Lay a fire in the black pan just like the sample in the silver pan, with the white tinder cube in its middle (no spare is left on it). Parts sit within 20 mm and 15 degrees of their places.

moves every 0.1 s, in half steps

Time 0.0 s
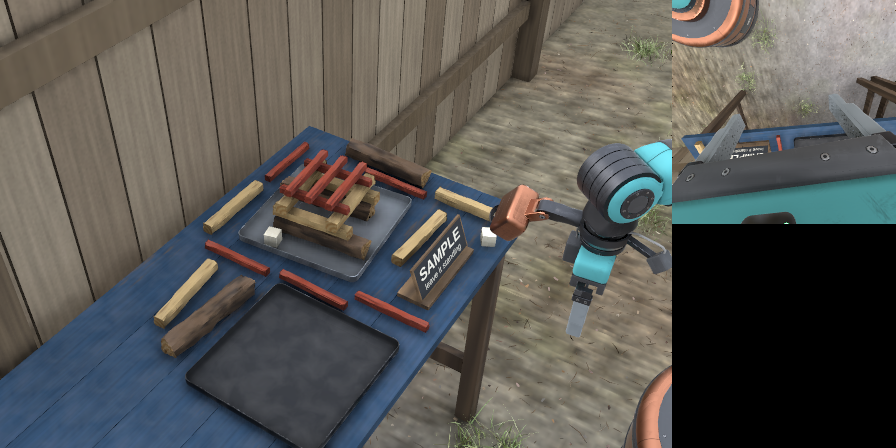C542 R590725456500600500455500411110

R502498500
B504500500
B513500500
R502498502 B527500500
B540500500
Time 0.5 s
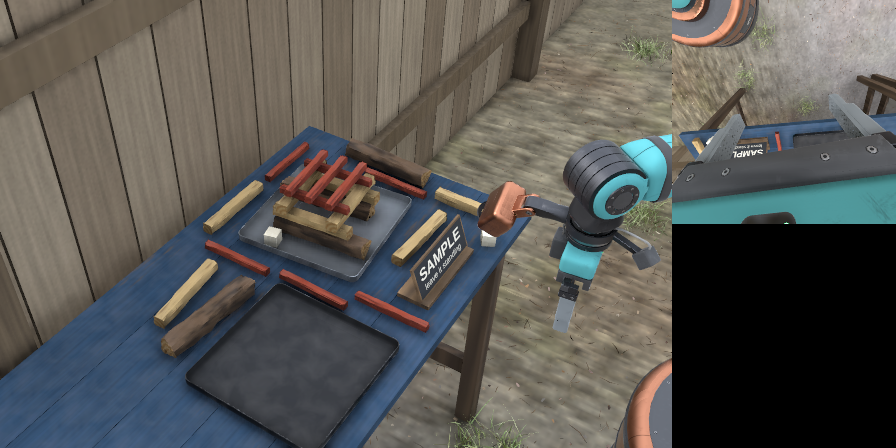C542 R584725459500600500455500411110

B551500500
B559500500
B564500500
B565500500
B563500500
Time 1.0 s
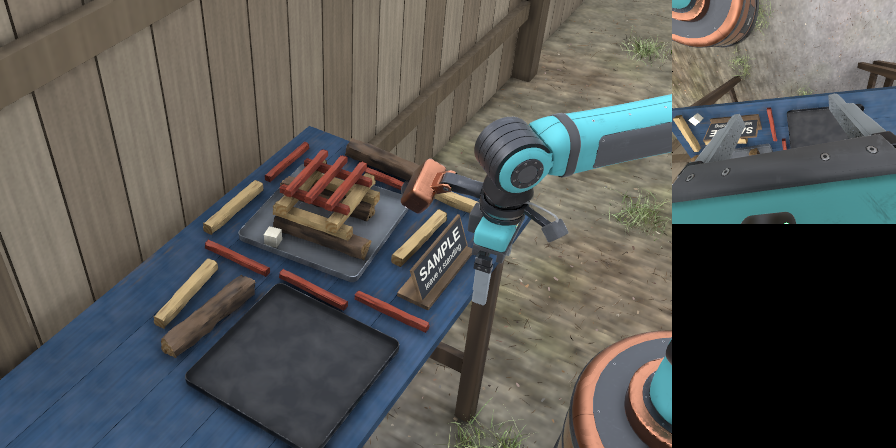C542 R556725474500600500455500411110

B558500500
B550500501
B540500501
B528500500
B514500499
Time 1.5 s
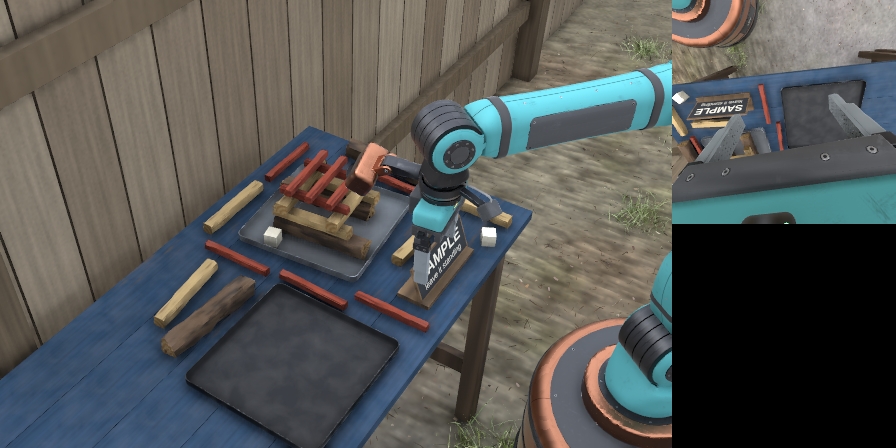C542 R536725484500600500455500411110

hold
hold
hold
hold
hold
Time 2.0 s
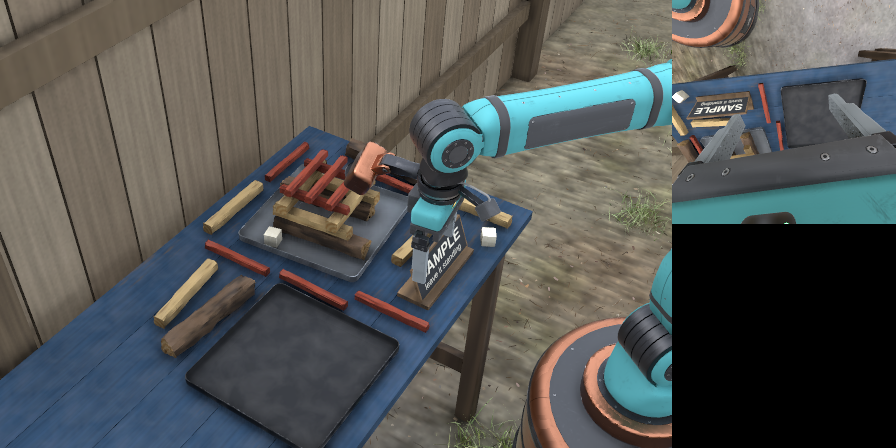C542 R537725484500600500455500411110

hold
R515506519500500502460
R526516540502498502460
R542530567504494506460
R551540583505490510470
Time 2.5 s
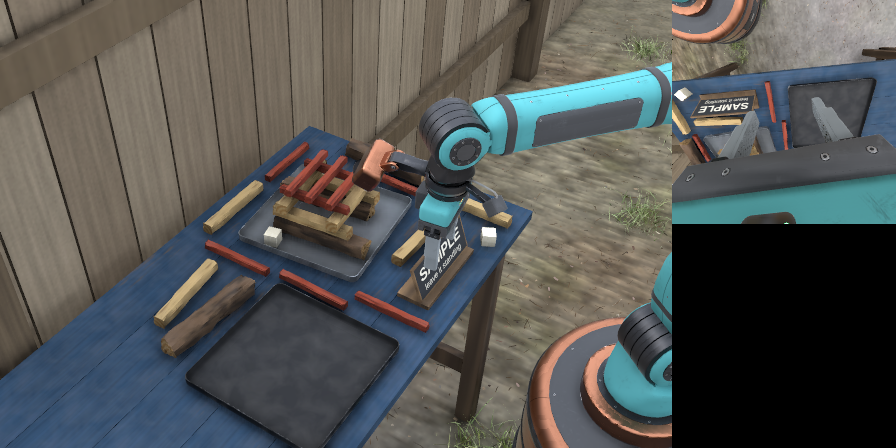C542 R541729491498600501457500410070

R559546594505488514500
R560548598505488514500
R560550598507488514500
R558550598507488514500
R558550598507486516500
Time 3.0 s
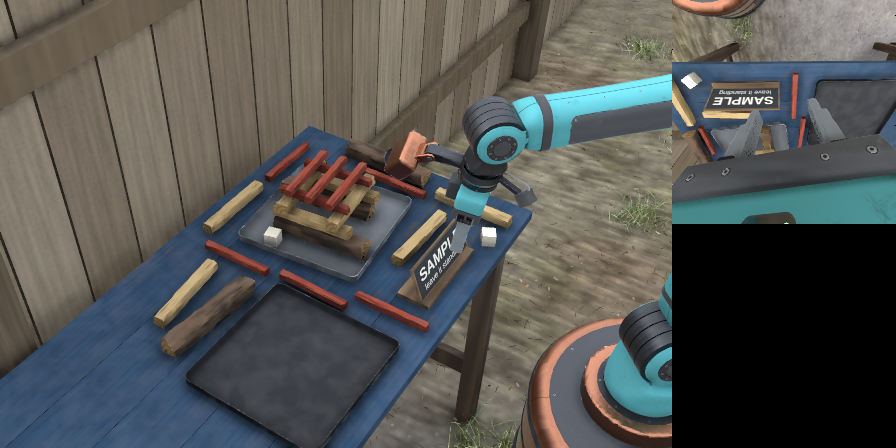C542 R553740513487599504466500406060

R558550598507486516500
R558552596507486516500
R556552595505488516500
R556552595505488516500
R556552595505488516500
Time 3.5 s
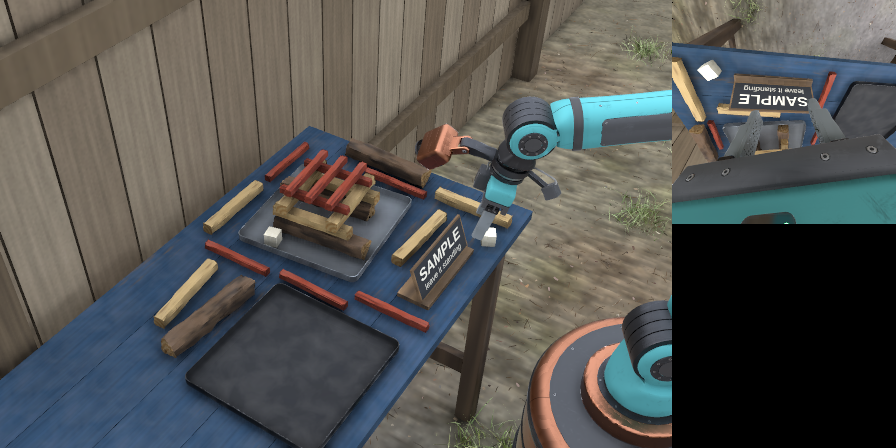C542 R566753535474596506476499403060

R556554595505486516500
R554554595505486516500
R555554593505488516500
R553554591505488514500
R549556587503488514500
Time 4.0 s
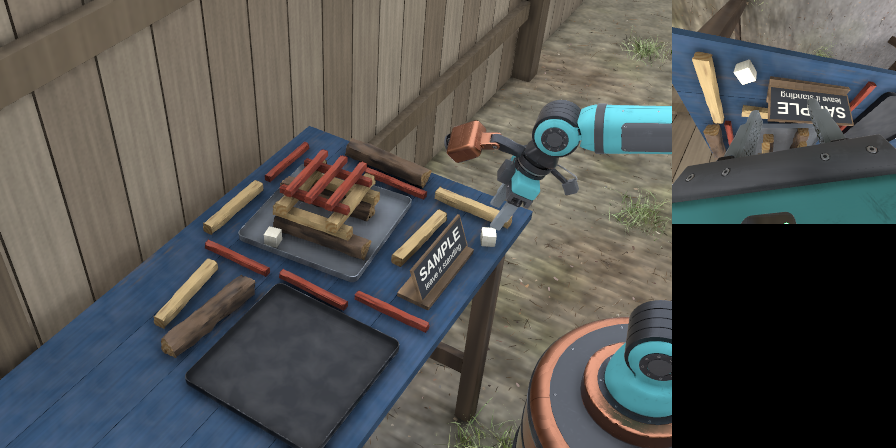C542 R577765556462592505486499401060

R545556585503488514500
R538554574503492510500
R527550560504496506500
R514536537502498502500
hold
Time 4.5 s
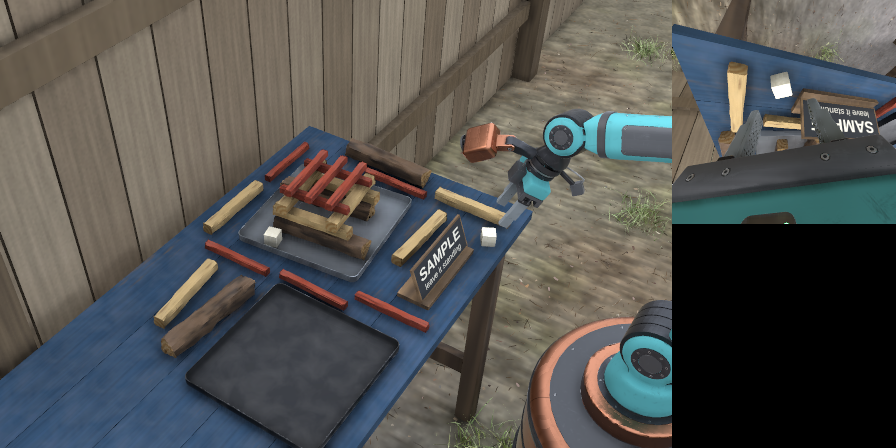C542 R584776569456590504491500400060

R504504504
hold
hold
R500498500
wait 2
R500496500
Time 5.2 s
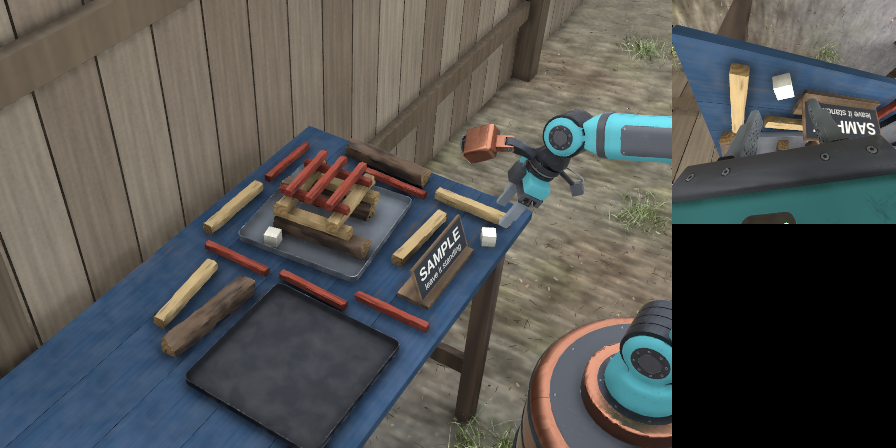C542 R584776569456590504491500400060

hold
hold
hold
R494524498500498500500
R486550497500496500500
R478572499500494500500
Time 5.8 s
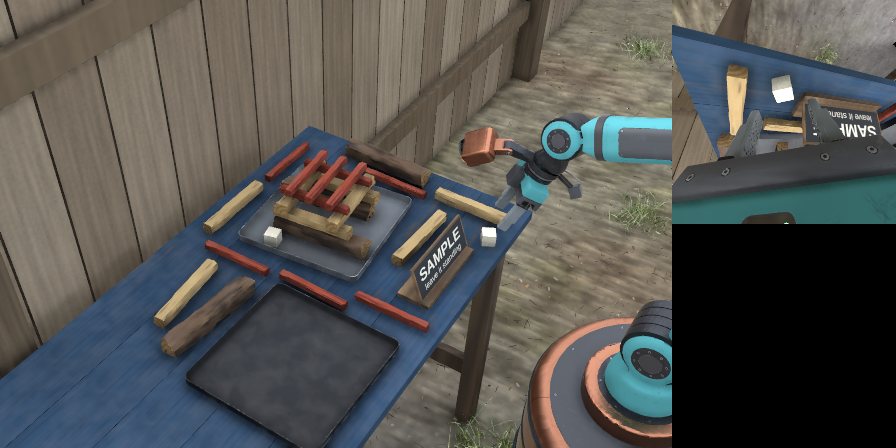C542 R583780569456590504492500400060

R476574501
R480564501
R484546501
R492524500
hold
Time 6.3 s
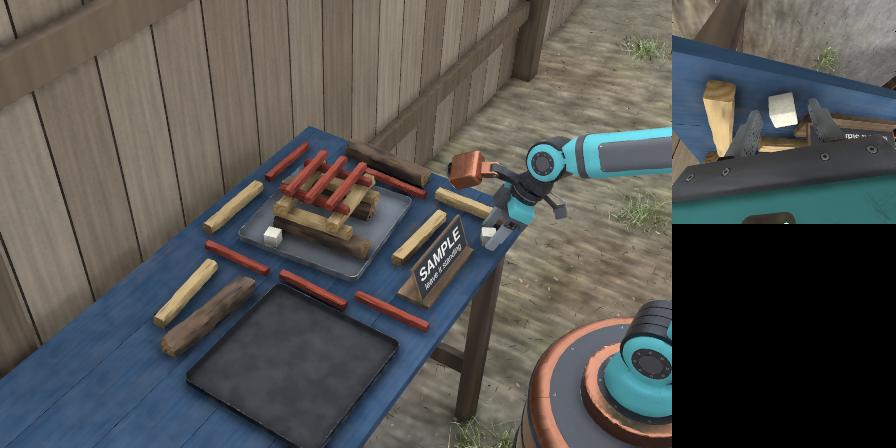C542 R578793569456590503494500400060

hold
R502498500500500502464
hold
hold
hold
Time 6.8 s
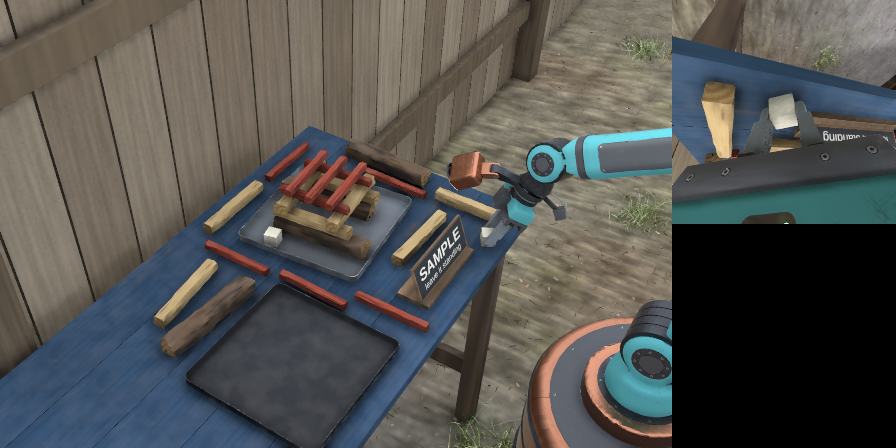C542 R578793569455589503494500400029

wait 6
R502498498
hold
hold
R502472498
R500442498
R500404498500498500500
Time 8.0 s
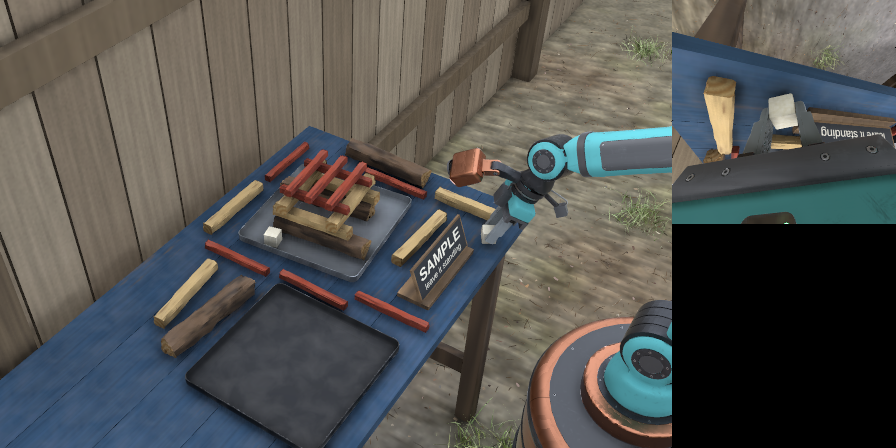C542 R578789569455590503494500400029

R494384494500496500500
R477376481500490500500
R456384463500482500500
R431406444500476500500
R414430429498472500500
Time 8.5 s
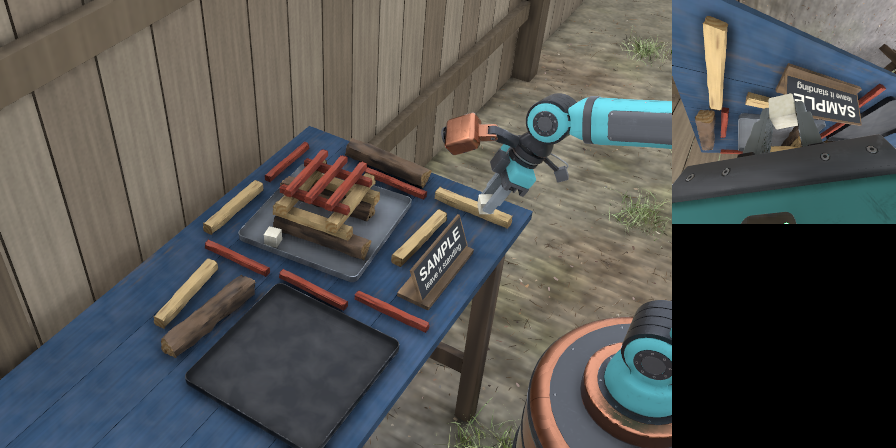C542 R572765564456590499504501400029

R403456418498470500500
R395474414498468502500
R393490412498468502500
R393500410498468502500
R393508410498470502500
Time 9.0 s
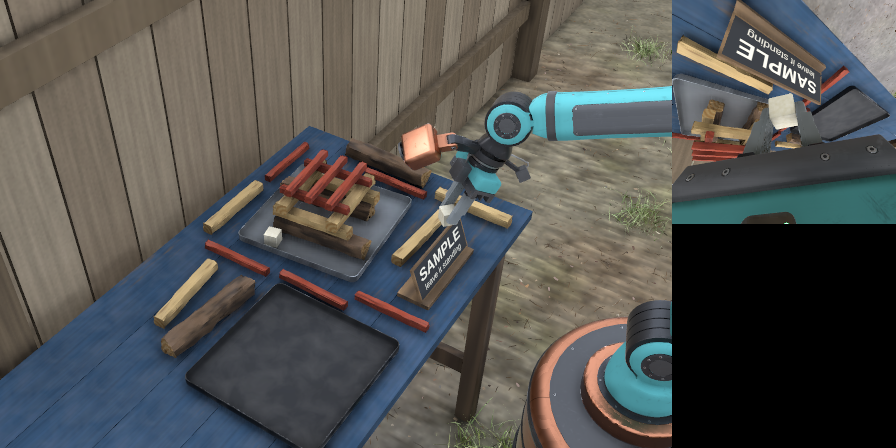C542 R549759545458590489527501404029

R393514410498470502500
R395518410498468500500
R395522412498468500500
R395526412498468502500
R397530414498470502500
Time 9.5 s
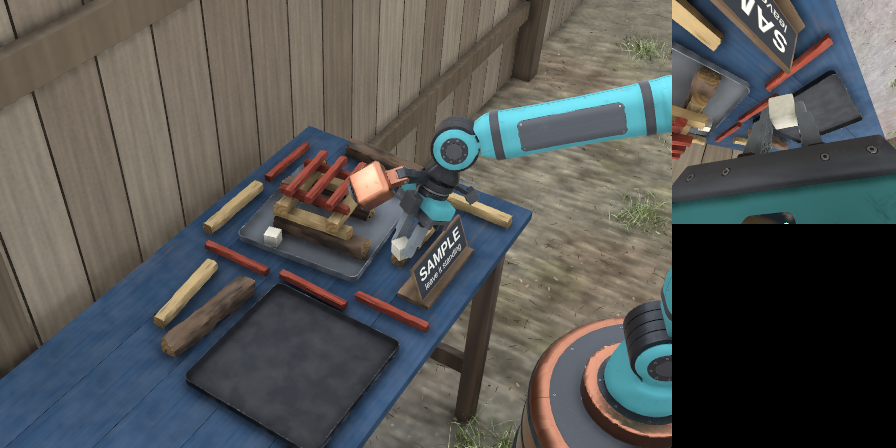C542 R526763525462590479549500413029

R397534414498470502500
R399536414498470500500
R399540414498468500500
R399540416498468502500
R401544418498470502500
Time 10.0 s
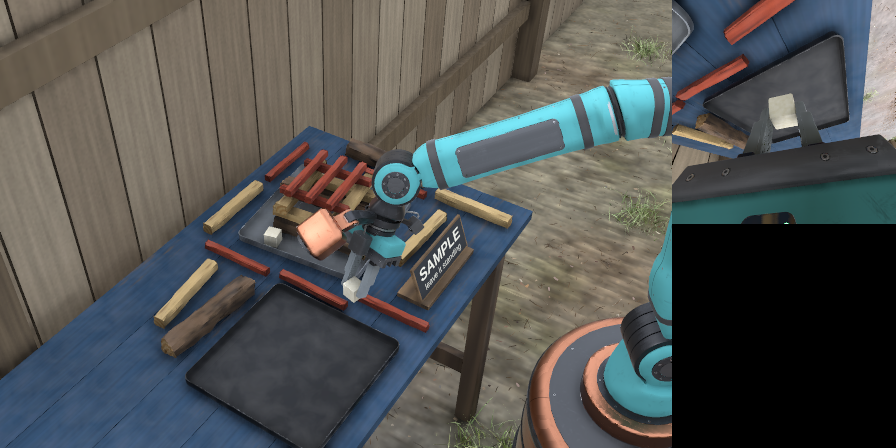C542 R503771506468590470568500427029

R401546418498470502500
R403550420500472502500
R406552424500474502500
R424548437498482500500
R443542453498488500500
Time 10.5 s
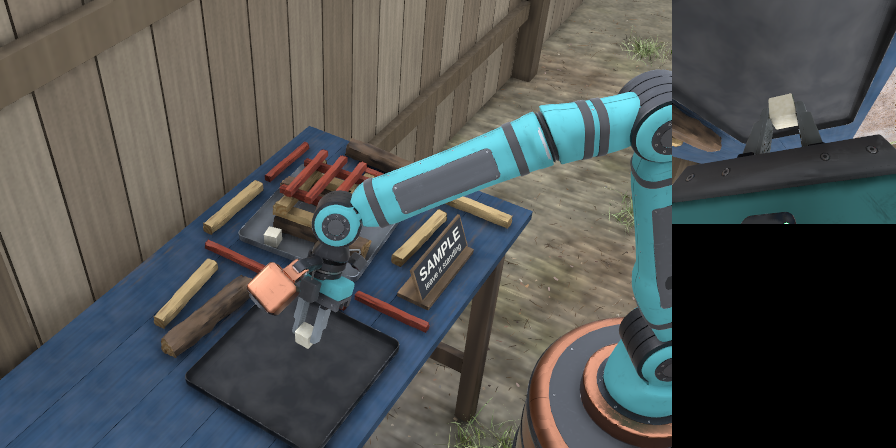C542 R482782488475590464582500442029

R470526472
hold
R500500500
hold
hold
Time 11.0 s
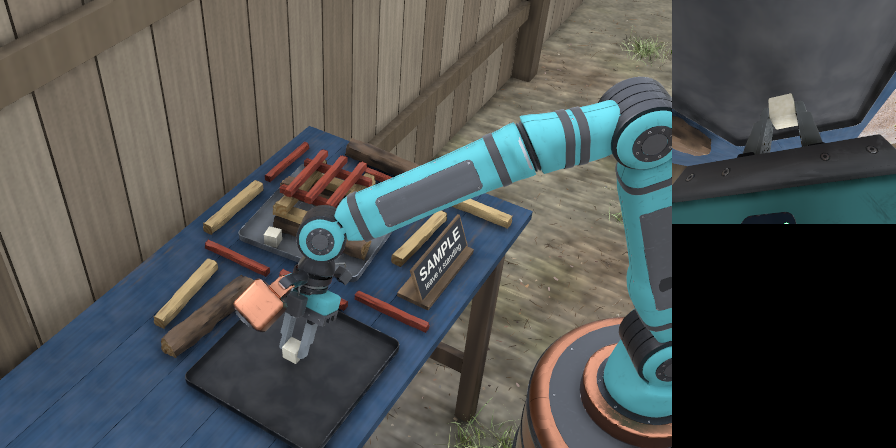C542 R478786485476590463583500444029

hold
R502498500
R502506500
R502520500
R502530502
R502532502
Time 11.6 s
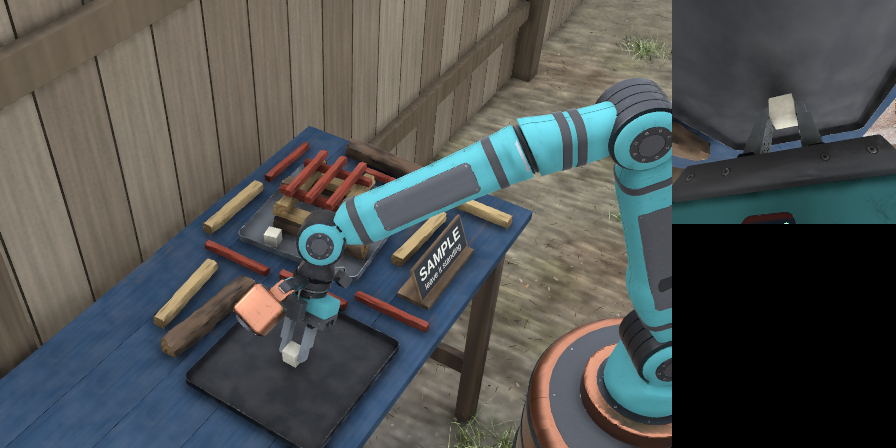C542 R477789485476590463583500444029

R502522502500500502517
hold
hold
hold
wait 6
R508476506
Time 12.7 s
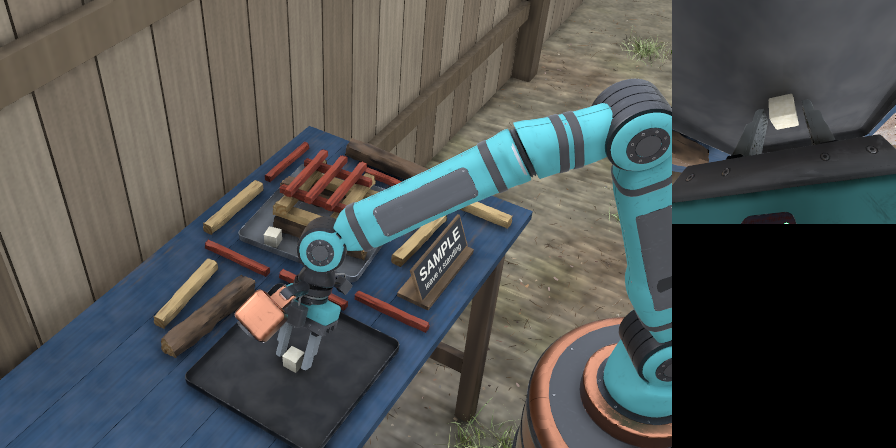C542 R477792485475590463583500444046

R509454515
R505436524
R492436534498502500500
R467444550496502502500
R442450565496504504522
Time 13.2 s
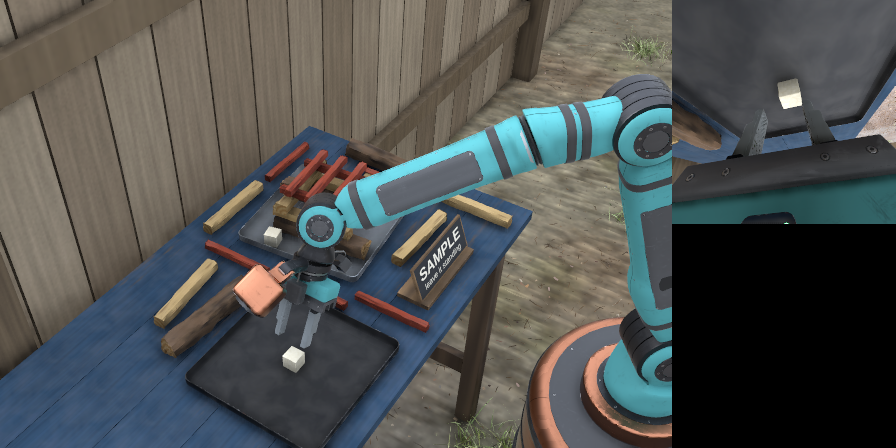C542 R476781490475589462583500444046

R421458575494506504500
R411466577494506504500
R407474577494506506500
R405482577494506506500
R404488572494506506500
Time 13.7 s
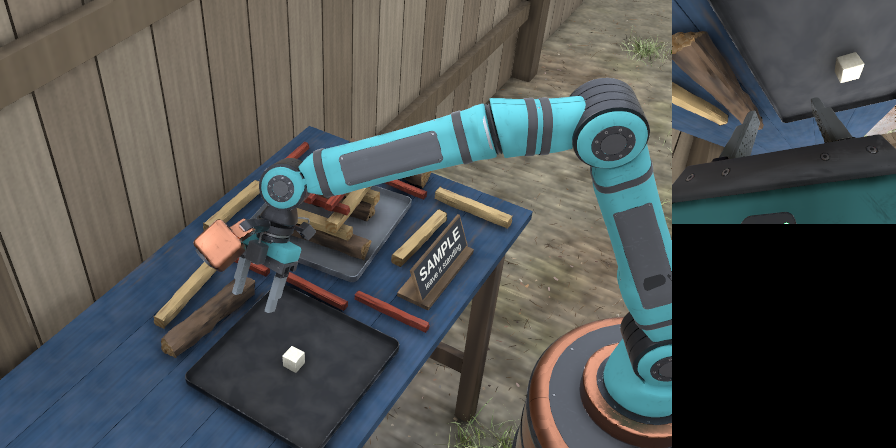C542 R456774507471586459580499440068

R406496569496506506500
R421508551496506506500
R440516533
R467512516
R486504507
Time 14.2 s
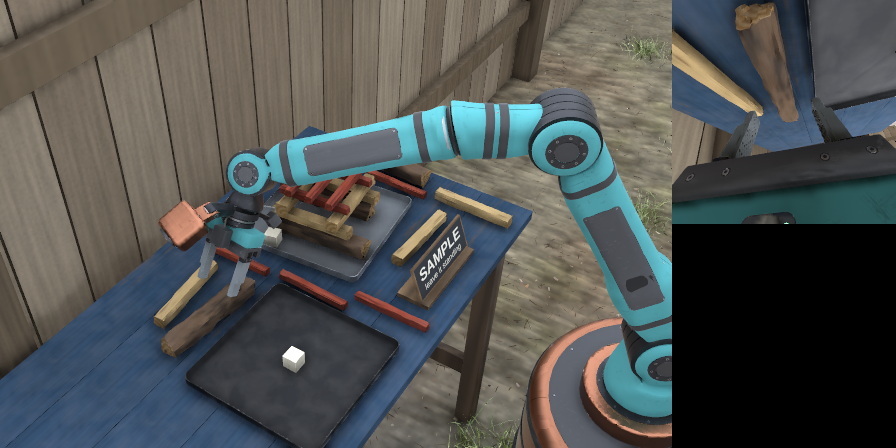C542 R440777517467584458578499438068

hold
hold
hold
R496522492
R491546483
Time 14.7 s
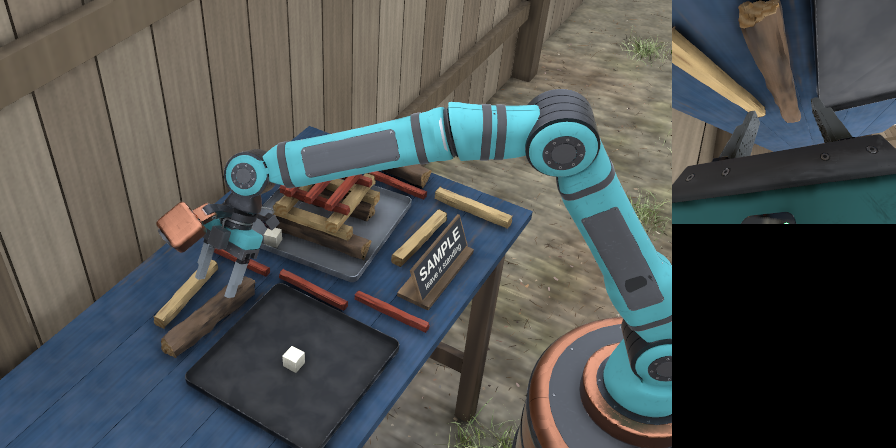C542 R439778517467584458578500438068

R485568477
R483568477
R485554479
R491538483
R496522492
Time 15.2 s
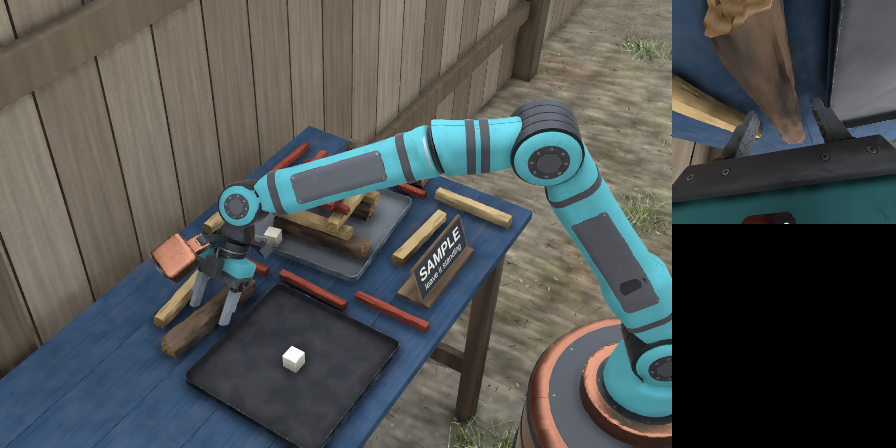C542 R435792512467584458578500438068

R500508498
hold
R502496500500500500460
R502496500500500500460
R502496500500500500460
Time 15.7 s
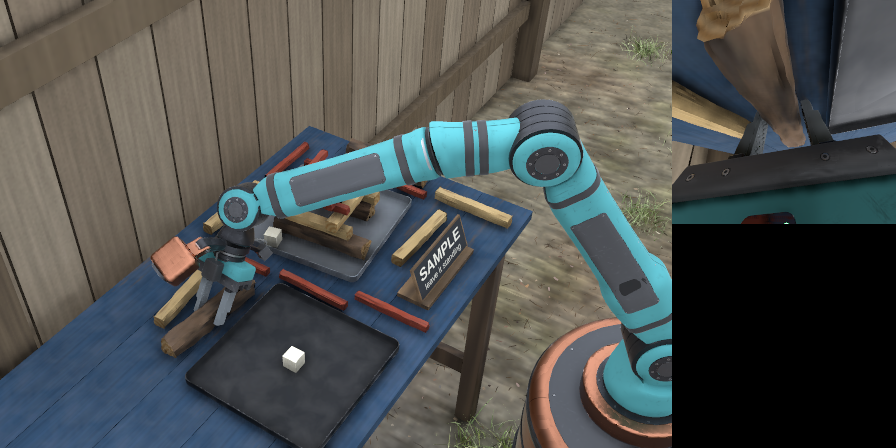C542 R435793512467584458578500438038

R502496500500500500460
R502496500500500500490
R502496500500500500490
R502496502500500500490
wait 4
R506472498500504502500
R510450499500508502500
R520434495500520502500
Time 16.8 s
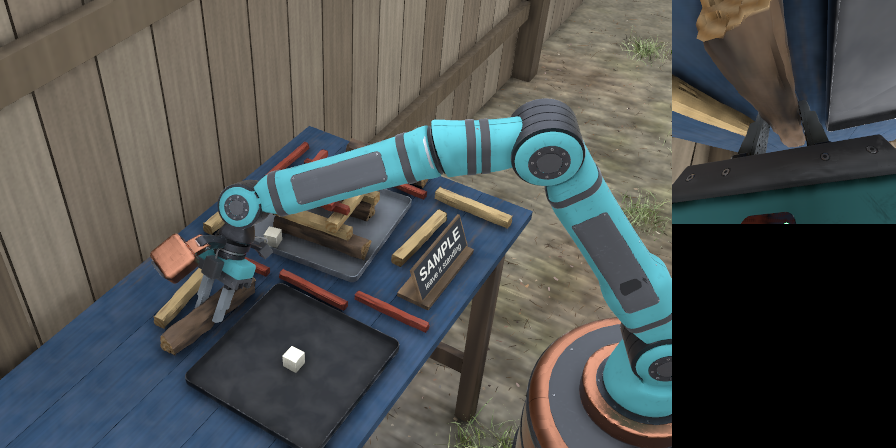C542 R435789512466584459577500436038

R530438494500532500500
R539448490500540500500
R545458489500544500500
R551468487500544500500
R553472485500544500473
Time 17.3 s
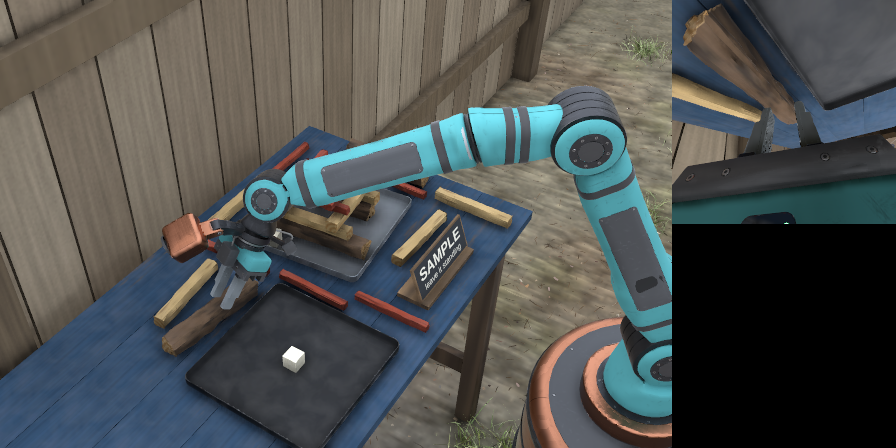C542 R444779510456584470555499417028

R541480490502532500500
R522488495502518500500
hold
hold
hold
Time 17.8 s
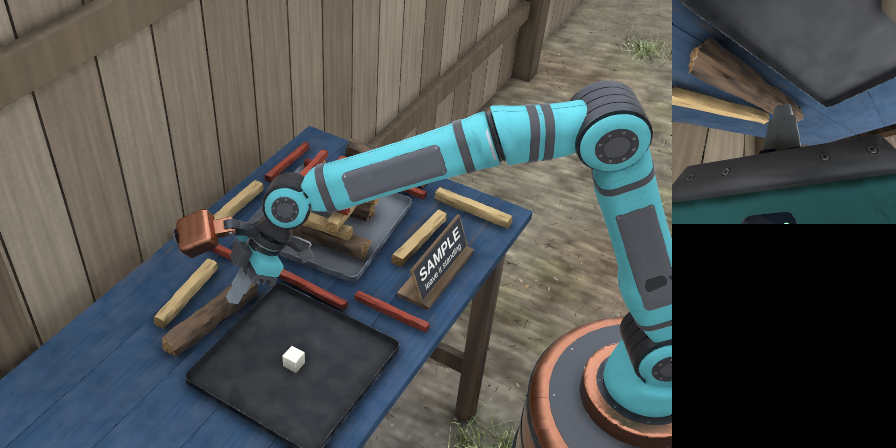C542 R448777509452585477542500409000

R499486510500490500540
R493480522500480500540
R486476531500472500540
R482480535500466500540
R478488533500464500528
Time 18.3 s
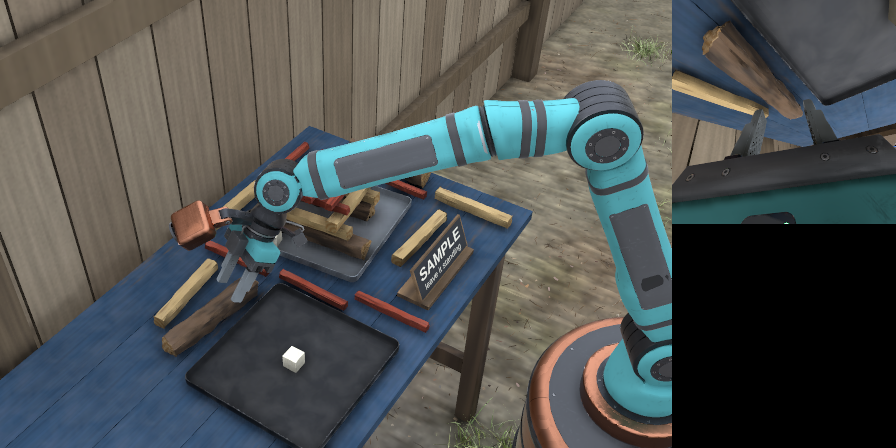C542 R446774513456585471555500417060

R476496533498462502500
R477510521498464502500
R479522513498468500500
R488518501500480500500
R494508500
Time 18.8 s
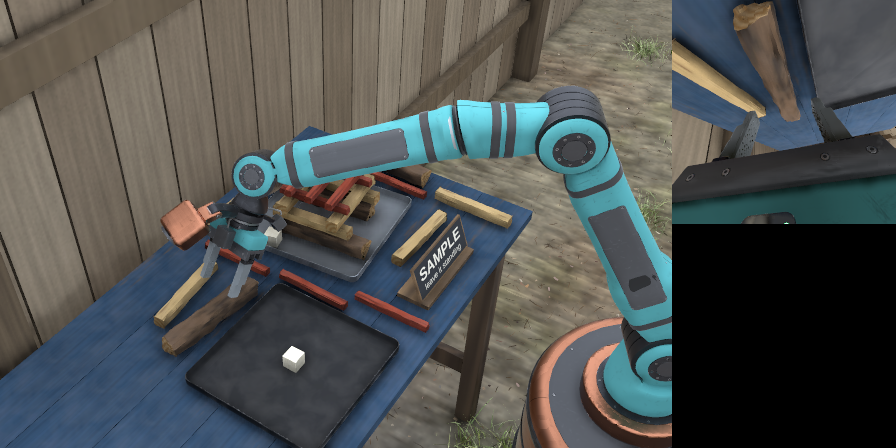C542 R441777517464584460575500434068

hold
hold
R502498502
hold
hold
R496522496500498500500
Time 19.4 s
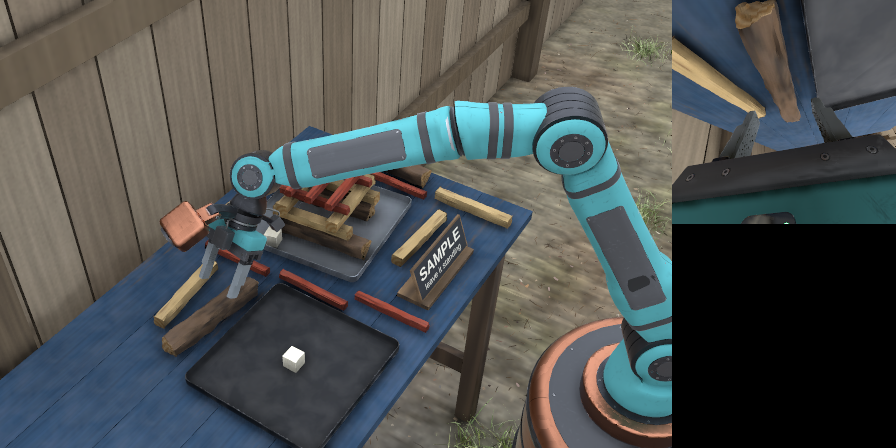C542 R441777517464584460575500434068

R488546491500496500500
R483566483
R483564481
R487552481
R491538485
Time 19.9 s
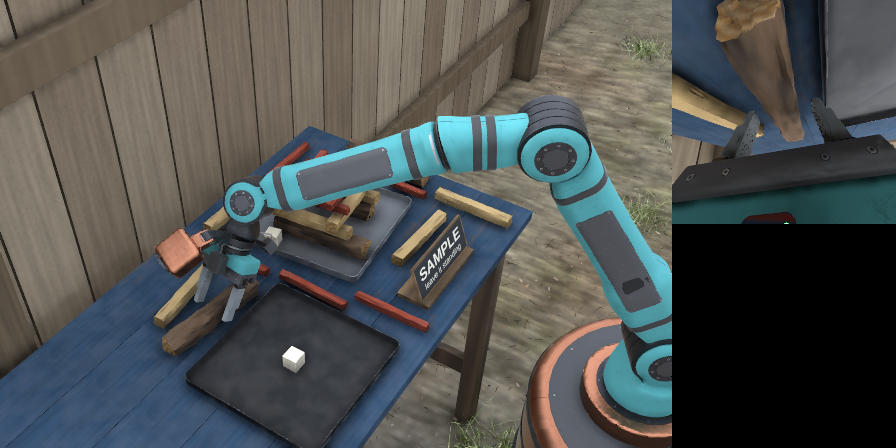C542 R437790513465584459576500435068

R494520492
hold
hold
R502498500500500500460
R502498500500500500460
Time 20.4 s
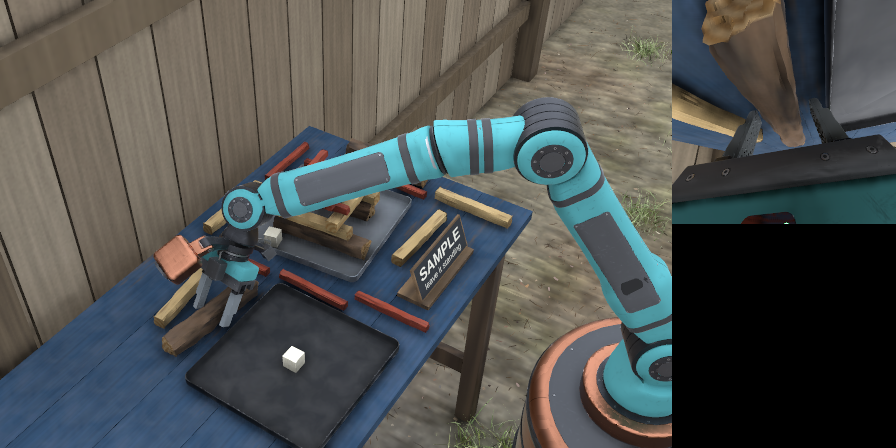C542 R436793513465584459576500435052

R502496500500500500460
R502496502500500500460
R502496502500500500490
R502496502500500500490
R502496500500500500490
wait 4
R506474500500504500500
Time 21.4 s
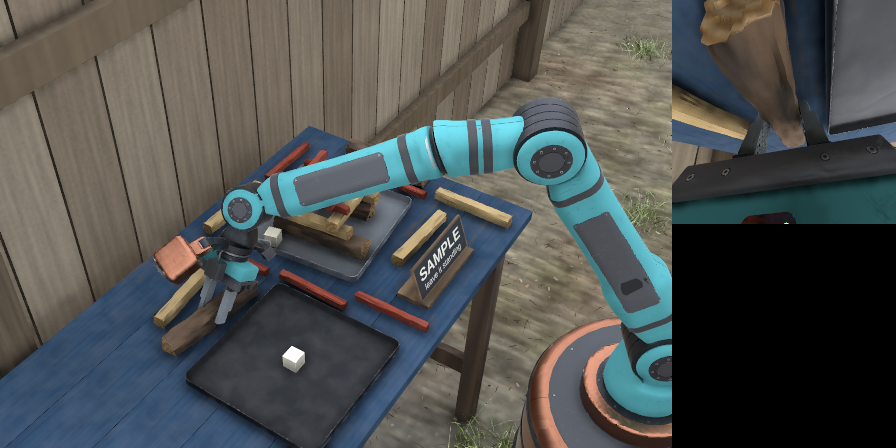C542 R436793513465584459576500435038

R510452499500508500500
R520434495500520502500
R528436494500532502500
R539446490500540502500
R545456489500542500500
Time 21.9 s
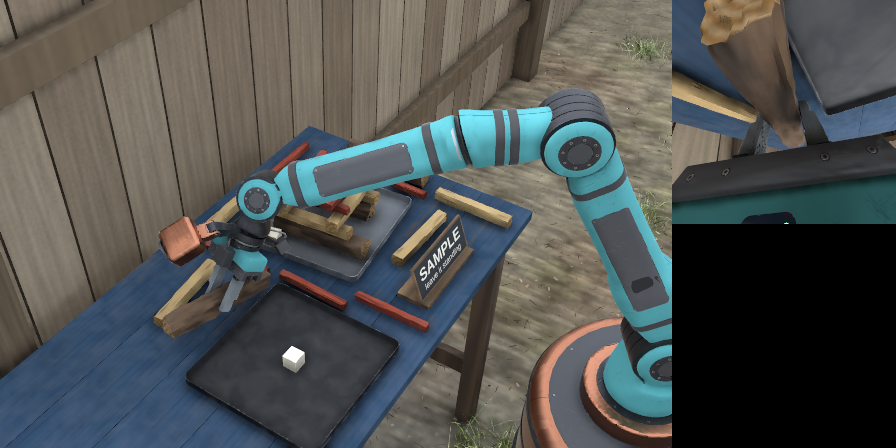C542 R441781511458584467561500421038

R549464487500542500500
R551470487500542500500
R555474487500544500500
R557478485500544500500
R557480485500542500500
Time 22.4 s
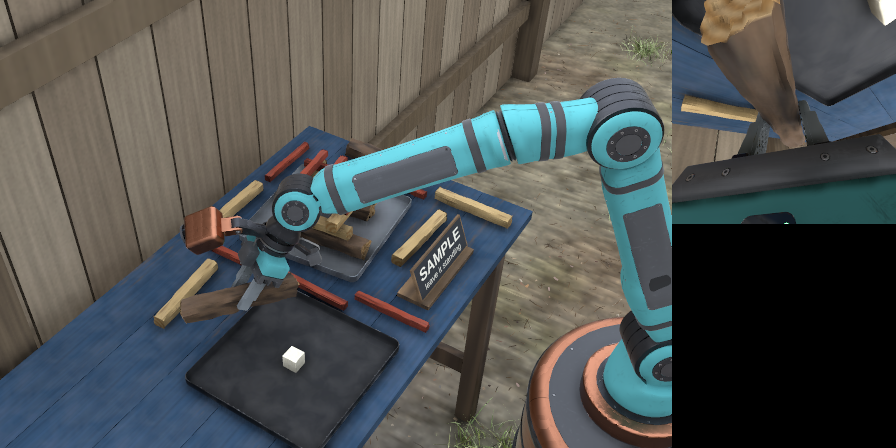C542 R453776508449584483532500405038

R557484485500542500500
R559486485502542500500
R559490485502544500500
R561492484500544500500
R561496486500544500500
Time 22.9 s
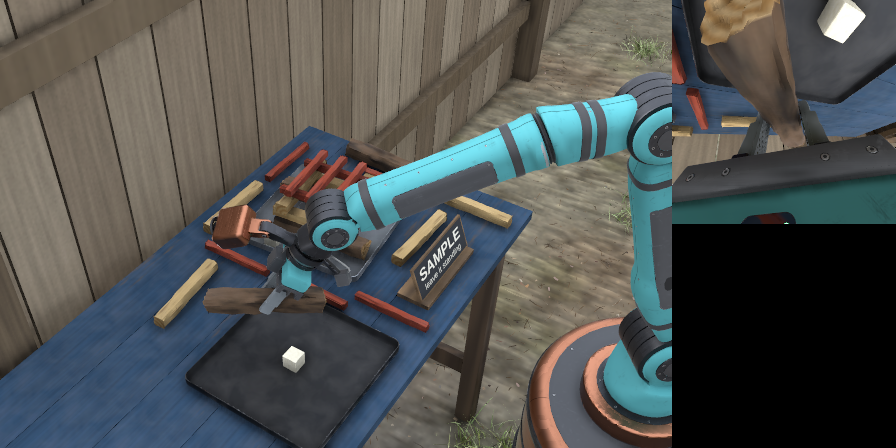C542 R465774505446584501499500400038

R561500486500544500500
R561502486500544500500
R561506486500544500500
R561512486500544500500
R557518487500542500500
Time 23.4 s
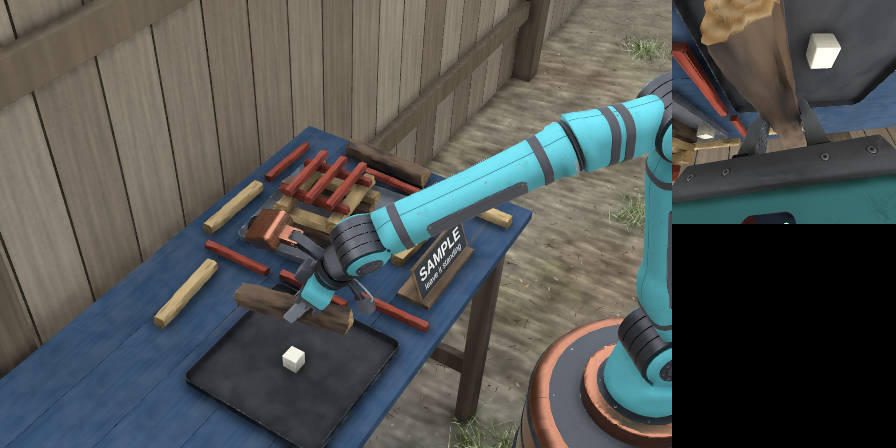C542 R479776502449584518465500406038

R553526487500542500500
R545538489500536500500
R535546492500530500500
R522534495500518498500
hold
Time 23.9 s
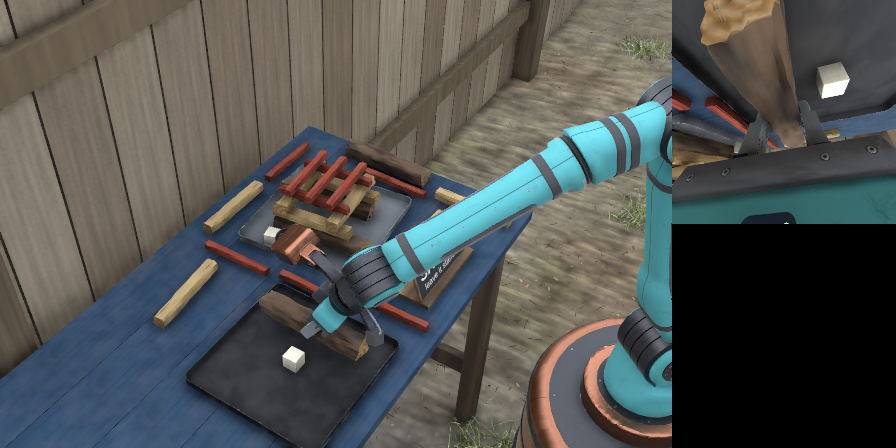C542 R486785500455584530445500417038

R504500500500502500500
R502496502
hold
R502498502
R502512500
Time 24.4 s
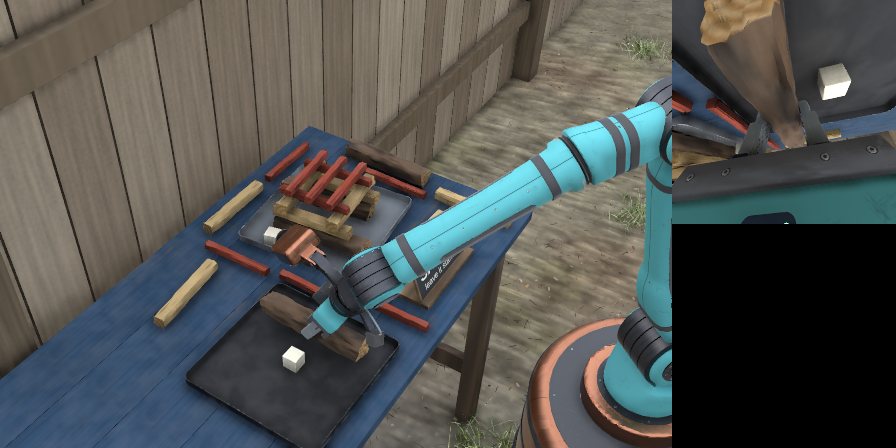C542 R486785500455584530444500417038

R502526500
R502532500
R502528500500500500516
R502516500
hold
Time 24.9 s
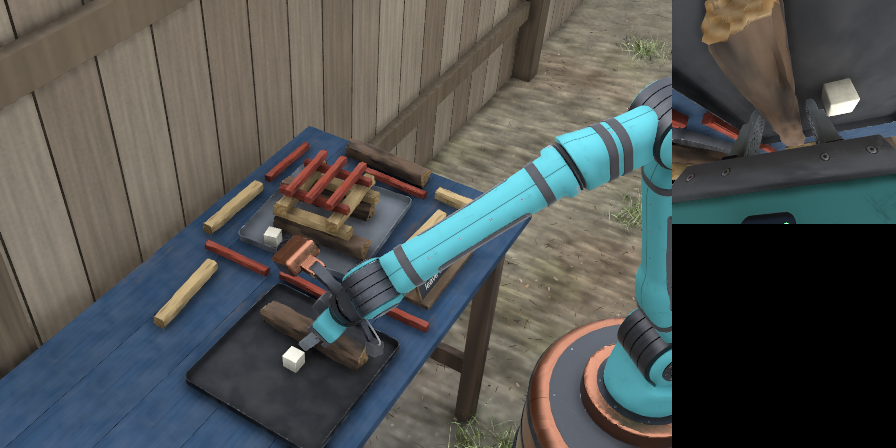C542 R486791500455584530445500417054

hold
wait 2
R510474497
R521452491
R530430496
R536428508
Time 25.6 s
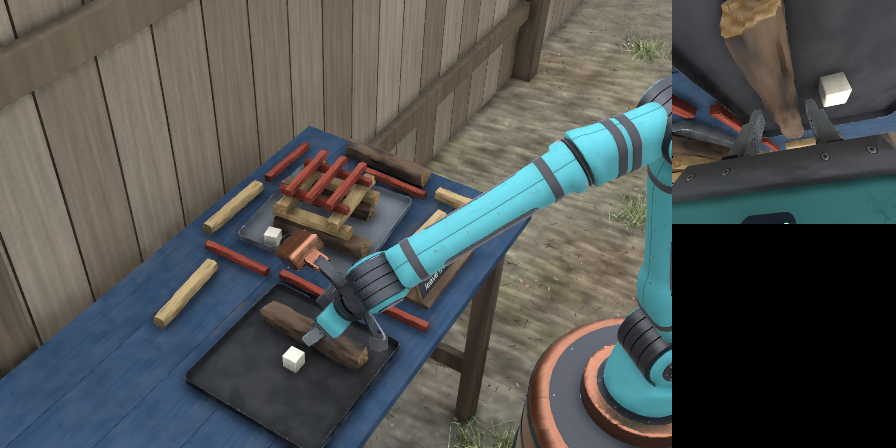C542 R489785499455584530445500417054

R544430541
R552434573500502500493
R556442599
R556450609498502498500
R553458613
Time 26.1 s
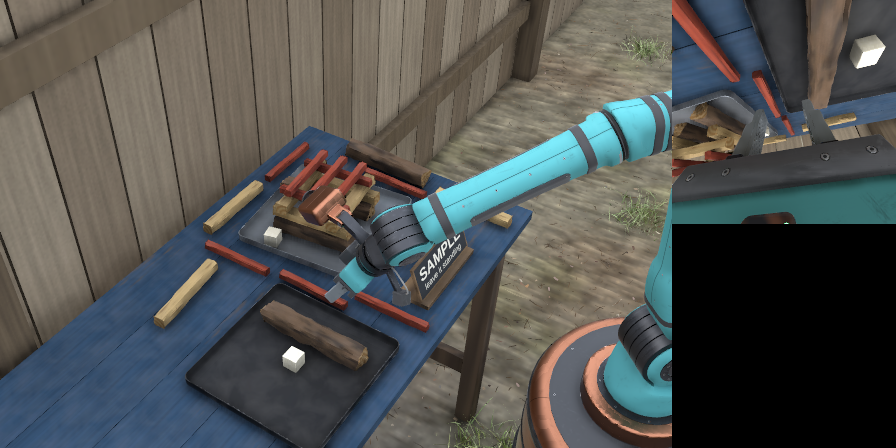C542 R499772514456585530444500417047

R553462617
R551464619
R551468621
R549472621500502498500
R549474621
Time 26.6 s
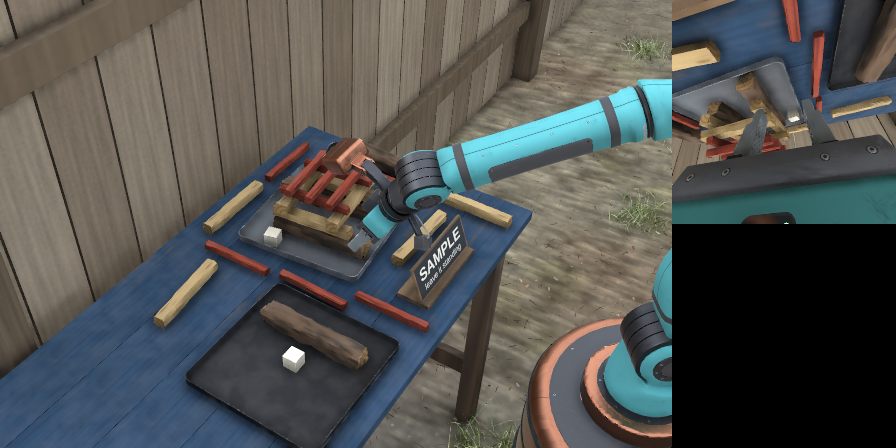C542 R510765541457585529444499417047

R547478623
R547480623502502500500
R547482625
R547486625500502500500
R545488625500502498500
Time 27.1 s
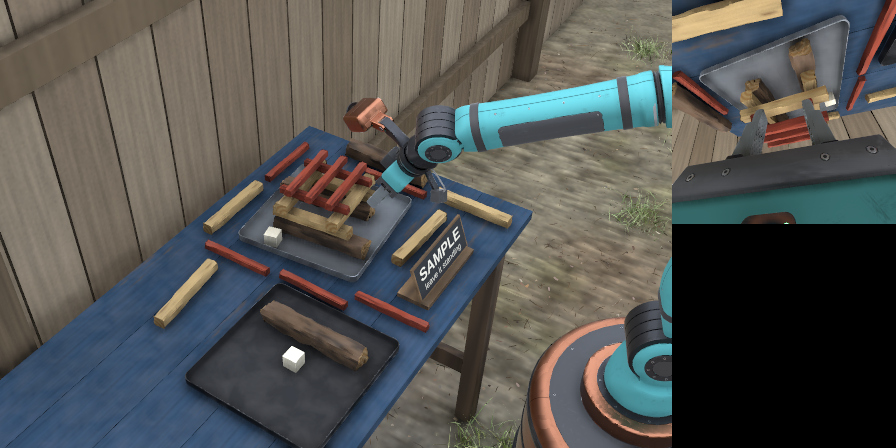C542 R520761568457586529443500418047

R543492625
R541494627
R539498626500502500500
R536504628
R535510626
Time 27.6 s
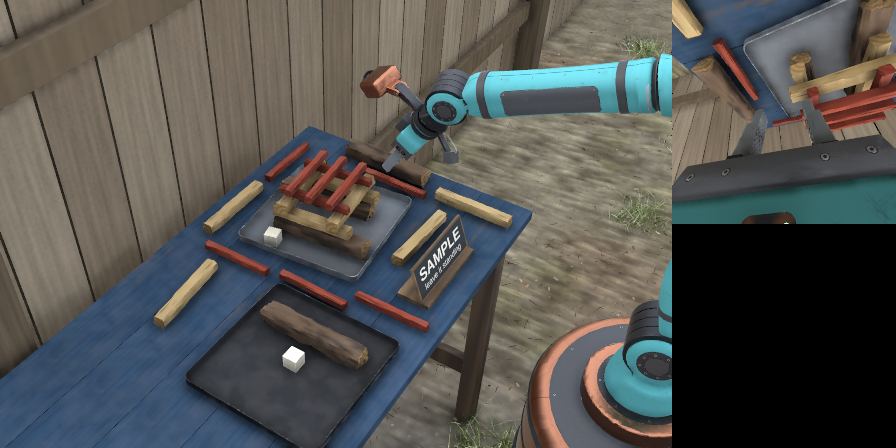C542 R528760597458586529442499418047

R533518626502502498500
R529526626
R521542621500502498500
R511554611
R501566586
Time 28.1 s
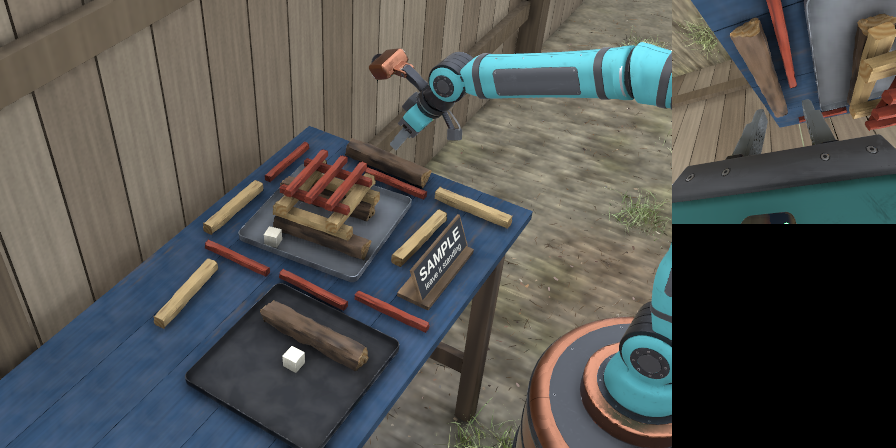C542 R534768624459587529442499419047

R492564560502502500500
R492544530
R495520512
hold
hold
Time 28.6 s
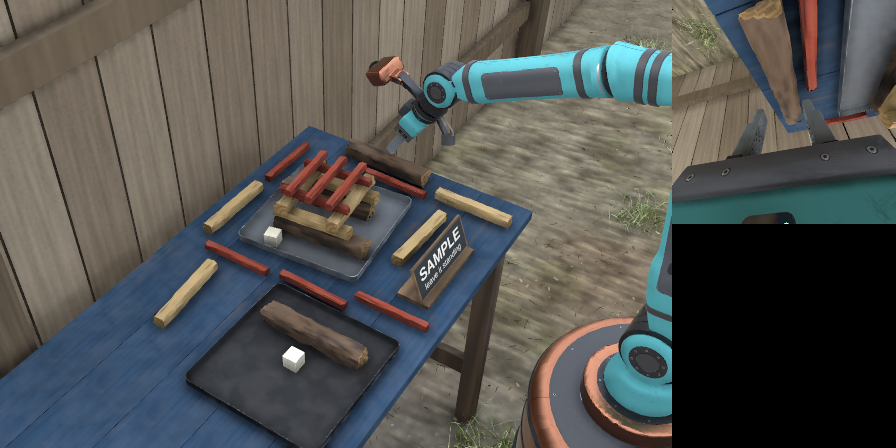C542 R532777632459586530441500419047

hold
hold
R500498498
R500498496
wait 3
R492522504
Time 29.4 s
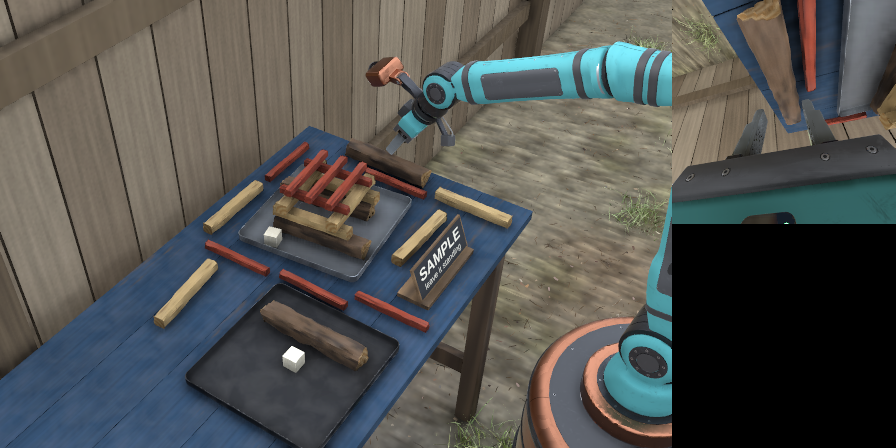C542 R532777632459586530441500419047

R483546509
R477568513
R479566515
R483556511
R487540509500500500500
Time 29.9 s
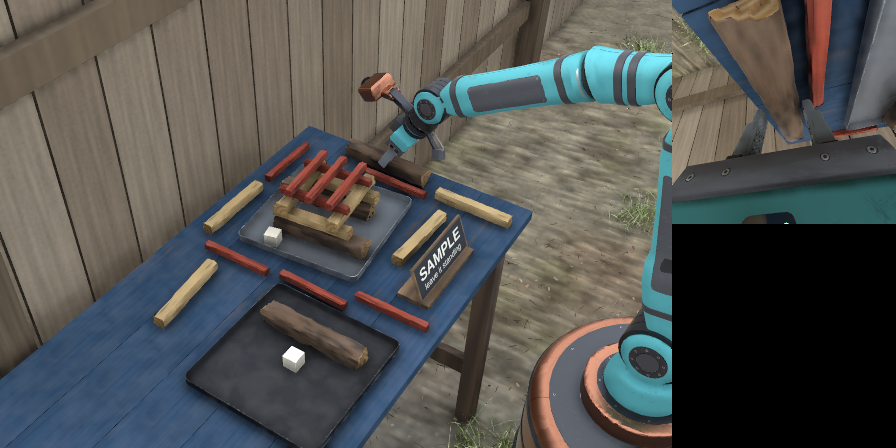C542 R528789635460587530441500419047

R494522504
hold
hold
R502498498500500500460
R500498498500500500460
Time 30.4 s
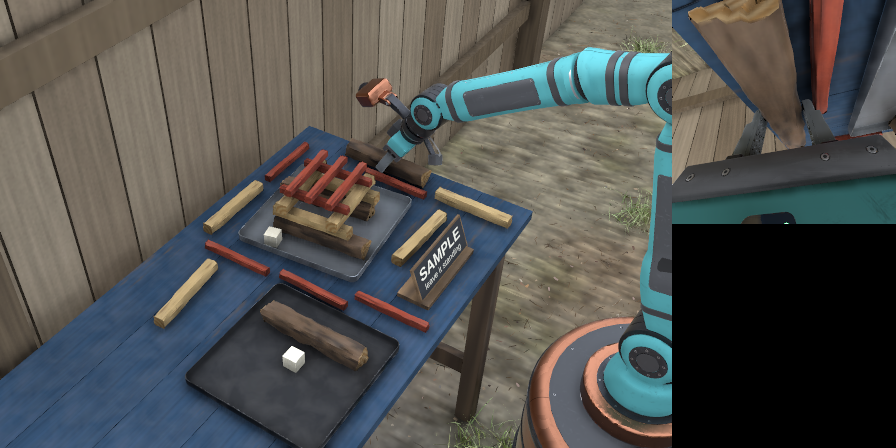C542 R527793635460587529441500419046

R500498500500500500460
R500498500500500500490
R500498500500500500490
R502498498500500500490
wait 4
R500474498
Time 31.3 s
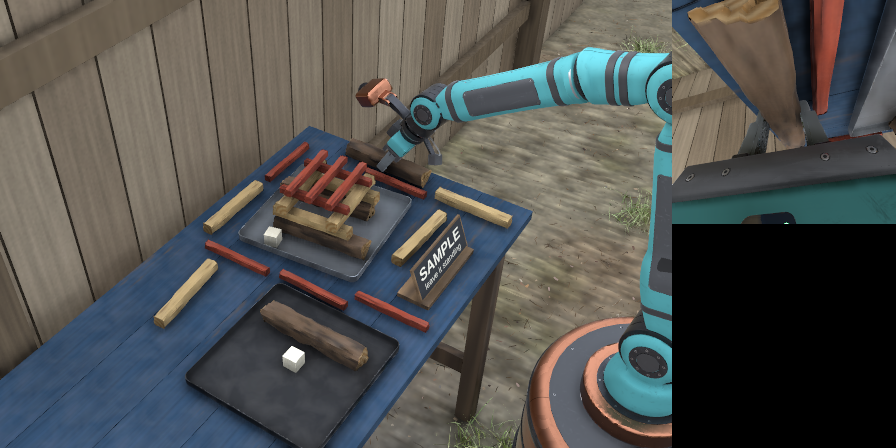C542 R527793635460587529441500419038

R500446496
R497408490
R495386482
R488378467
R483380451500498500500
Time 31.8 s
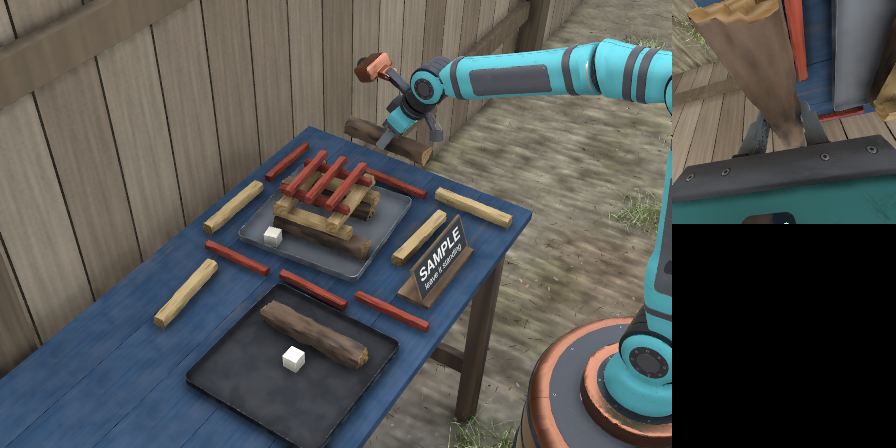C542 R525772632460587529441500419038

R476388432
R473398420
R467412406
R464428398
R460442389
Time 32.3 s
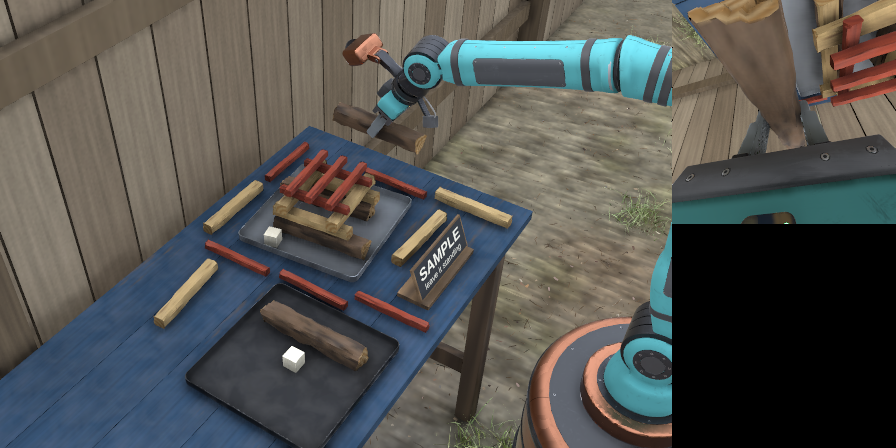C542 R519752612460587529441500419038

R459452385500498502500
R457462381
R457470379
R457480377
R457488377
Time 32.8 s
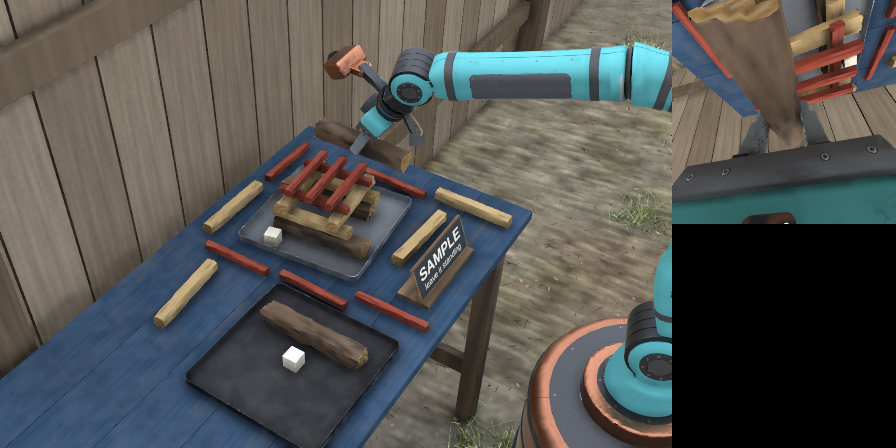C542 R509745586459587529442500419038

R455494377
R455498377500498500500
R455502377
R457506377
R457510377498498500500
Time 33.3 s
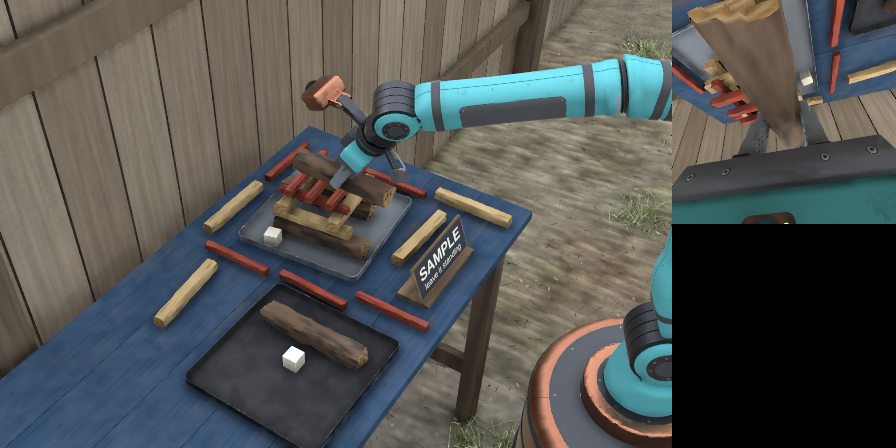C542 R499746558459586530442501418038

R457516379
R457520379
R459522379
R459524379
R459528381
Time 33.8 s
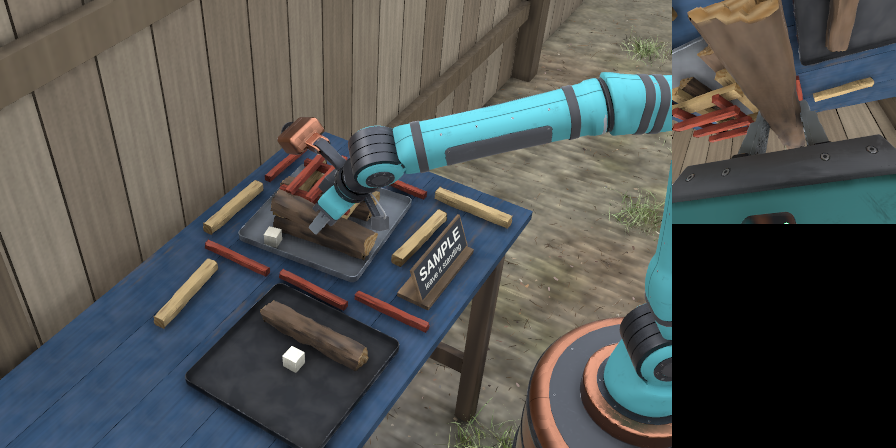C542 R489751531459587529443501418038

R459530383
R459534383
R459536385498498502500
R459540385
R461544387500498500500
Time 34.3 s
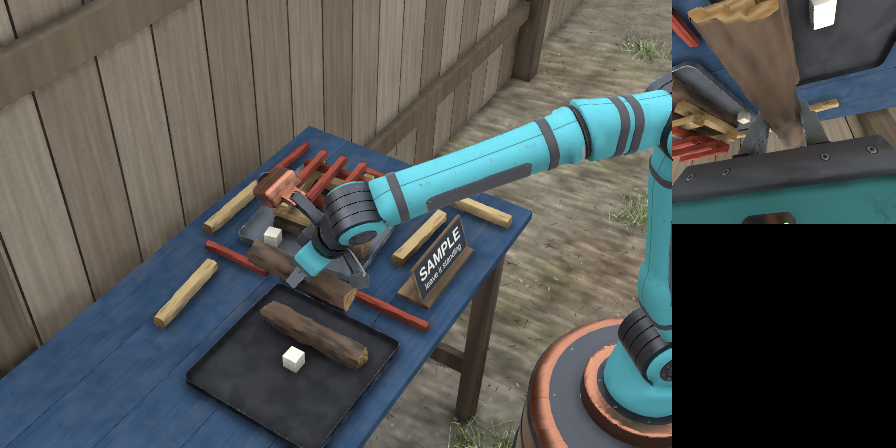C542 R480760505459587528443500418038

R461546387500498500500
R462552390
R464558394
R466566400
R469572408
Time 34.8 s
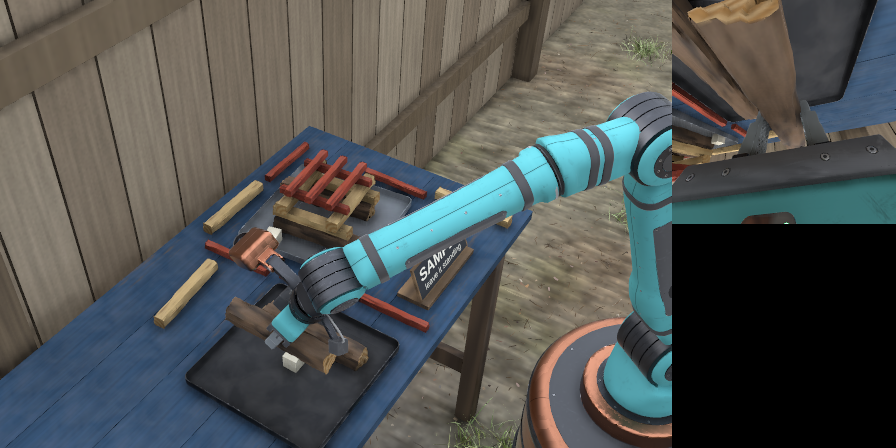C542 R471774481459587528444500417038

R476574428
R485566451
R493542476
hold
hold
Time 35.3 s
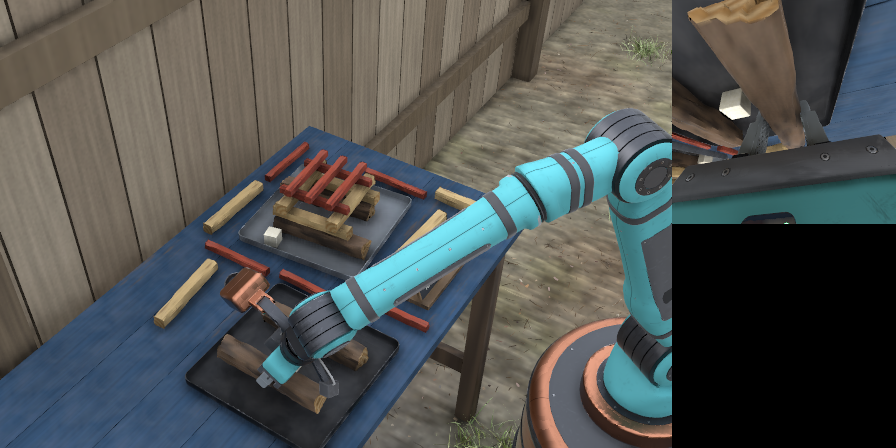C542 R468785472459587528444500417038

hold
hold
hold
R504496502
R504496504
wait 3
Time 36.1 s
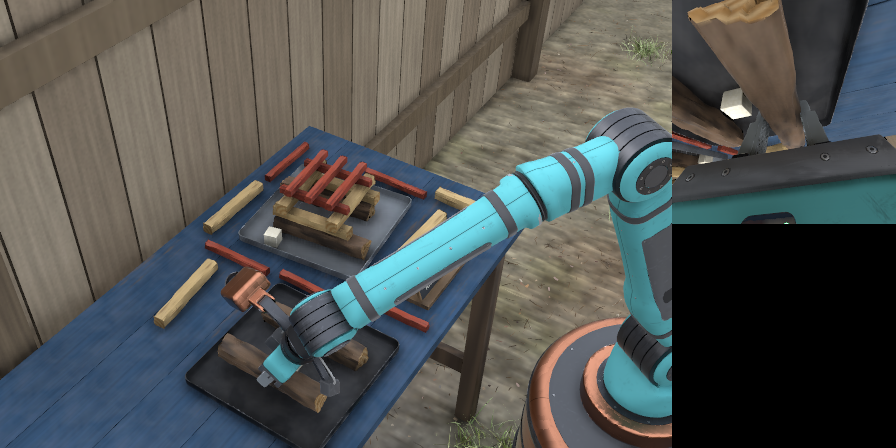C542 R468785473459587528444500417038

R502512500
R502526500
R502534500
R502528500500498500516
R502514500
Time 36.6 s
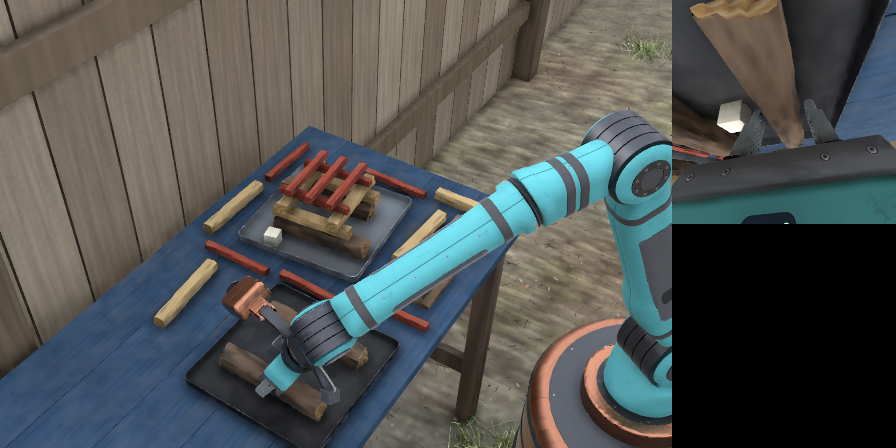C542 R468791473459587528444500417054

hold
hold
R504498500
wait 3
R508474496
R517452491
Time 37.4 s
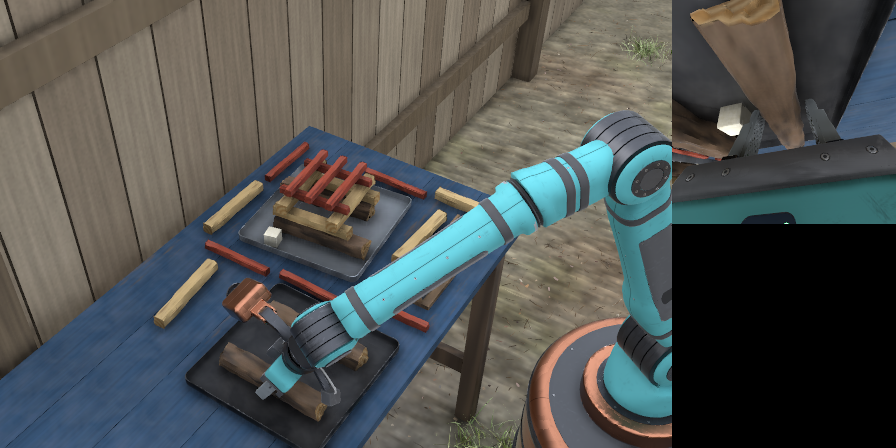C542 R468791472459587528445500417054

R528432494
R536428504500496500500
R550428533500488500500
R561434560500480500491
R571440580500472500500
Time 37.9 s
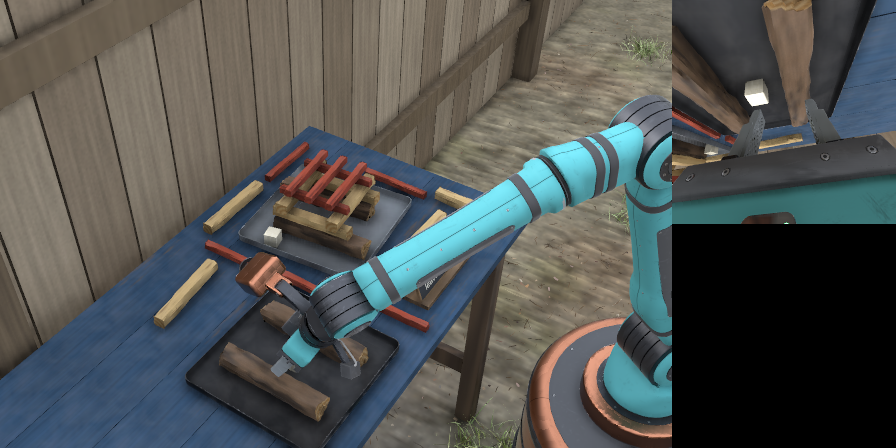C542 R477777476457587525450500414047

R573448588500466500500
R573454592498464500500
R573458594498462500500
R572460596500462500500
R572464596500462500500
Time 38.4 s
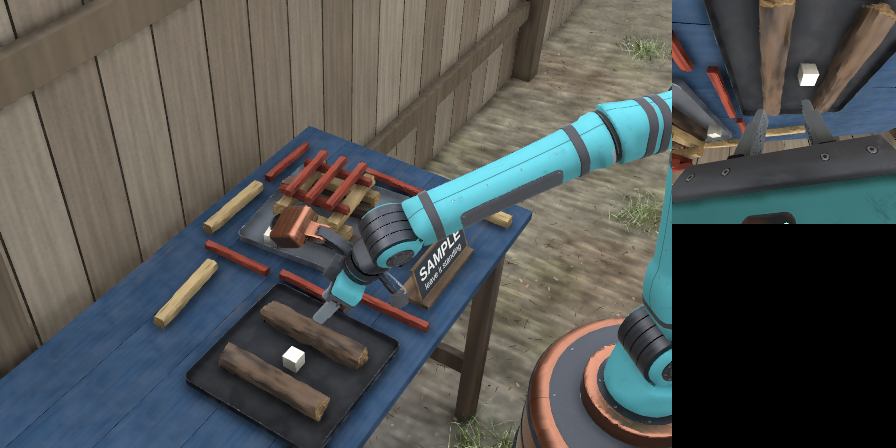C542 R493767497452587512476500403045

R572466598500462498500
R574470601500462498500
R574472601500462498500
R574474601500462500500
R572476600500462500500
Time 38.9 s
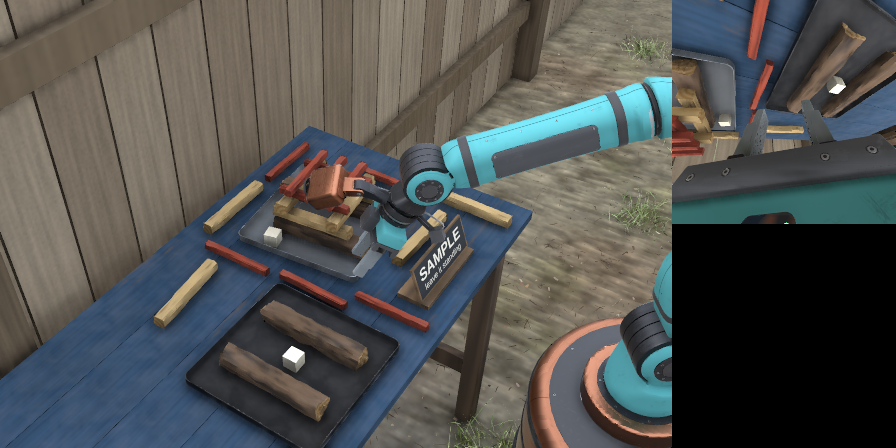C542 R508761519452587497505500400045

R574480603502462500500
R574482603502460498500
R574484603502460498500
R574488603500462498500
R574492603500462498500
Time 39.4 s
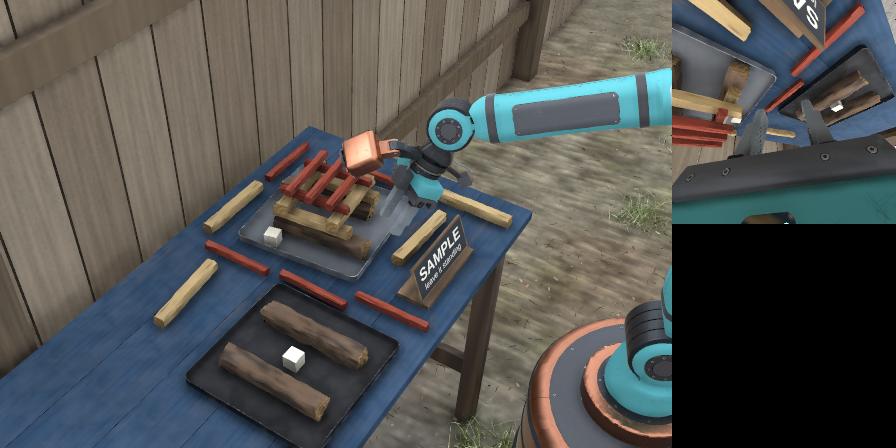C542 R524757542455588483535500406045

R574496603500462498500
R572500604502462498500
R572506604502462498500
R572514604502462498500
R572528602502460498500
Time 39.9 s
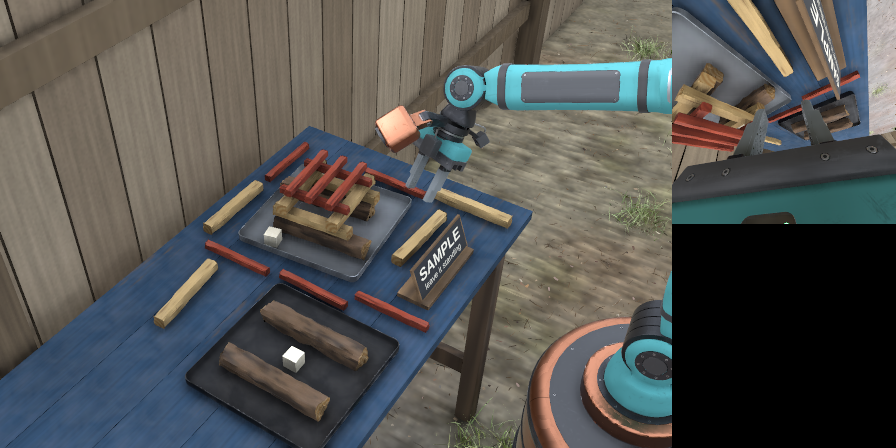C542 R540758565462588471560500420045

R568542596502462498500
R557564582502464498500
R542582563502470496500
R522590533502476496500
R506582508
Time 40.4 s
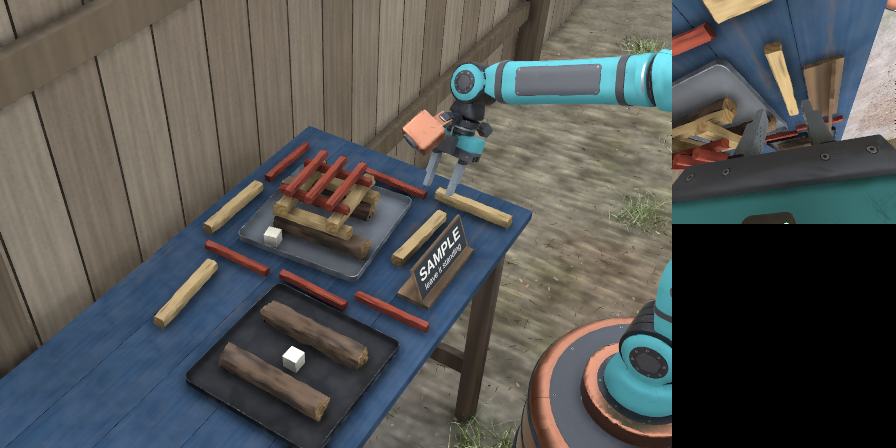C542 R551772582471588463579500438045

R500554496500492498500
hold
hold
hold
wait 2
R500498498
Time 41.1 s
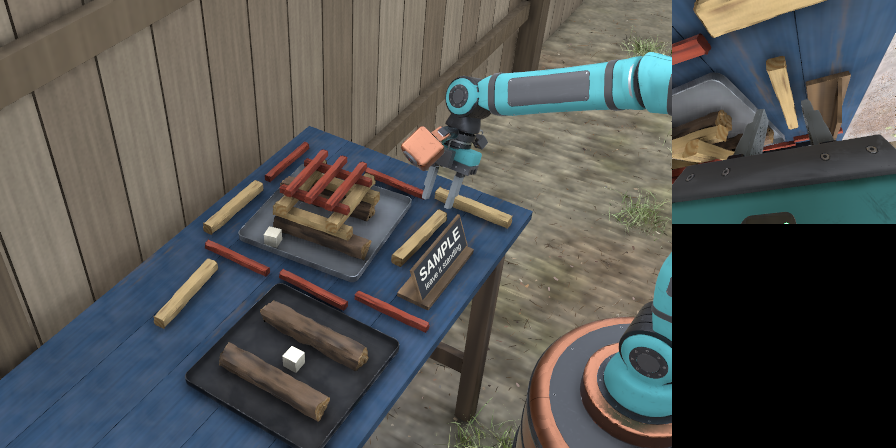C542 R551779582473588462581500441045

R500500496
hold
hold
hold
R496520492500502500500
R493542484
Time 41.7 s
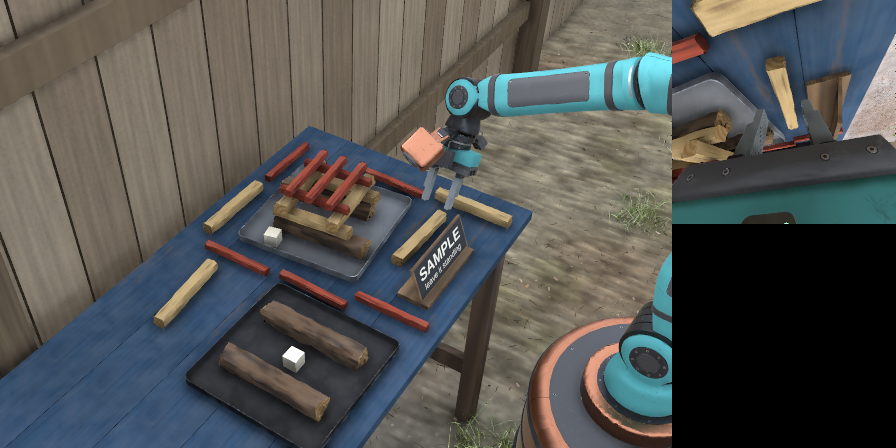C542 R551780581473588462581500441045

R489560479
R487560479
R489550483
R493536488
R496520492
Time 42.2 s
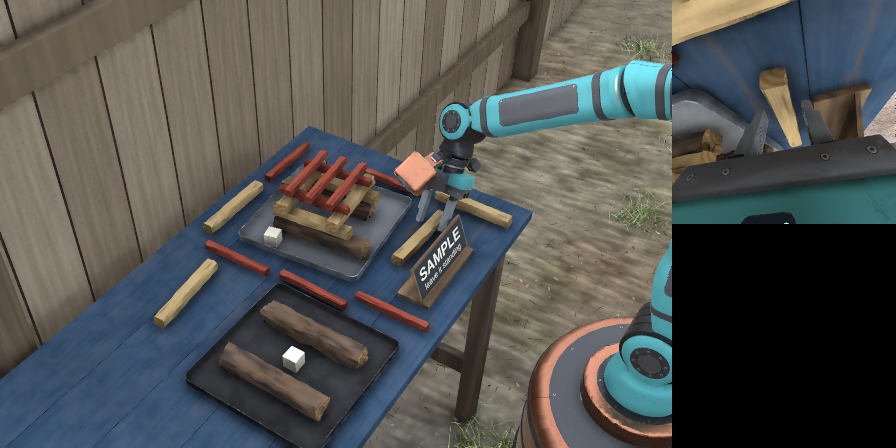C542 R548792577473588462580499440045

hold
hold
R502498500502500500460
R502498500502500500460
R500498498500500500467
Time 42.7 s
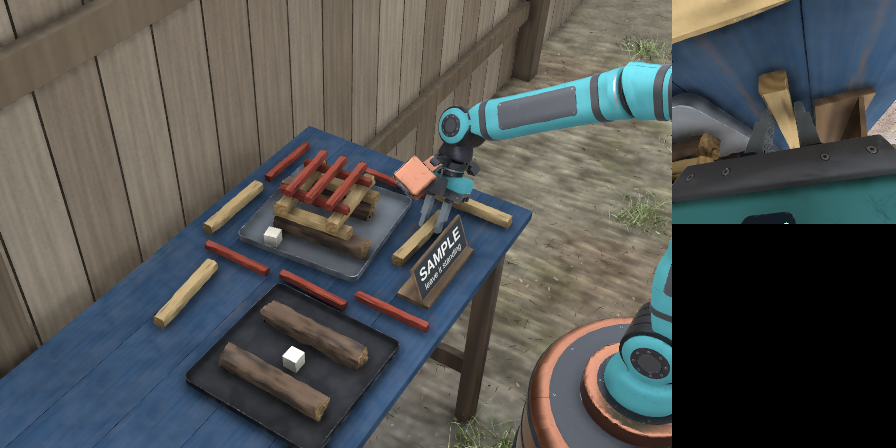C542 R548794577472589463580500440027

hold
hold
hold
R502472500
R502444500
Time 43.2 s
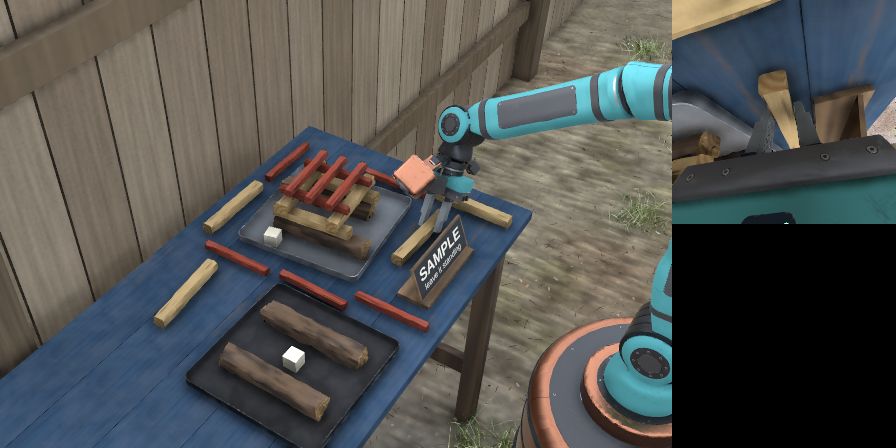C542 R548791577473589462580499440026

R500410498
R497394490
R484392467
R469404440
R453424415500498502500
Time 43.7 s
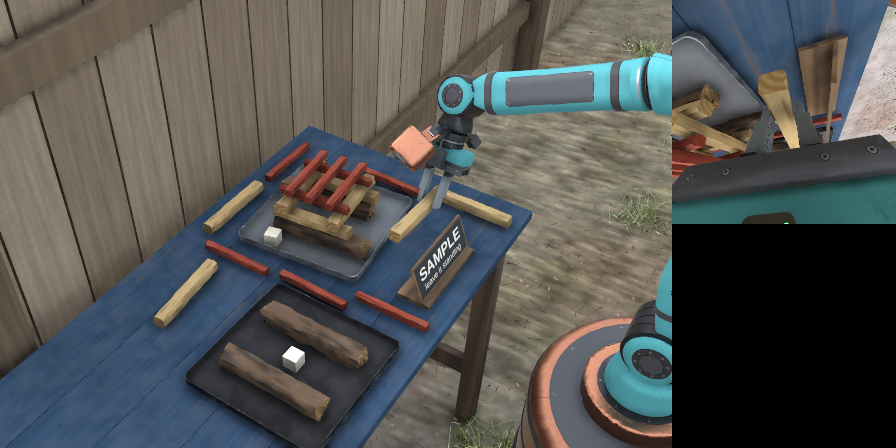C542 R544770570473589463580500440026

R446442399
R438458390
R439470386
R437478384498498502500
R437484382
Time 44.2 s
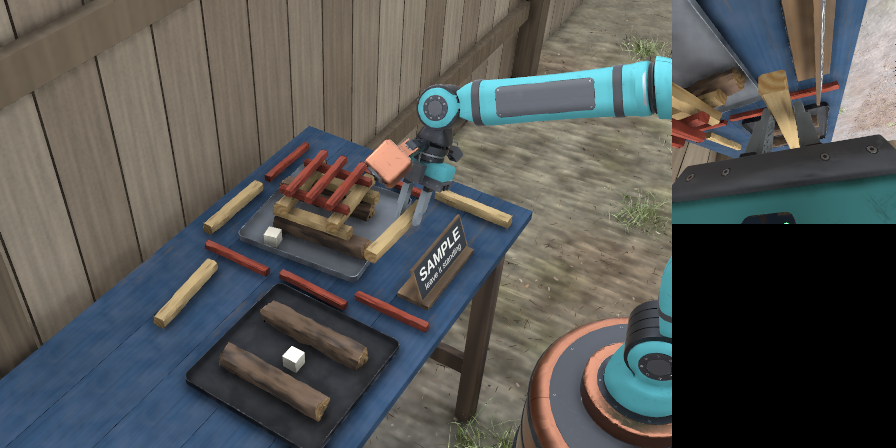C542 R531762546473589463581500441026

R435490382
R435494382498498502500
R435500382
R437504382
R437508382500498502500
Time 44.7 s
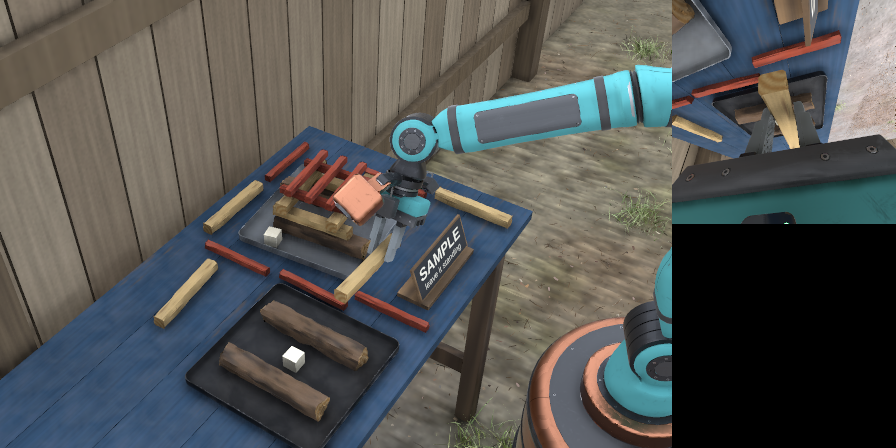C542 R516762520473589462582500442026

R437512384
R437518384498498500500
R437524386498498500500
R438534388
R442542394498498502500
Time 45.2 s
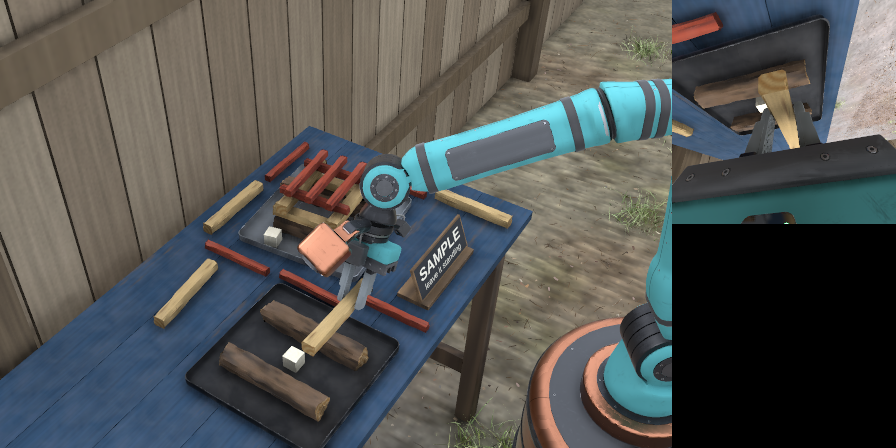C542 R502768494474589462582500443026

R453552415498498502500
R467554440
R484540469
hold
hold
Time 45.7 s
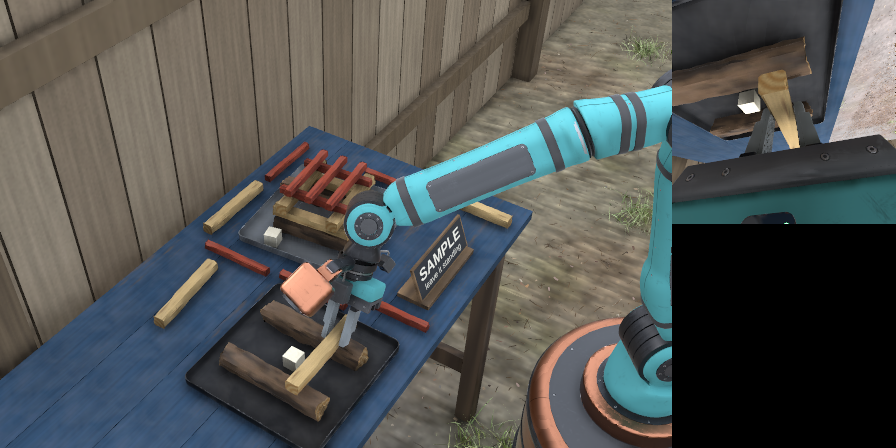C542 R496777484474589462583500444026

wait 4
R502496502
hold
hold
R504512502
R504528502
R504534502
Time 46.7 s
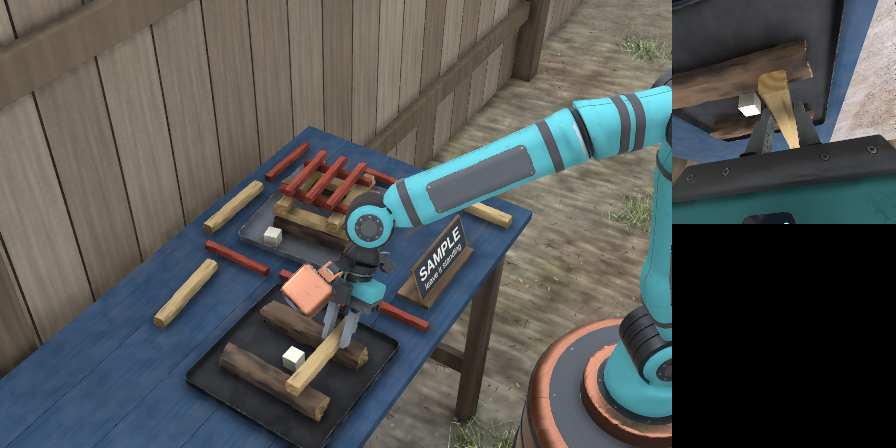C542 R497779484474588461583500444026

R502530502500500500517
hold
R502506500
hold
hold
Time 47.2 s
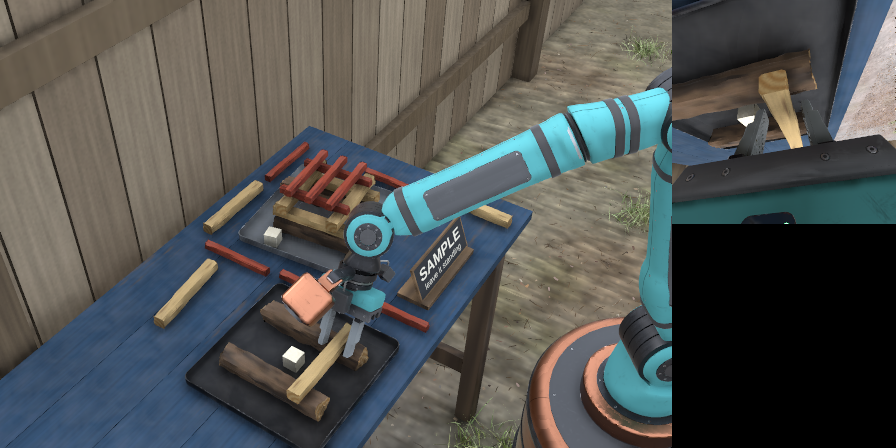C542 R497783484474589461583500444043

hold
R508476508
R509456515
R503444524
R486448533
R457460550498498502500
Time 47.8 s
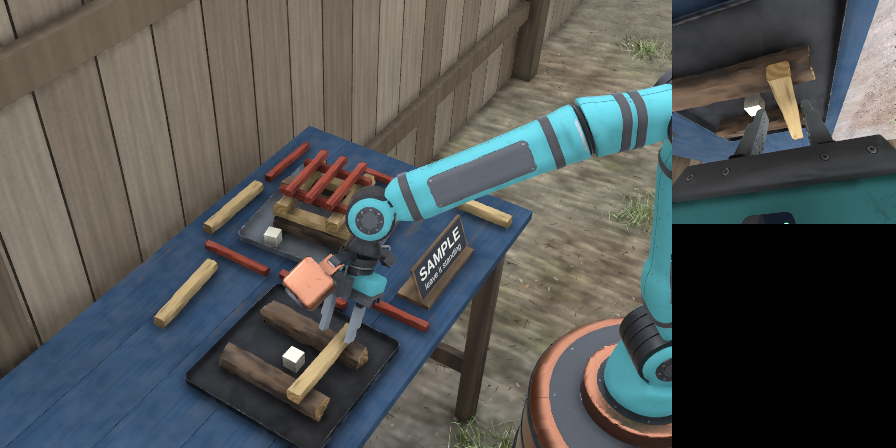C542 R497775488474588461583500444043

R430468562498496502514
R412478573496496502500
R401486576498494502500
R399490576496494504500
R397494576
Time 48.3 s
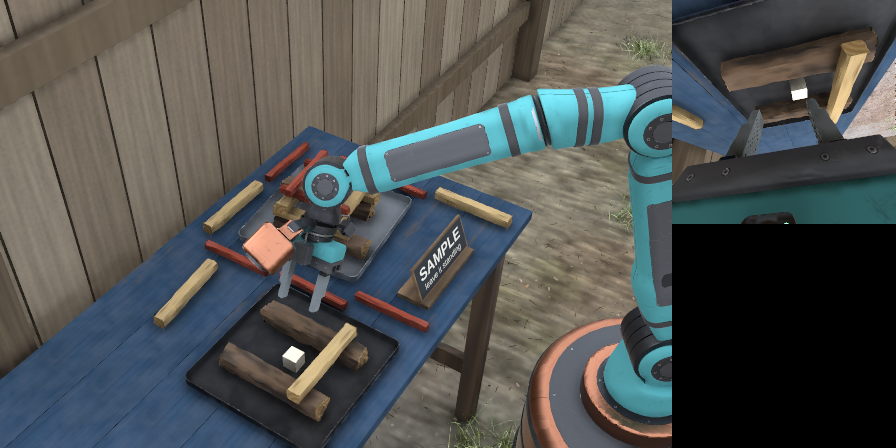C542 R477771503474587458585500447057

R397496574496496504500
R395500574498496502500
R395502574496494504500
R396504572
R396506570496496504500
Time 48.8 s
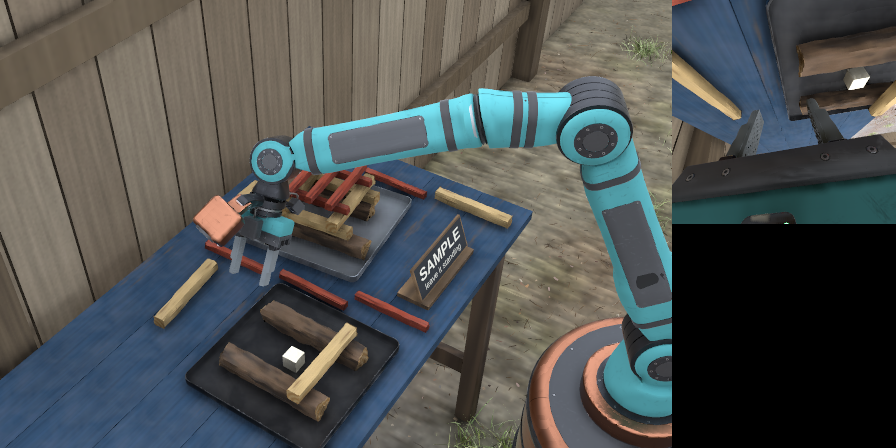C542 R453772519475586455587500451057

R394510568498496504500
R394516566496494502500
R396522560
R413528547498496502500
R434530530
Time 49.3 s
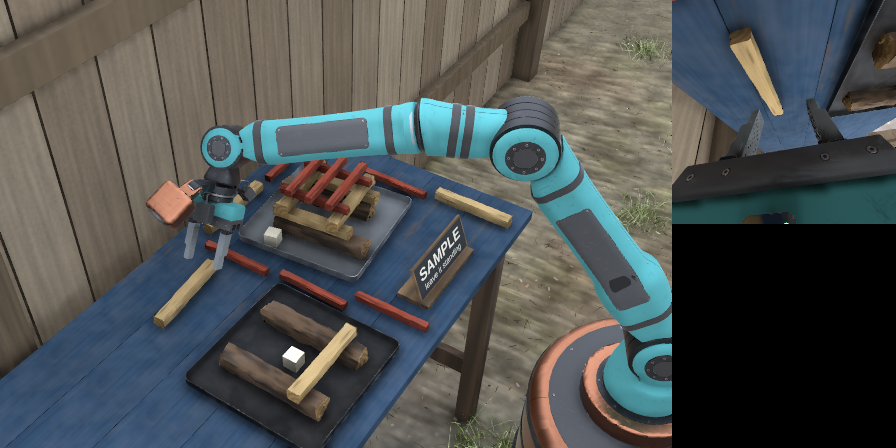C542 R430776533476584452589499454057

R463520514
hold
hold
hold
hold
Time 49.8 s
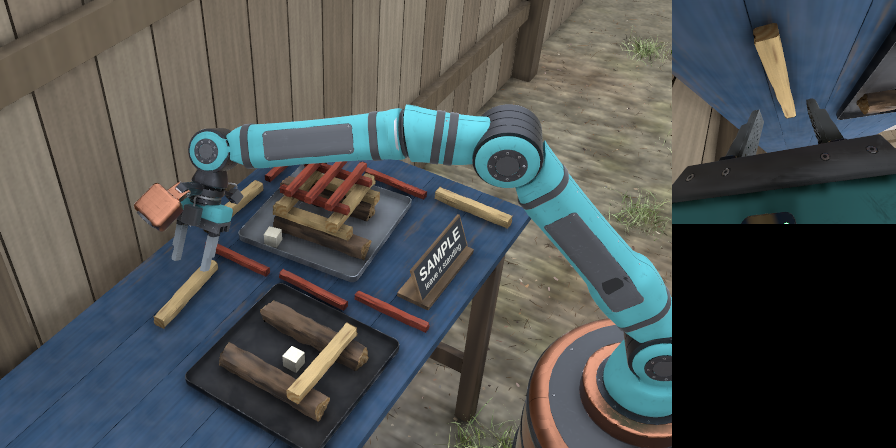C542 R425779534475584452589500454057

R498520492
R493542482
R490560473
R488558473498500502500
R491548479
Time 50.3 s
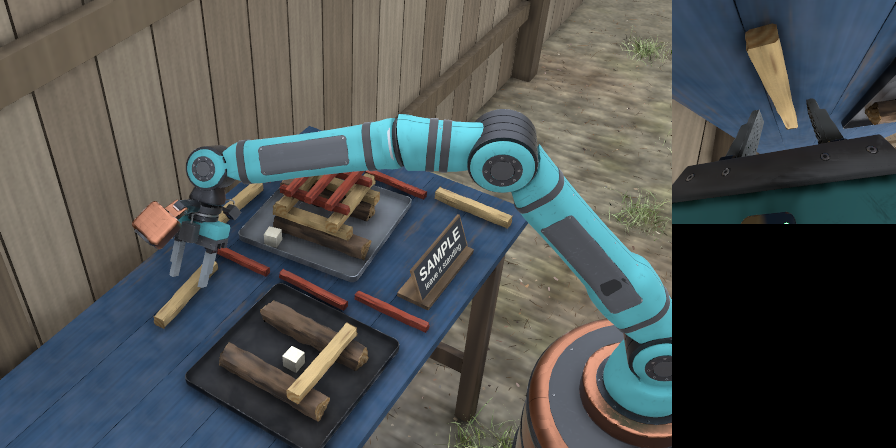C542 R423788531475584452589500454057

R495534486
R498518492
hold
hold
R502496502500500500460
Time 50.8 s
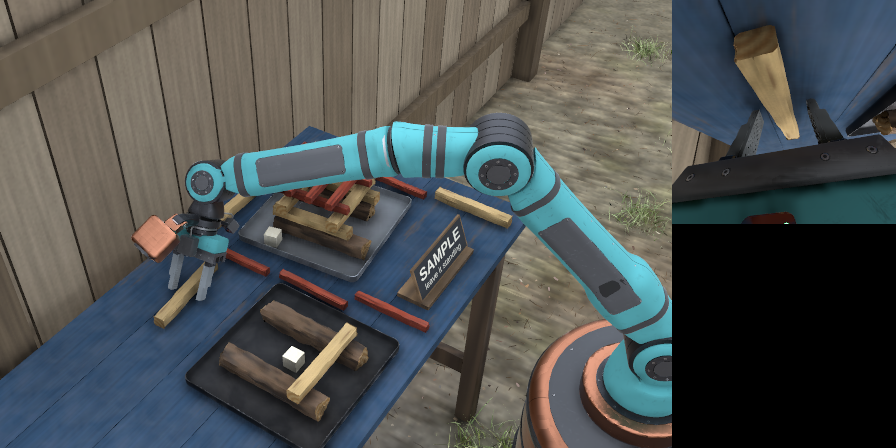C542 R422793528475583451589500454057

R502496502500500500460
R502496502500500500460
R502498500500500500467
hold
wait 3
R506478498
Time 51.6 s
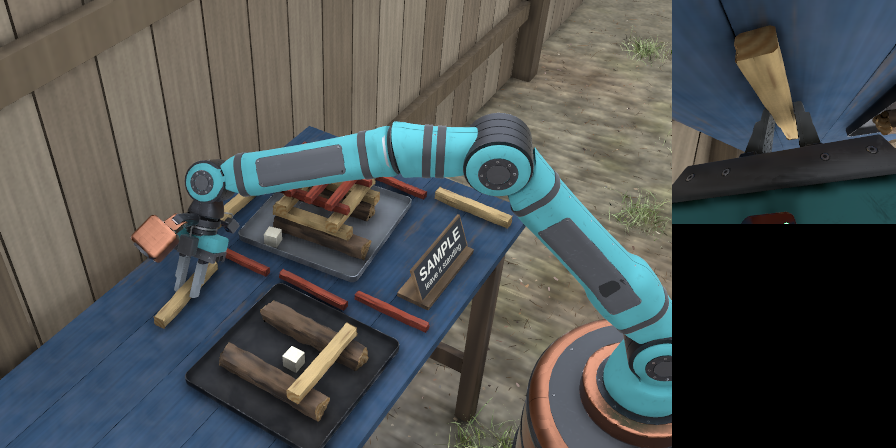C542 R422793529475584451589500454026

R512460493
R531442476500502500500
R553436459500506500500
R572440442500506500500
R582448433500506500500
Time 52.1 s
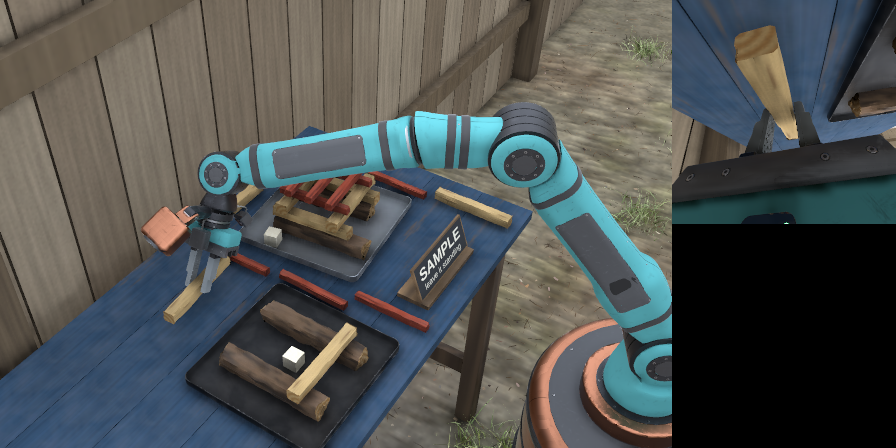C542 R431782521473584452587500452026

R588458427500506500500
R593464425500508500500
R595468423500508500500
R593472425500508500500
R591480425500506500500
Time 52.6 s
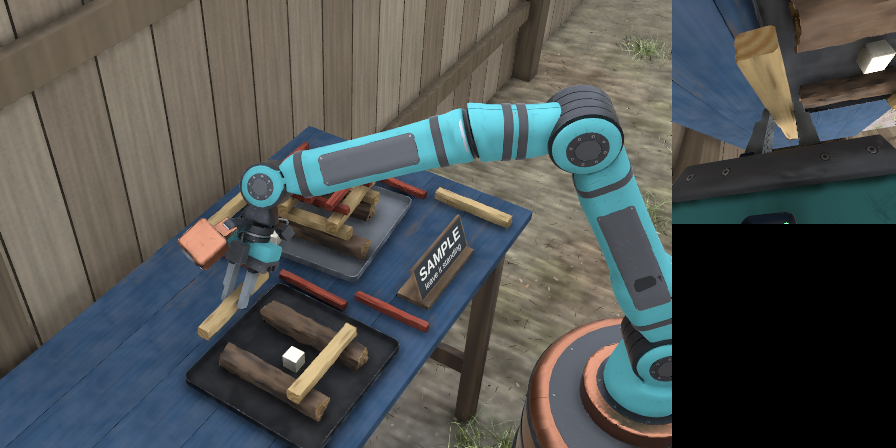C542 R451776504470584454584500446026

R586486429500506500500
R574498442
R555506459
R529508478
hold
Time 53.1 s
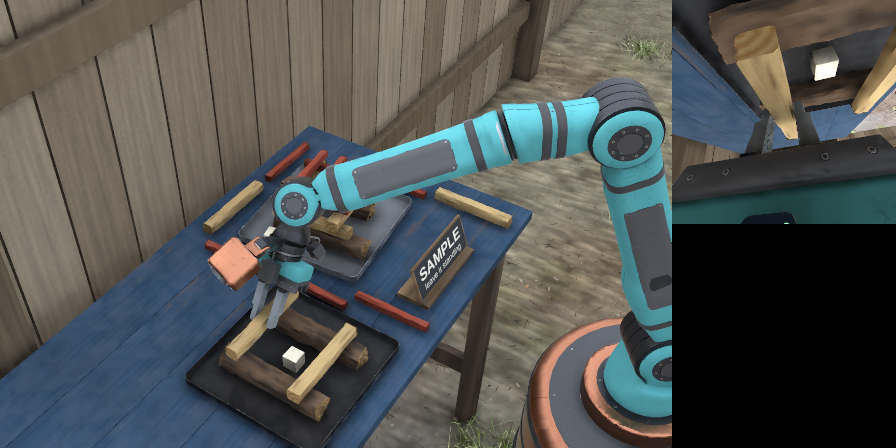C542 R464776494470584455583500444026

R504498498
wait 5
R504494500
hold
hold
R502496502
hold
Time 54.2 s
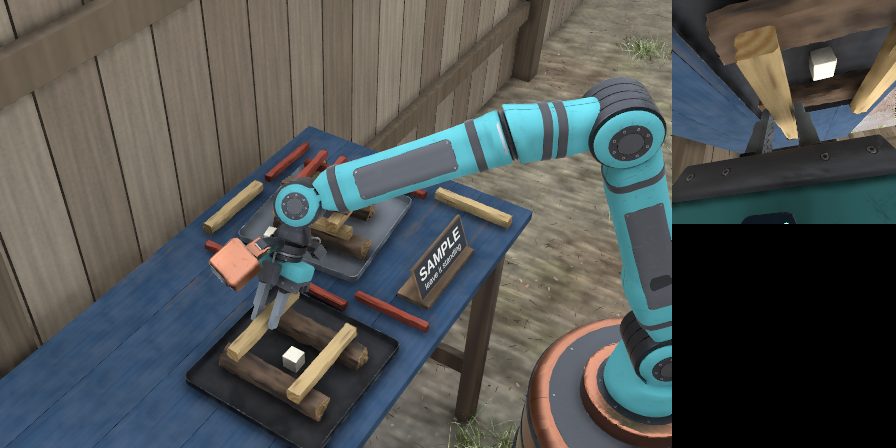C542 R464776494470584455583500445026

R502498502
R502512500500502500500
R502526502
R502534502
R502530502500500500517
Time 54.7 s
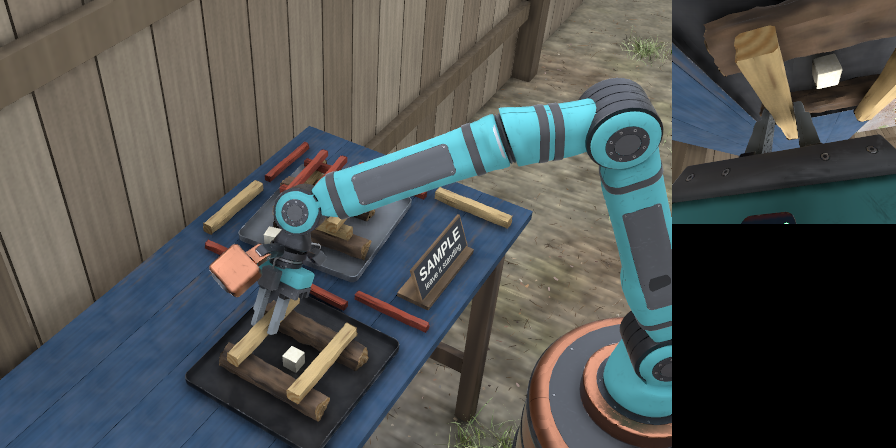C542 R464781494469584455583500444027

hold
R502506500
R502498500
hold
hold
R508476508
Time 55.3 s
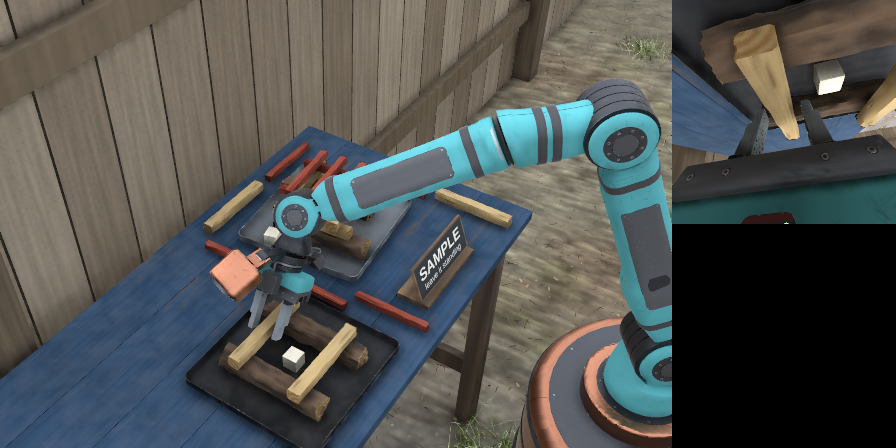C542 R464783494470584455583500444043

R513452519
R520424539
R521410555500500500514
R515408577
R509418593
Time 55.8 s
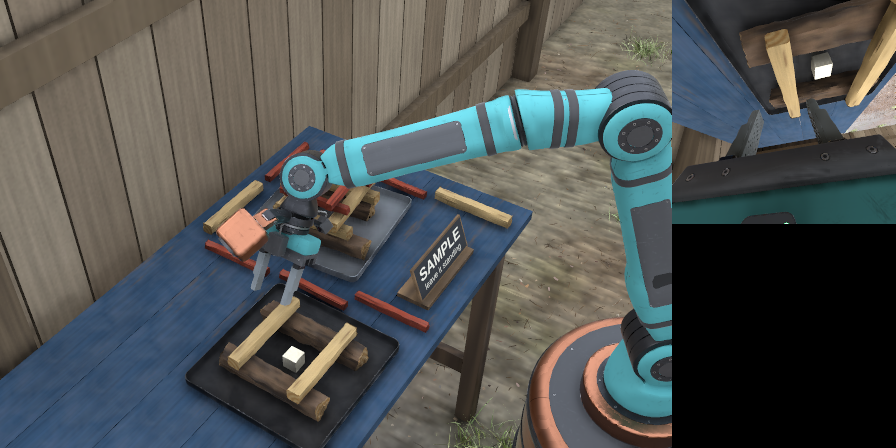C542 R467766505469584455583500444057

R502432608
R497444614
R493454618500498500500
R489462622
R487470623
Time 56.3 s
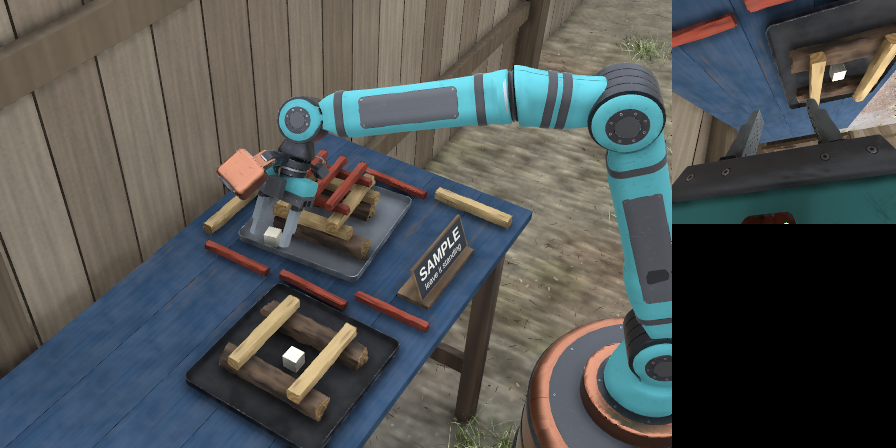C542 R465755531470584454583500445057

R485478625
R481484625
R479490625
R477496625
R477500623
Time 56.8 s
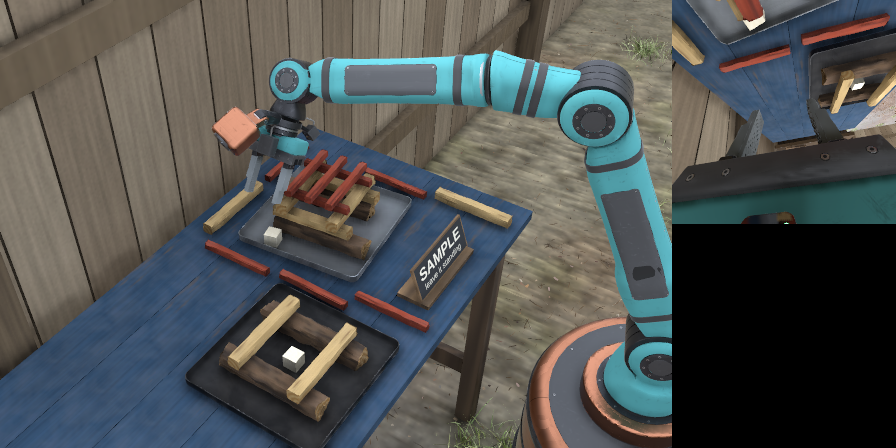C542 R460753558470584454583500445057

R475506623
R473512621
R471522620
R467530618502498500500
R465540612
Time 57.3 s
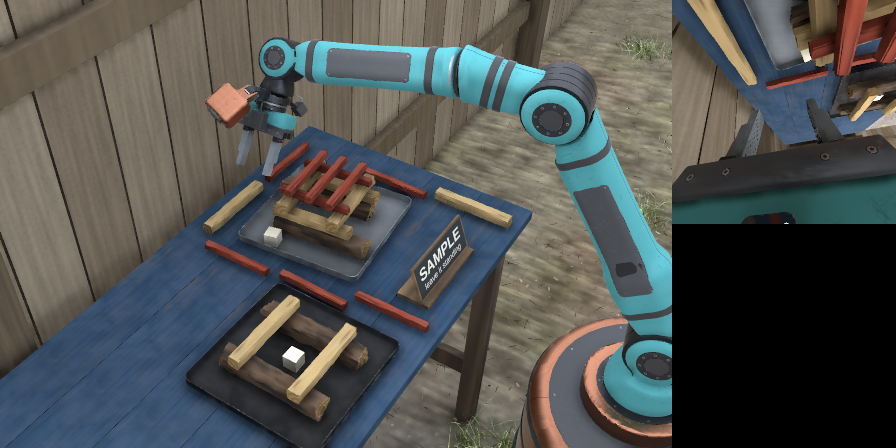C542 R453758585470584454584500445057

R462550606
R461568588
R460582568
R466586536
R473576510
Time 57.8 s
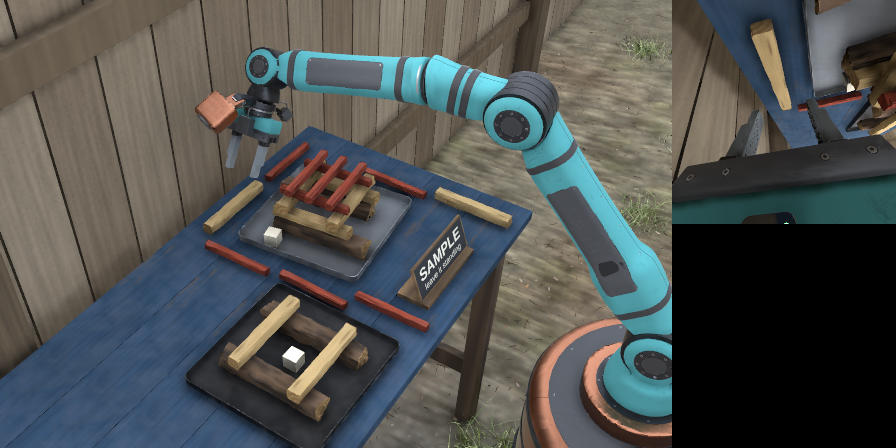C542 R444775601471584454584500446057

R486546495
R494520494
hold
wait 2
R502496500
hold
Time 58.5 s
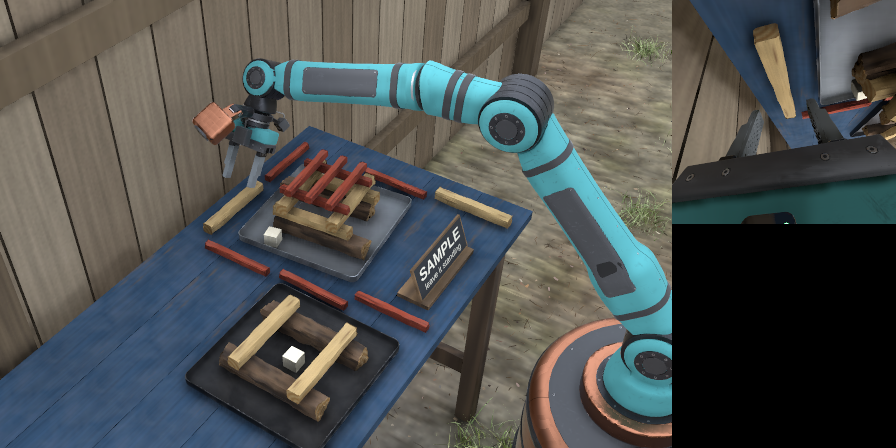C542 R443779601471584455584500446057

R498508496
R493530486
R489550477500502500500
R487560475
R487554477
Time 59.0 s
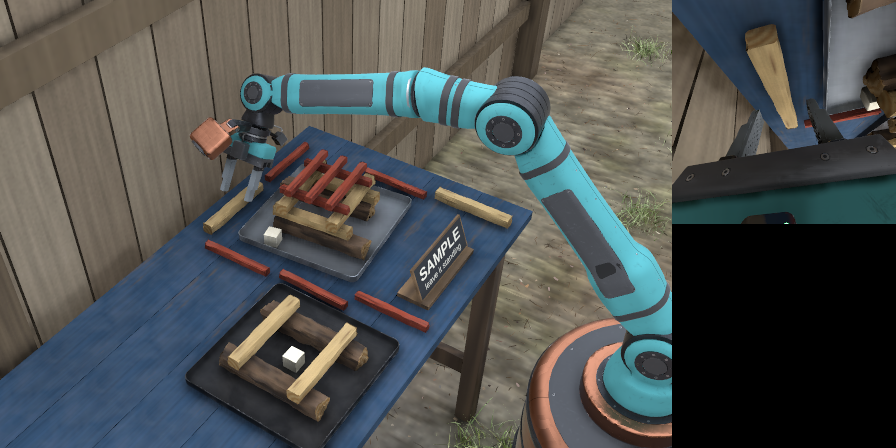C542 R441788597470584455583500445057

R489544481
R493526488
hold
R502500498
R502498498
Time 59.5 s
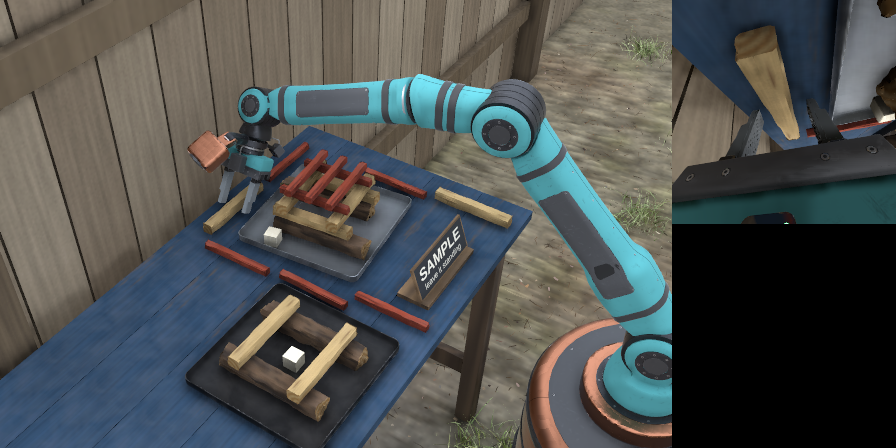C542 R439793595470584455583500445057

R502498498500500500460
R502498500500500500460
R502496500500500500460
R502496500500500502473
hold
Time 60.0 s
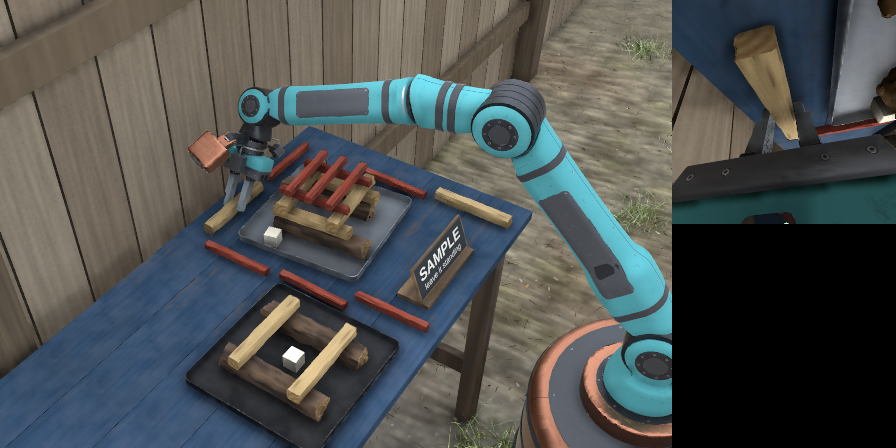C542 R439793595470584455583500445026

hold
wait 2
R500472500500502500500
R502444496500504500500
R503406488500510500500
R505386476500518500500
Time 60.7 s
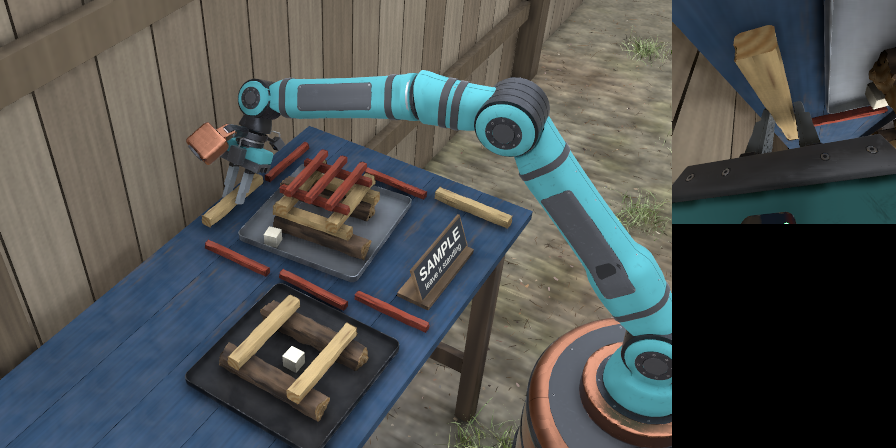C542 R439786595469584456582500443026

R508378460500528500500
R513380447500534500500
R516392429500538502500
R517402415500540502500
R522416403500540502500
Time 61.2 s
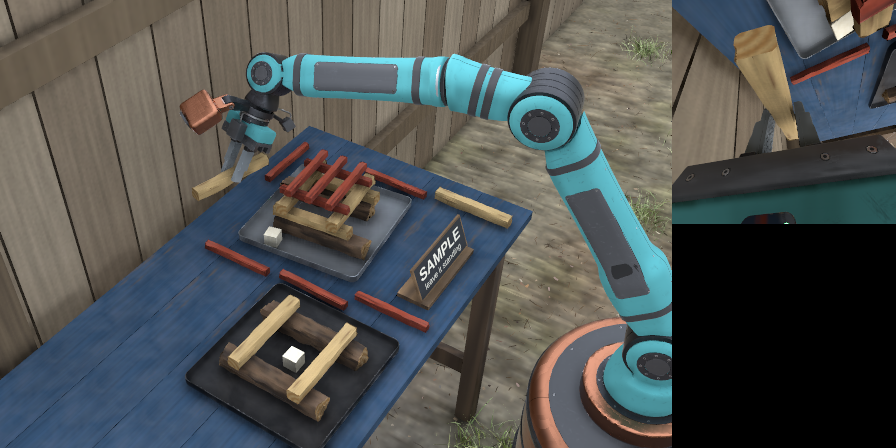C542 R442761582459584465565500424026

R524424395500540500500
R526436391500538500500
R527444387500538500500
R529456384500538500500
R531462380500540502500
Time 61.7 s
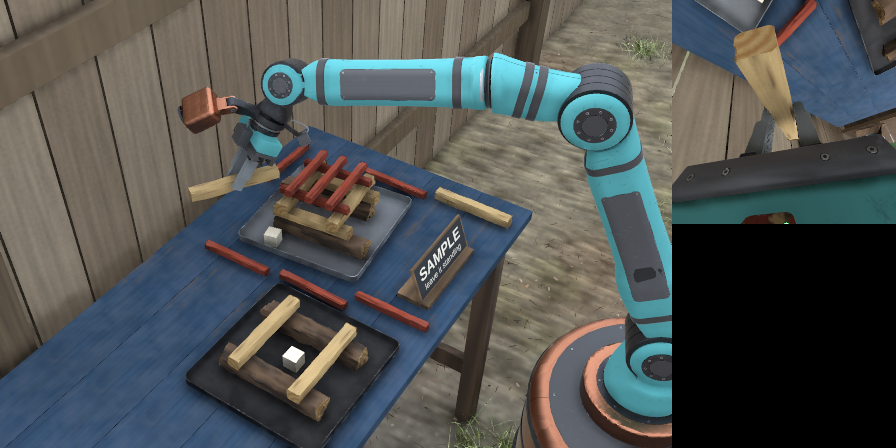C542 R447747558450584479539500408026

R531468378500540502500
R531474378500540502500
R531482378500540500500
R531490378500540500500
R533494378500538500500
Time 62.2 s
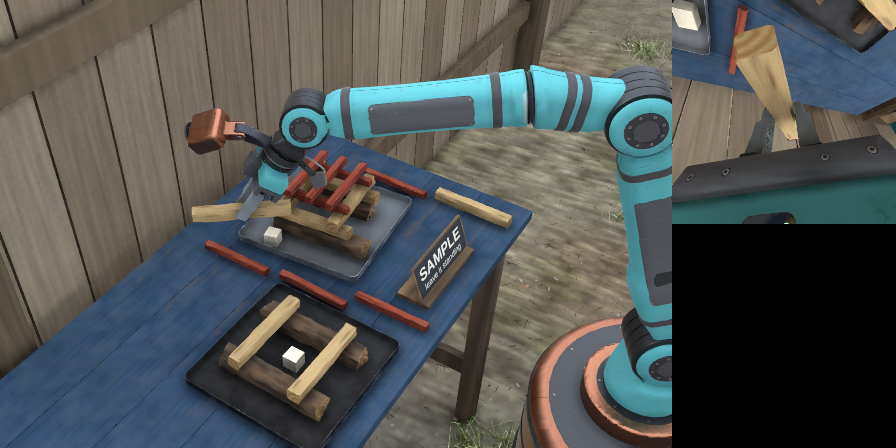C542 R454743530446584496508500400026

R533500378500538500500
R533506378498540500500
R533514378498540500500
R533522378498540500500
R533530380500540500500
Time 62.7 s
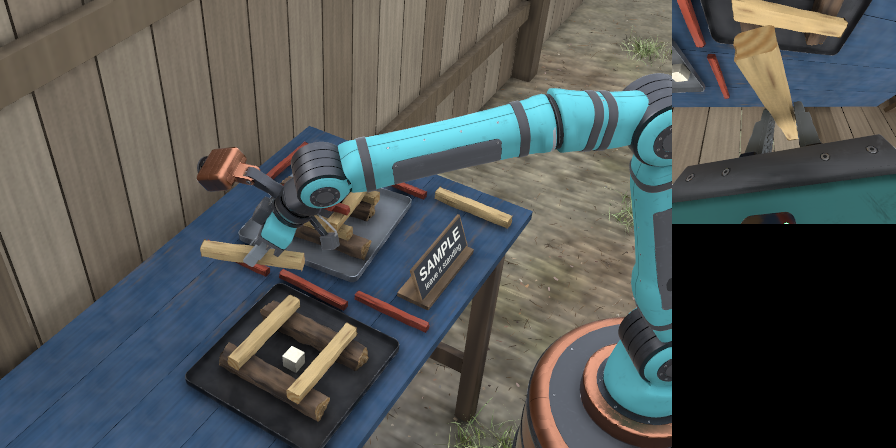C542 R461746503447584512478500403026

R533540384500540498500
R531550390500538498500
R530566400500536500500
R527578411500532500500
R520584437500524500500
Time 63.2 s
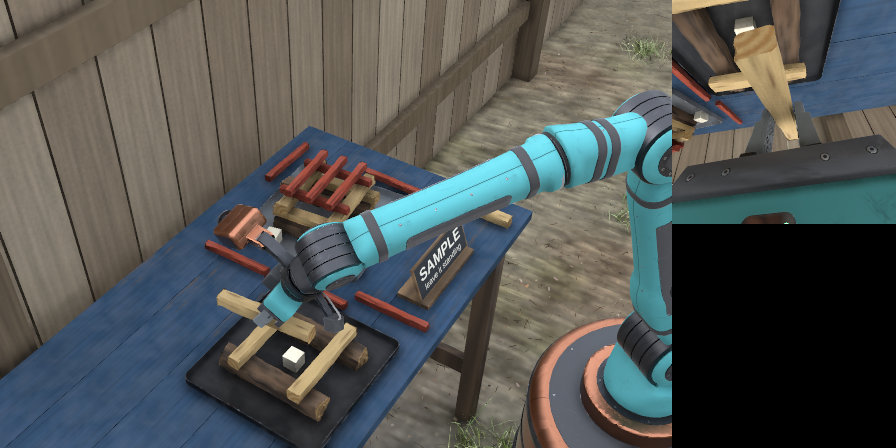C542 R467758479453584527451500413026

R512578463498516500500
R507548484498508500500
R506520494
hold
hold
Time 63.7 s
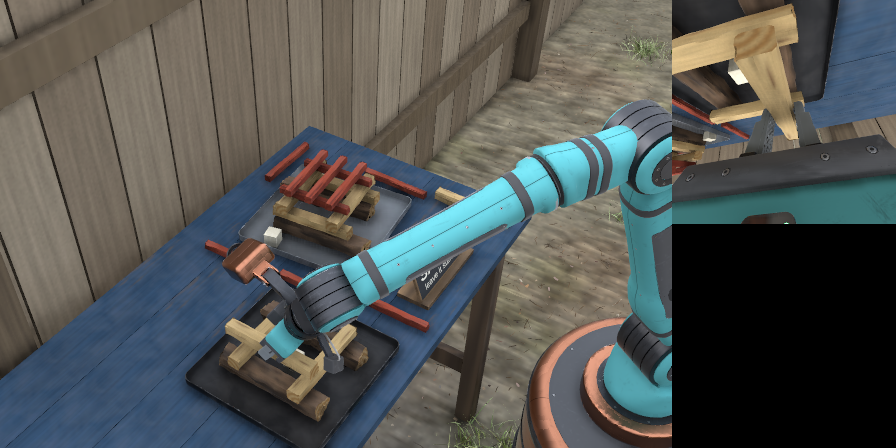C542 R469769474455584530444500417026

hold
R502514500
R502528500
R502536500
R502528500500502500517
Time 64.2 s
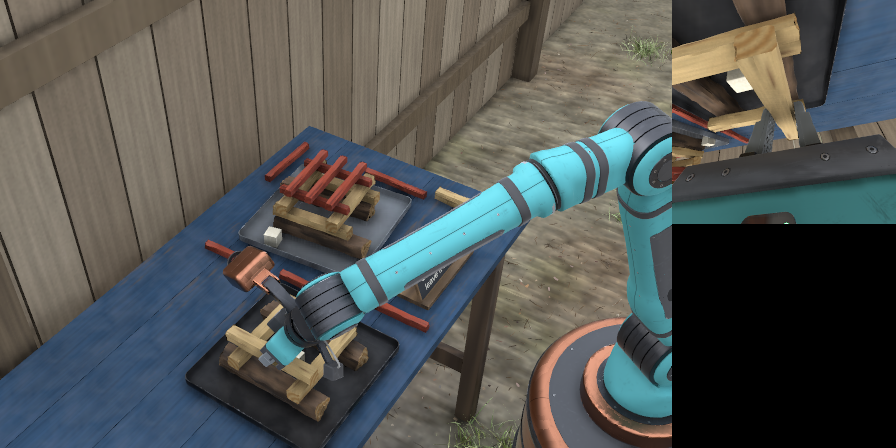C542 R469774473455584530444500417027

R504516500
hold
hold
R502496502
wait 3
R510474495
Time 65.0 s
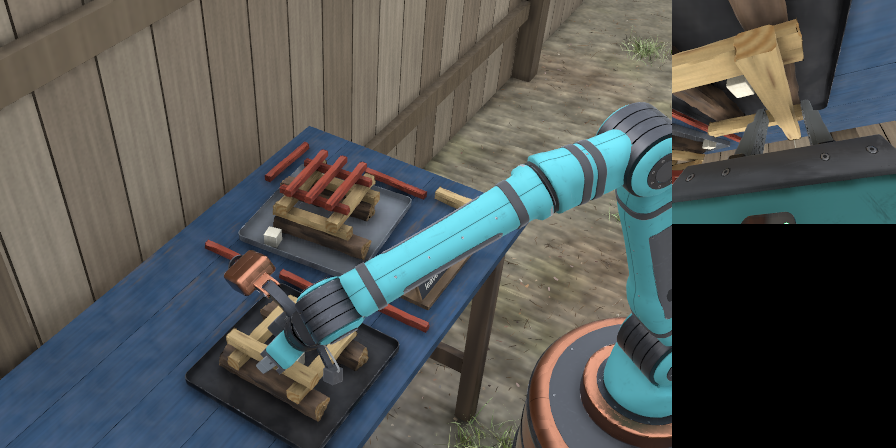C542 R469776474455584530444500417043

R523450491
R542426498
R559422514500500500514
R578432541
R591444561
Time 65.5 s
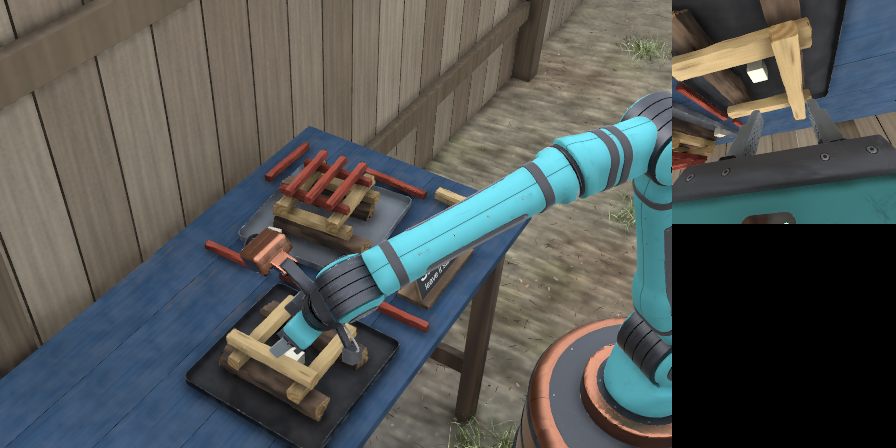C542 R478763475455584530444500417057

R597460580498500498500
R599468586
R599478590
R599482592500502498500
R597486594498500498500
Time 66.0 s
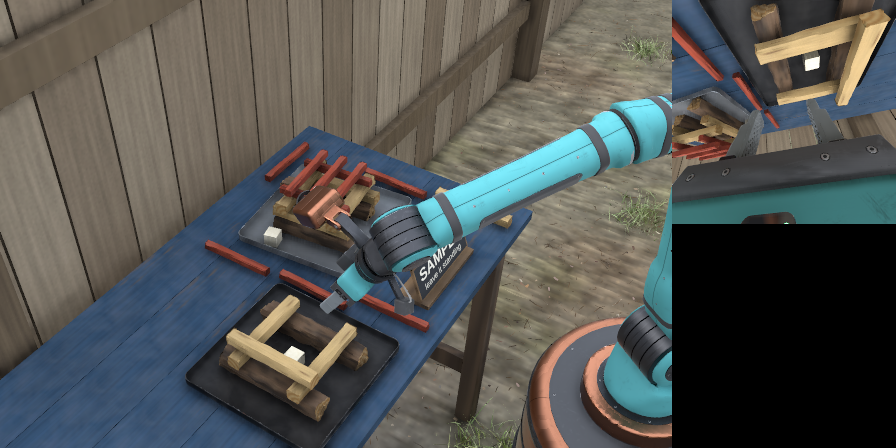C542 R499757494456585529444500417057

R595490596498500496500
R594492598
R595496596
R594498598500502498500
R592500598
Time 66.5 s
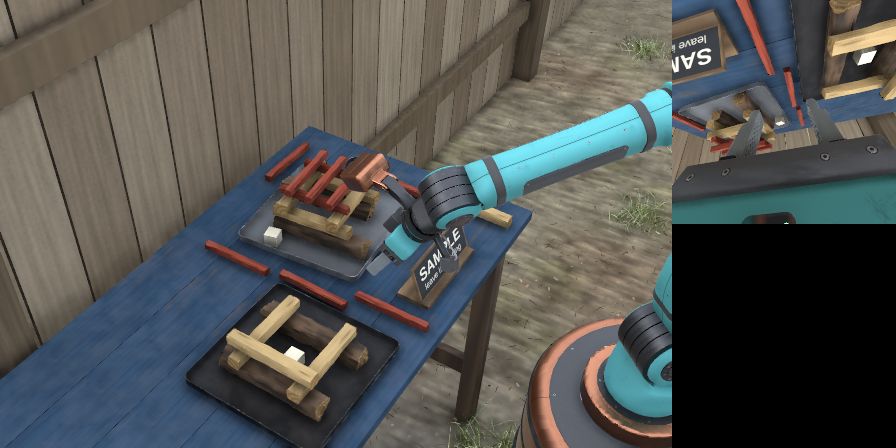C542 R520756516458586528444500417057

R592502600498502498500
R592504600
R590506599498502496500
R588508599
R588510601
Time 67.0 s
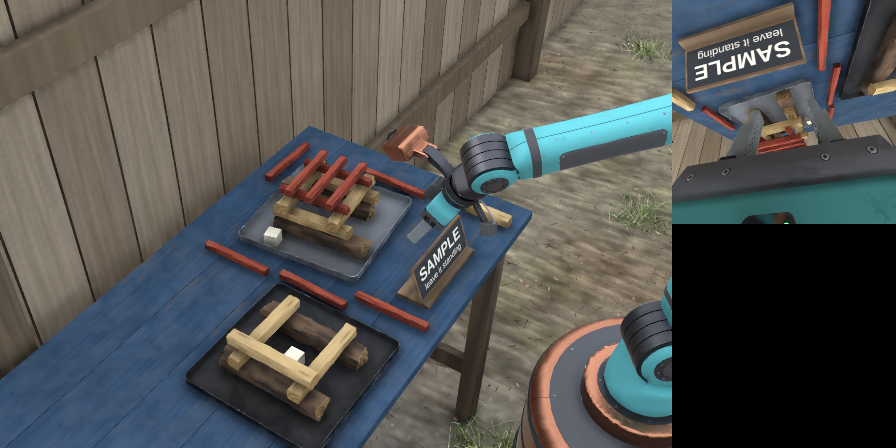C542 R539757538459587527443499418057

R588512601500500498500
R588514601
R586518601500500498500
R584522601500502498500
R582526603
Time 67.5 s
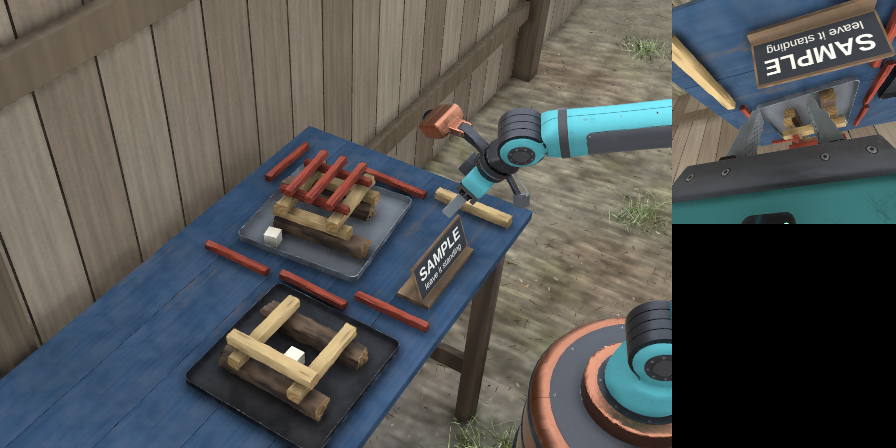C542 R558761561460588526443499418057

R578530603500502496500
R578534603
R572544602
R564554598500502498500
R543562583
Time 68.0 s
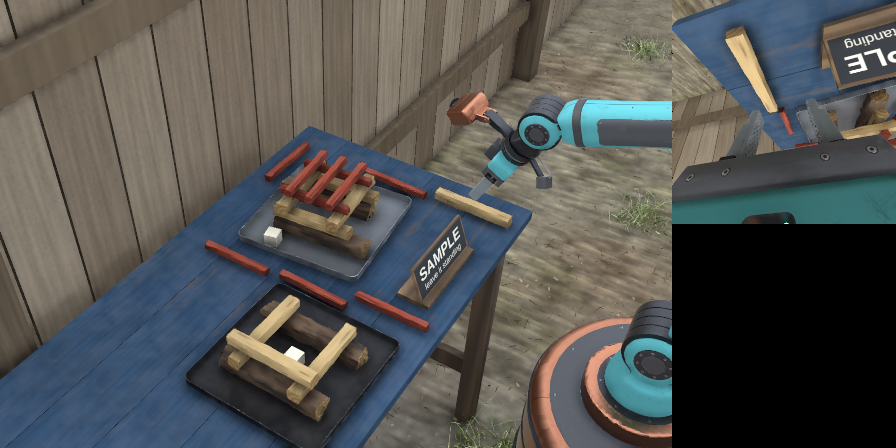C542 R575770584462589526443499418057

R524562562
R510544535
R503520514
hold
hold
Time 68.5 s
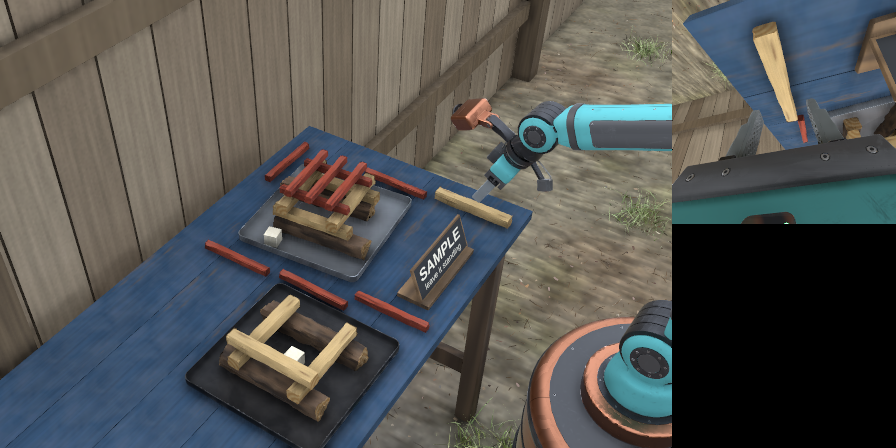C542 R578779592462589526442500418057

hold
hold
hold
R500500498
hold
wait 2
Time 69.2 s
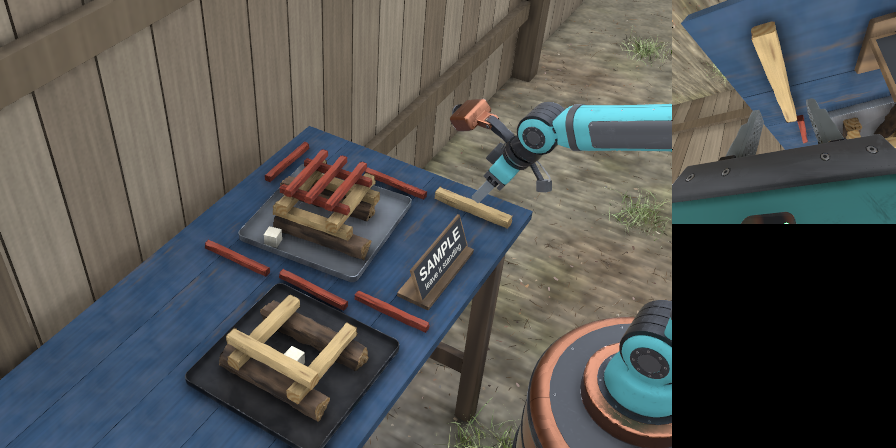C542 R577779592463589526442500418057

R496520504
R487542509
R483562513
R483562513500498500500
R487550511
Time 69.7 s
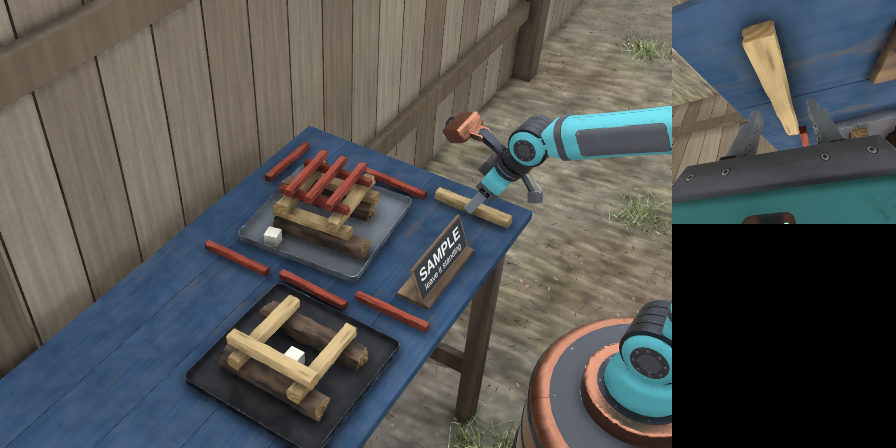C542 R574790594463589526443500418057

R490536507
R496520504
R498508500
hold
R500498498500500500460
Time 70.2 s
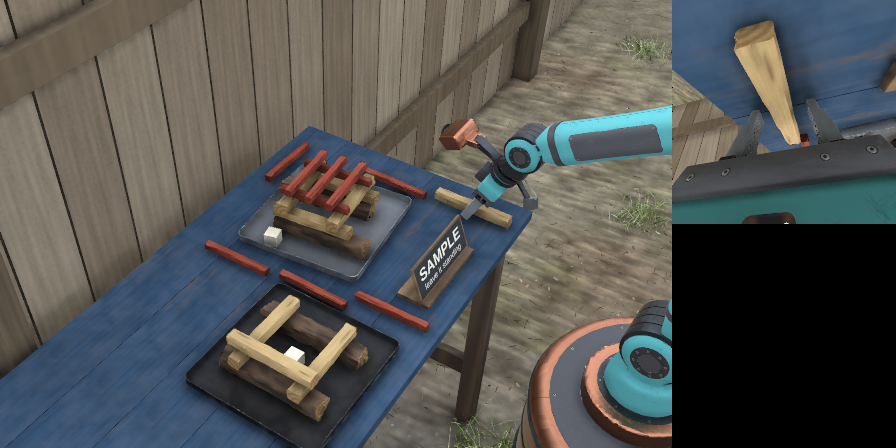C542 R573794595462589526443500418057

R502498500500500500460
R502498500500500500460
R502498500500500500465
hold
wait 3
R500474498
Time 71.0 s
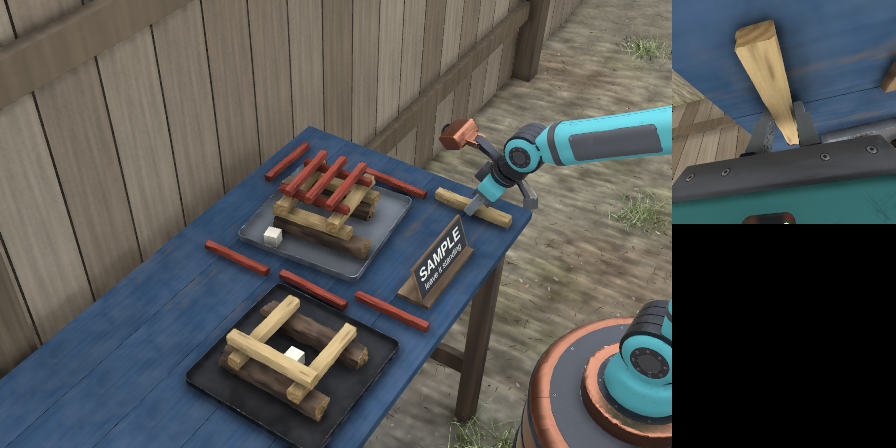C542 R573793595463589526443500418026

R498448496
R489414485
R478398473
R459394453
R446404439
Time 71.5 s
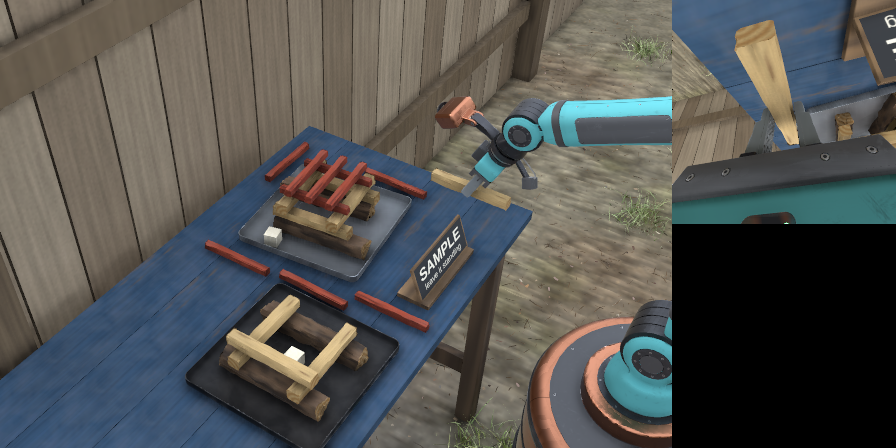C542 R568775589463589526443500418026

R434418426
R427430420
R421442413
R417452409
R417462407
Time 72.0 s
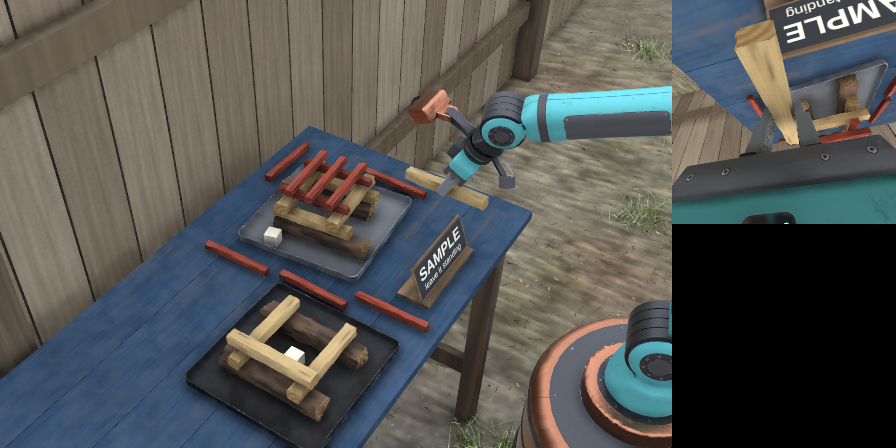C542 R551761571463589527443500418026

R415470407
R413476405
R414482403
R412486403
R412490403
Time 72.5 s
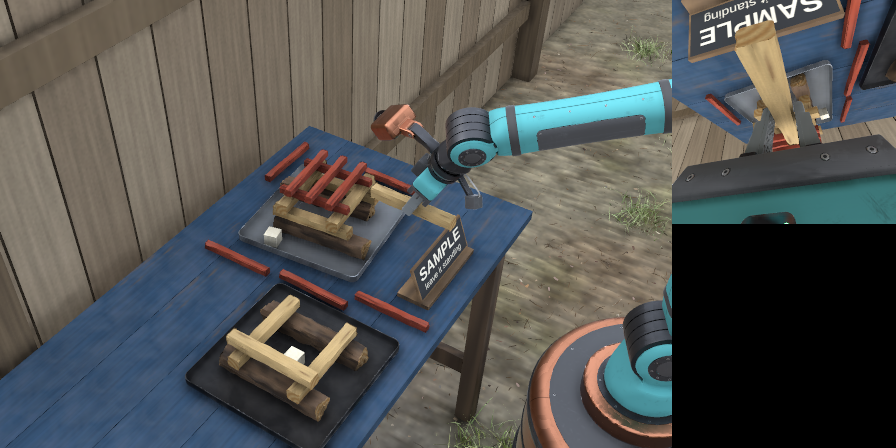C542 R532756550463589526443500418026

R412494403498498500500
R414498403
R414500403
R413504405
R413508405500498502500
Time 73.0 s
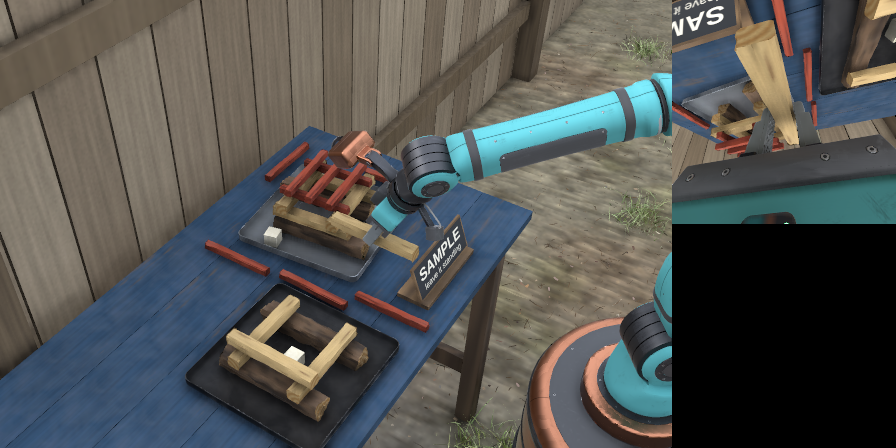C542 R513756528463589526443500418026

R413514405
R415518405
R415522407
R417530409
R423538415
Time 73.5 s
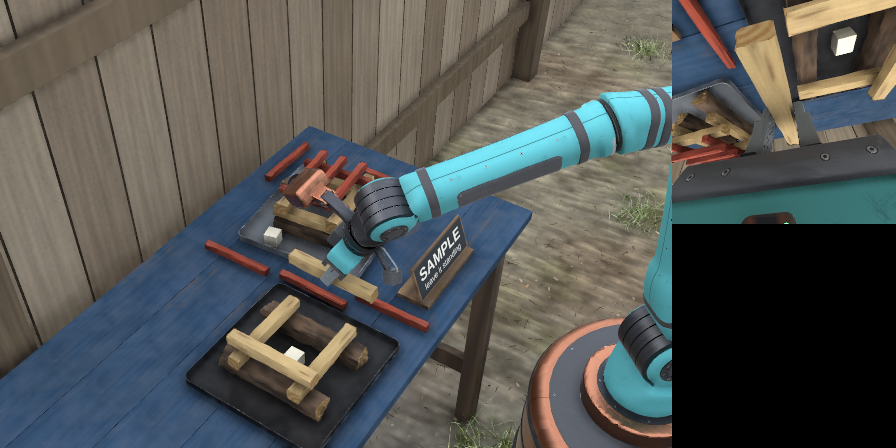C542 R493762507462589526444500417026

R440546430
R457548451
R479534475
hold
R500500498
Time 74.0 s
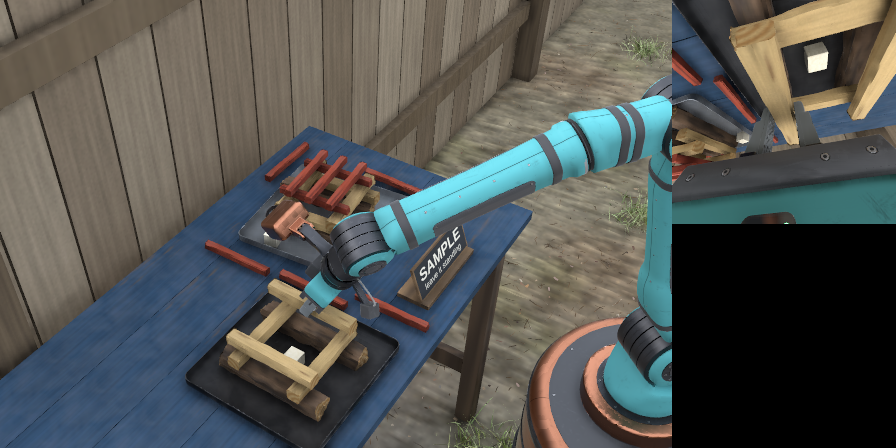C542 R486770498462589526444500417026

R502496500
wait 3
R504496502
hold
R504494502
hold
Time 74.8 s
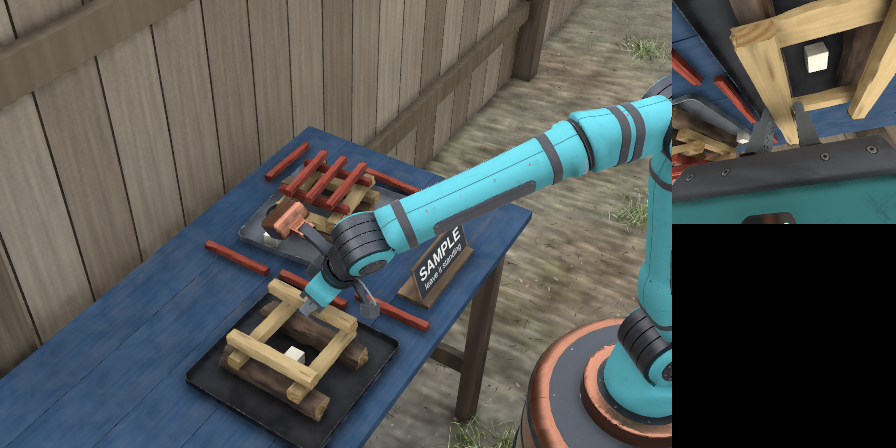C542 R486770498462589526444500417026

hold
hold
R504514500
R504528500500498500500
R504536500
R502530502500500500517
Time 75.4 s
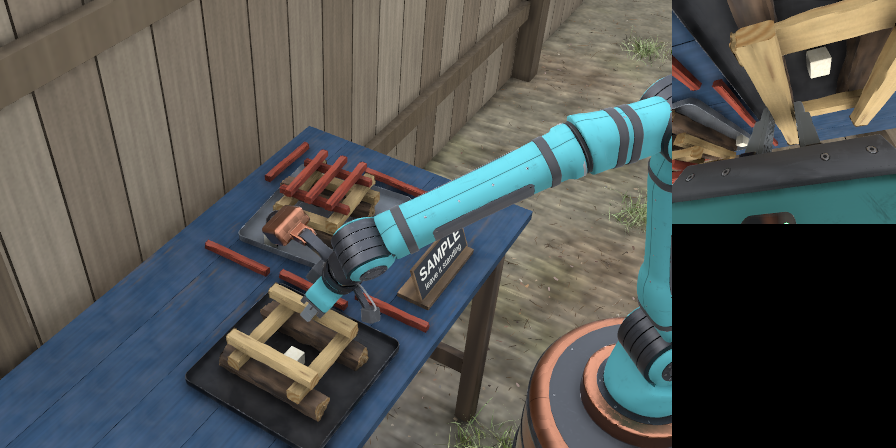C542 R486774498462589525444500417026

R502516502
R502504502500500500500
R502498500
hold
hold
R510474497
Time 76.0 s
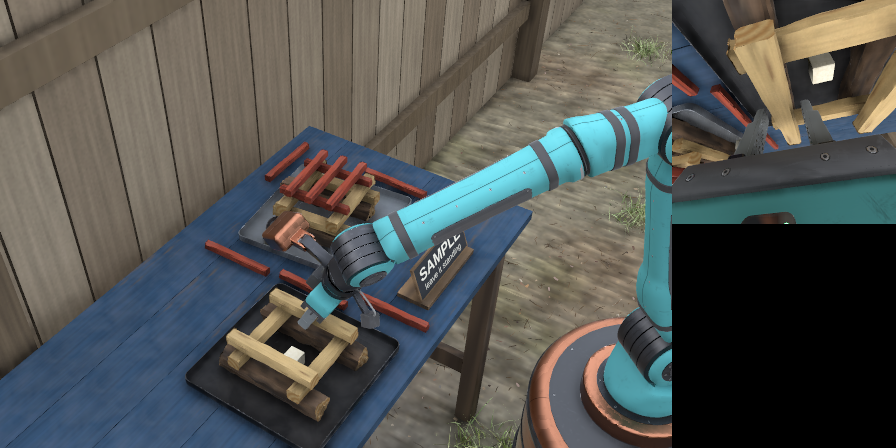C542 R486776498462589526444500417043

R518450495
R530432506
R539434526500500500505
R550444561
R561454592
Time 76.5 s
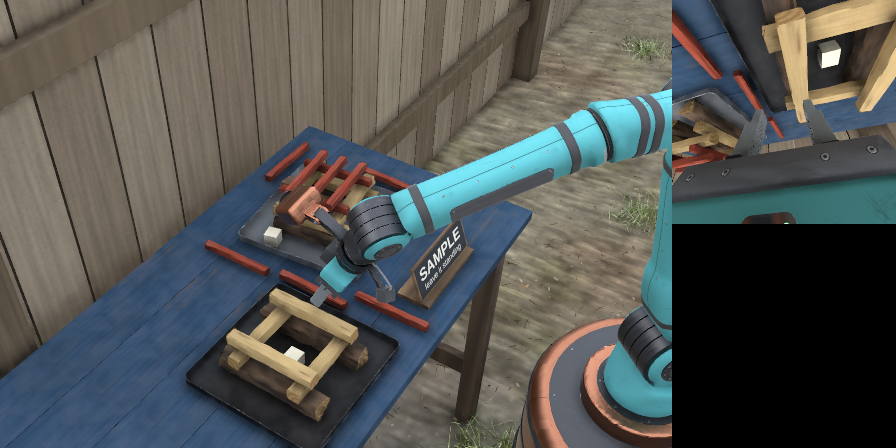C542 R493764504462589525444500417048

R566464612
R565474620
R563482622502502502500
R561488622
R561492624
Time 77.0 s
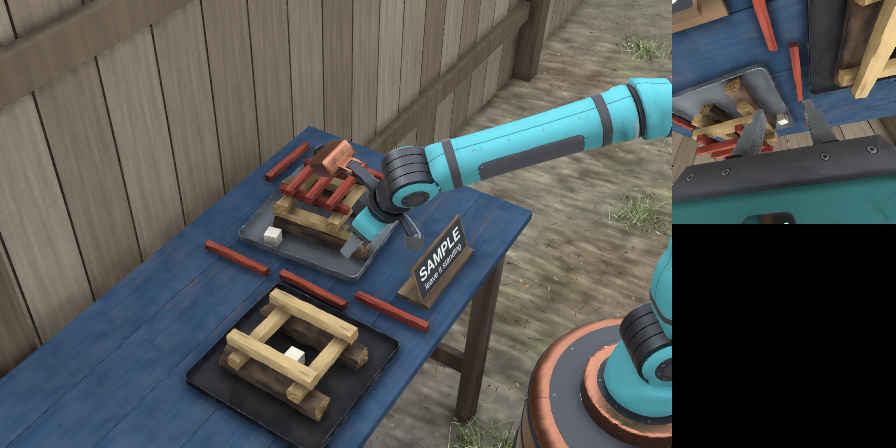C542 R507759531462589526444500417048

R559494624
R559500626
R559500626502500502500
R557504626
R555506625
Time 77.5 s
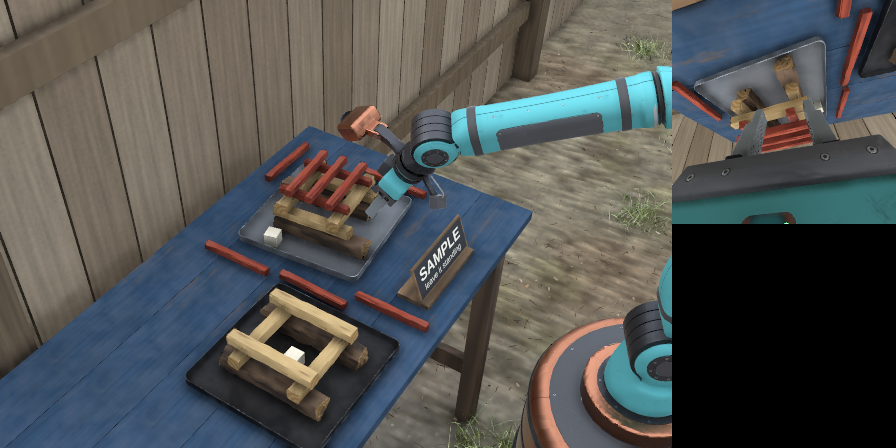C542 R519760559461588526444499417048

R553510625
R553514627
R553518627
R549522627502502502500
R545528625
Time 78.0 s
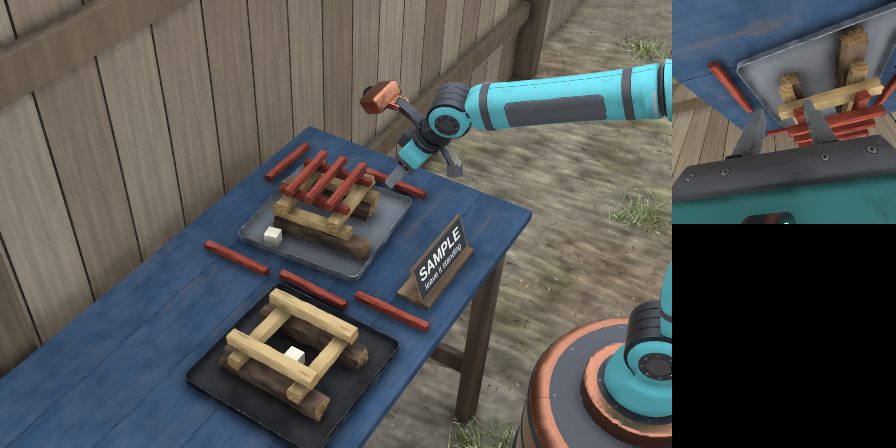C542 R530764587460588526444499417048

R543534625
R537544622504500500500
R529554616
R515562593
R504564568
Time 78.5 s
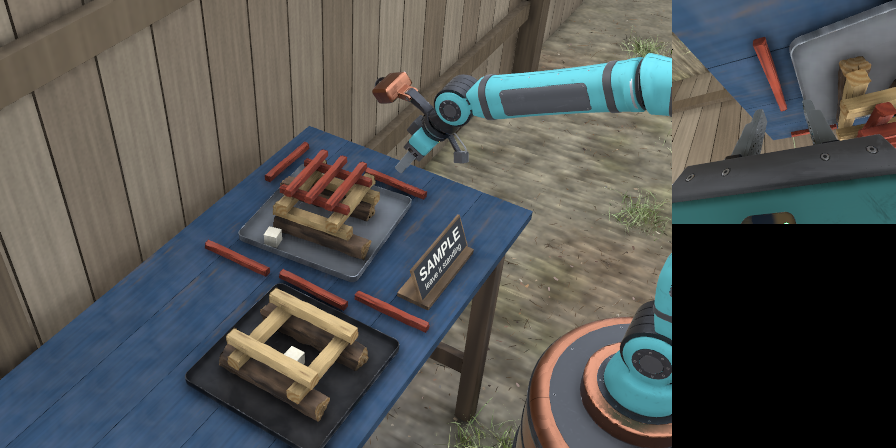C542 R536776612460587527444500417048

R498544536
R499522514
hold
hold
hold
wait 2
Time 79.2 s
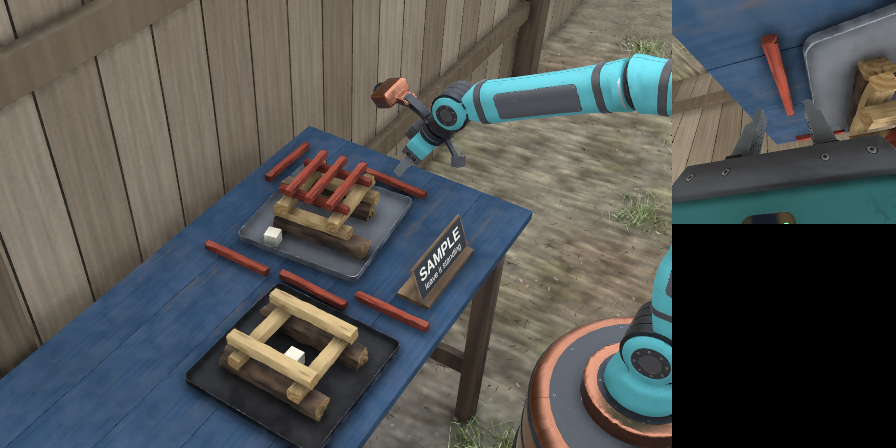C542 R536780615460587528444500417048

R500498498
hold
R498498498
R500498498
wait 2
R494520504
R488542507
R481560513
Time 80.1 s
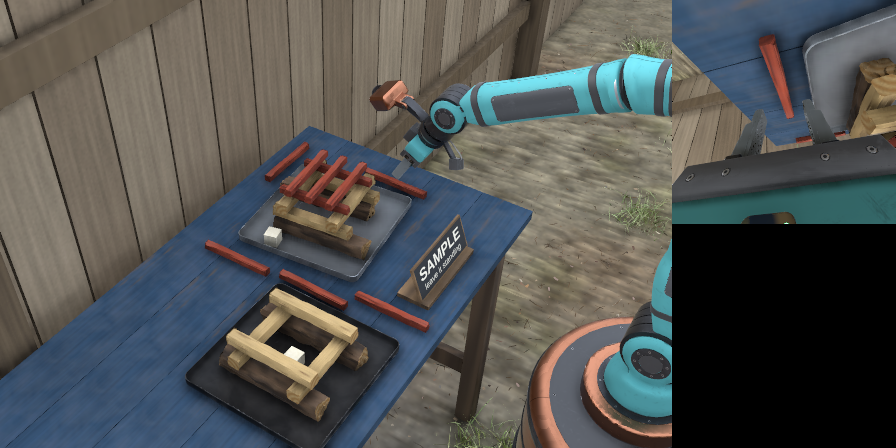C542 R534783616460587528444500417048

R481558513
R485546509
R490536507
hold
R498508502
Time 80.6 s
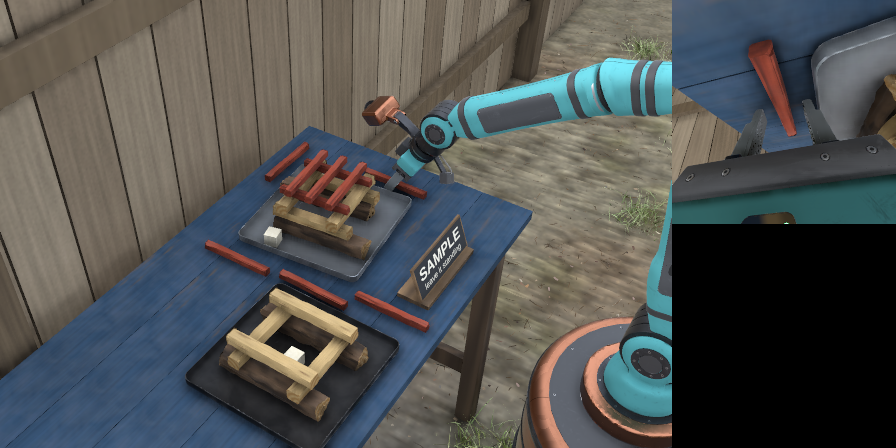C542 R531794618460587528444500417048

hold
R502498498500502500460
R502498498500502500460
R502498498500500500460
R500498498500500500474
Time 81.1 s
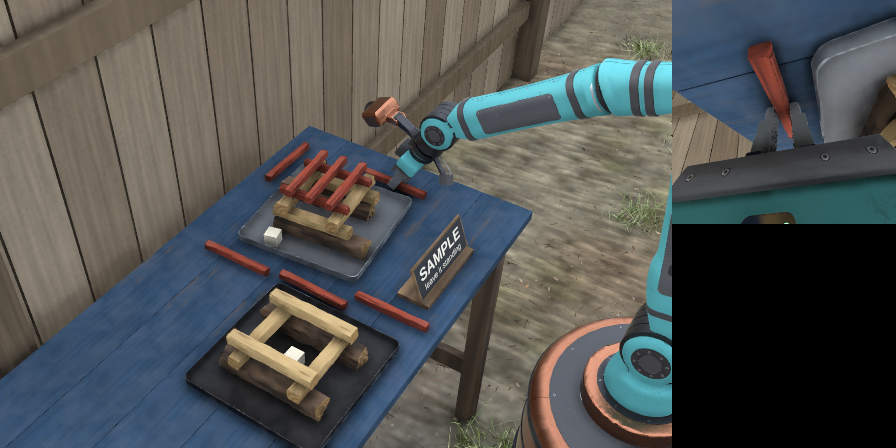C542 R531794618460587528443500418017

hold
hold
R502498500
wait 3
R500472498500498500500
R500444496500496500500
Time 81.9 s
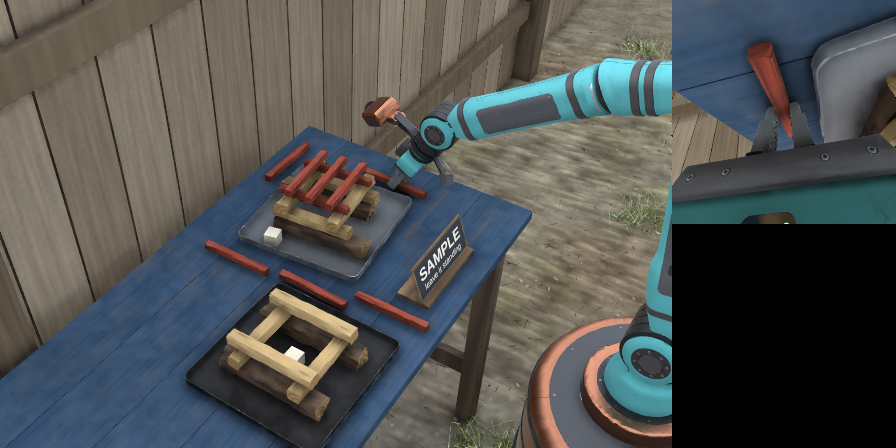C542 R531793618460587528443500418017

R496408492500490502500
R493388484500484502500
R486374473500474500500
R480372461500468500500
R471378446500464500500
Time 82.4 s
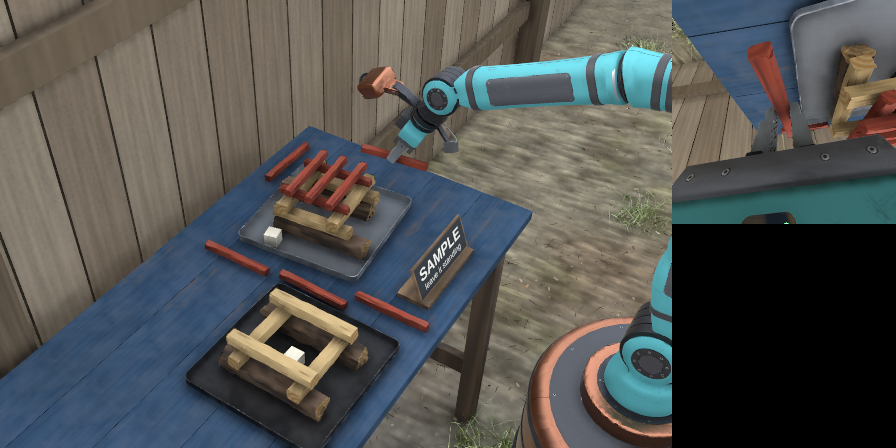C542 R529770614457587522456500410017

R466386432500464502500
R459398419500462502500
R453408411498462502500
R450420401498462500500
R444432395498462500500
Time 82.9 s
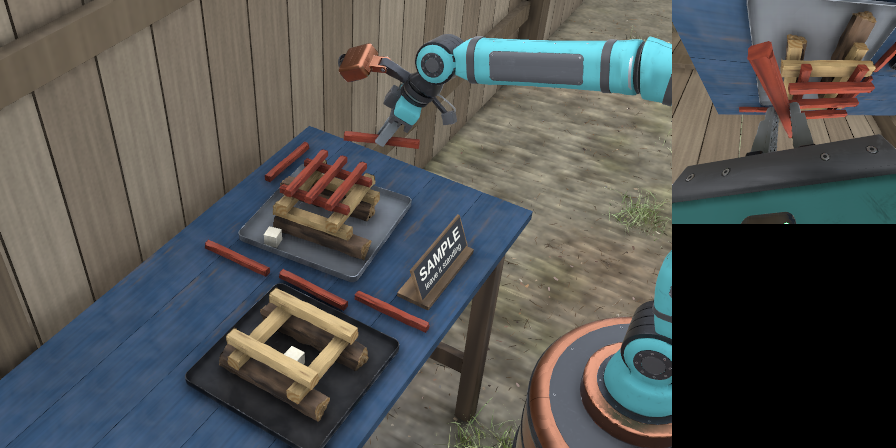C542 R519748596452587509483500401017

R442444388500462500500
R441454384498462502500
R441466380498464502500
R439472380498464502500
R437482378498464500500
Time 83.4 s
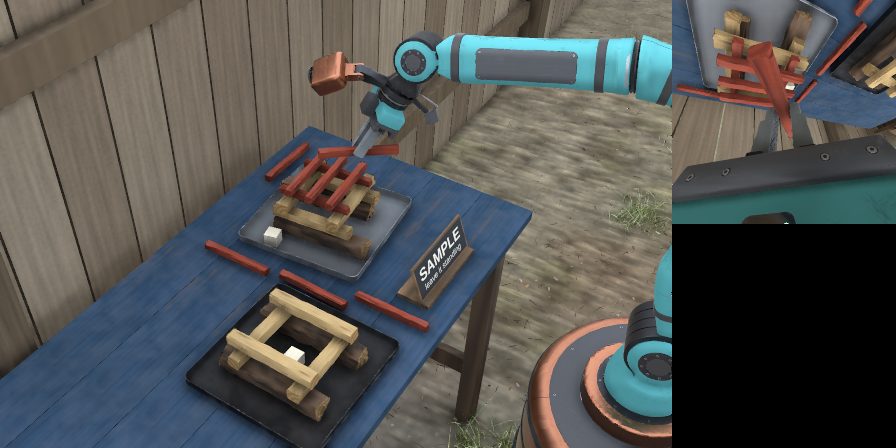C542 R506738571452587495512501401017

R437488378498462500500
R437496378498462500500
R439500376498462502500
R439508378498462502500
R439514378498462502500
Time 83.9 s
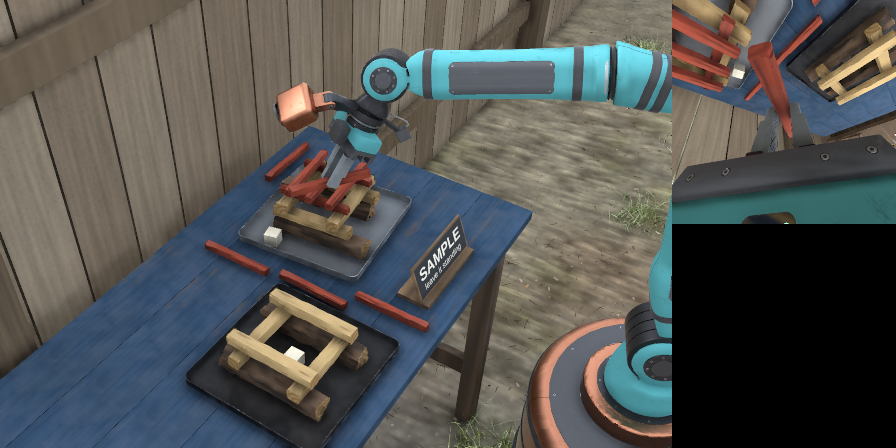C542 R493737544455587481540500408017

R441520380498462500500
R441524380498462500500
R441532380498464500500
R443536382498464500500
R445546387498464500500
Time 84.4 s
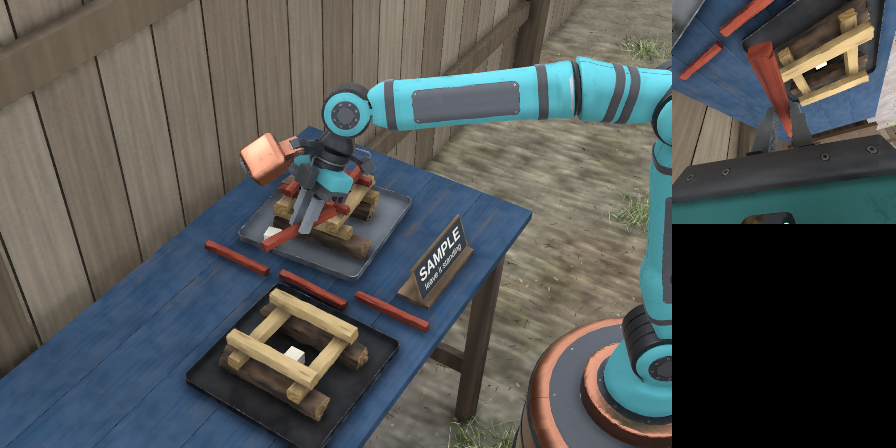C542 R479743517463587469564500423017

R446552391500462502500
R448564397498466502500
R454572405498470500500
R466578428498478500500
R479572453500486500500
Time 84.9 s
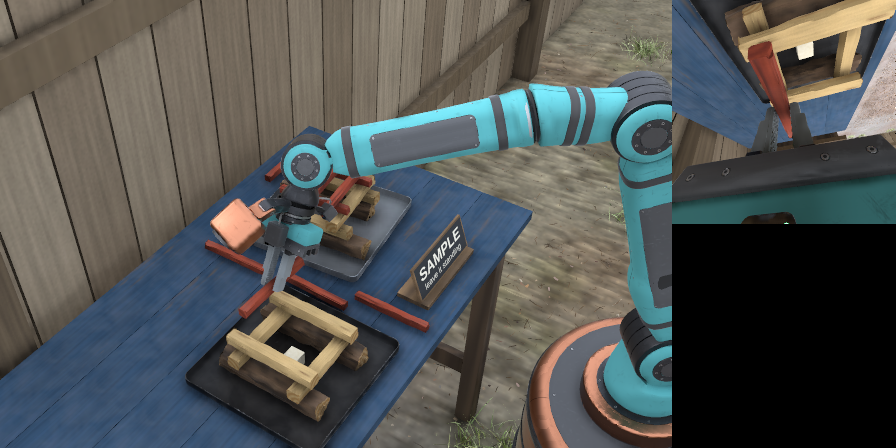C542 R468757495472587460581500442017

R491546477
hold
hold
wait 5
R504496502
hold
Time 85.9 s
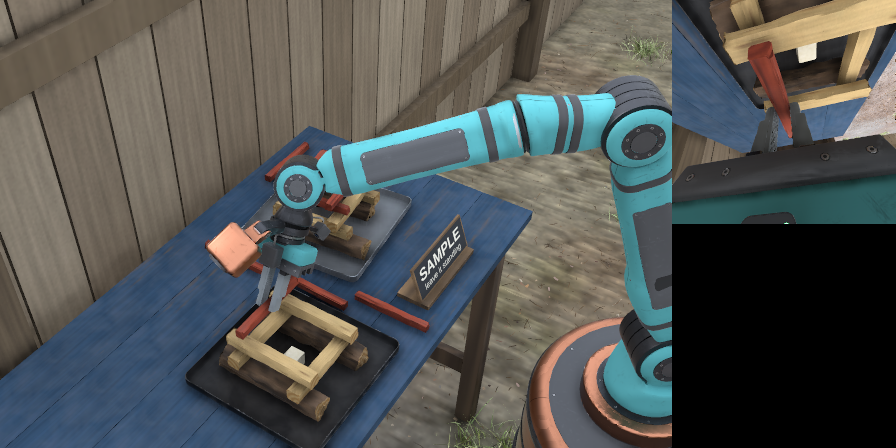C542 R467763492473587460583500444017

hold
hold
R502512502
R502528502
R502536502
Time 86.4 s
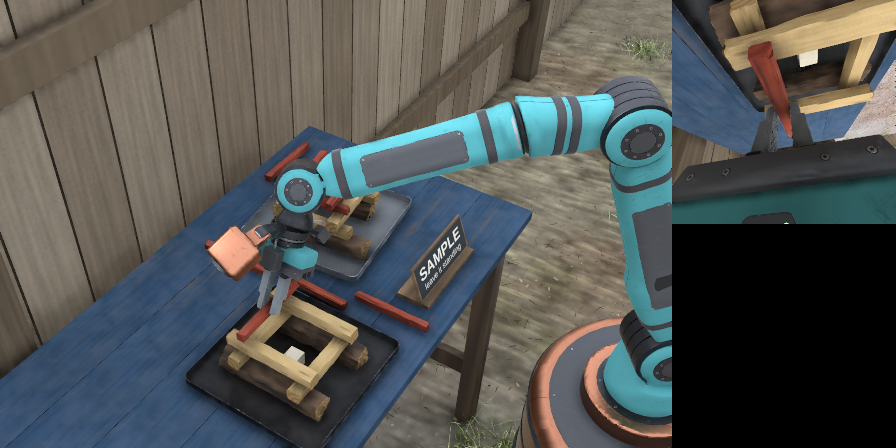C542 R467767492473587460583500444017

R502528502500500500517
R502516500
hold
R502500500
hold
hold
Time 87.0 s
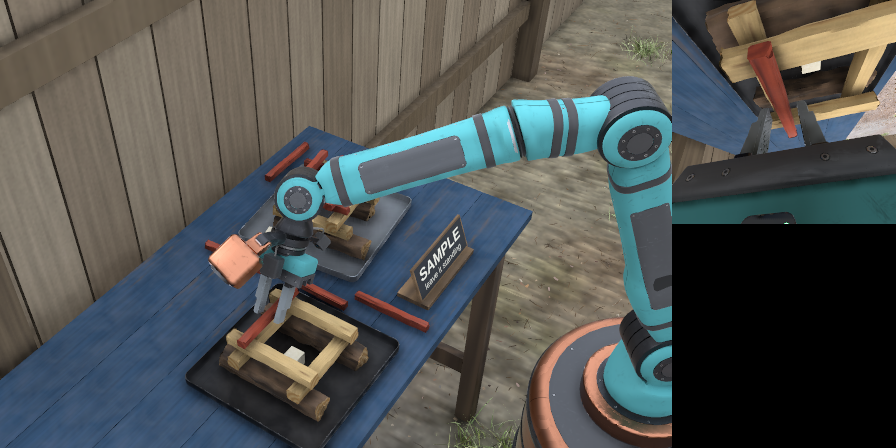C542 R467770492473587460583500444034

R508474508
R513450521
R519424543
R524416568498500500514
R523420591
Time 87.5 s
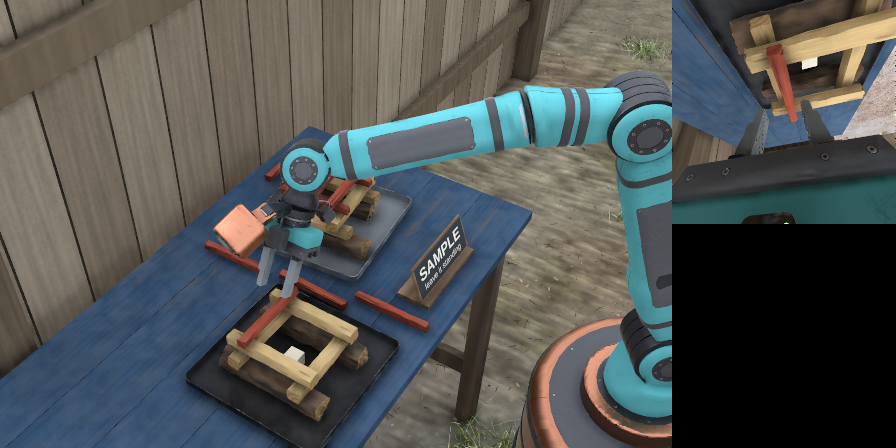C542 R470758500473587459583500444048

R520434609498500502500
R517452619
R517460623
R515470625
R513476627
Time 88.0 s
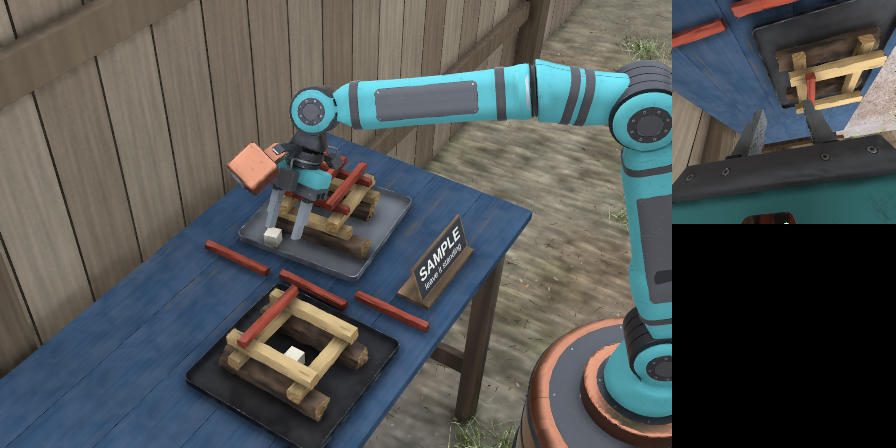C542 R473748527472587458583500444048

R510484629500500500500
R510486631
R512492631
R510496631498500502500
R508500631
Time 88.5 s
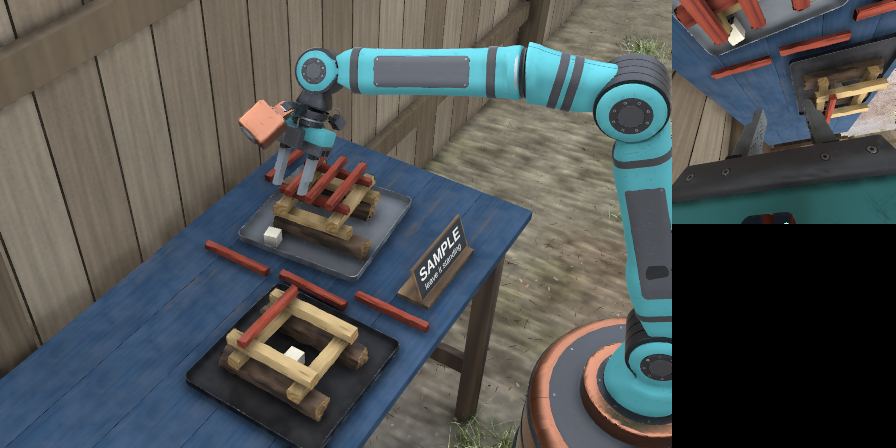C542 R474746556471586457583500444048

R506504631
R506506629
R506508629
R506512629500498500500
R504514628
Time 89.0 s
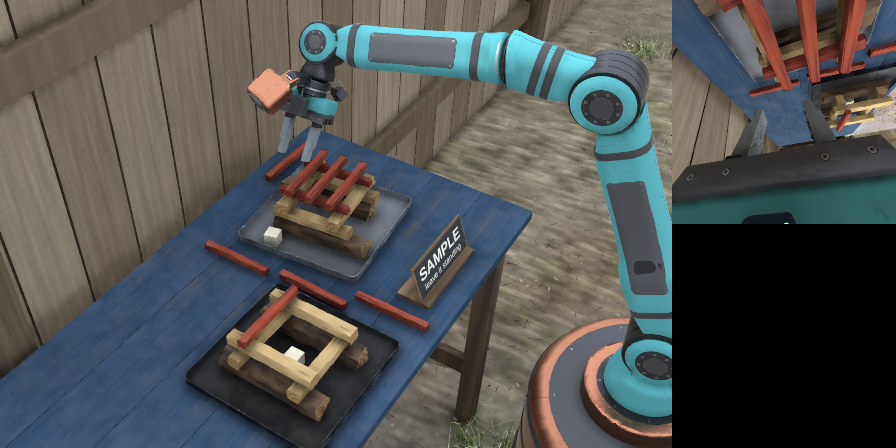C542 R475749585471585456583500445048

R502520628
R503522626
R503524626500500502500
R503528624
R501534624
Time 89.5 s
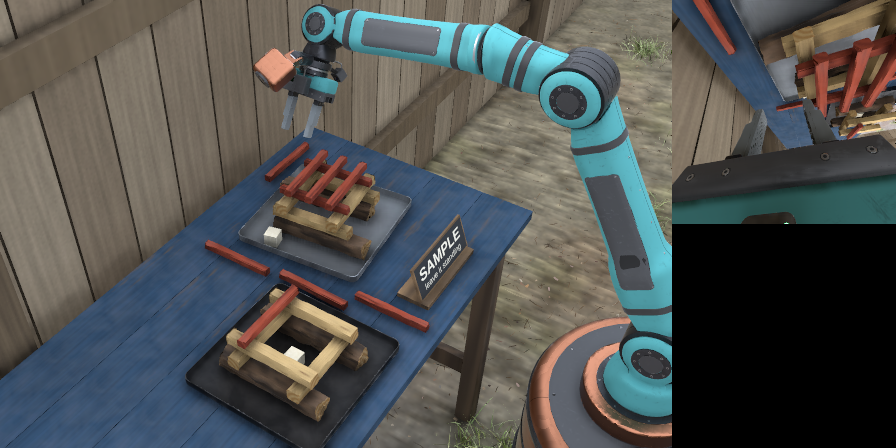C542 R475754614471585456584500445048

R497540622
R495548618500502500500
R493558612498502500500
R490570600
R487582585
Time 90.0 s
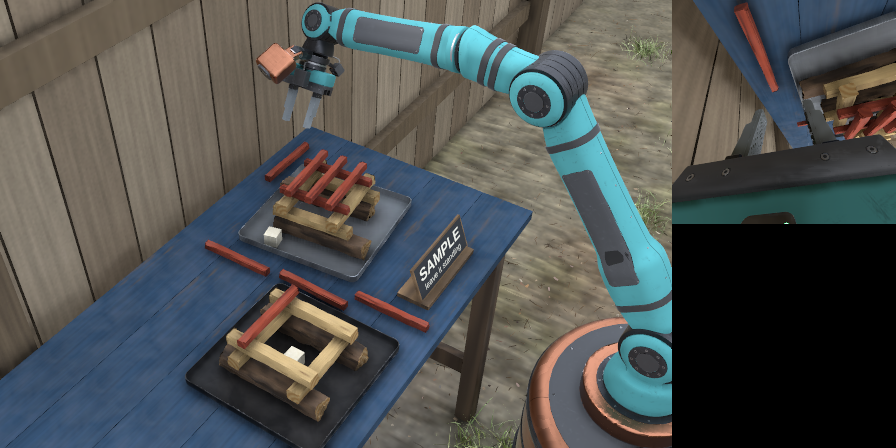C542 R473767640471584455583499445048

R483584551
R485578523
R488550501
hold
hold
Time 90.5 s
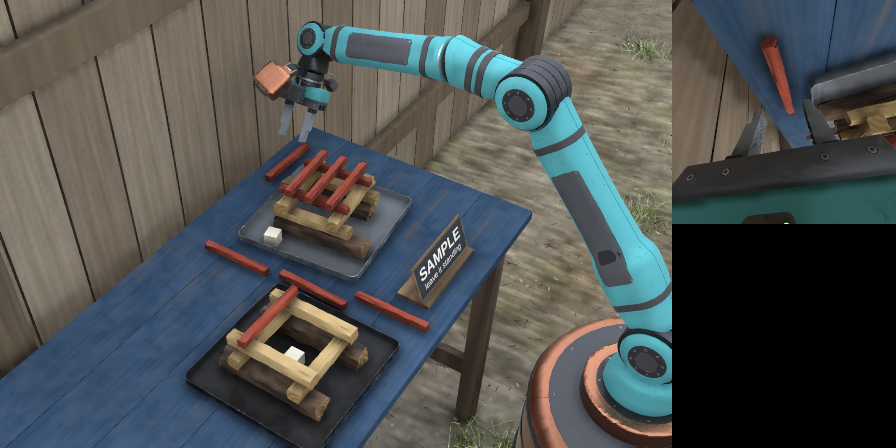C542 R471780644471584455583500445048

hold
hold
hold
R500498496
R500498494
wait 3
R497518490
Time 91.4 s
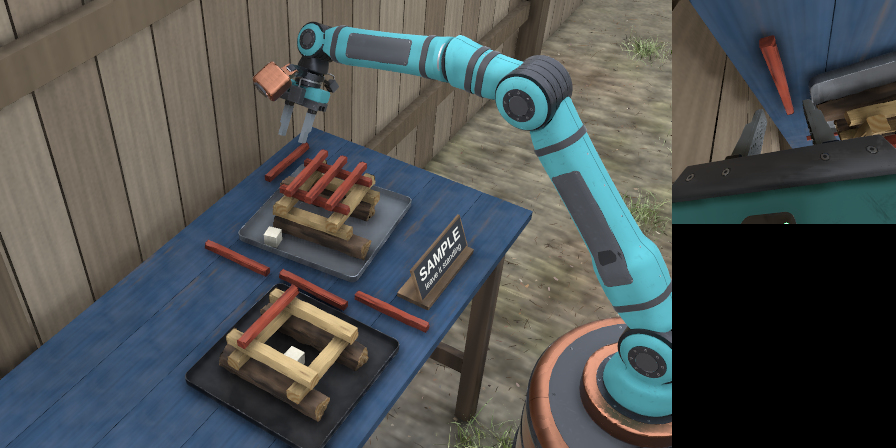C542 R470781644471584455583500445048

R491538481
R486556473
R485556475
R489546479
R493534484
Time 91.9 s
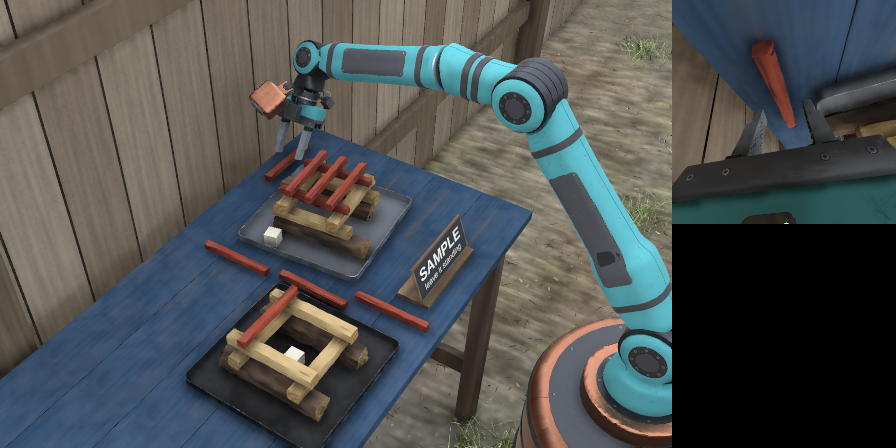C542 R468791640471584455583499444048

R497518490
R498506494
hold
R500496498500500502460
R502496498500500502460
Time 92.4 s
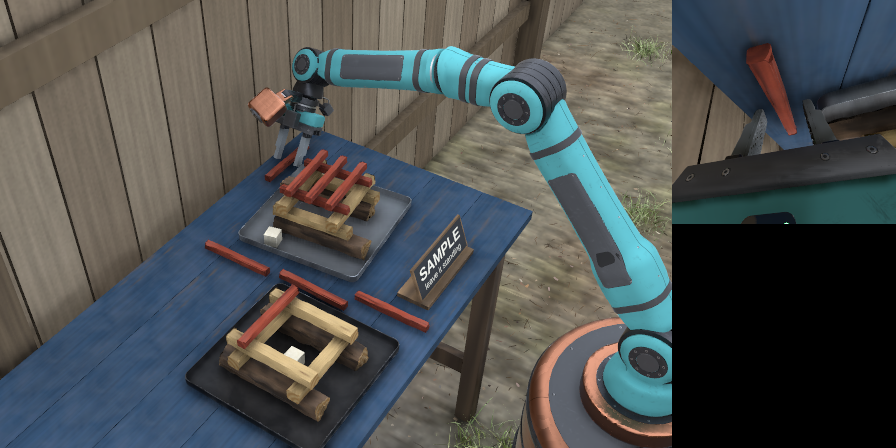C542 R467794639470584455583500445041

R502496498500500500460
hold
hold
hold
R500474498
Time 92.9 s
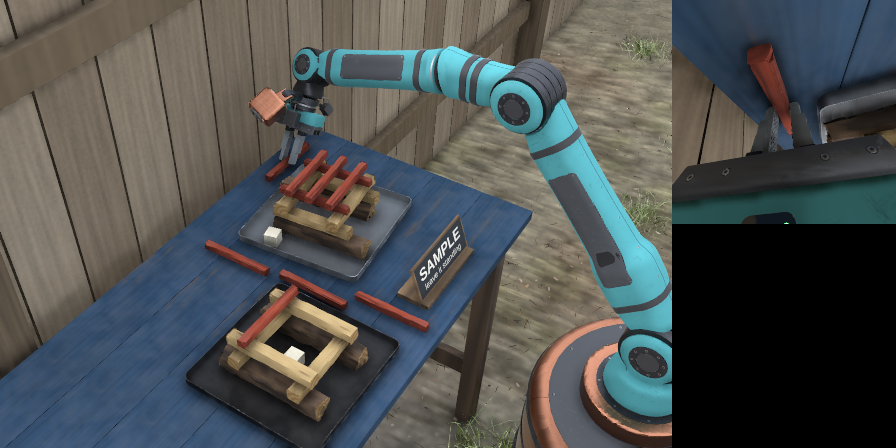C542 R467794639470584455583500445017

R500446494
R503410484
R506390470
R507386448
R508390430
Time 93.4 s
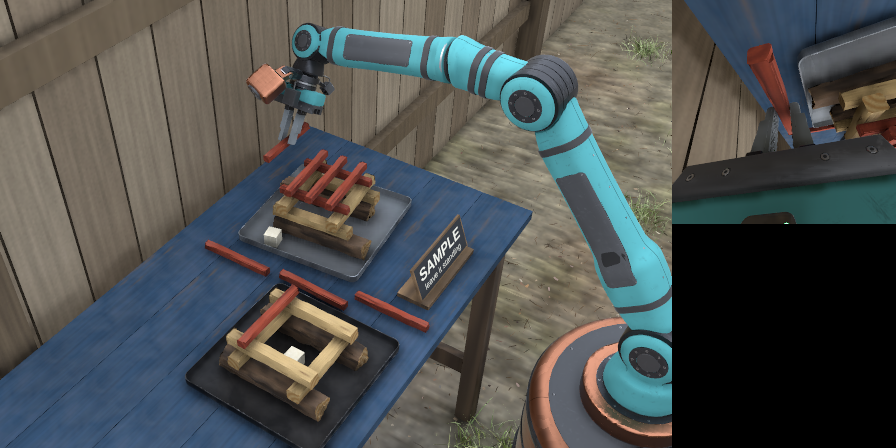C542 R468774633470584455583500444017

R511402411
R514412399
R515426389
R515438383
R515448379
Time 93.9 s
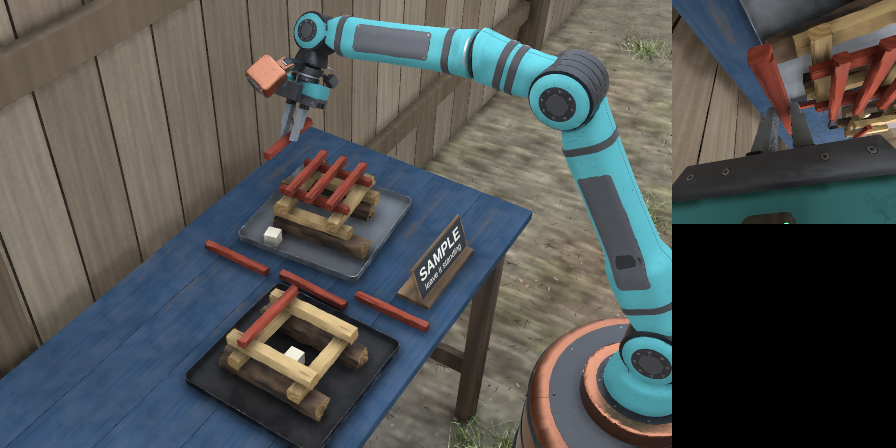C542 R471757610470584455583500444017

R517454377
R517460375
R518466371
R518472371
R518478371
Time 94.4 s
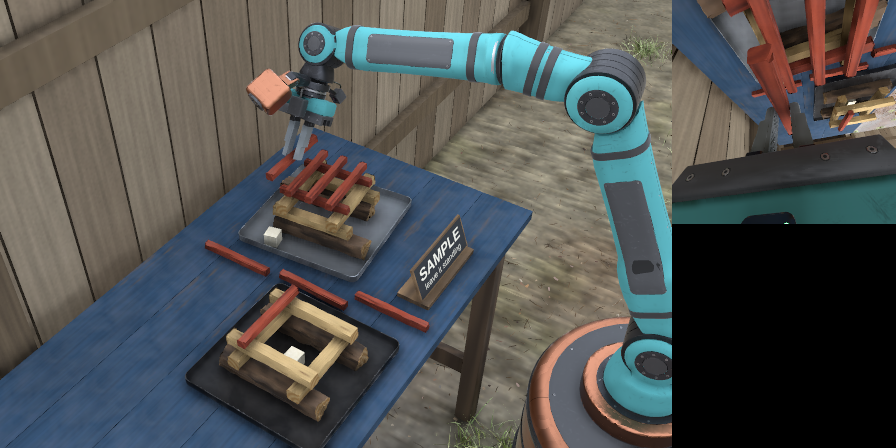C542 R475750581470585456583500444017

R518482371
R518484369
R520488369
R520492369
R520494371
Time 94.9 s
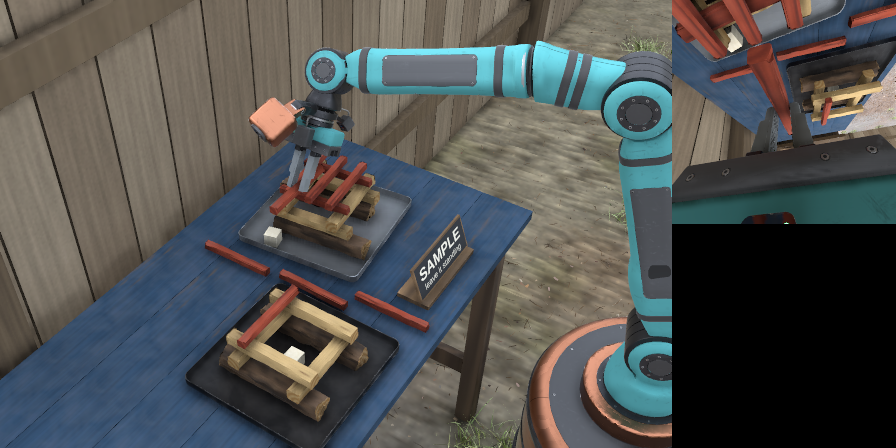C542 R479747552471585456583500444017

R518496371
R518500371
R518504371
R520508371
R520510371
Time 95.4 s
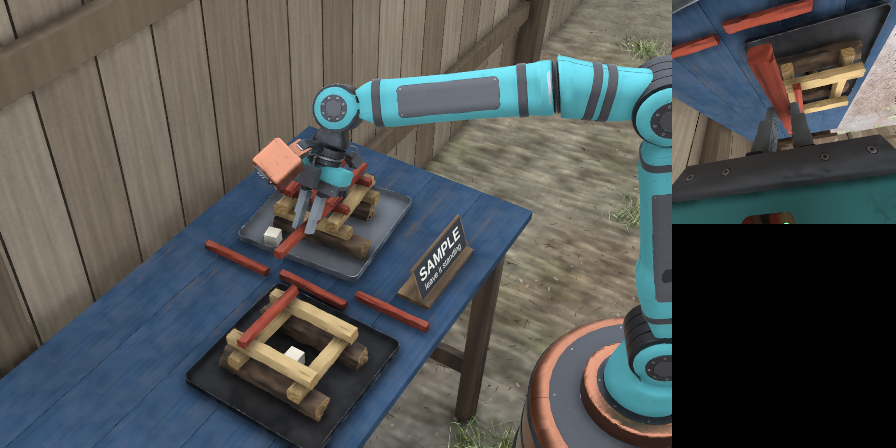C542 R482749523470585456583500444017

R520510373
R520516373
R518518373
R518524373
R517530377
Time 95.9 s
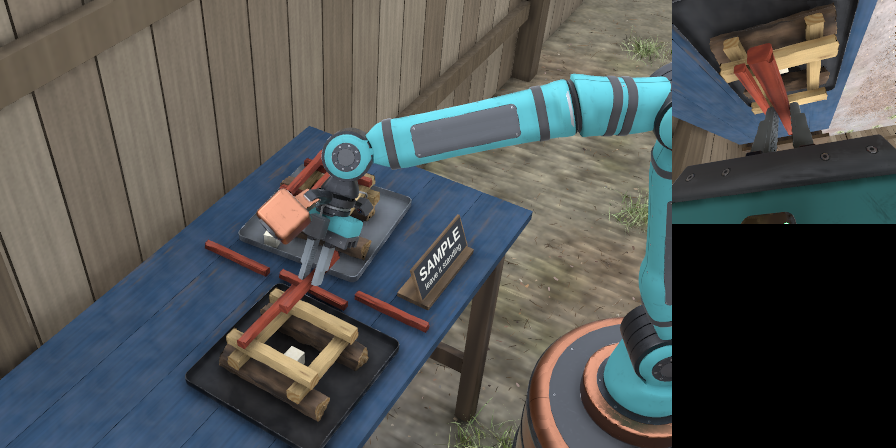C542 R486754494470585456583500444017

R519540383
R516546405
R512548431
R506534462
hold
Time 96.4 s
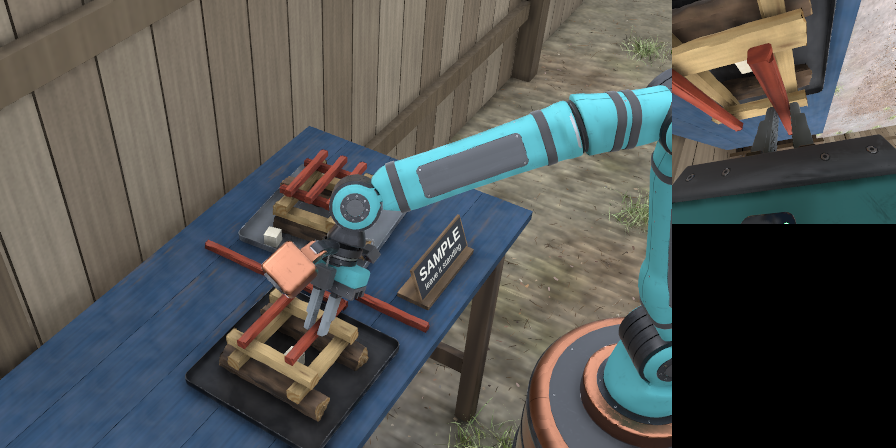C542 R488763477471585455583500444017

hold
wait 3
R504496502
R504496504
hold
hold
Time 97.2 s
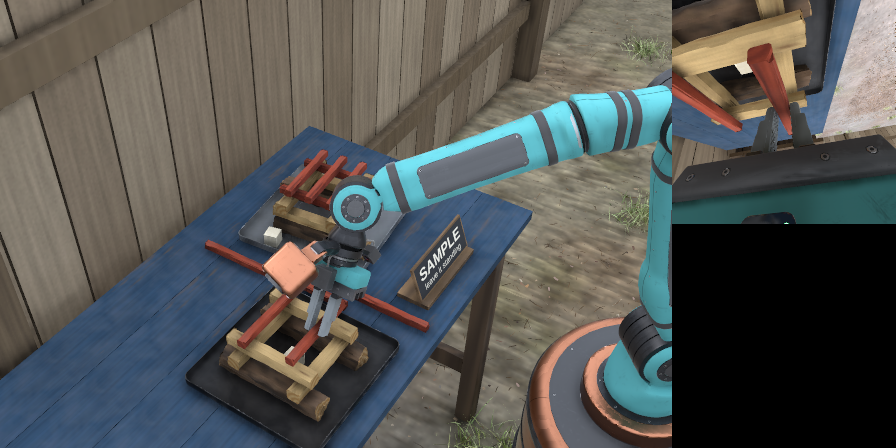C542 R489763477470584455583500445017

hold
R502512500
R502526500
R502534500
R502528500500500502517
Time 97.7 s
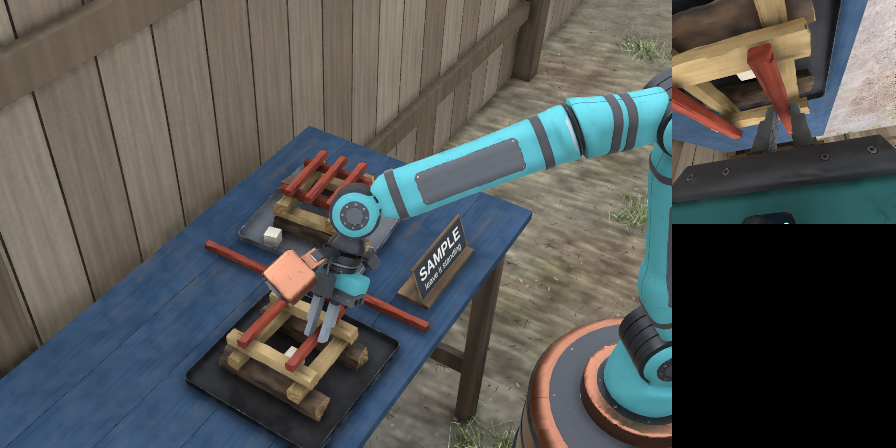C542 R488768477470584455583500444018

R504516502
R502506502
hold
hold
hold
R508474508
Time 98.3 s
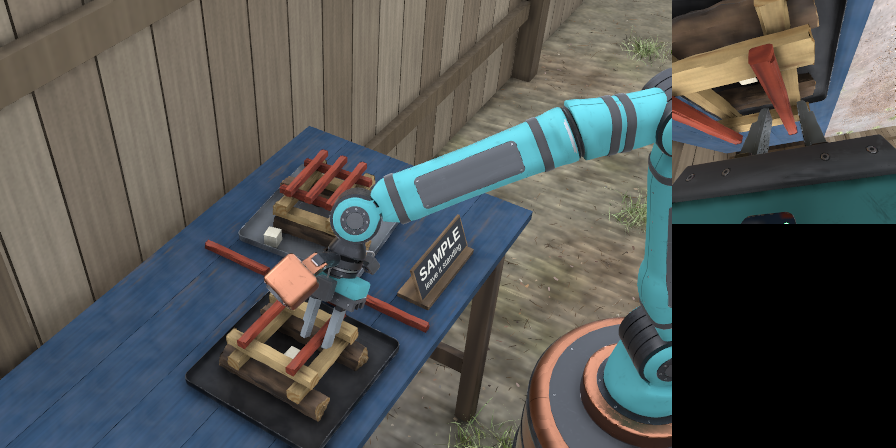C542 R488770477470584455583500444034

R513452519500504500500
R512432539500514500500
R503428556500526500514
R490442570500536500500
R479458577500540500500
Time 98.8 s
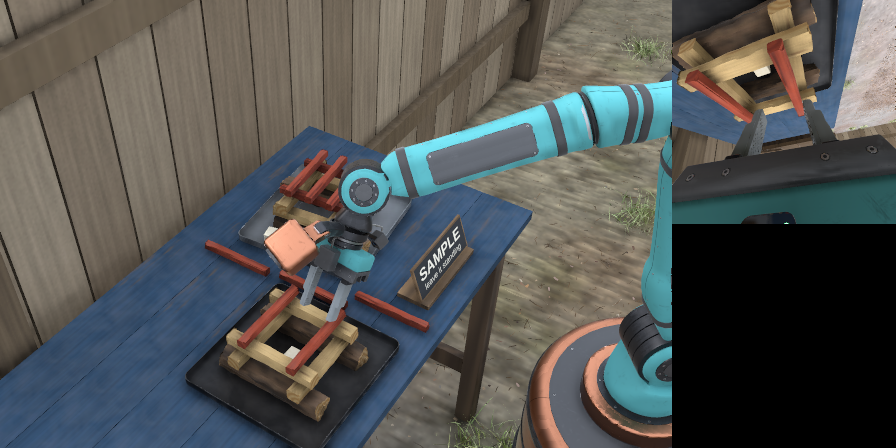C542 R489758486464584459575500434048

R471476578502542500500
R463486580502544500500
R461494578502544500500
R461500578500546500500
R461506578500544500500
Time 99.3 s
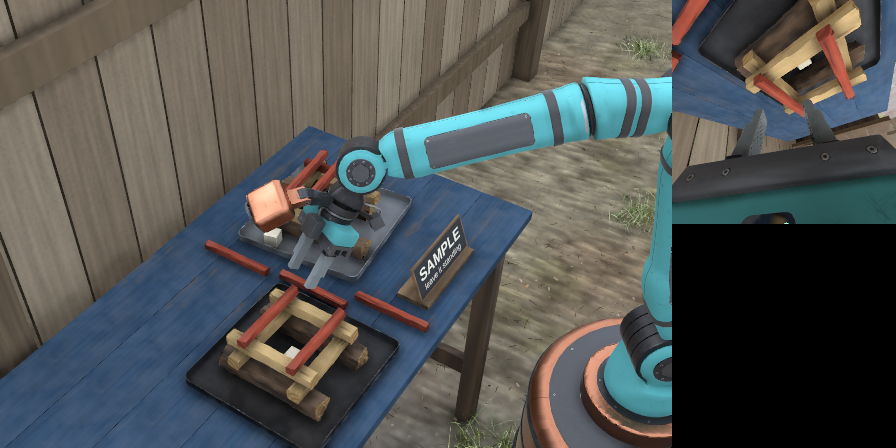C542 R481755504454585473549500413048

R459508578502544502500
R457512576502544502500
R457514576502546502500
R458520574502546500500
R458522574502544500500
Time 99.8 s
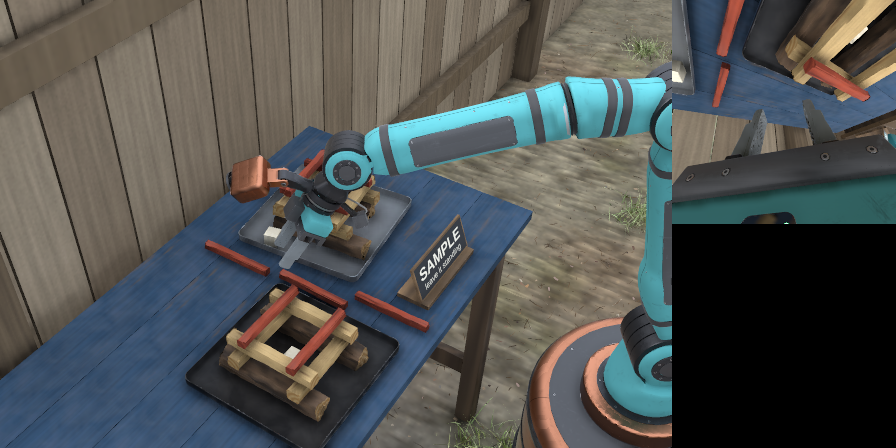C542 R471758520447585491517500401048

R458524572502544500500
R460526572500544500500
R460530570500544500500
R460532568502544500500
R460534566502544500500
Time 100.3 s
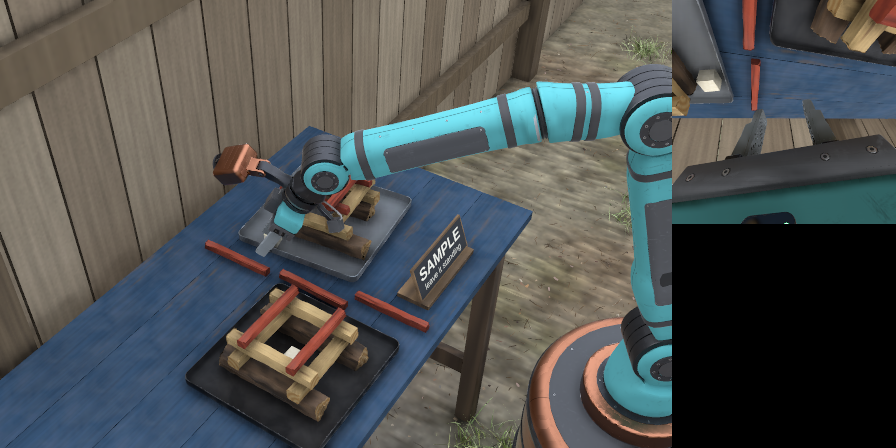C542 R461765536448585509483499402048

R460536564502544500500
R462540562502544502500
R462544560502544502500
R465550552500536500500
R467552542500526500500
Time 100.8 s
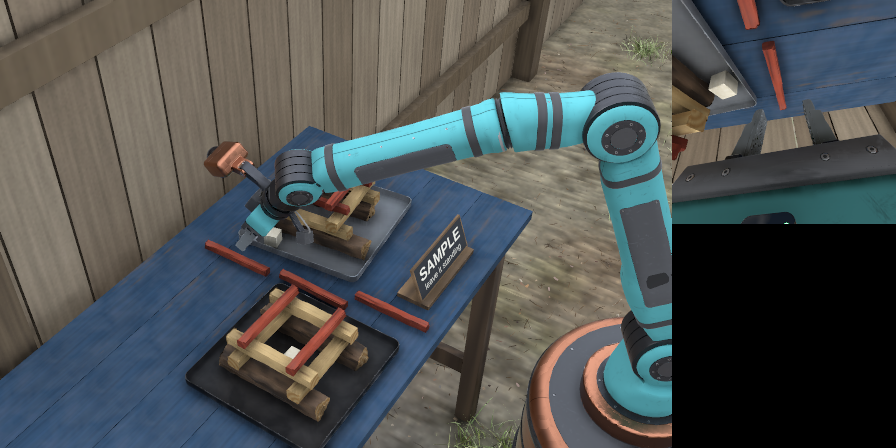C542 R452775549453585526452500413048

R478536527500516500500
hold
hold
R504496500
hold
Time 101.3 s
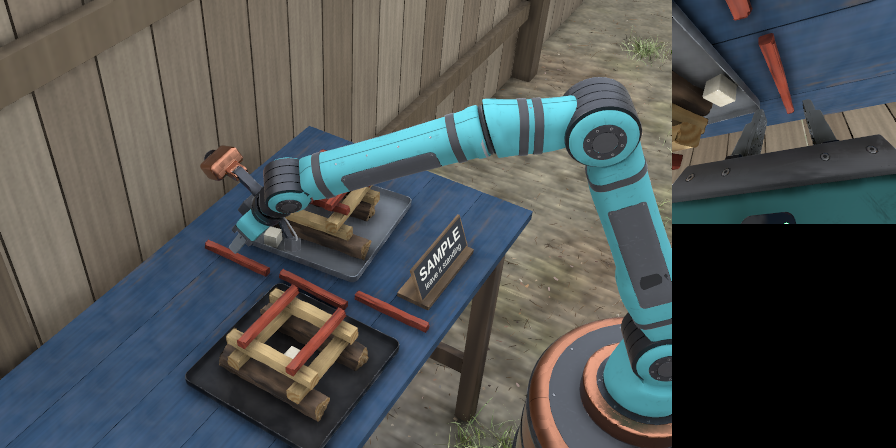C542 R449780553455585529445500416048

hold
hold
R494518506
R485540511500498500500
R479558515
R481558515
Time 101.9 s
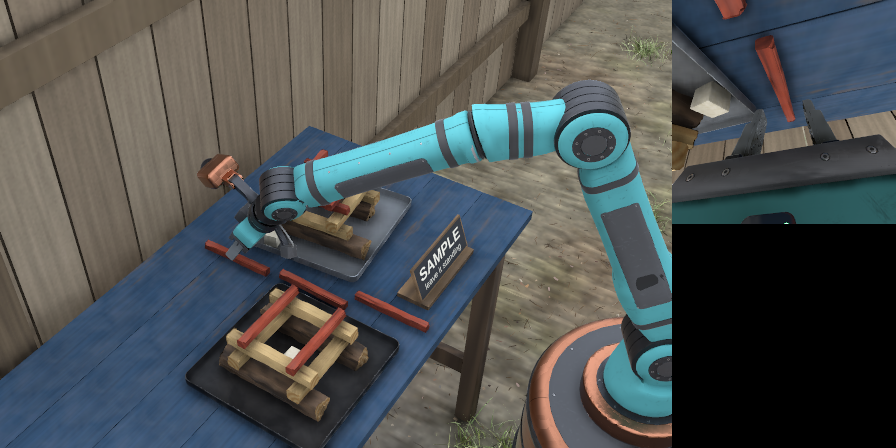C542 R446787554455585528446500416048

R485548511
R489534509
R494518506
hold
hold
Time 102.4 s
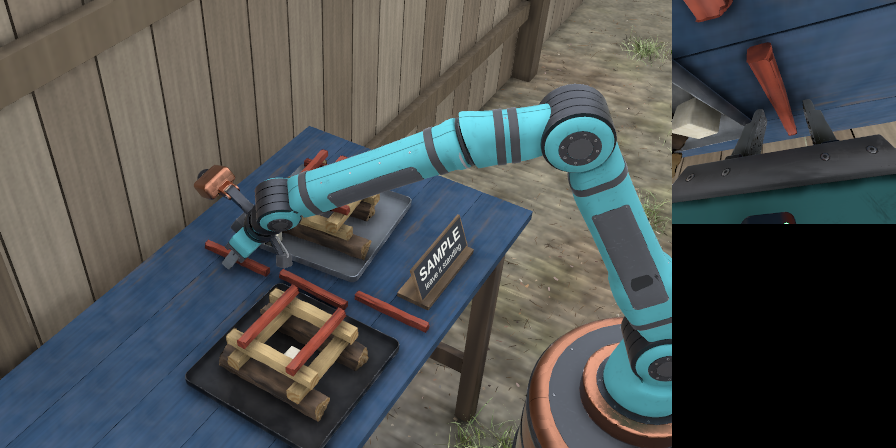C542 R444794556455585528446500416048

R502496500500500500460
R502496500500500500460
R502496500500500500466
hold
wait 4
R502474500
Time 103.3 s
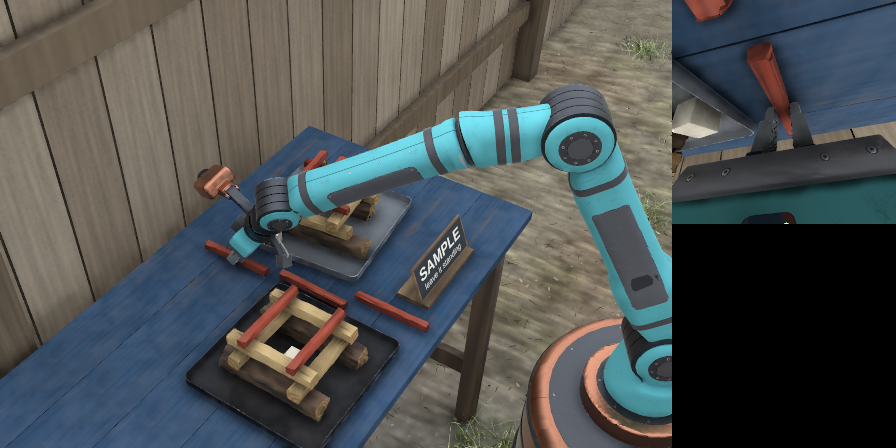C542 R444794556455585528446500416017

R504448498
R509416486
R518400473
R525392453
R532396438
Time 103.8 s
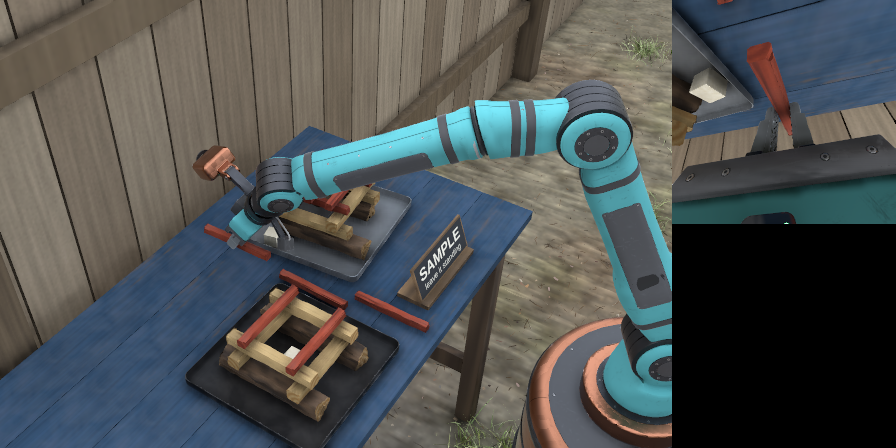C542 R446777552455585528446500416017

R539408422500502500500
R543418414
R546430407
R548438403
R550446397
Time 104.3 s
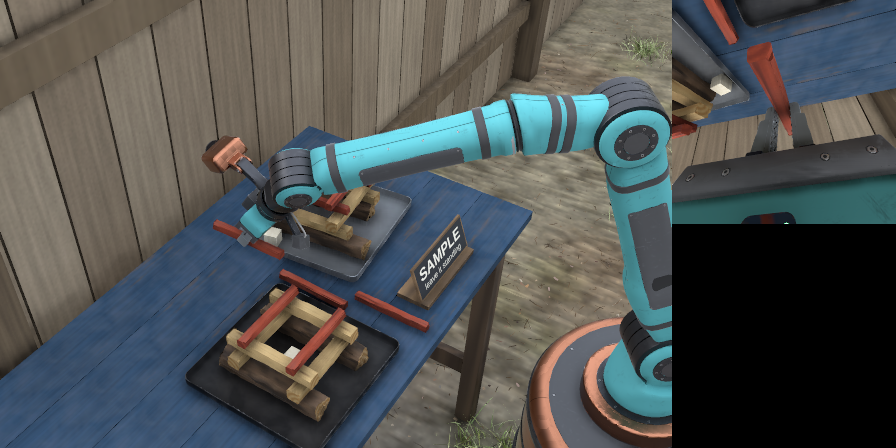C542 R455760532456585529445500416017

R552452395500502500500
R555460391
R555468391
R555478389
R555486389
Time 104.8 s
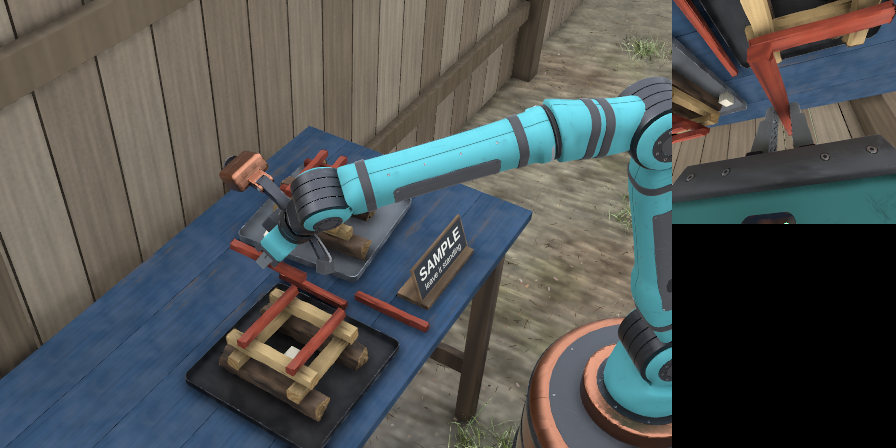C542 R467752508456584530445501417017

R555502389
R552514395
R541532418
R527542446
R516534473
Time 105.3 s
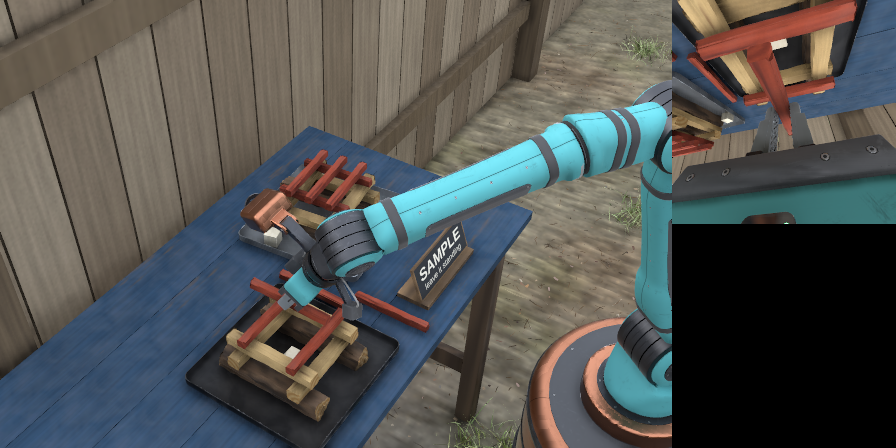C542 R477756488456585530445501417017

hold
R504500498
hold
R502498502
hold
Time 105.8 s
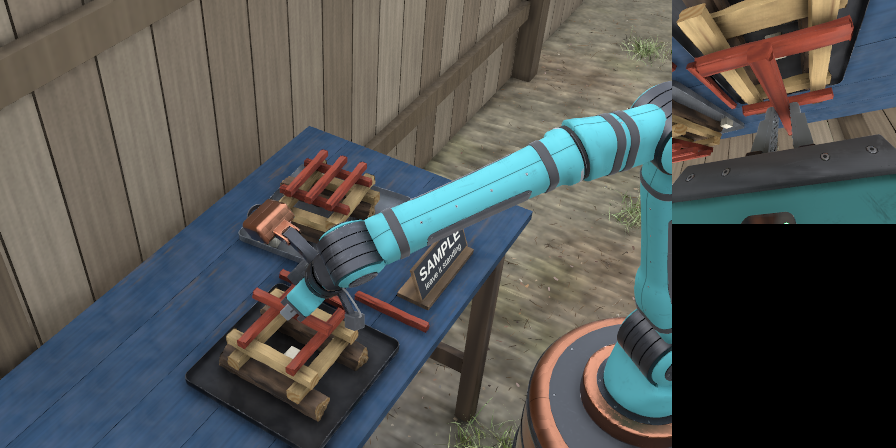C542 R477759486456585530445500417017

hold
R502512502500502502500
R502526502
R502534500
R502528500500500500517
hold
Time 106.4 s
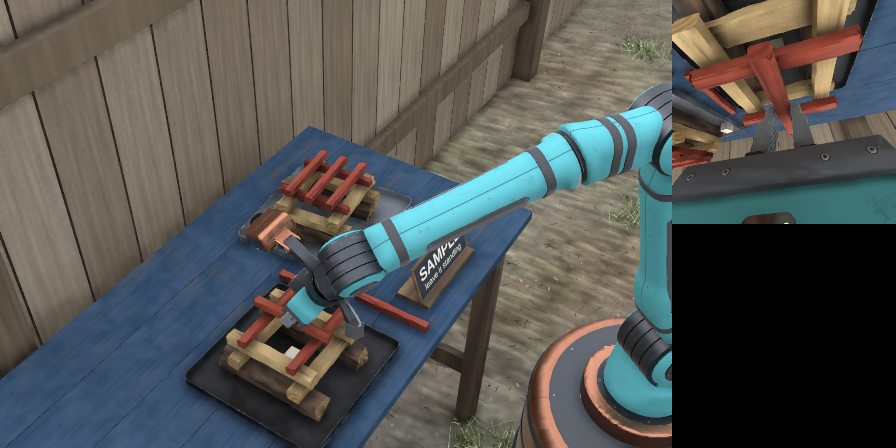C542 R477764486456584530444500417029

hold
hold
hold
hold
R510478495
R521458491
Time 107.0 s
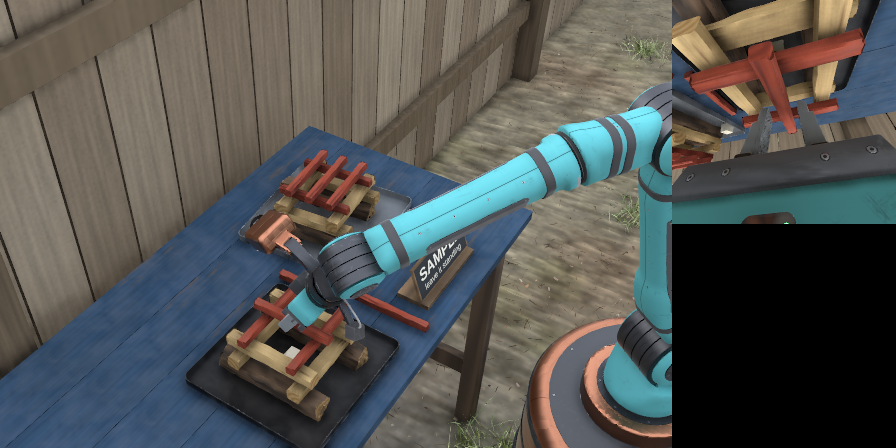C542 R478764486456585530444500417034

R544444495
R566448502498500500514
R591466515498500498500
R609488528
R616508539498498496500
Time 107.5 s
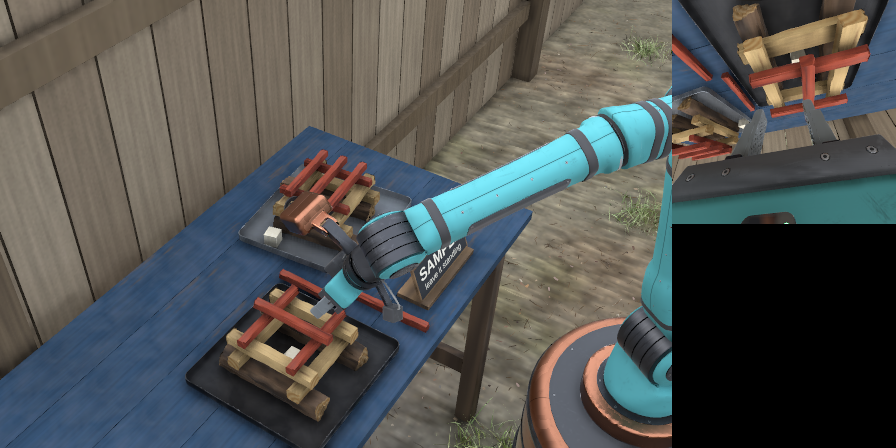C542 R495756488456585529444500417048

R616522545
R613532547498500496500
R611540549498500496500
R609546549496500496500
R605550550
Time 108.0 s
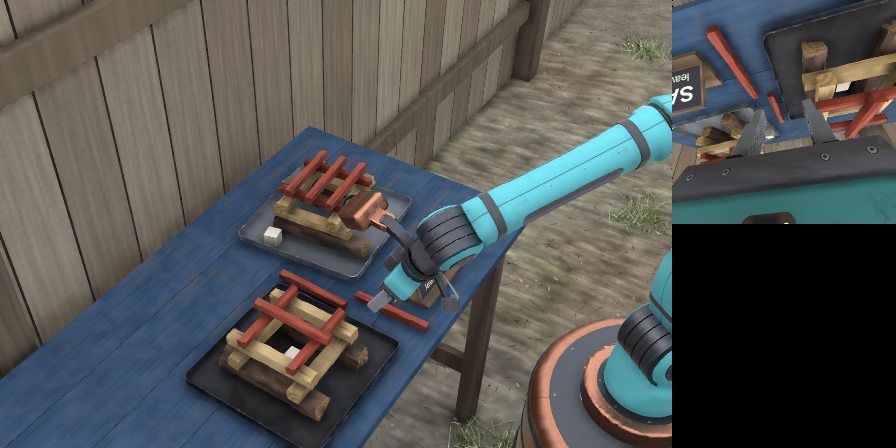C542 R520765499458587527445500417048

R601556550498500496500
R593560550498500496500
R572562544
R550558535
R527540522
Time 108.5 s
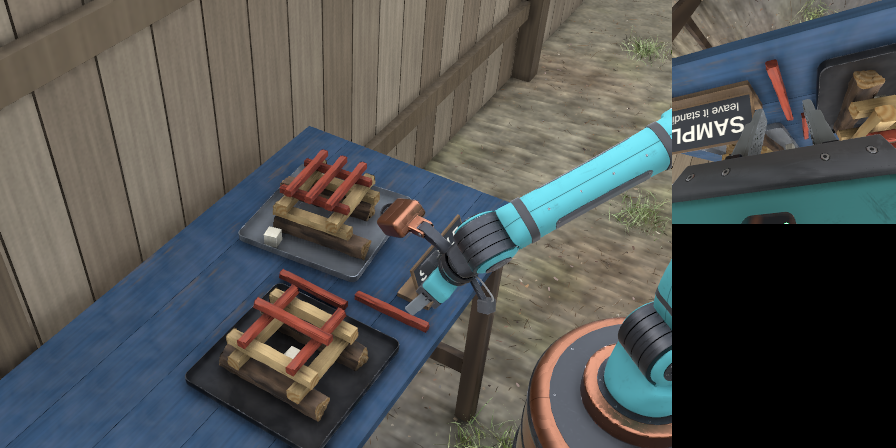C542 R536779509460588526445500417048

R512518509
hold
hold
R494518506
R487542509
R483558513
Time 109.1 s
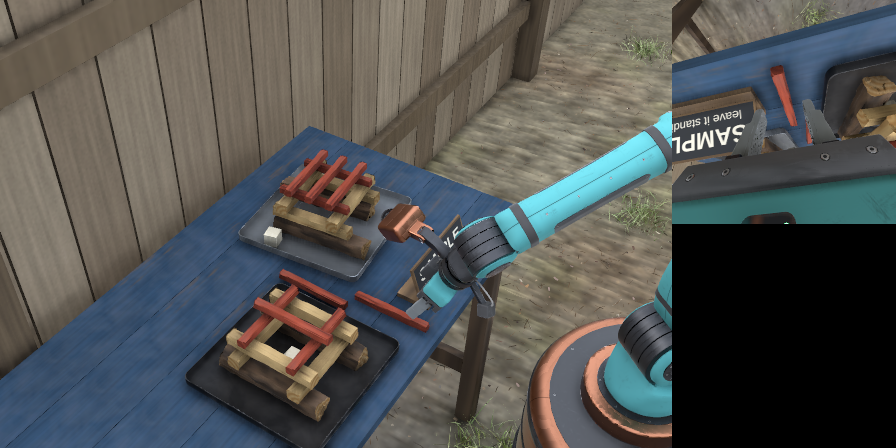C542 R535783510460588526445500417048

R483558513
R487548511
R489536509
R494520506
hold
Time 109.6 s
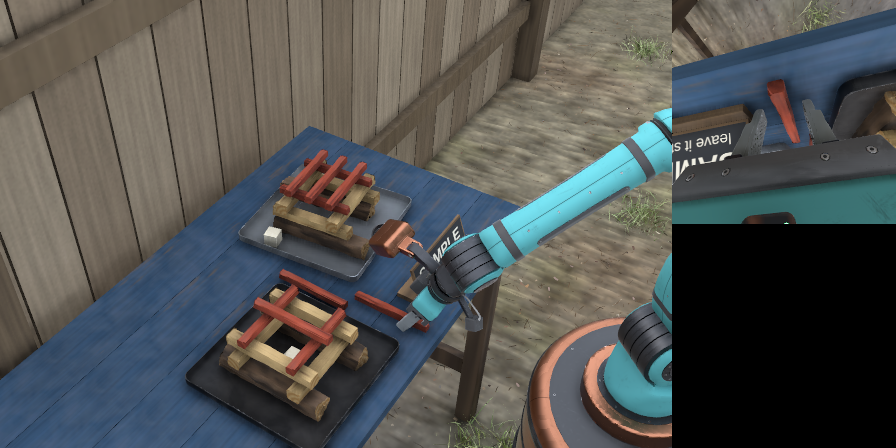C542 R532794512460588526445500417048

hold
R504498500500500500460
R502498500500500498460
R502498500500500500460
R502496500500500500479
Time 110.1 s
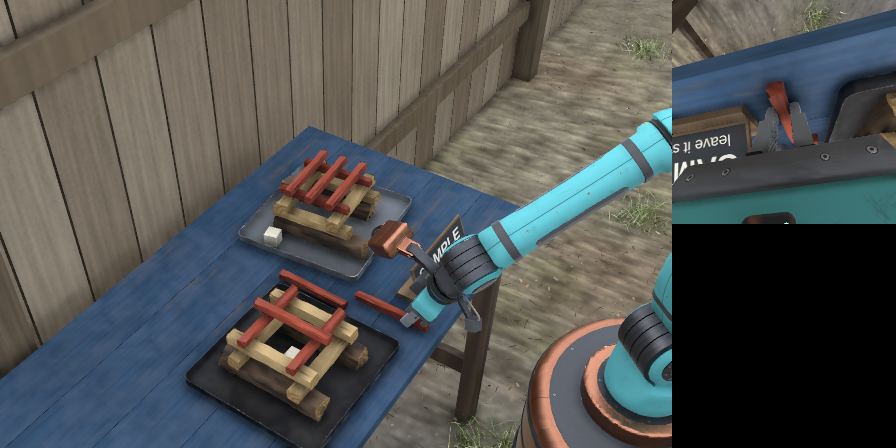C542 R532794512461588526445500417017

hold
hold
hold
R500474500
R498450498
R486418493
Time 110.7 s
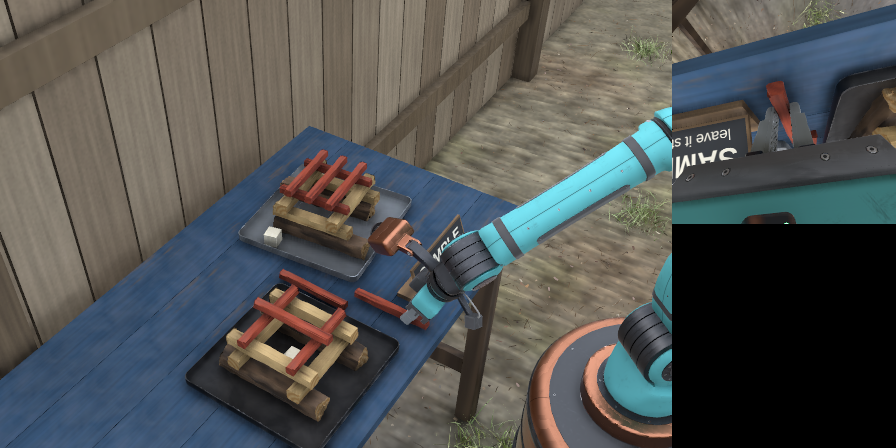C542 R532791512461588526445500417017

R473400484
R453394475
R440398466
R426408460
R417418455
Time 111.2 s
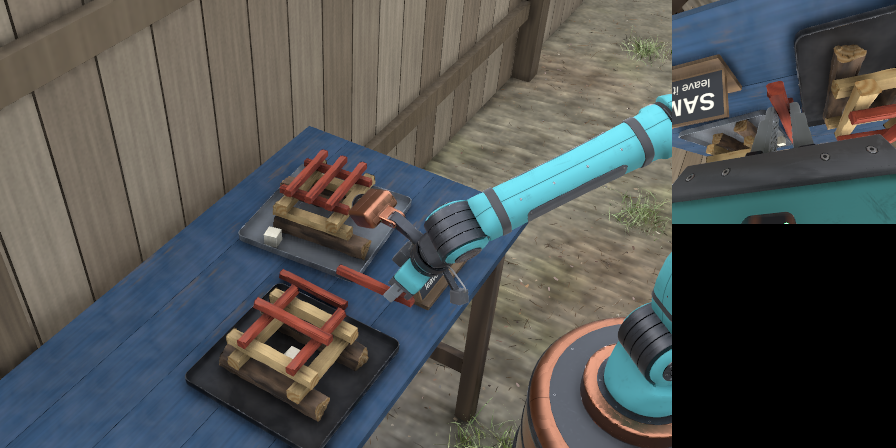C542 R521769506461588526445500417017

R409430451
R405440448
R403454446
R405468446
R422492457
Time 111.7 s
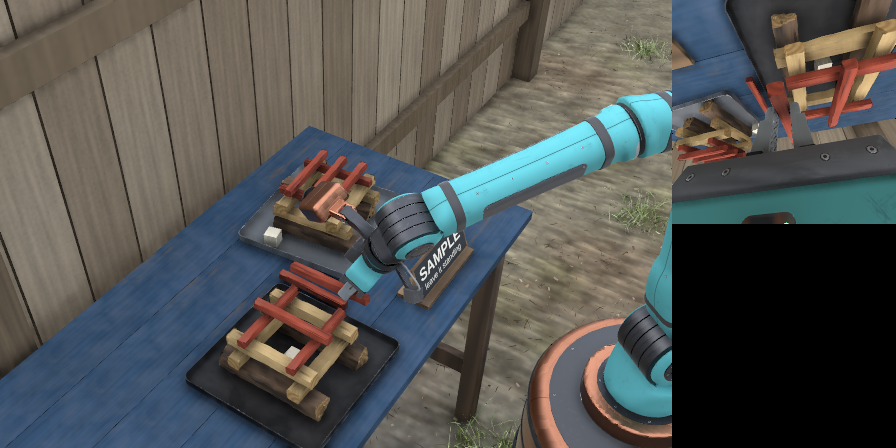C542 R500757495461588527445501417017

R444510469498502502500
R471514484
hold
hold
hold
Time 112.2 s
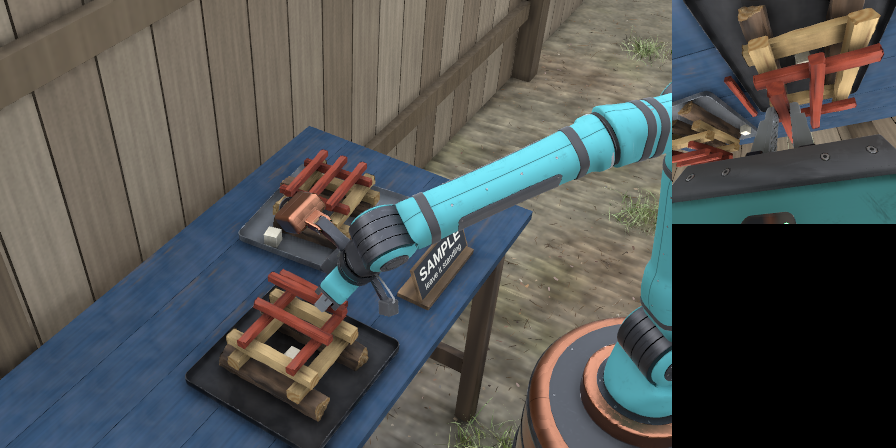C542 R492759490461588526444500417017

R504514500
R504530500
R504536500
R504528502502500500517
R504514502
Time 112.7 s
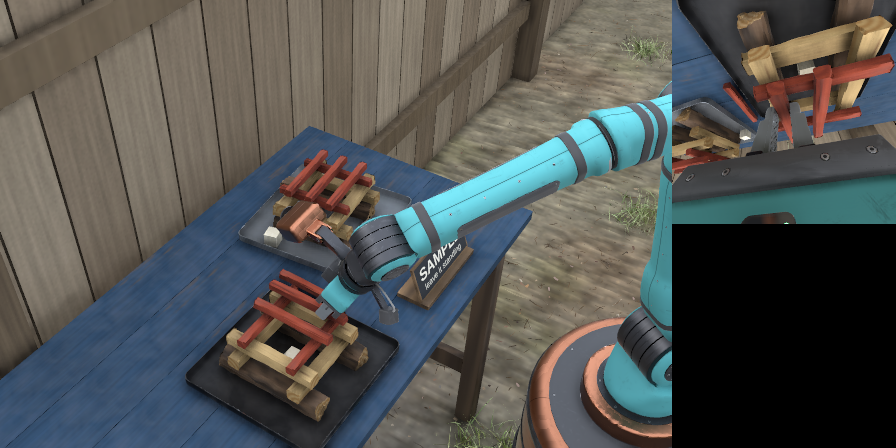C542 R492764490461588526444500417022

hold
R502498500
hold
hold
R508476496
R516458497
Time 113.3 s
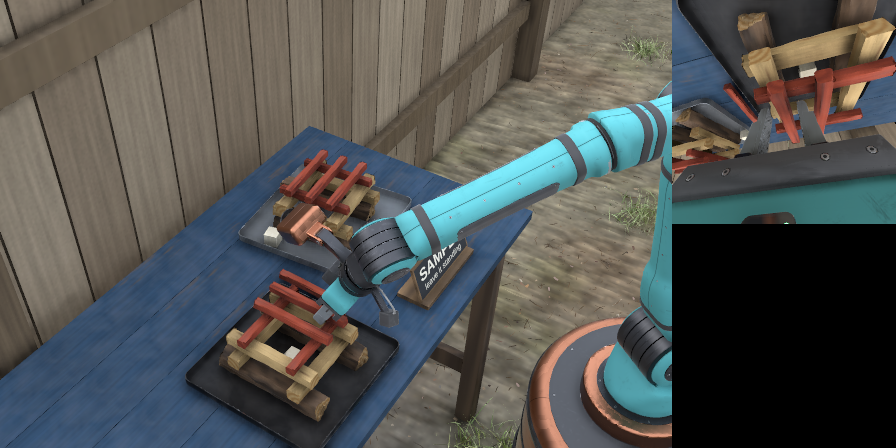C542 R493764490461588527444500417034

R519450513
R518462539
R509488577
R502510604500500502493
R497532622502502502500
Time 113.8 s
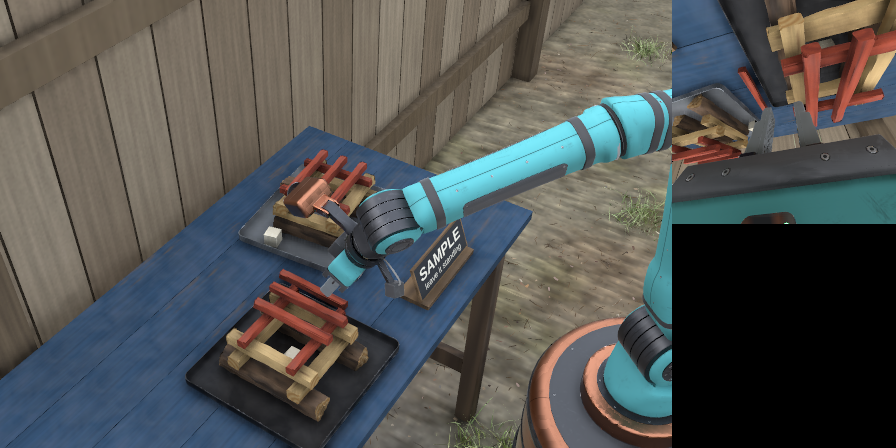C542 R495760504460588527444500417027

R491548624
R485566617502502502500
R482576607502502504500
R479578583
R481570557502502502500
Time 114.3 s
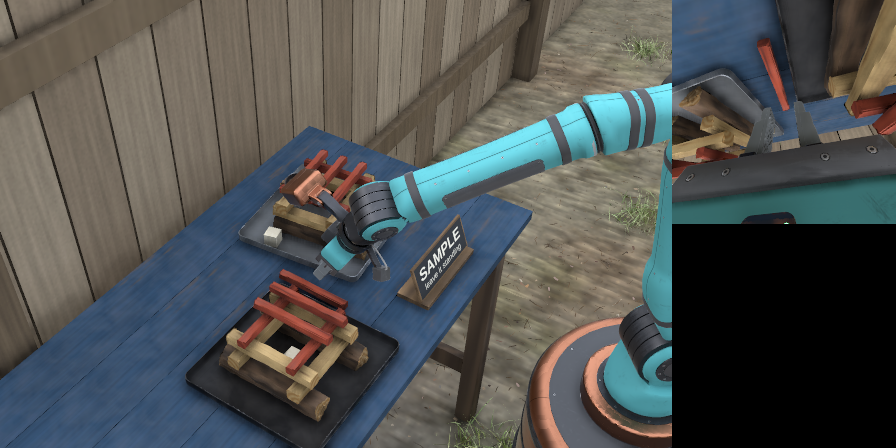C542 R491776527459587528443500418027

R486546531
hold
hold
R504496500
hold
hold
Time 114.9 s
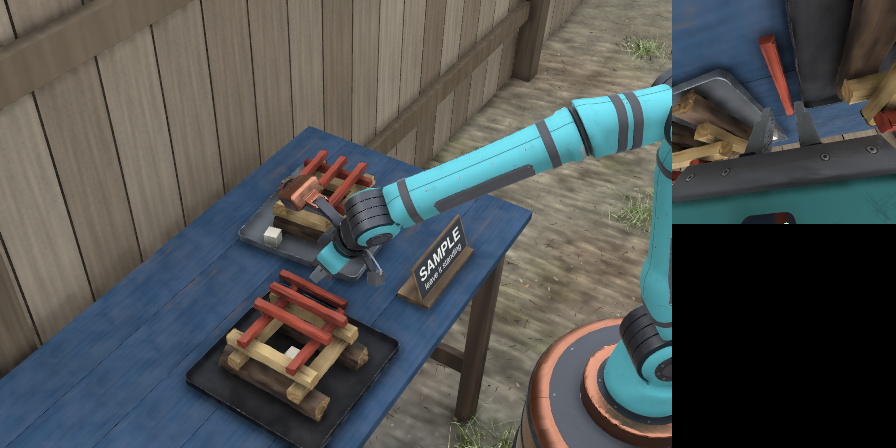C542 R489780529459587529442500418027

hold
R496520506
R489542511
R483558517
R483558517
R485546513
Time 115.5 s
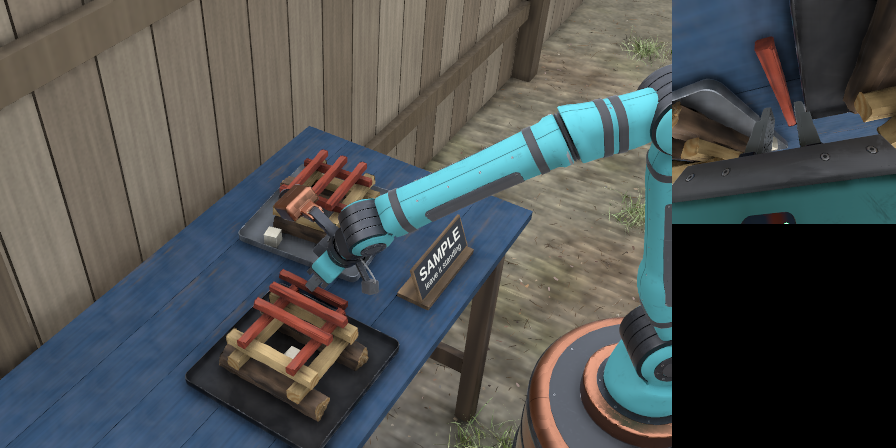C542 R486789532459587529442500418027

R489534509
R494518506
R500506502
hold
R502498500500500502473
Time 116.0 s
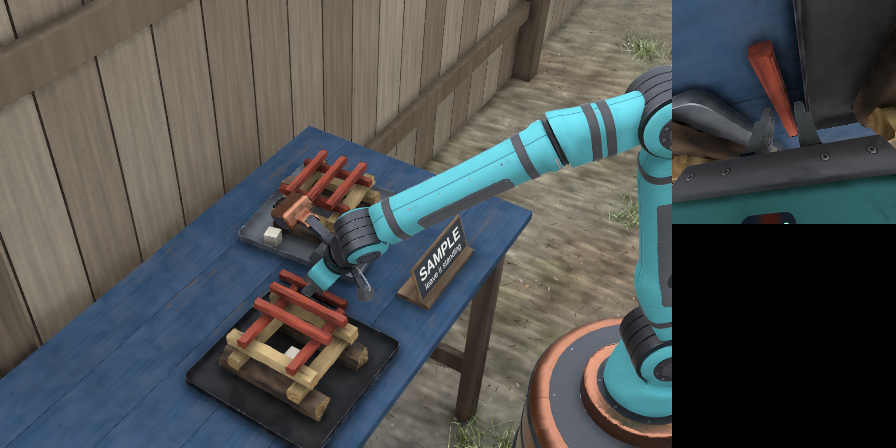C542 R485794533459587529442500418027

hold
hold
hold
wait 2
R502474500
R502448498
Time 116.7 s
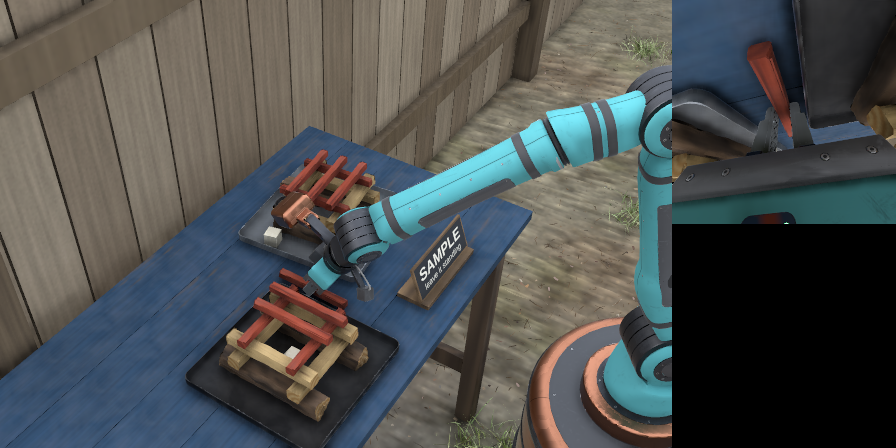C542 R484792533459587529442500418017

R500414494500500500500
R499394486
R494384472
R490382457
R487390441500498500500
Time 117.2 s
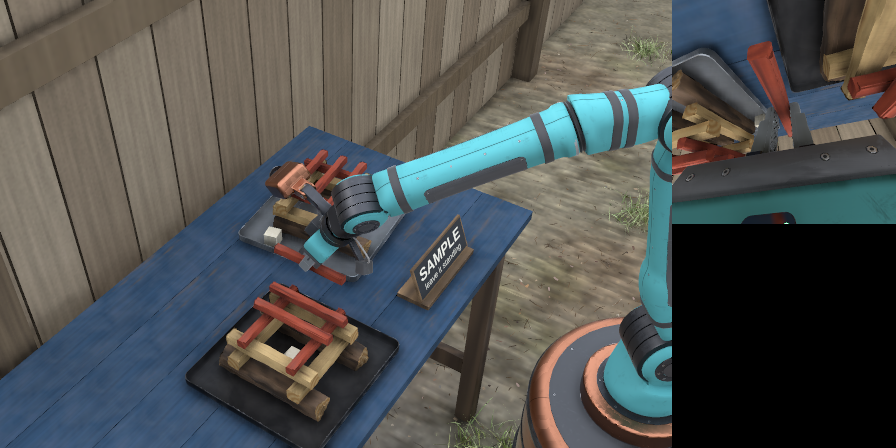C542 R483769527459587529442500418017

R484400429
R479412415
R478424405
R474438396
R475452388500498500500
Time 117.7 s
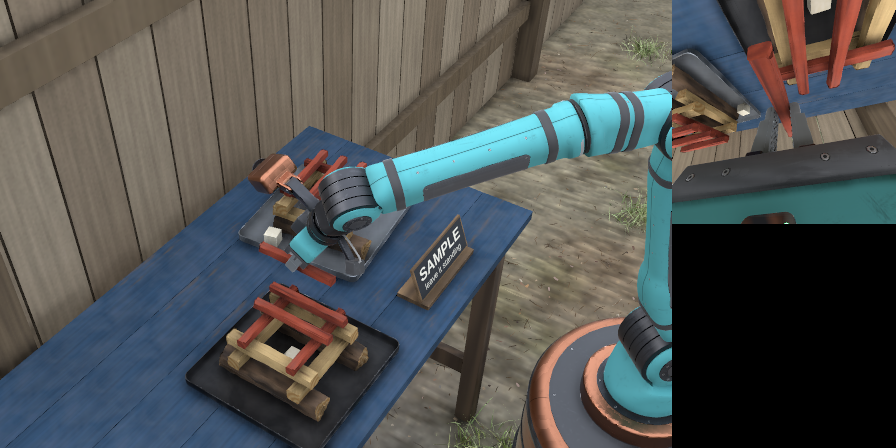C542 R478752507459587529443500418017

R473468384
R471486382
R473506384
R474528392
R481544417
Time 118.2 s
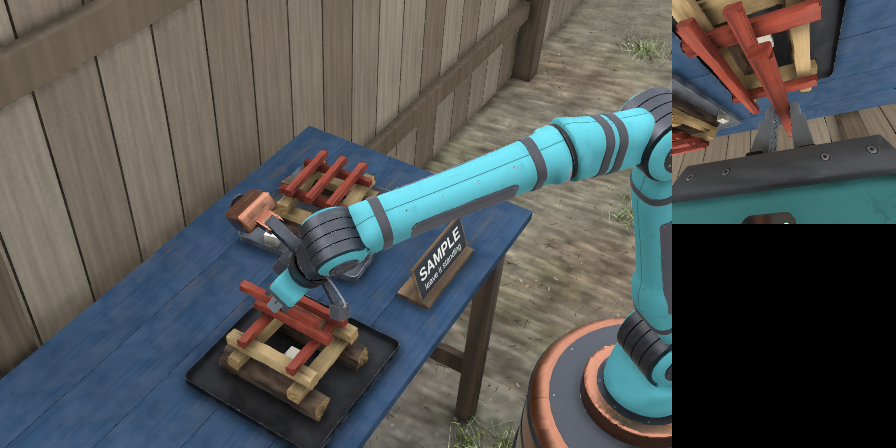C542 R472753481459587529444501417017

R489552447
R497538476
R500518492
hold
hold
R502512502500498502500
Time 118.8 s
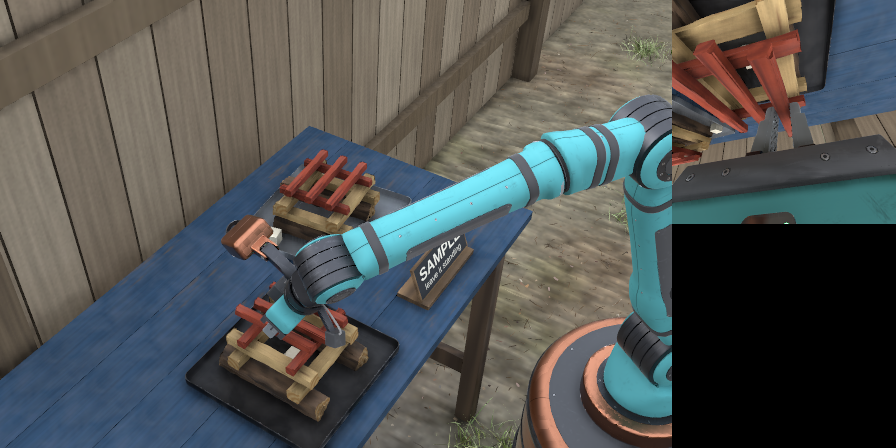C542 R471759476459587528444500417017

R502526502
R502534502
R504528500500500500517
R504516500
hold
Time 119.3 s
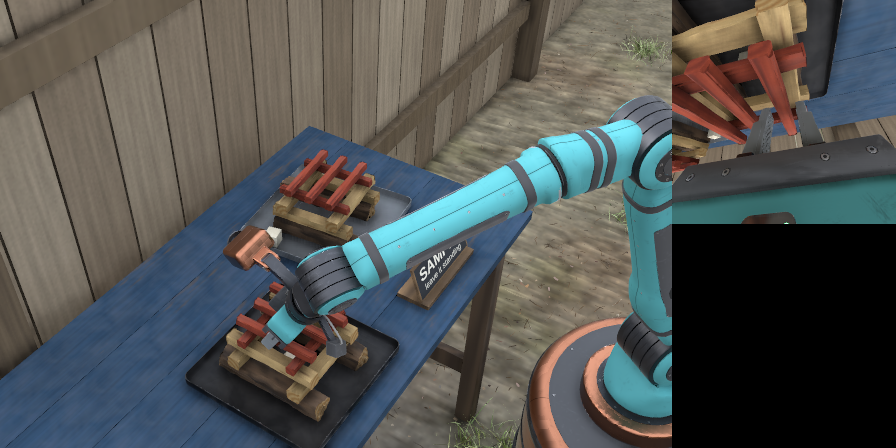C542 R471765476458586528444500417034

hold
hold
hold
R510472495
R523446491500496500500
R544418495498484500500
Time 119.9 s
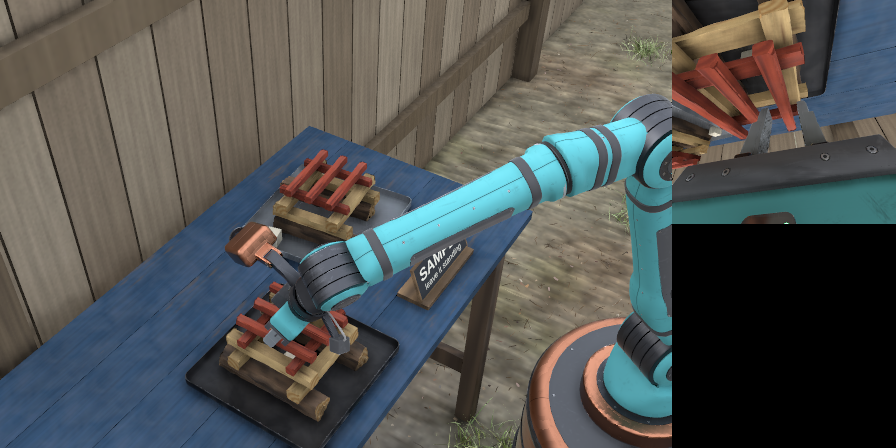C542 R473760475458586527446500416034

R564406504498470498540
R577404515498460498540
R587408521498454498540
R593414526498454496540
R595418528498454496531
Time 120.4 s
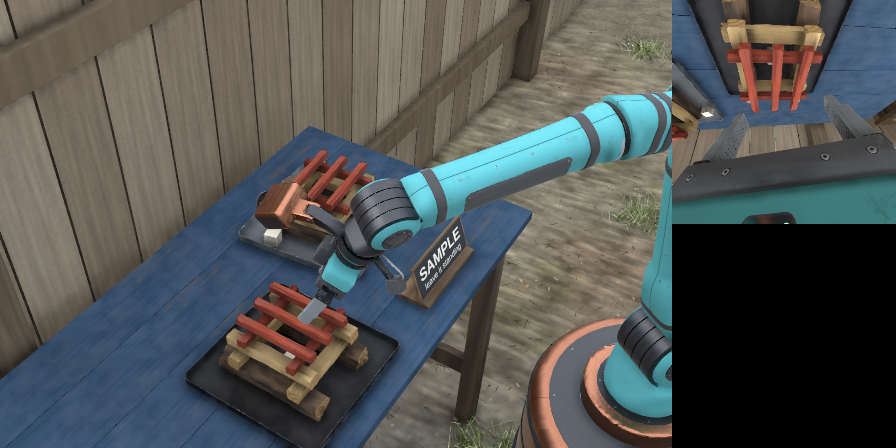C542 R490741479454588512474500403109

R587430527500462498500
R571446524500472498500
R545468515500484498500
R522484505
hold
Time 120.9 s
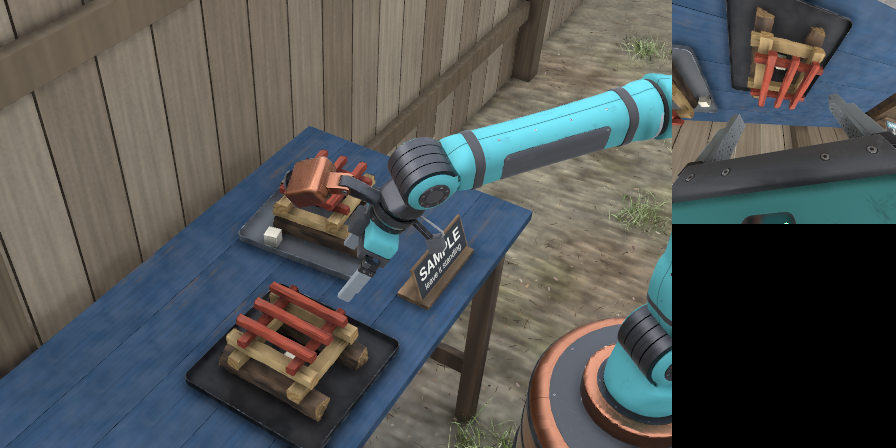C542 R502732482453588504491500400110

hold
hold
hold
hold
hold
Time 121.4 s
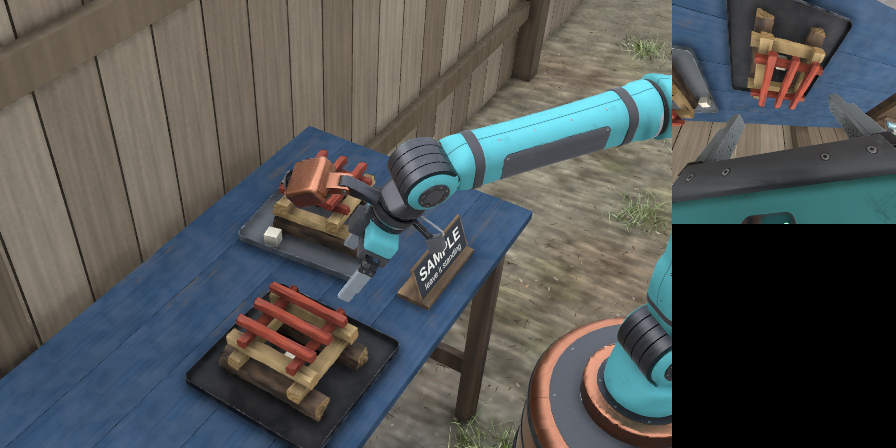C542 R502732482454588504491500400110

hold
hold
hold
hold
hold
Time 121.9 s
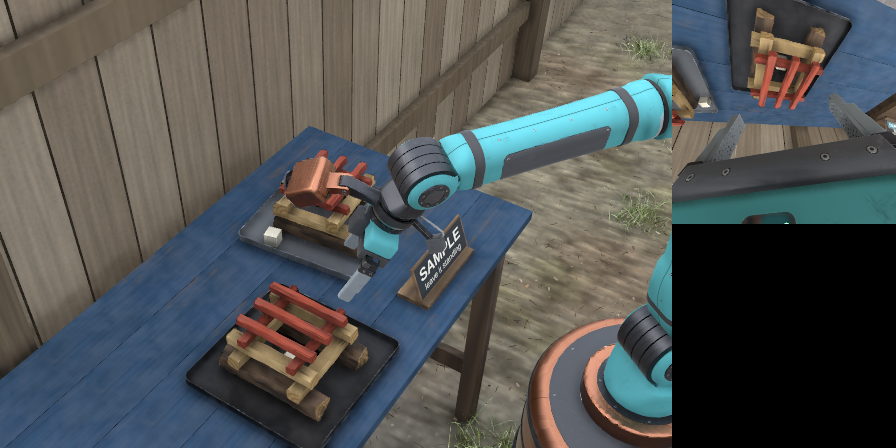C542 R502732482454588504491500400110

done
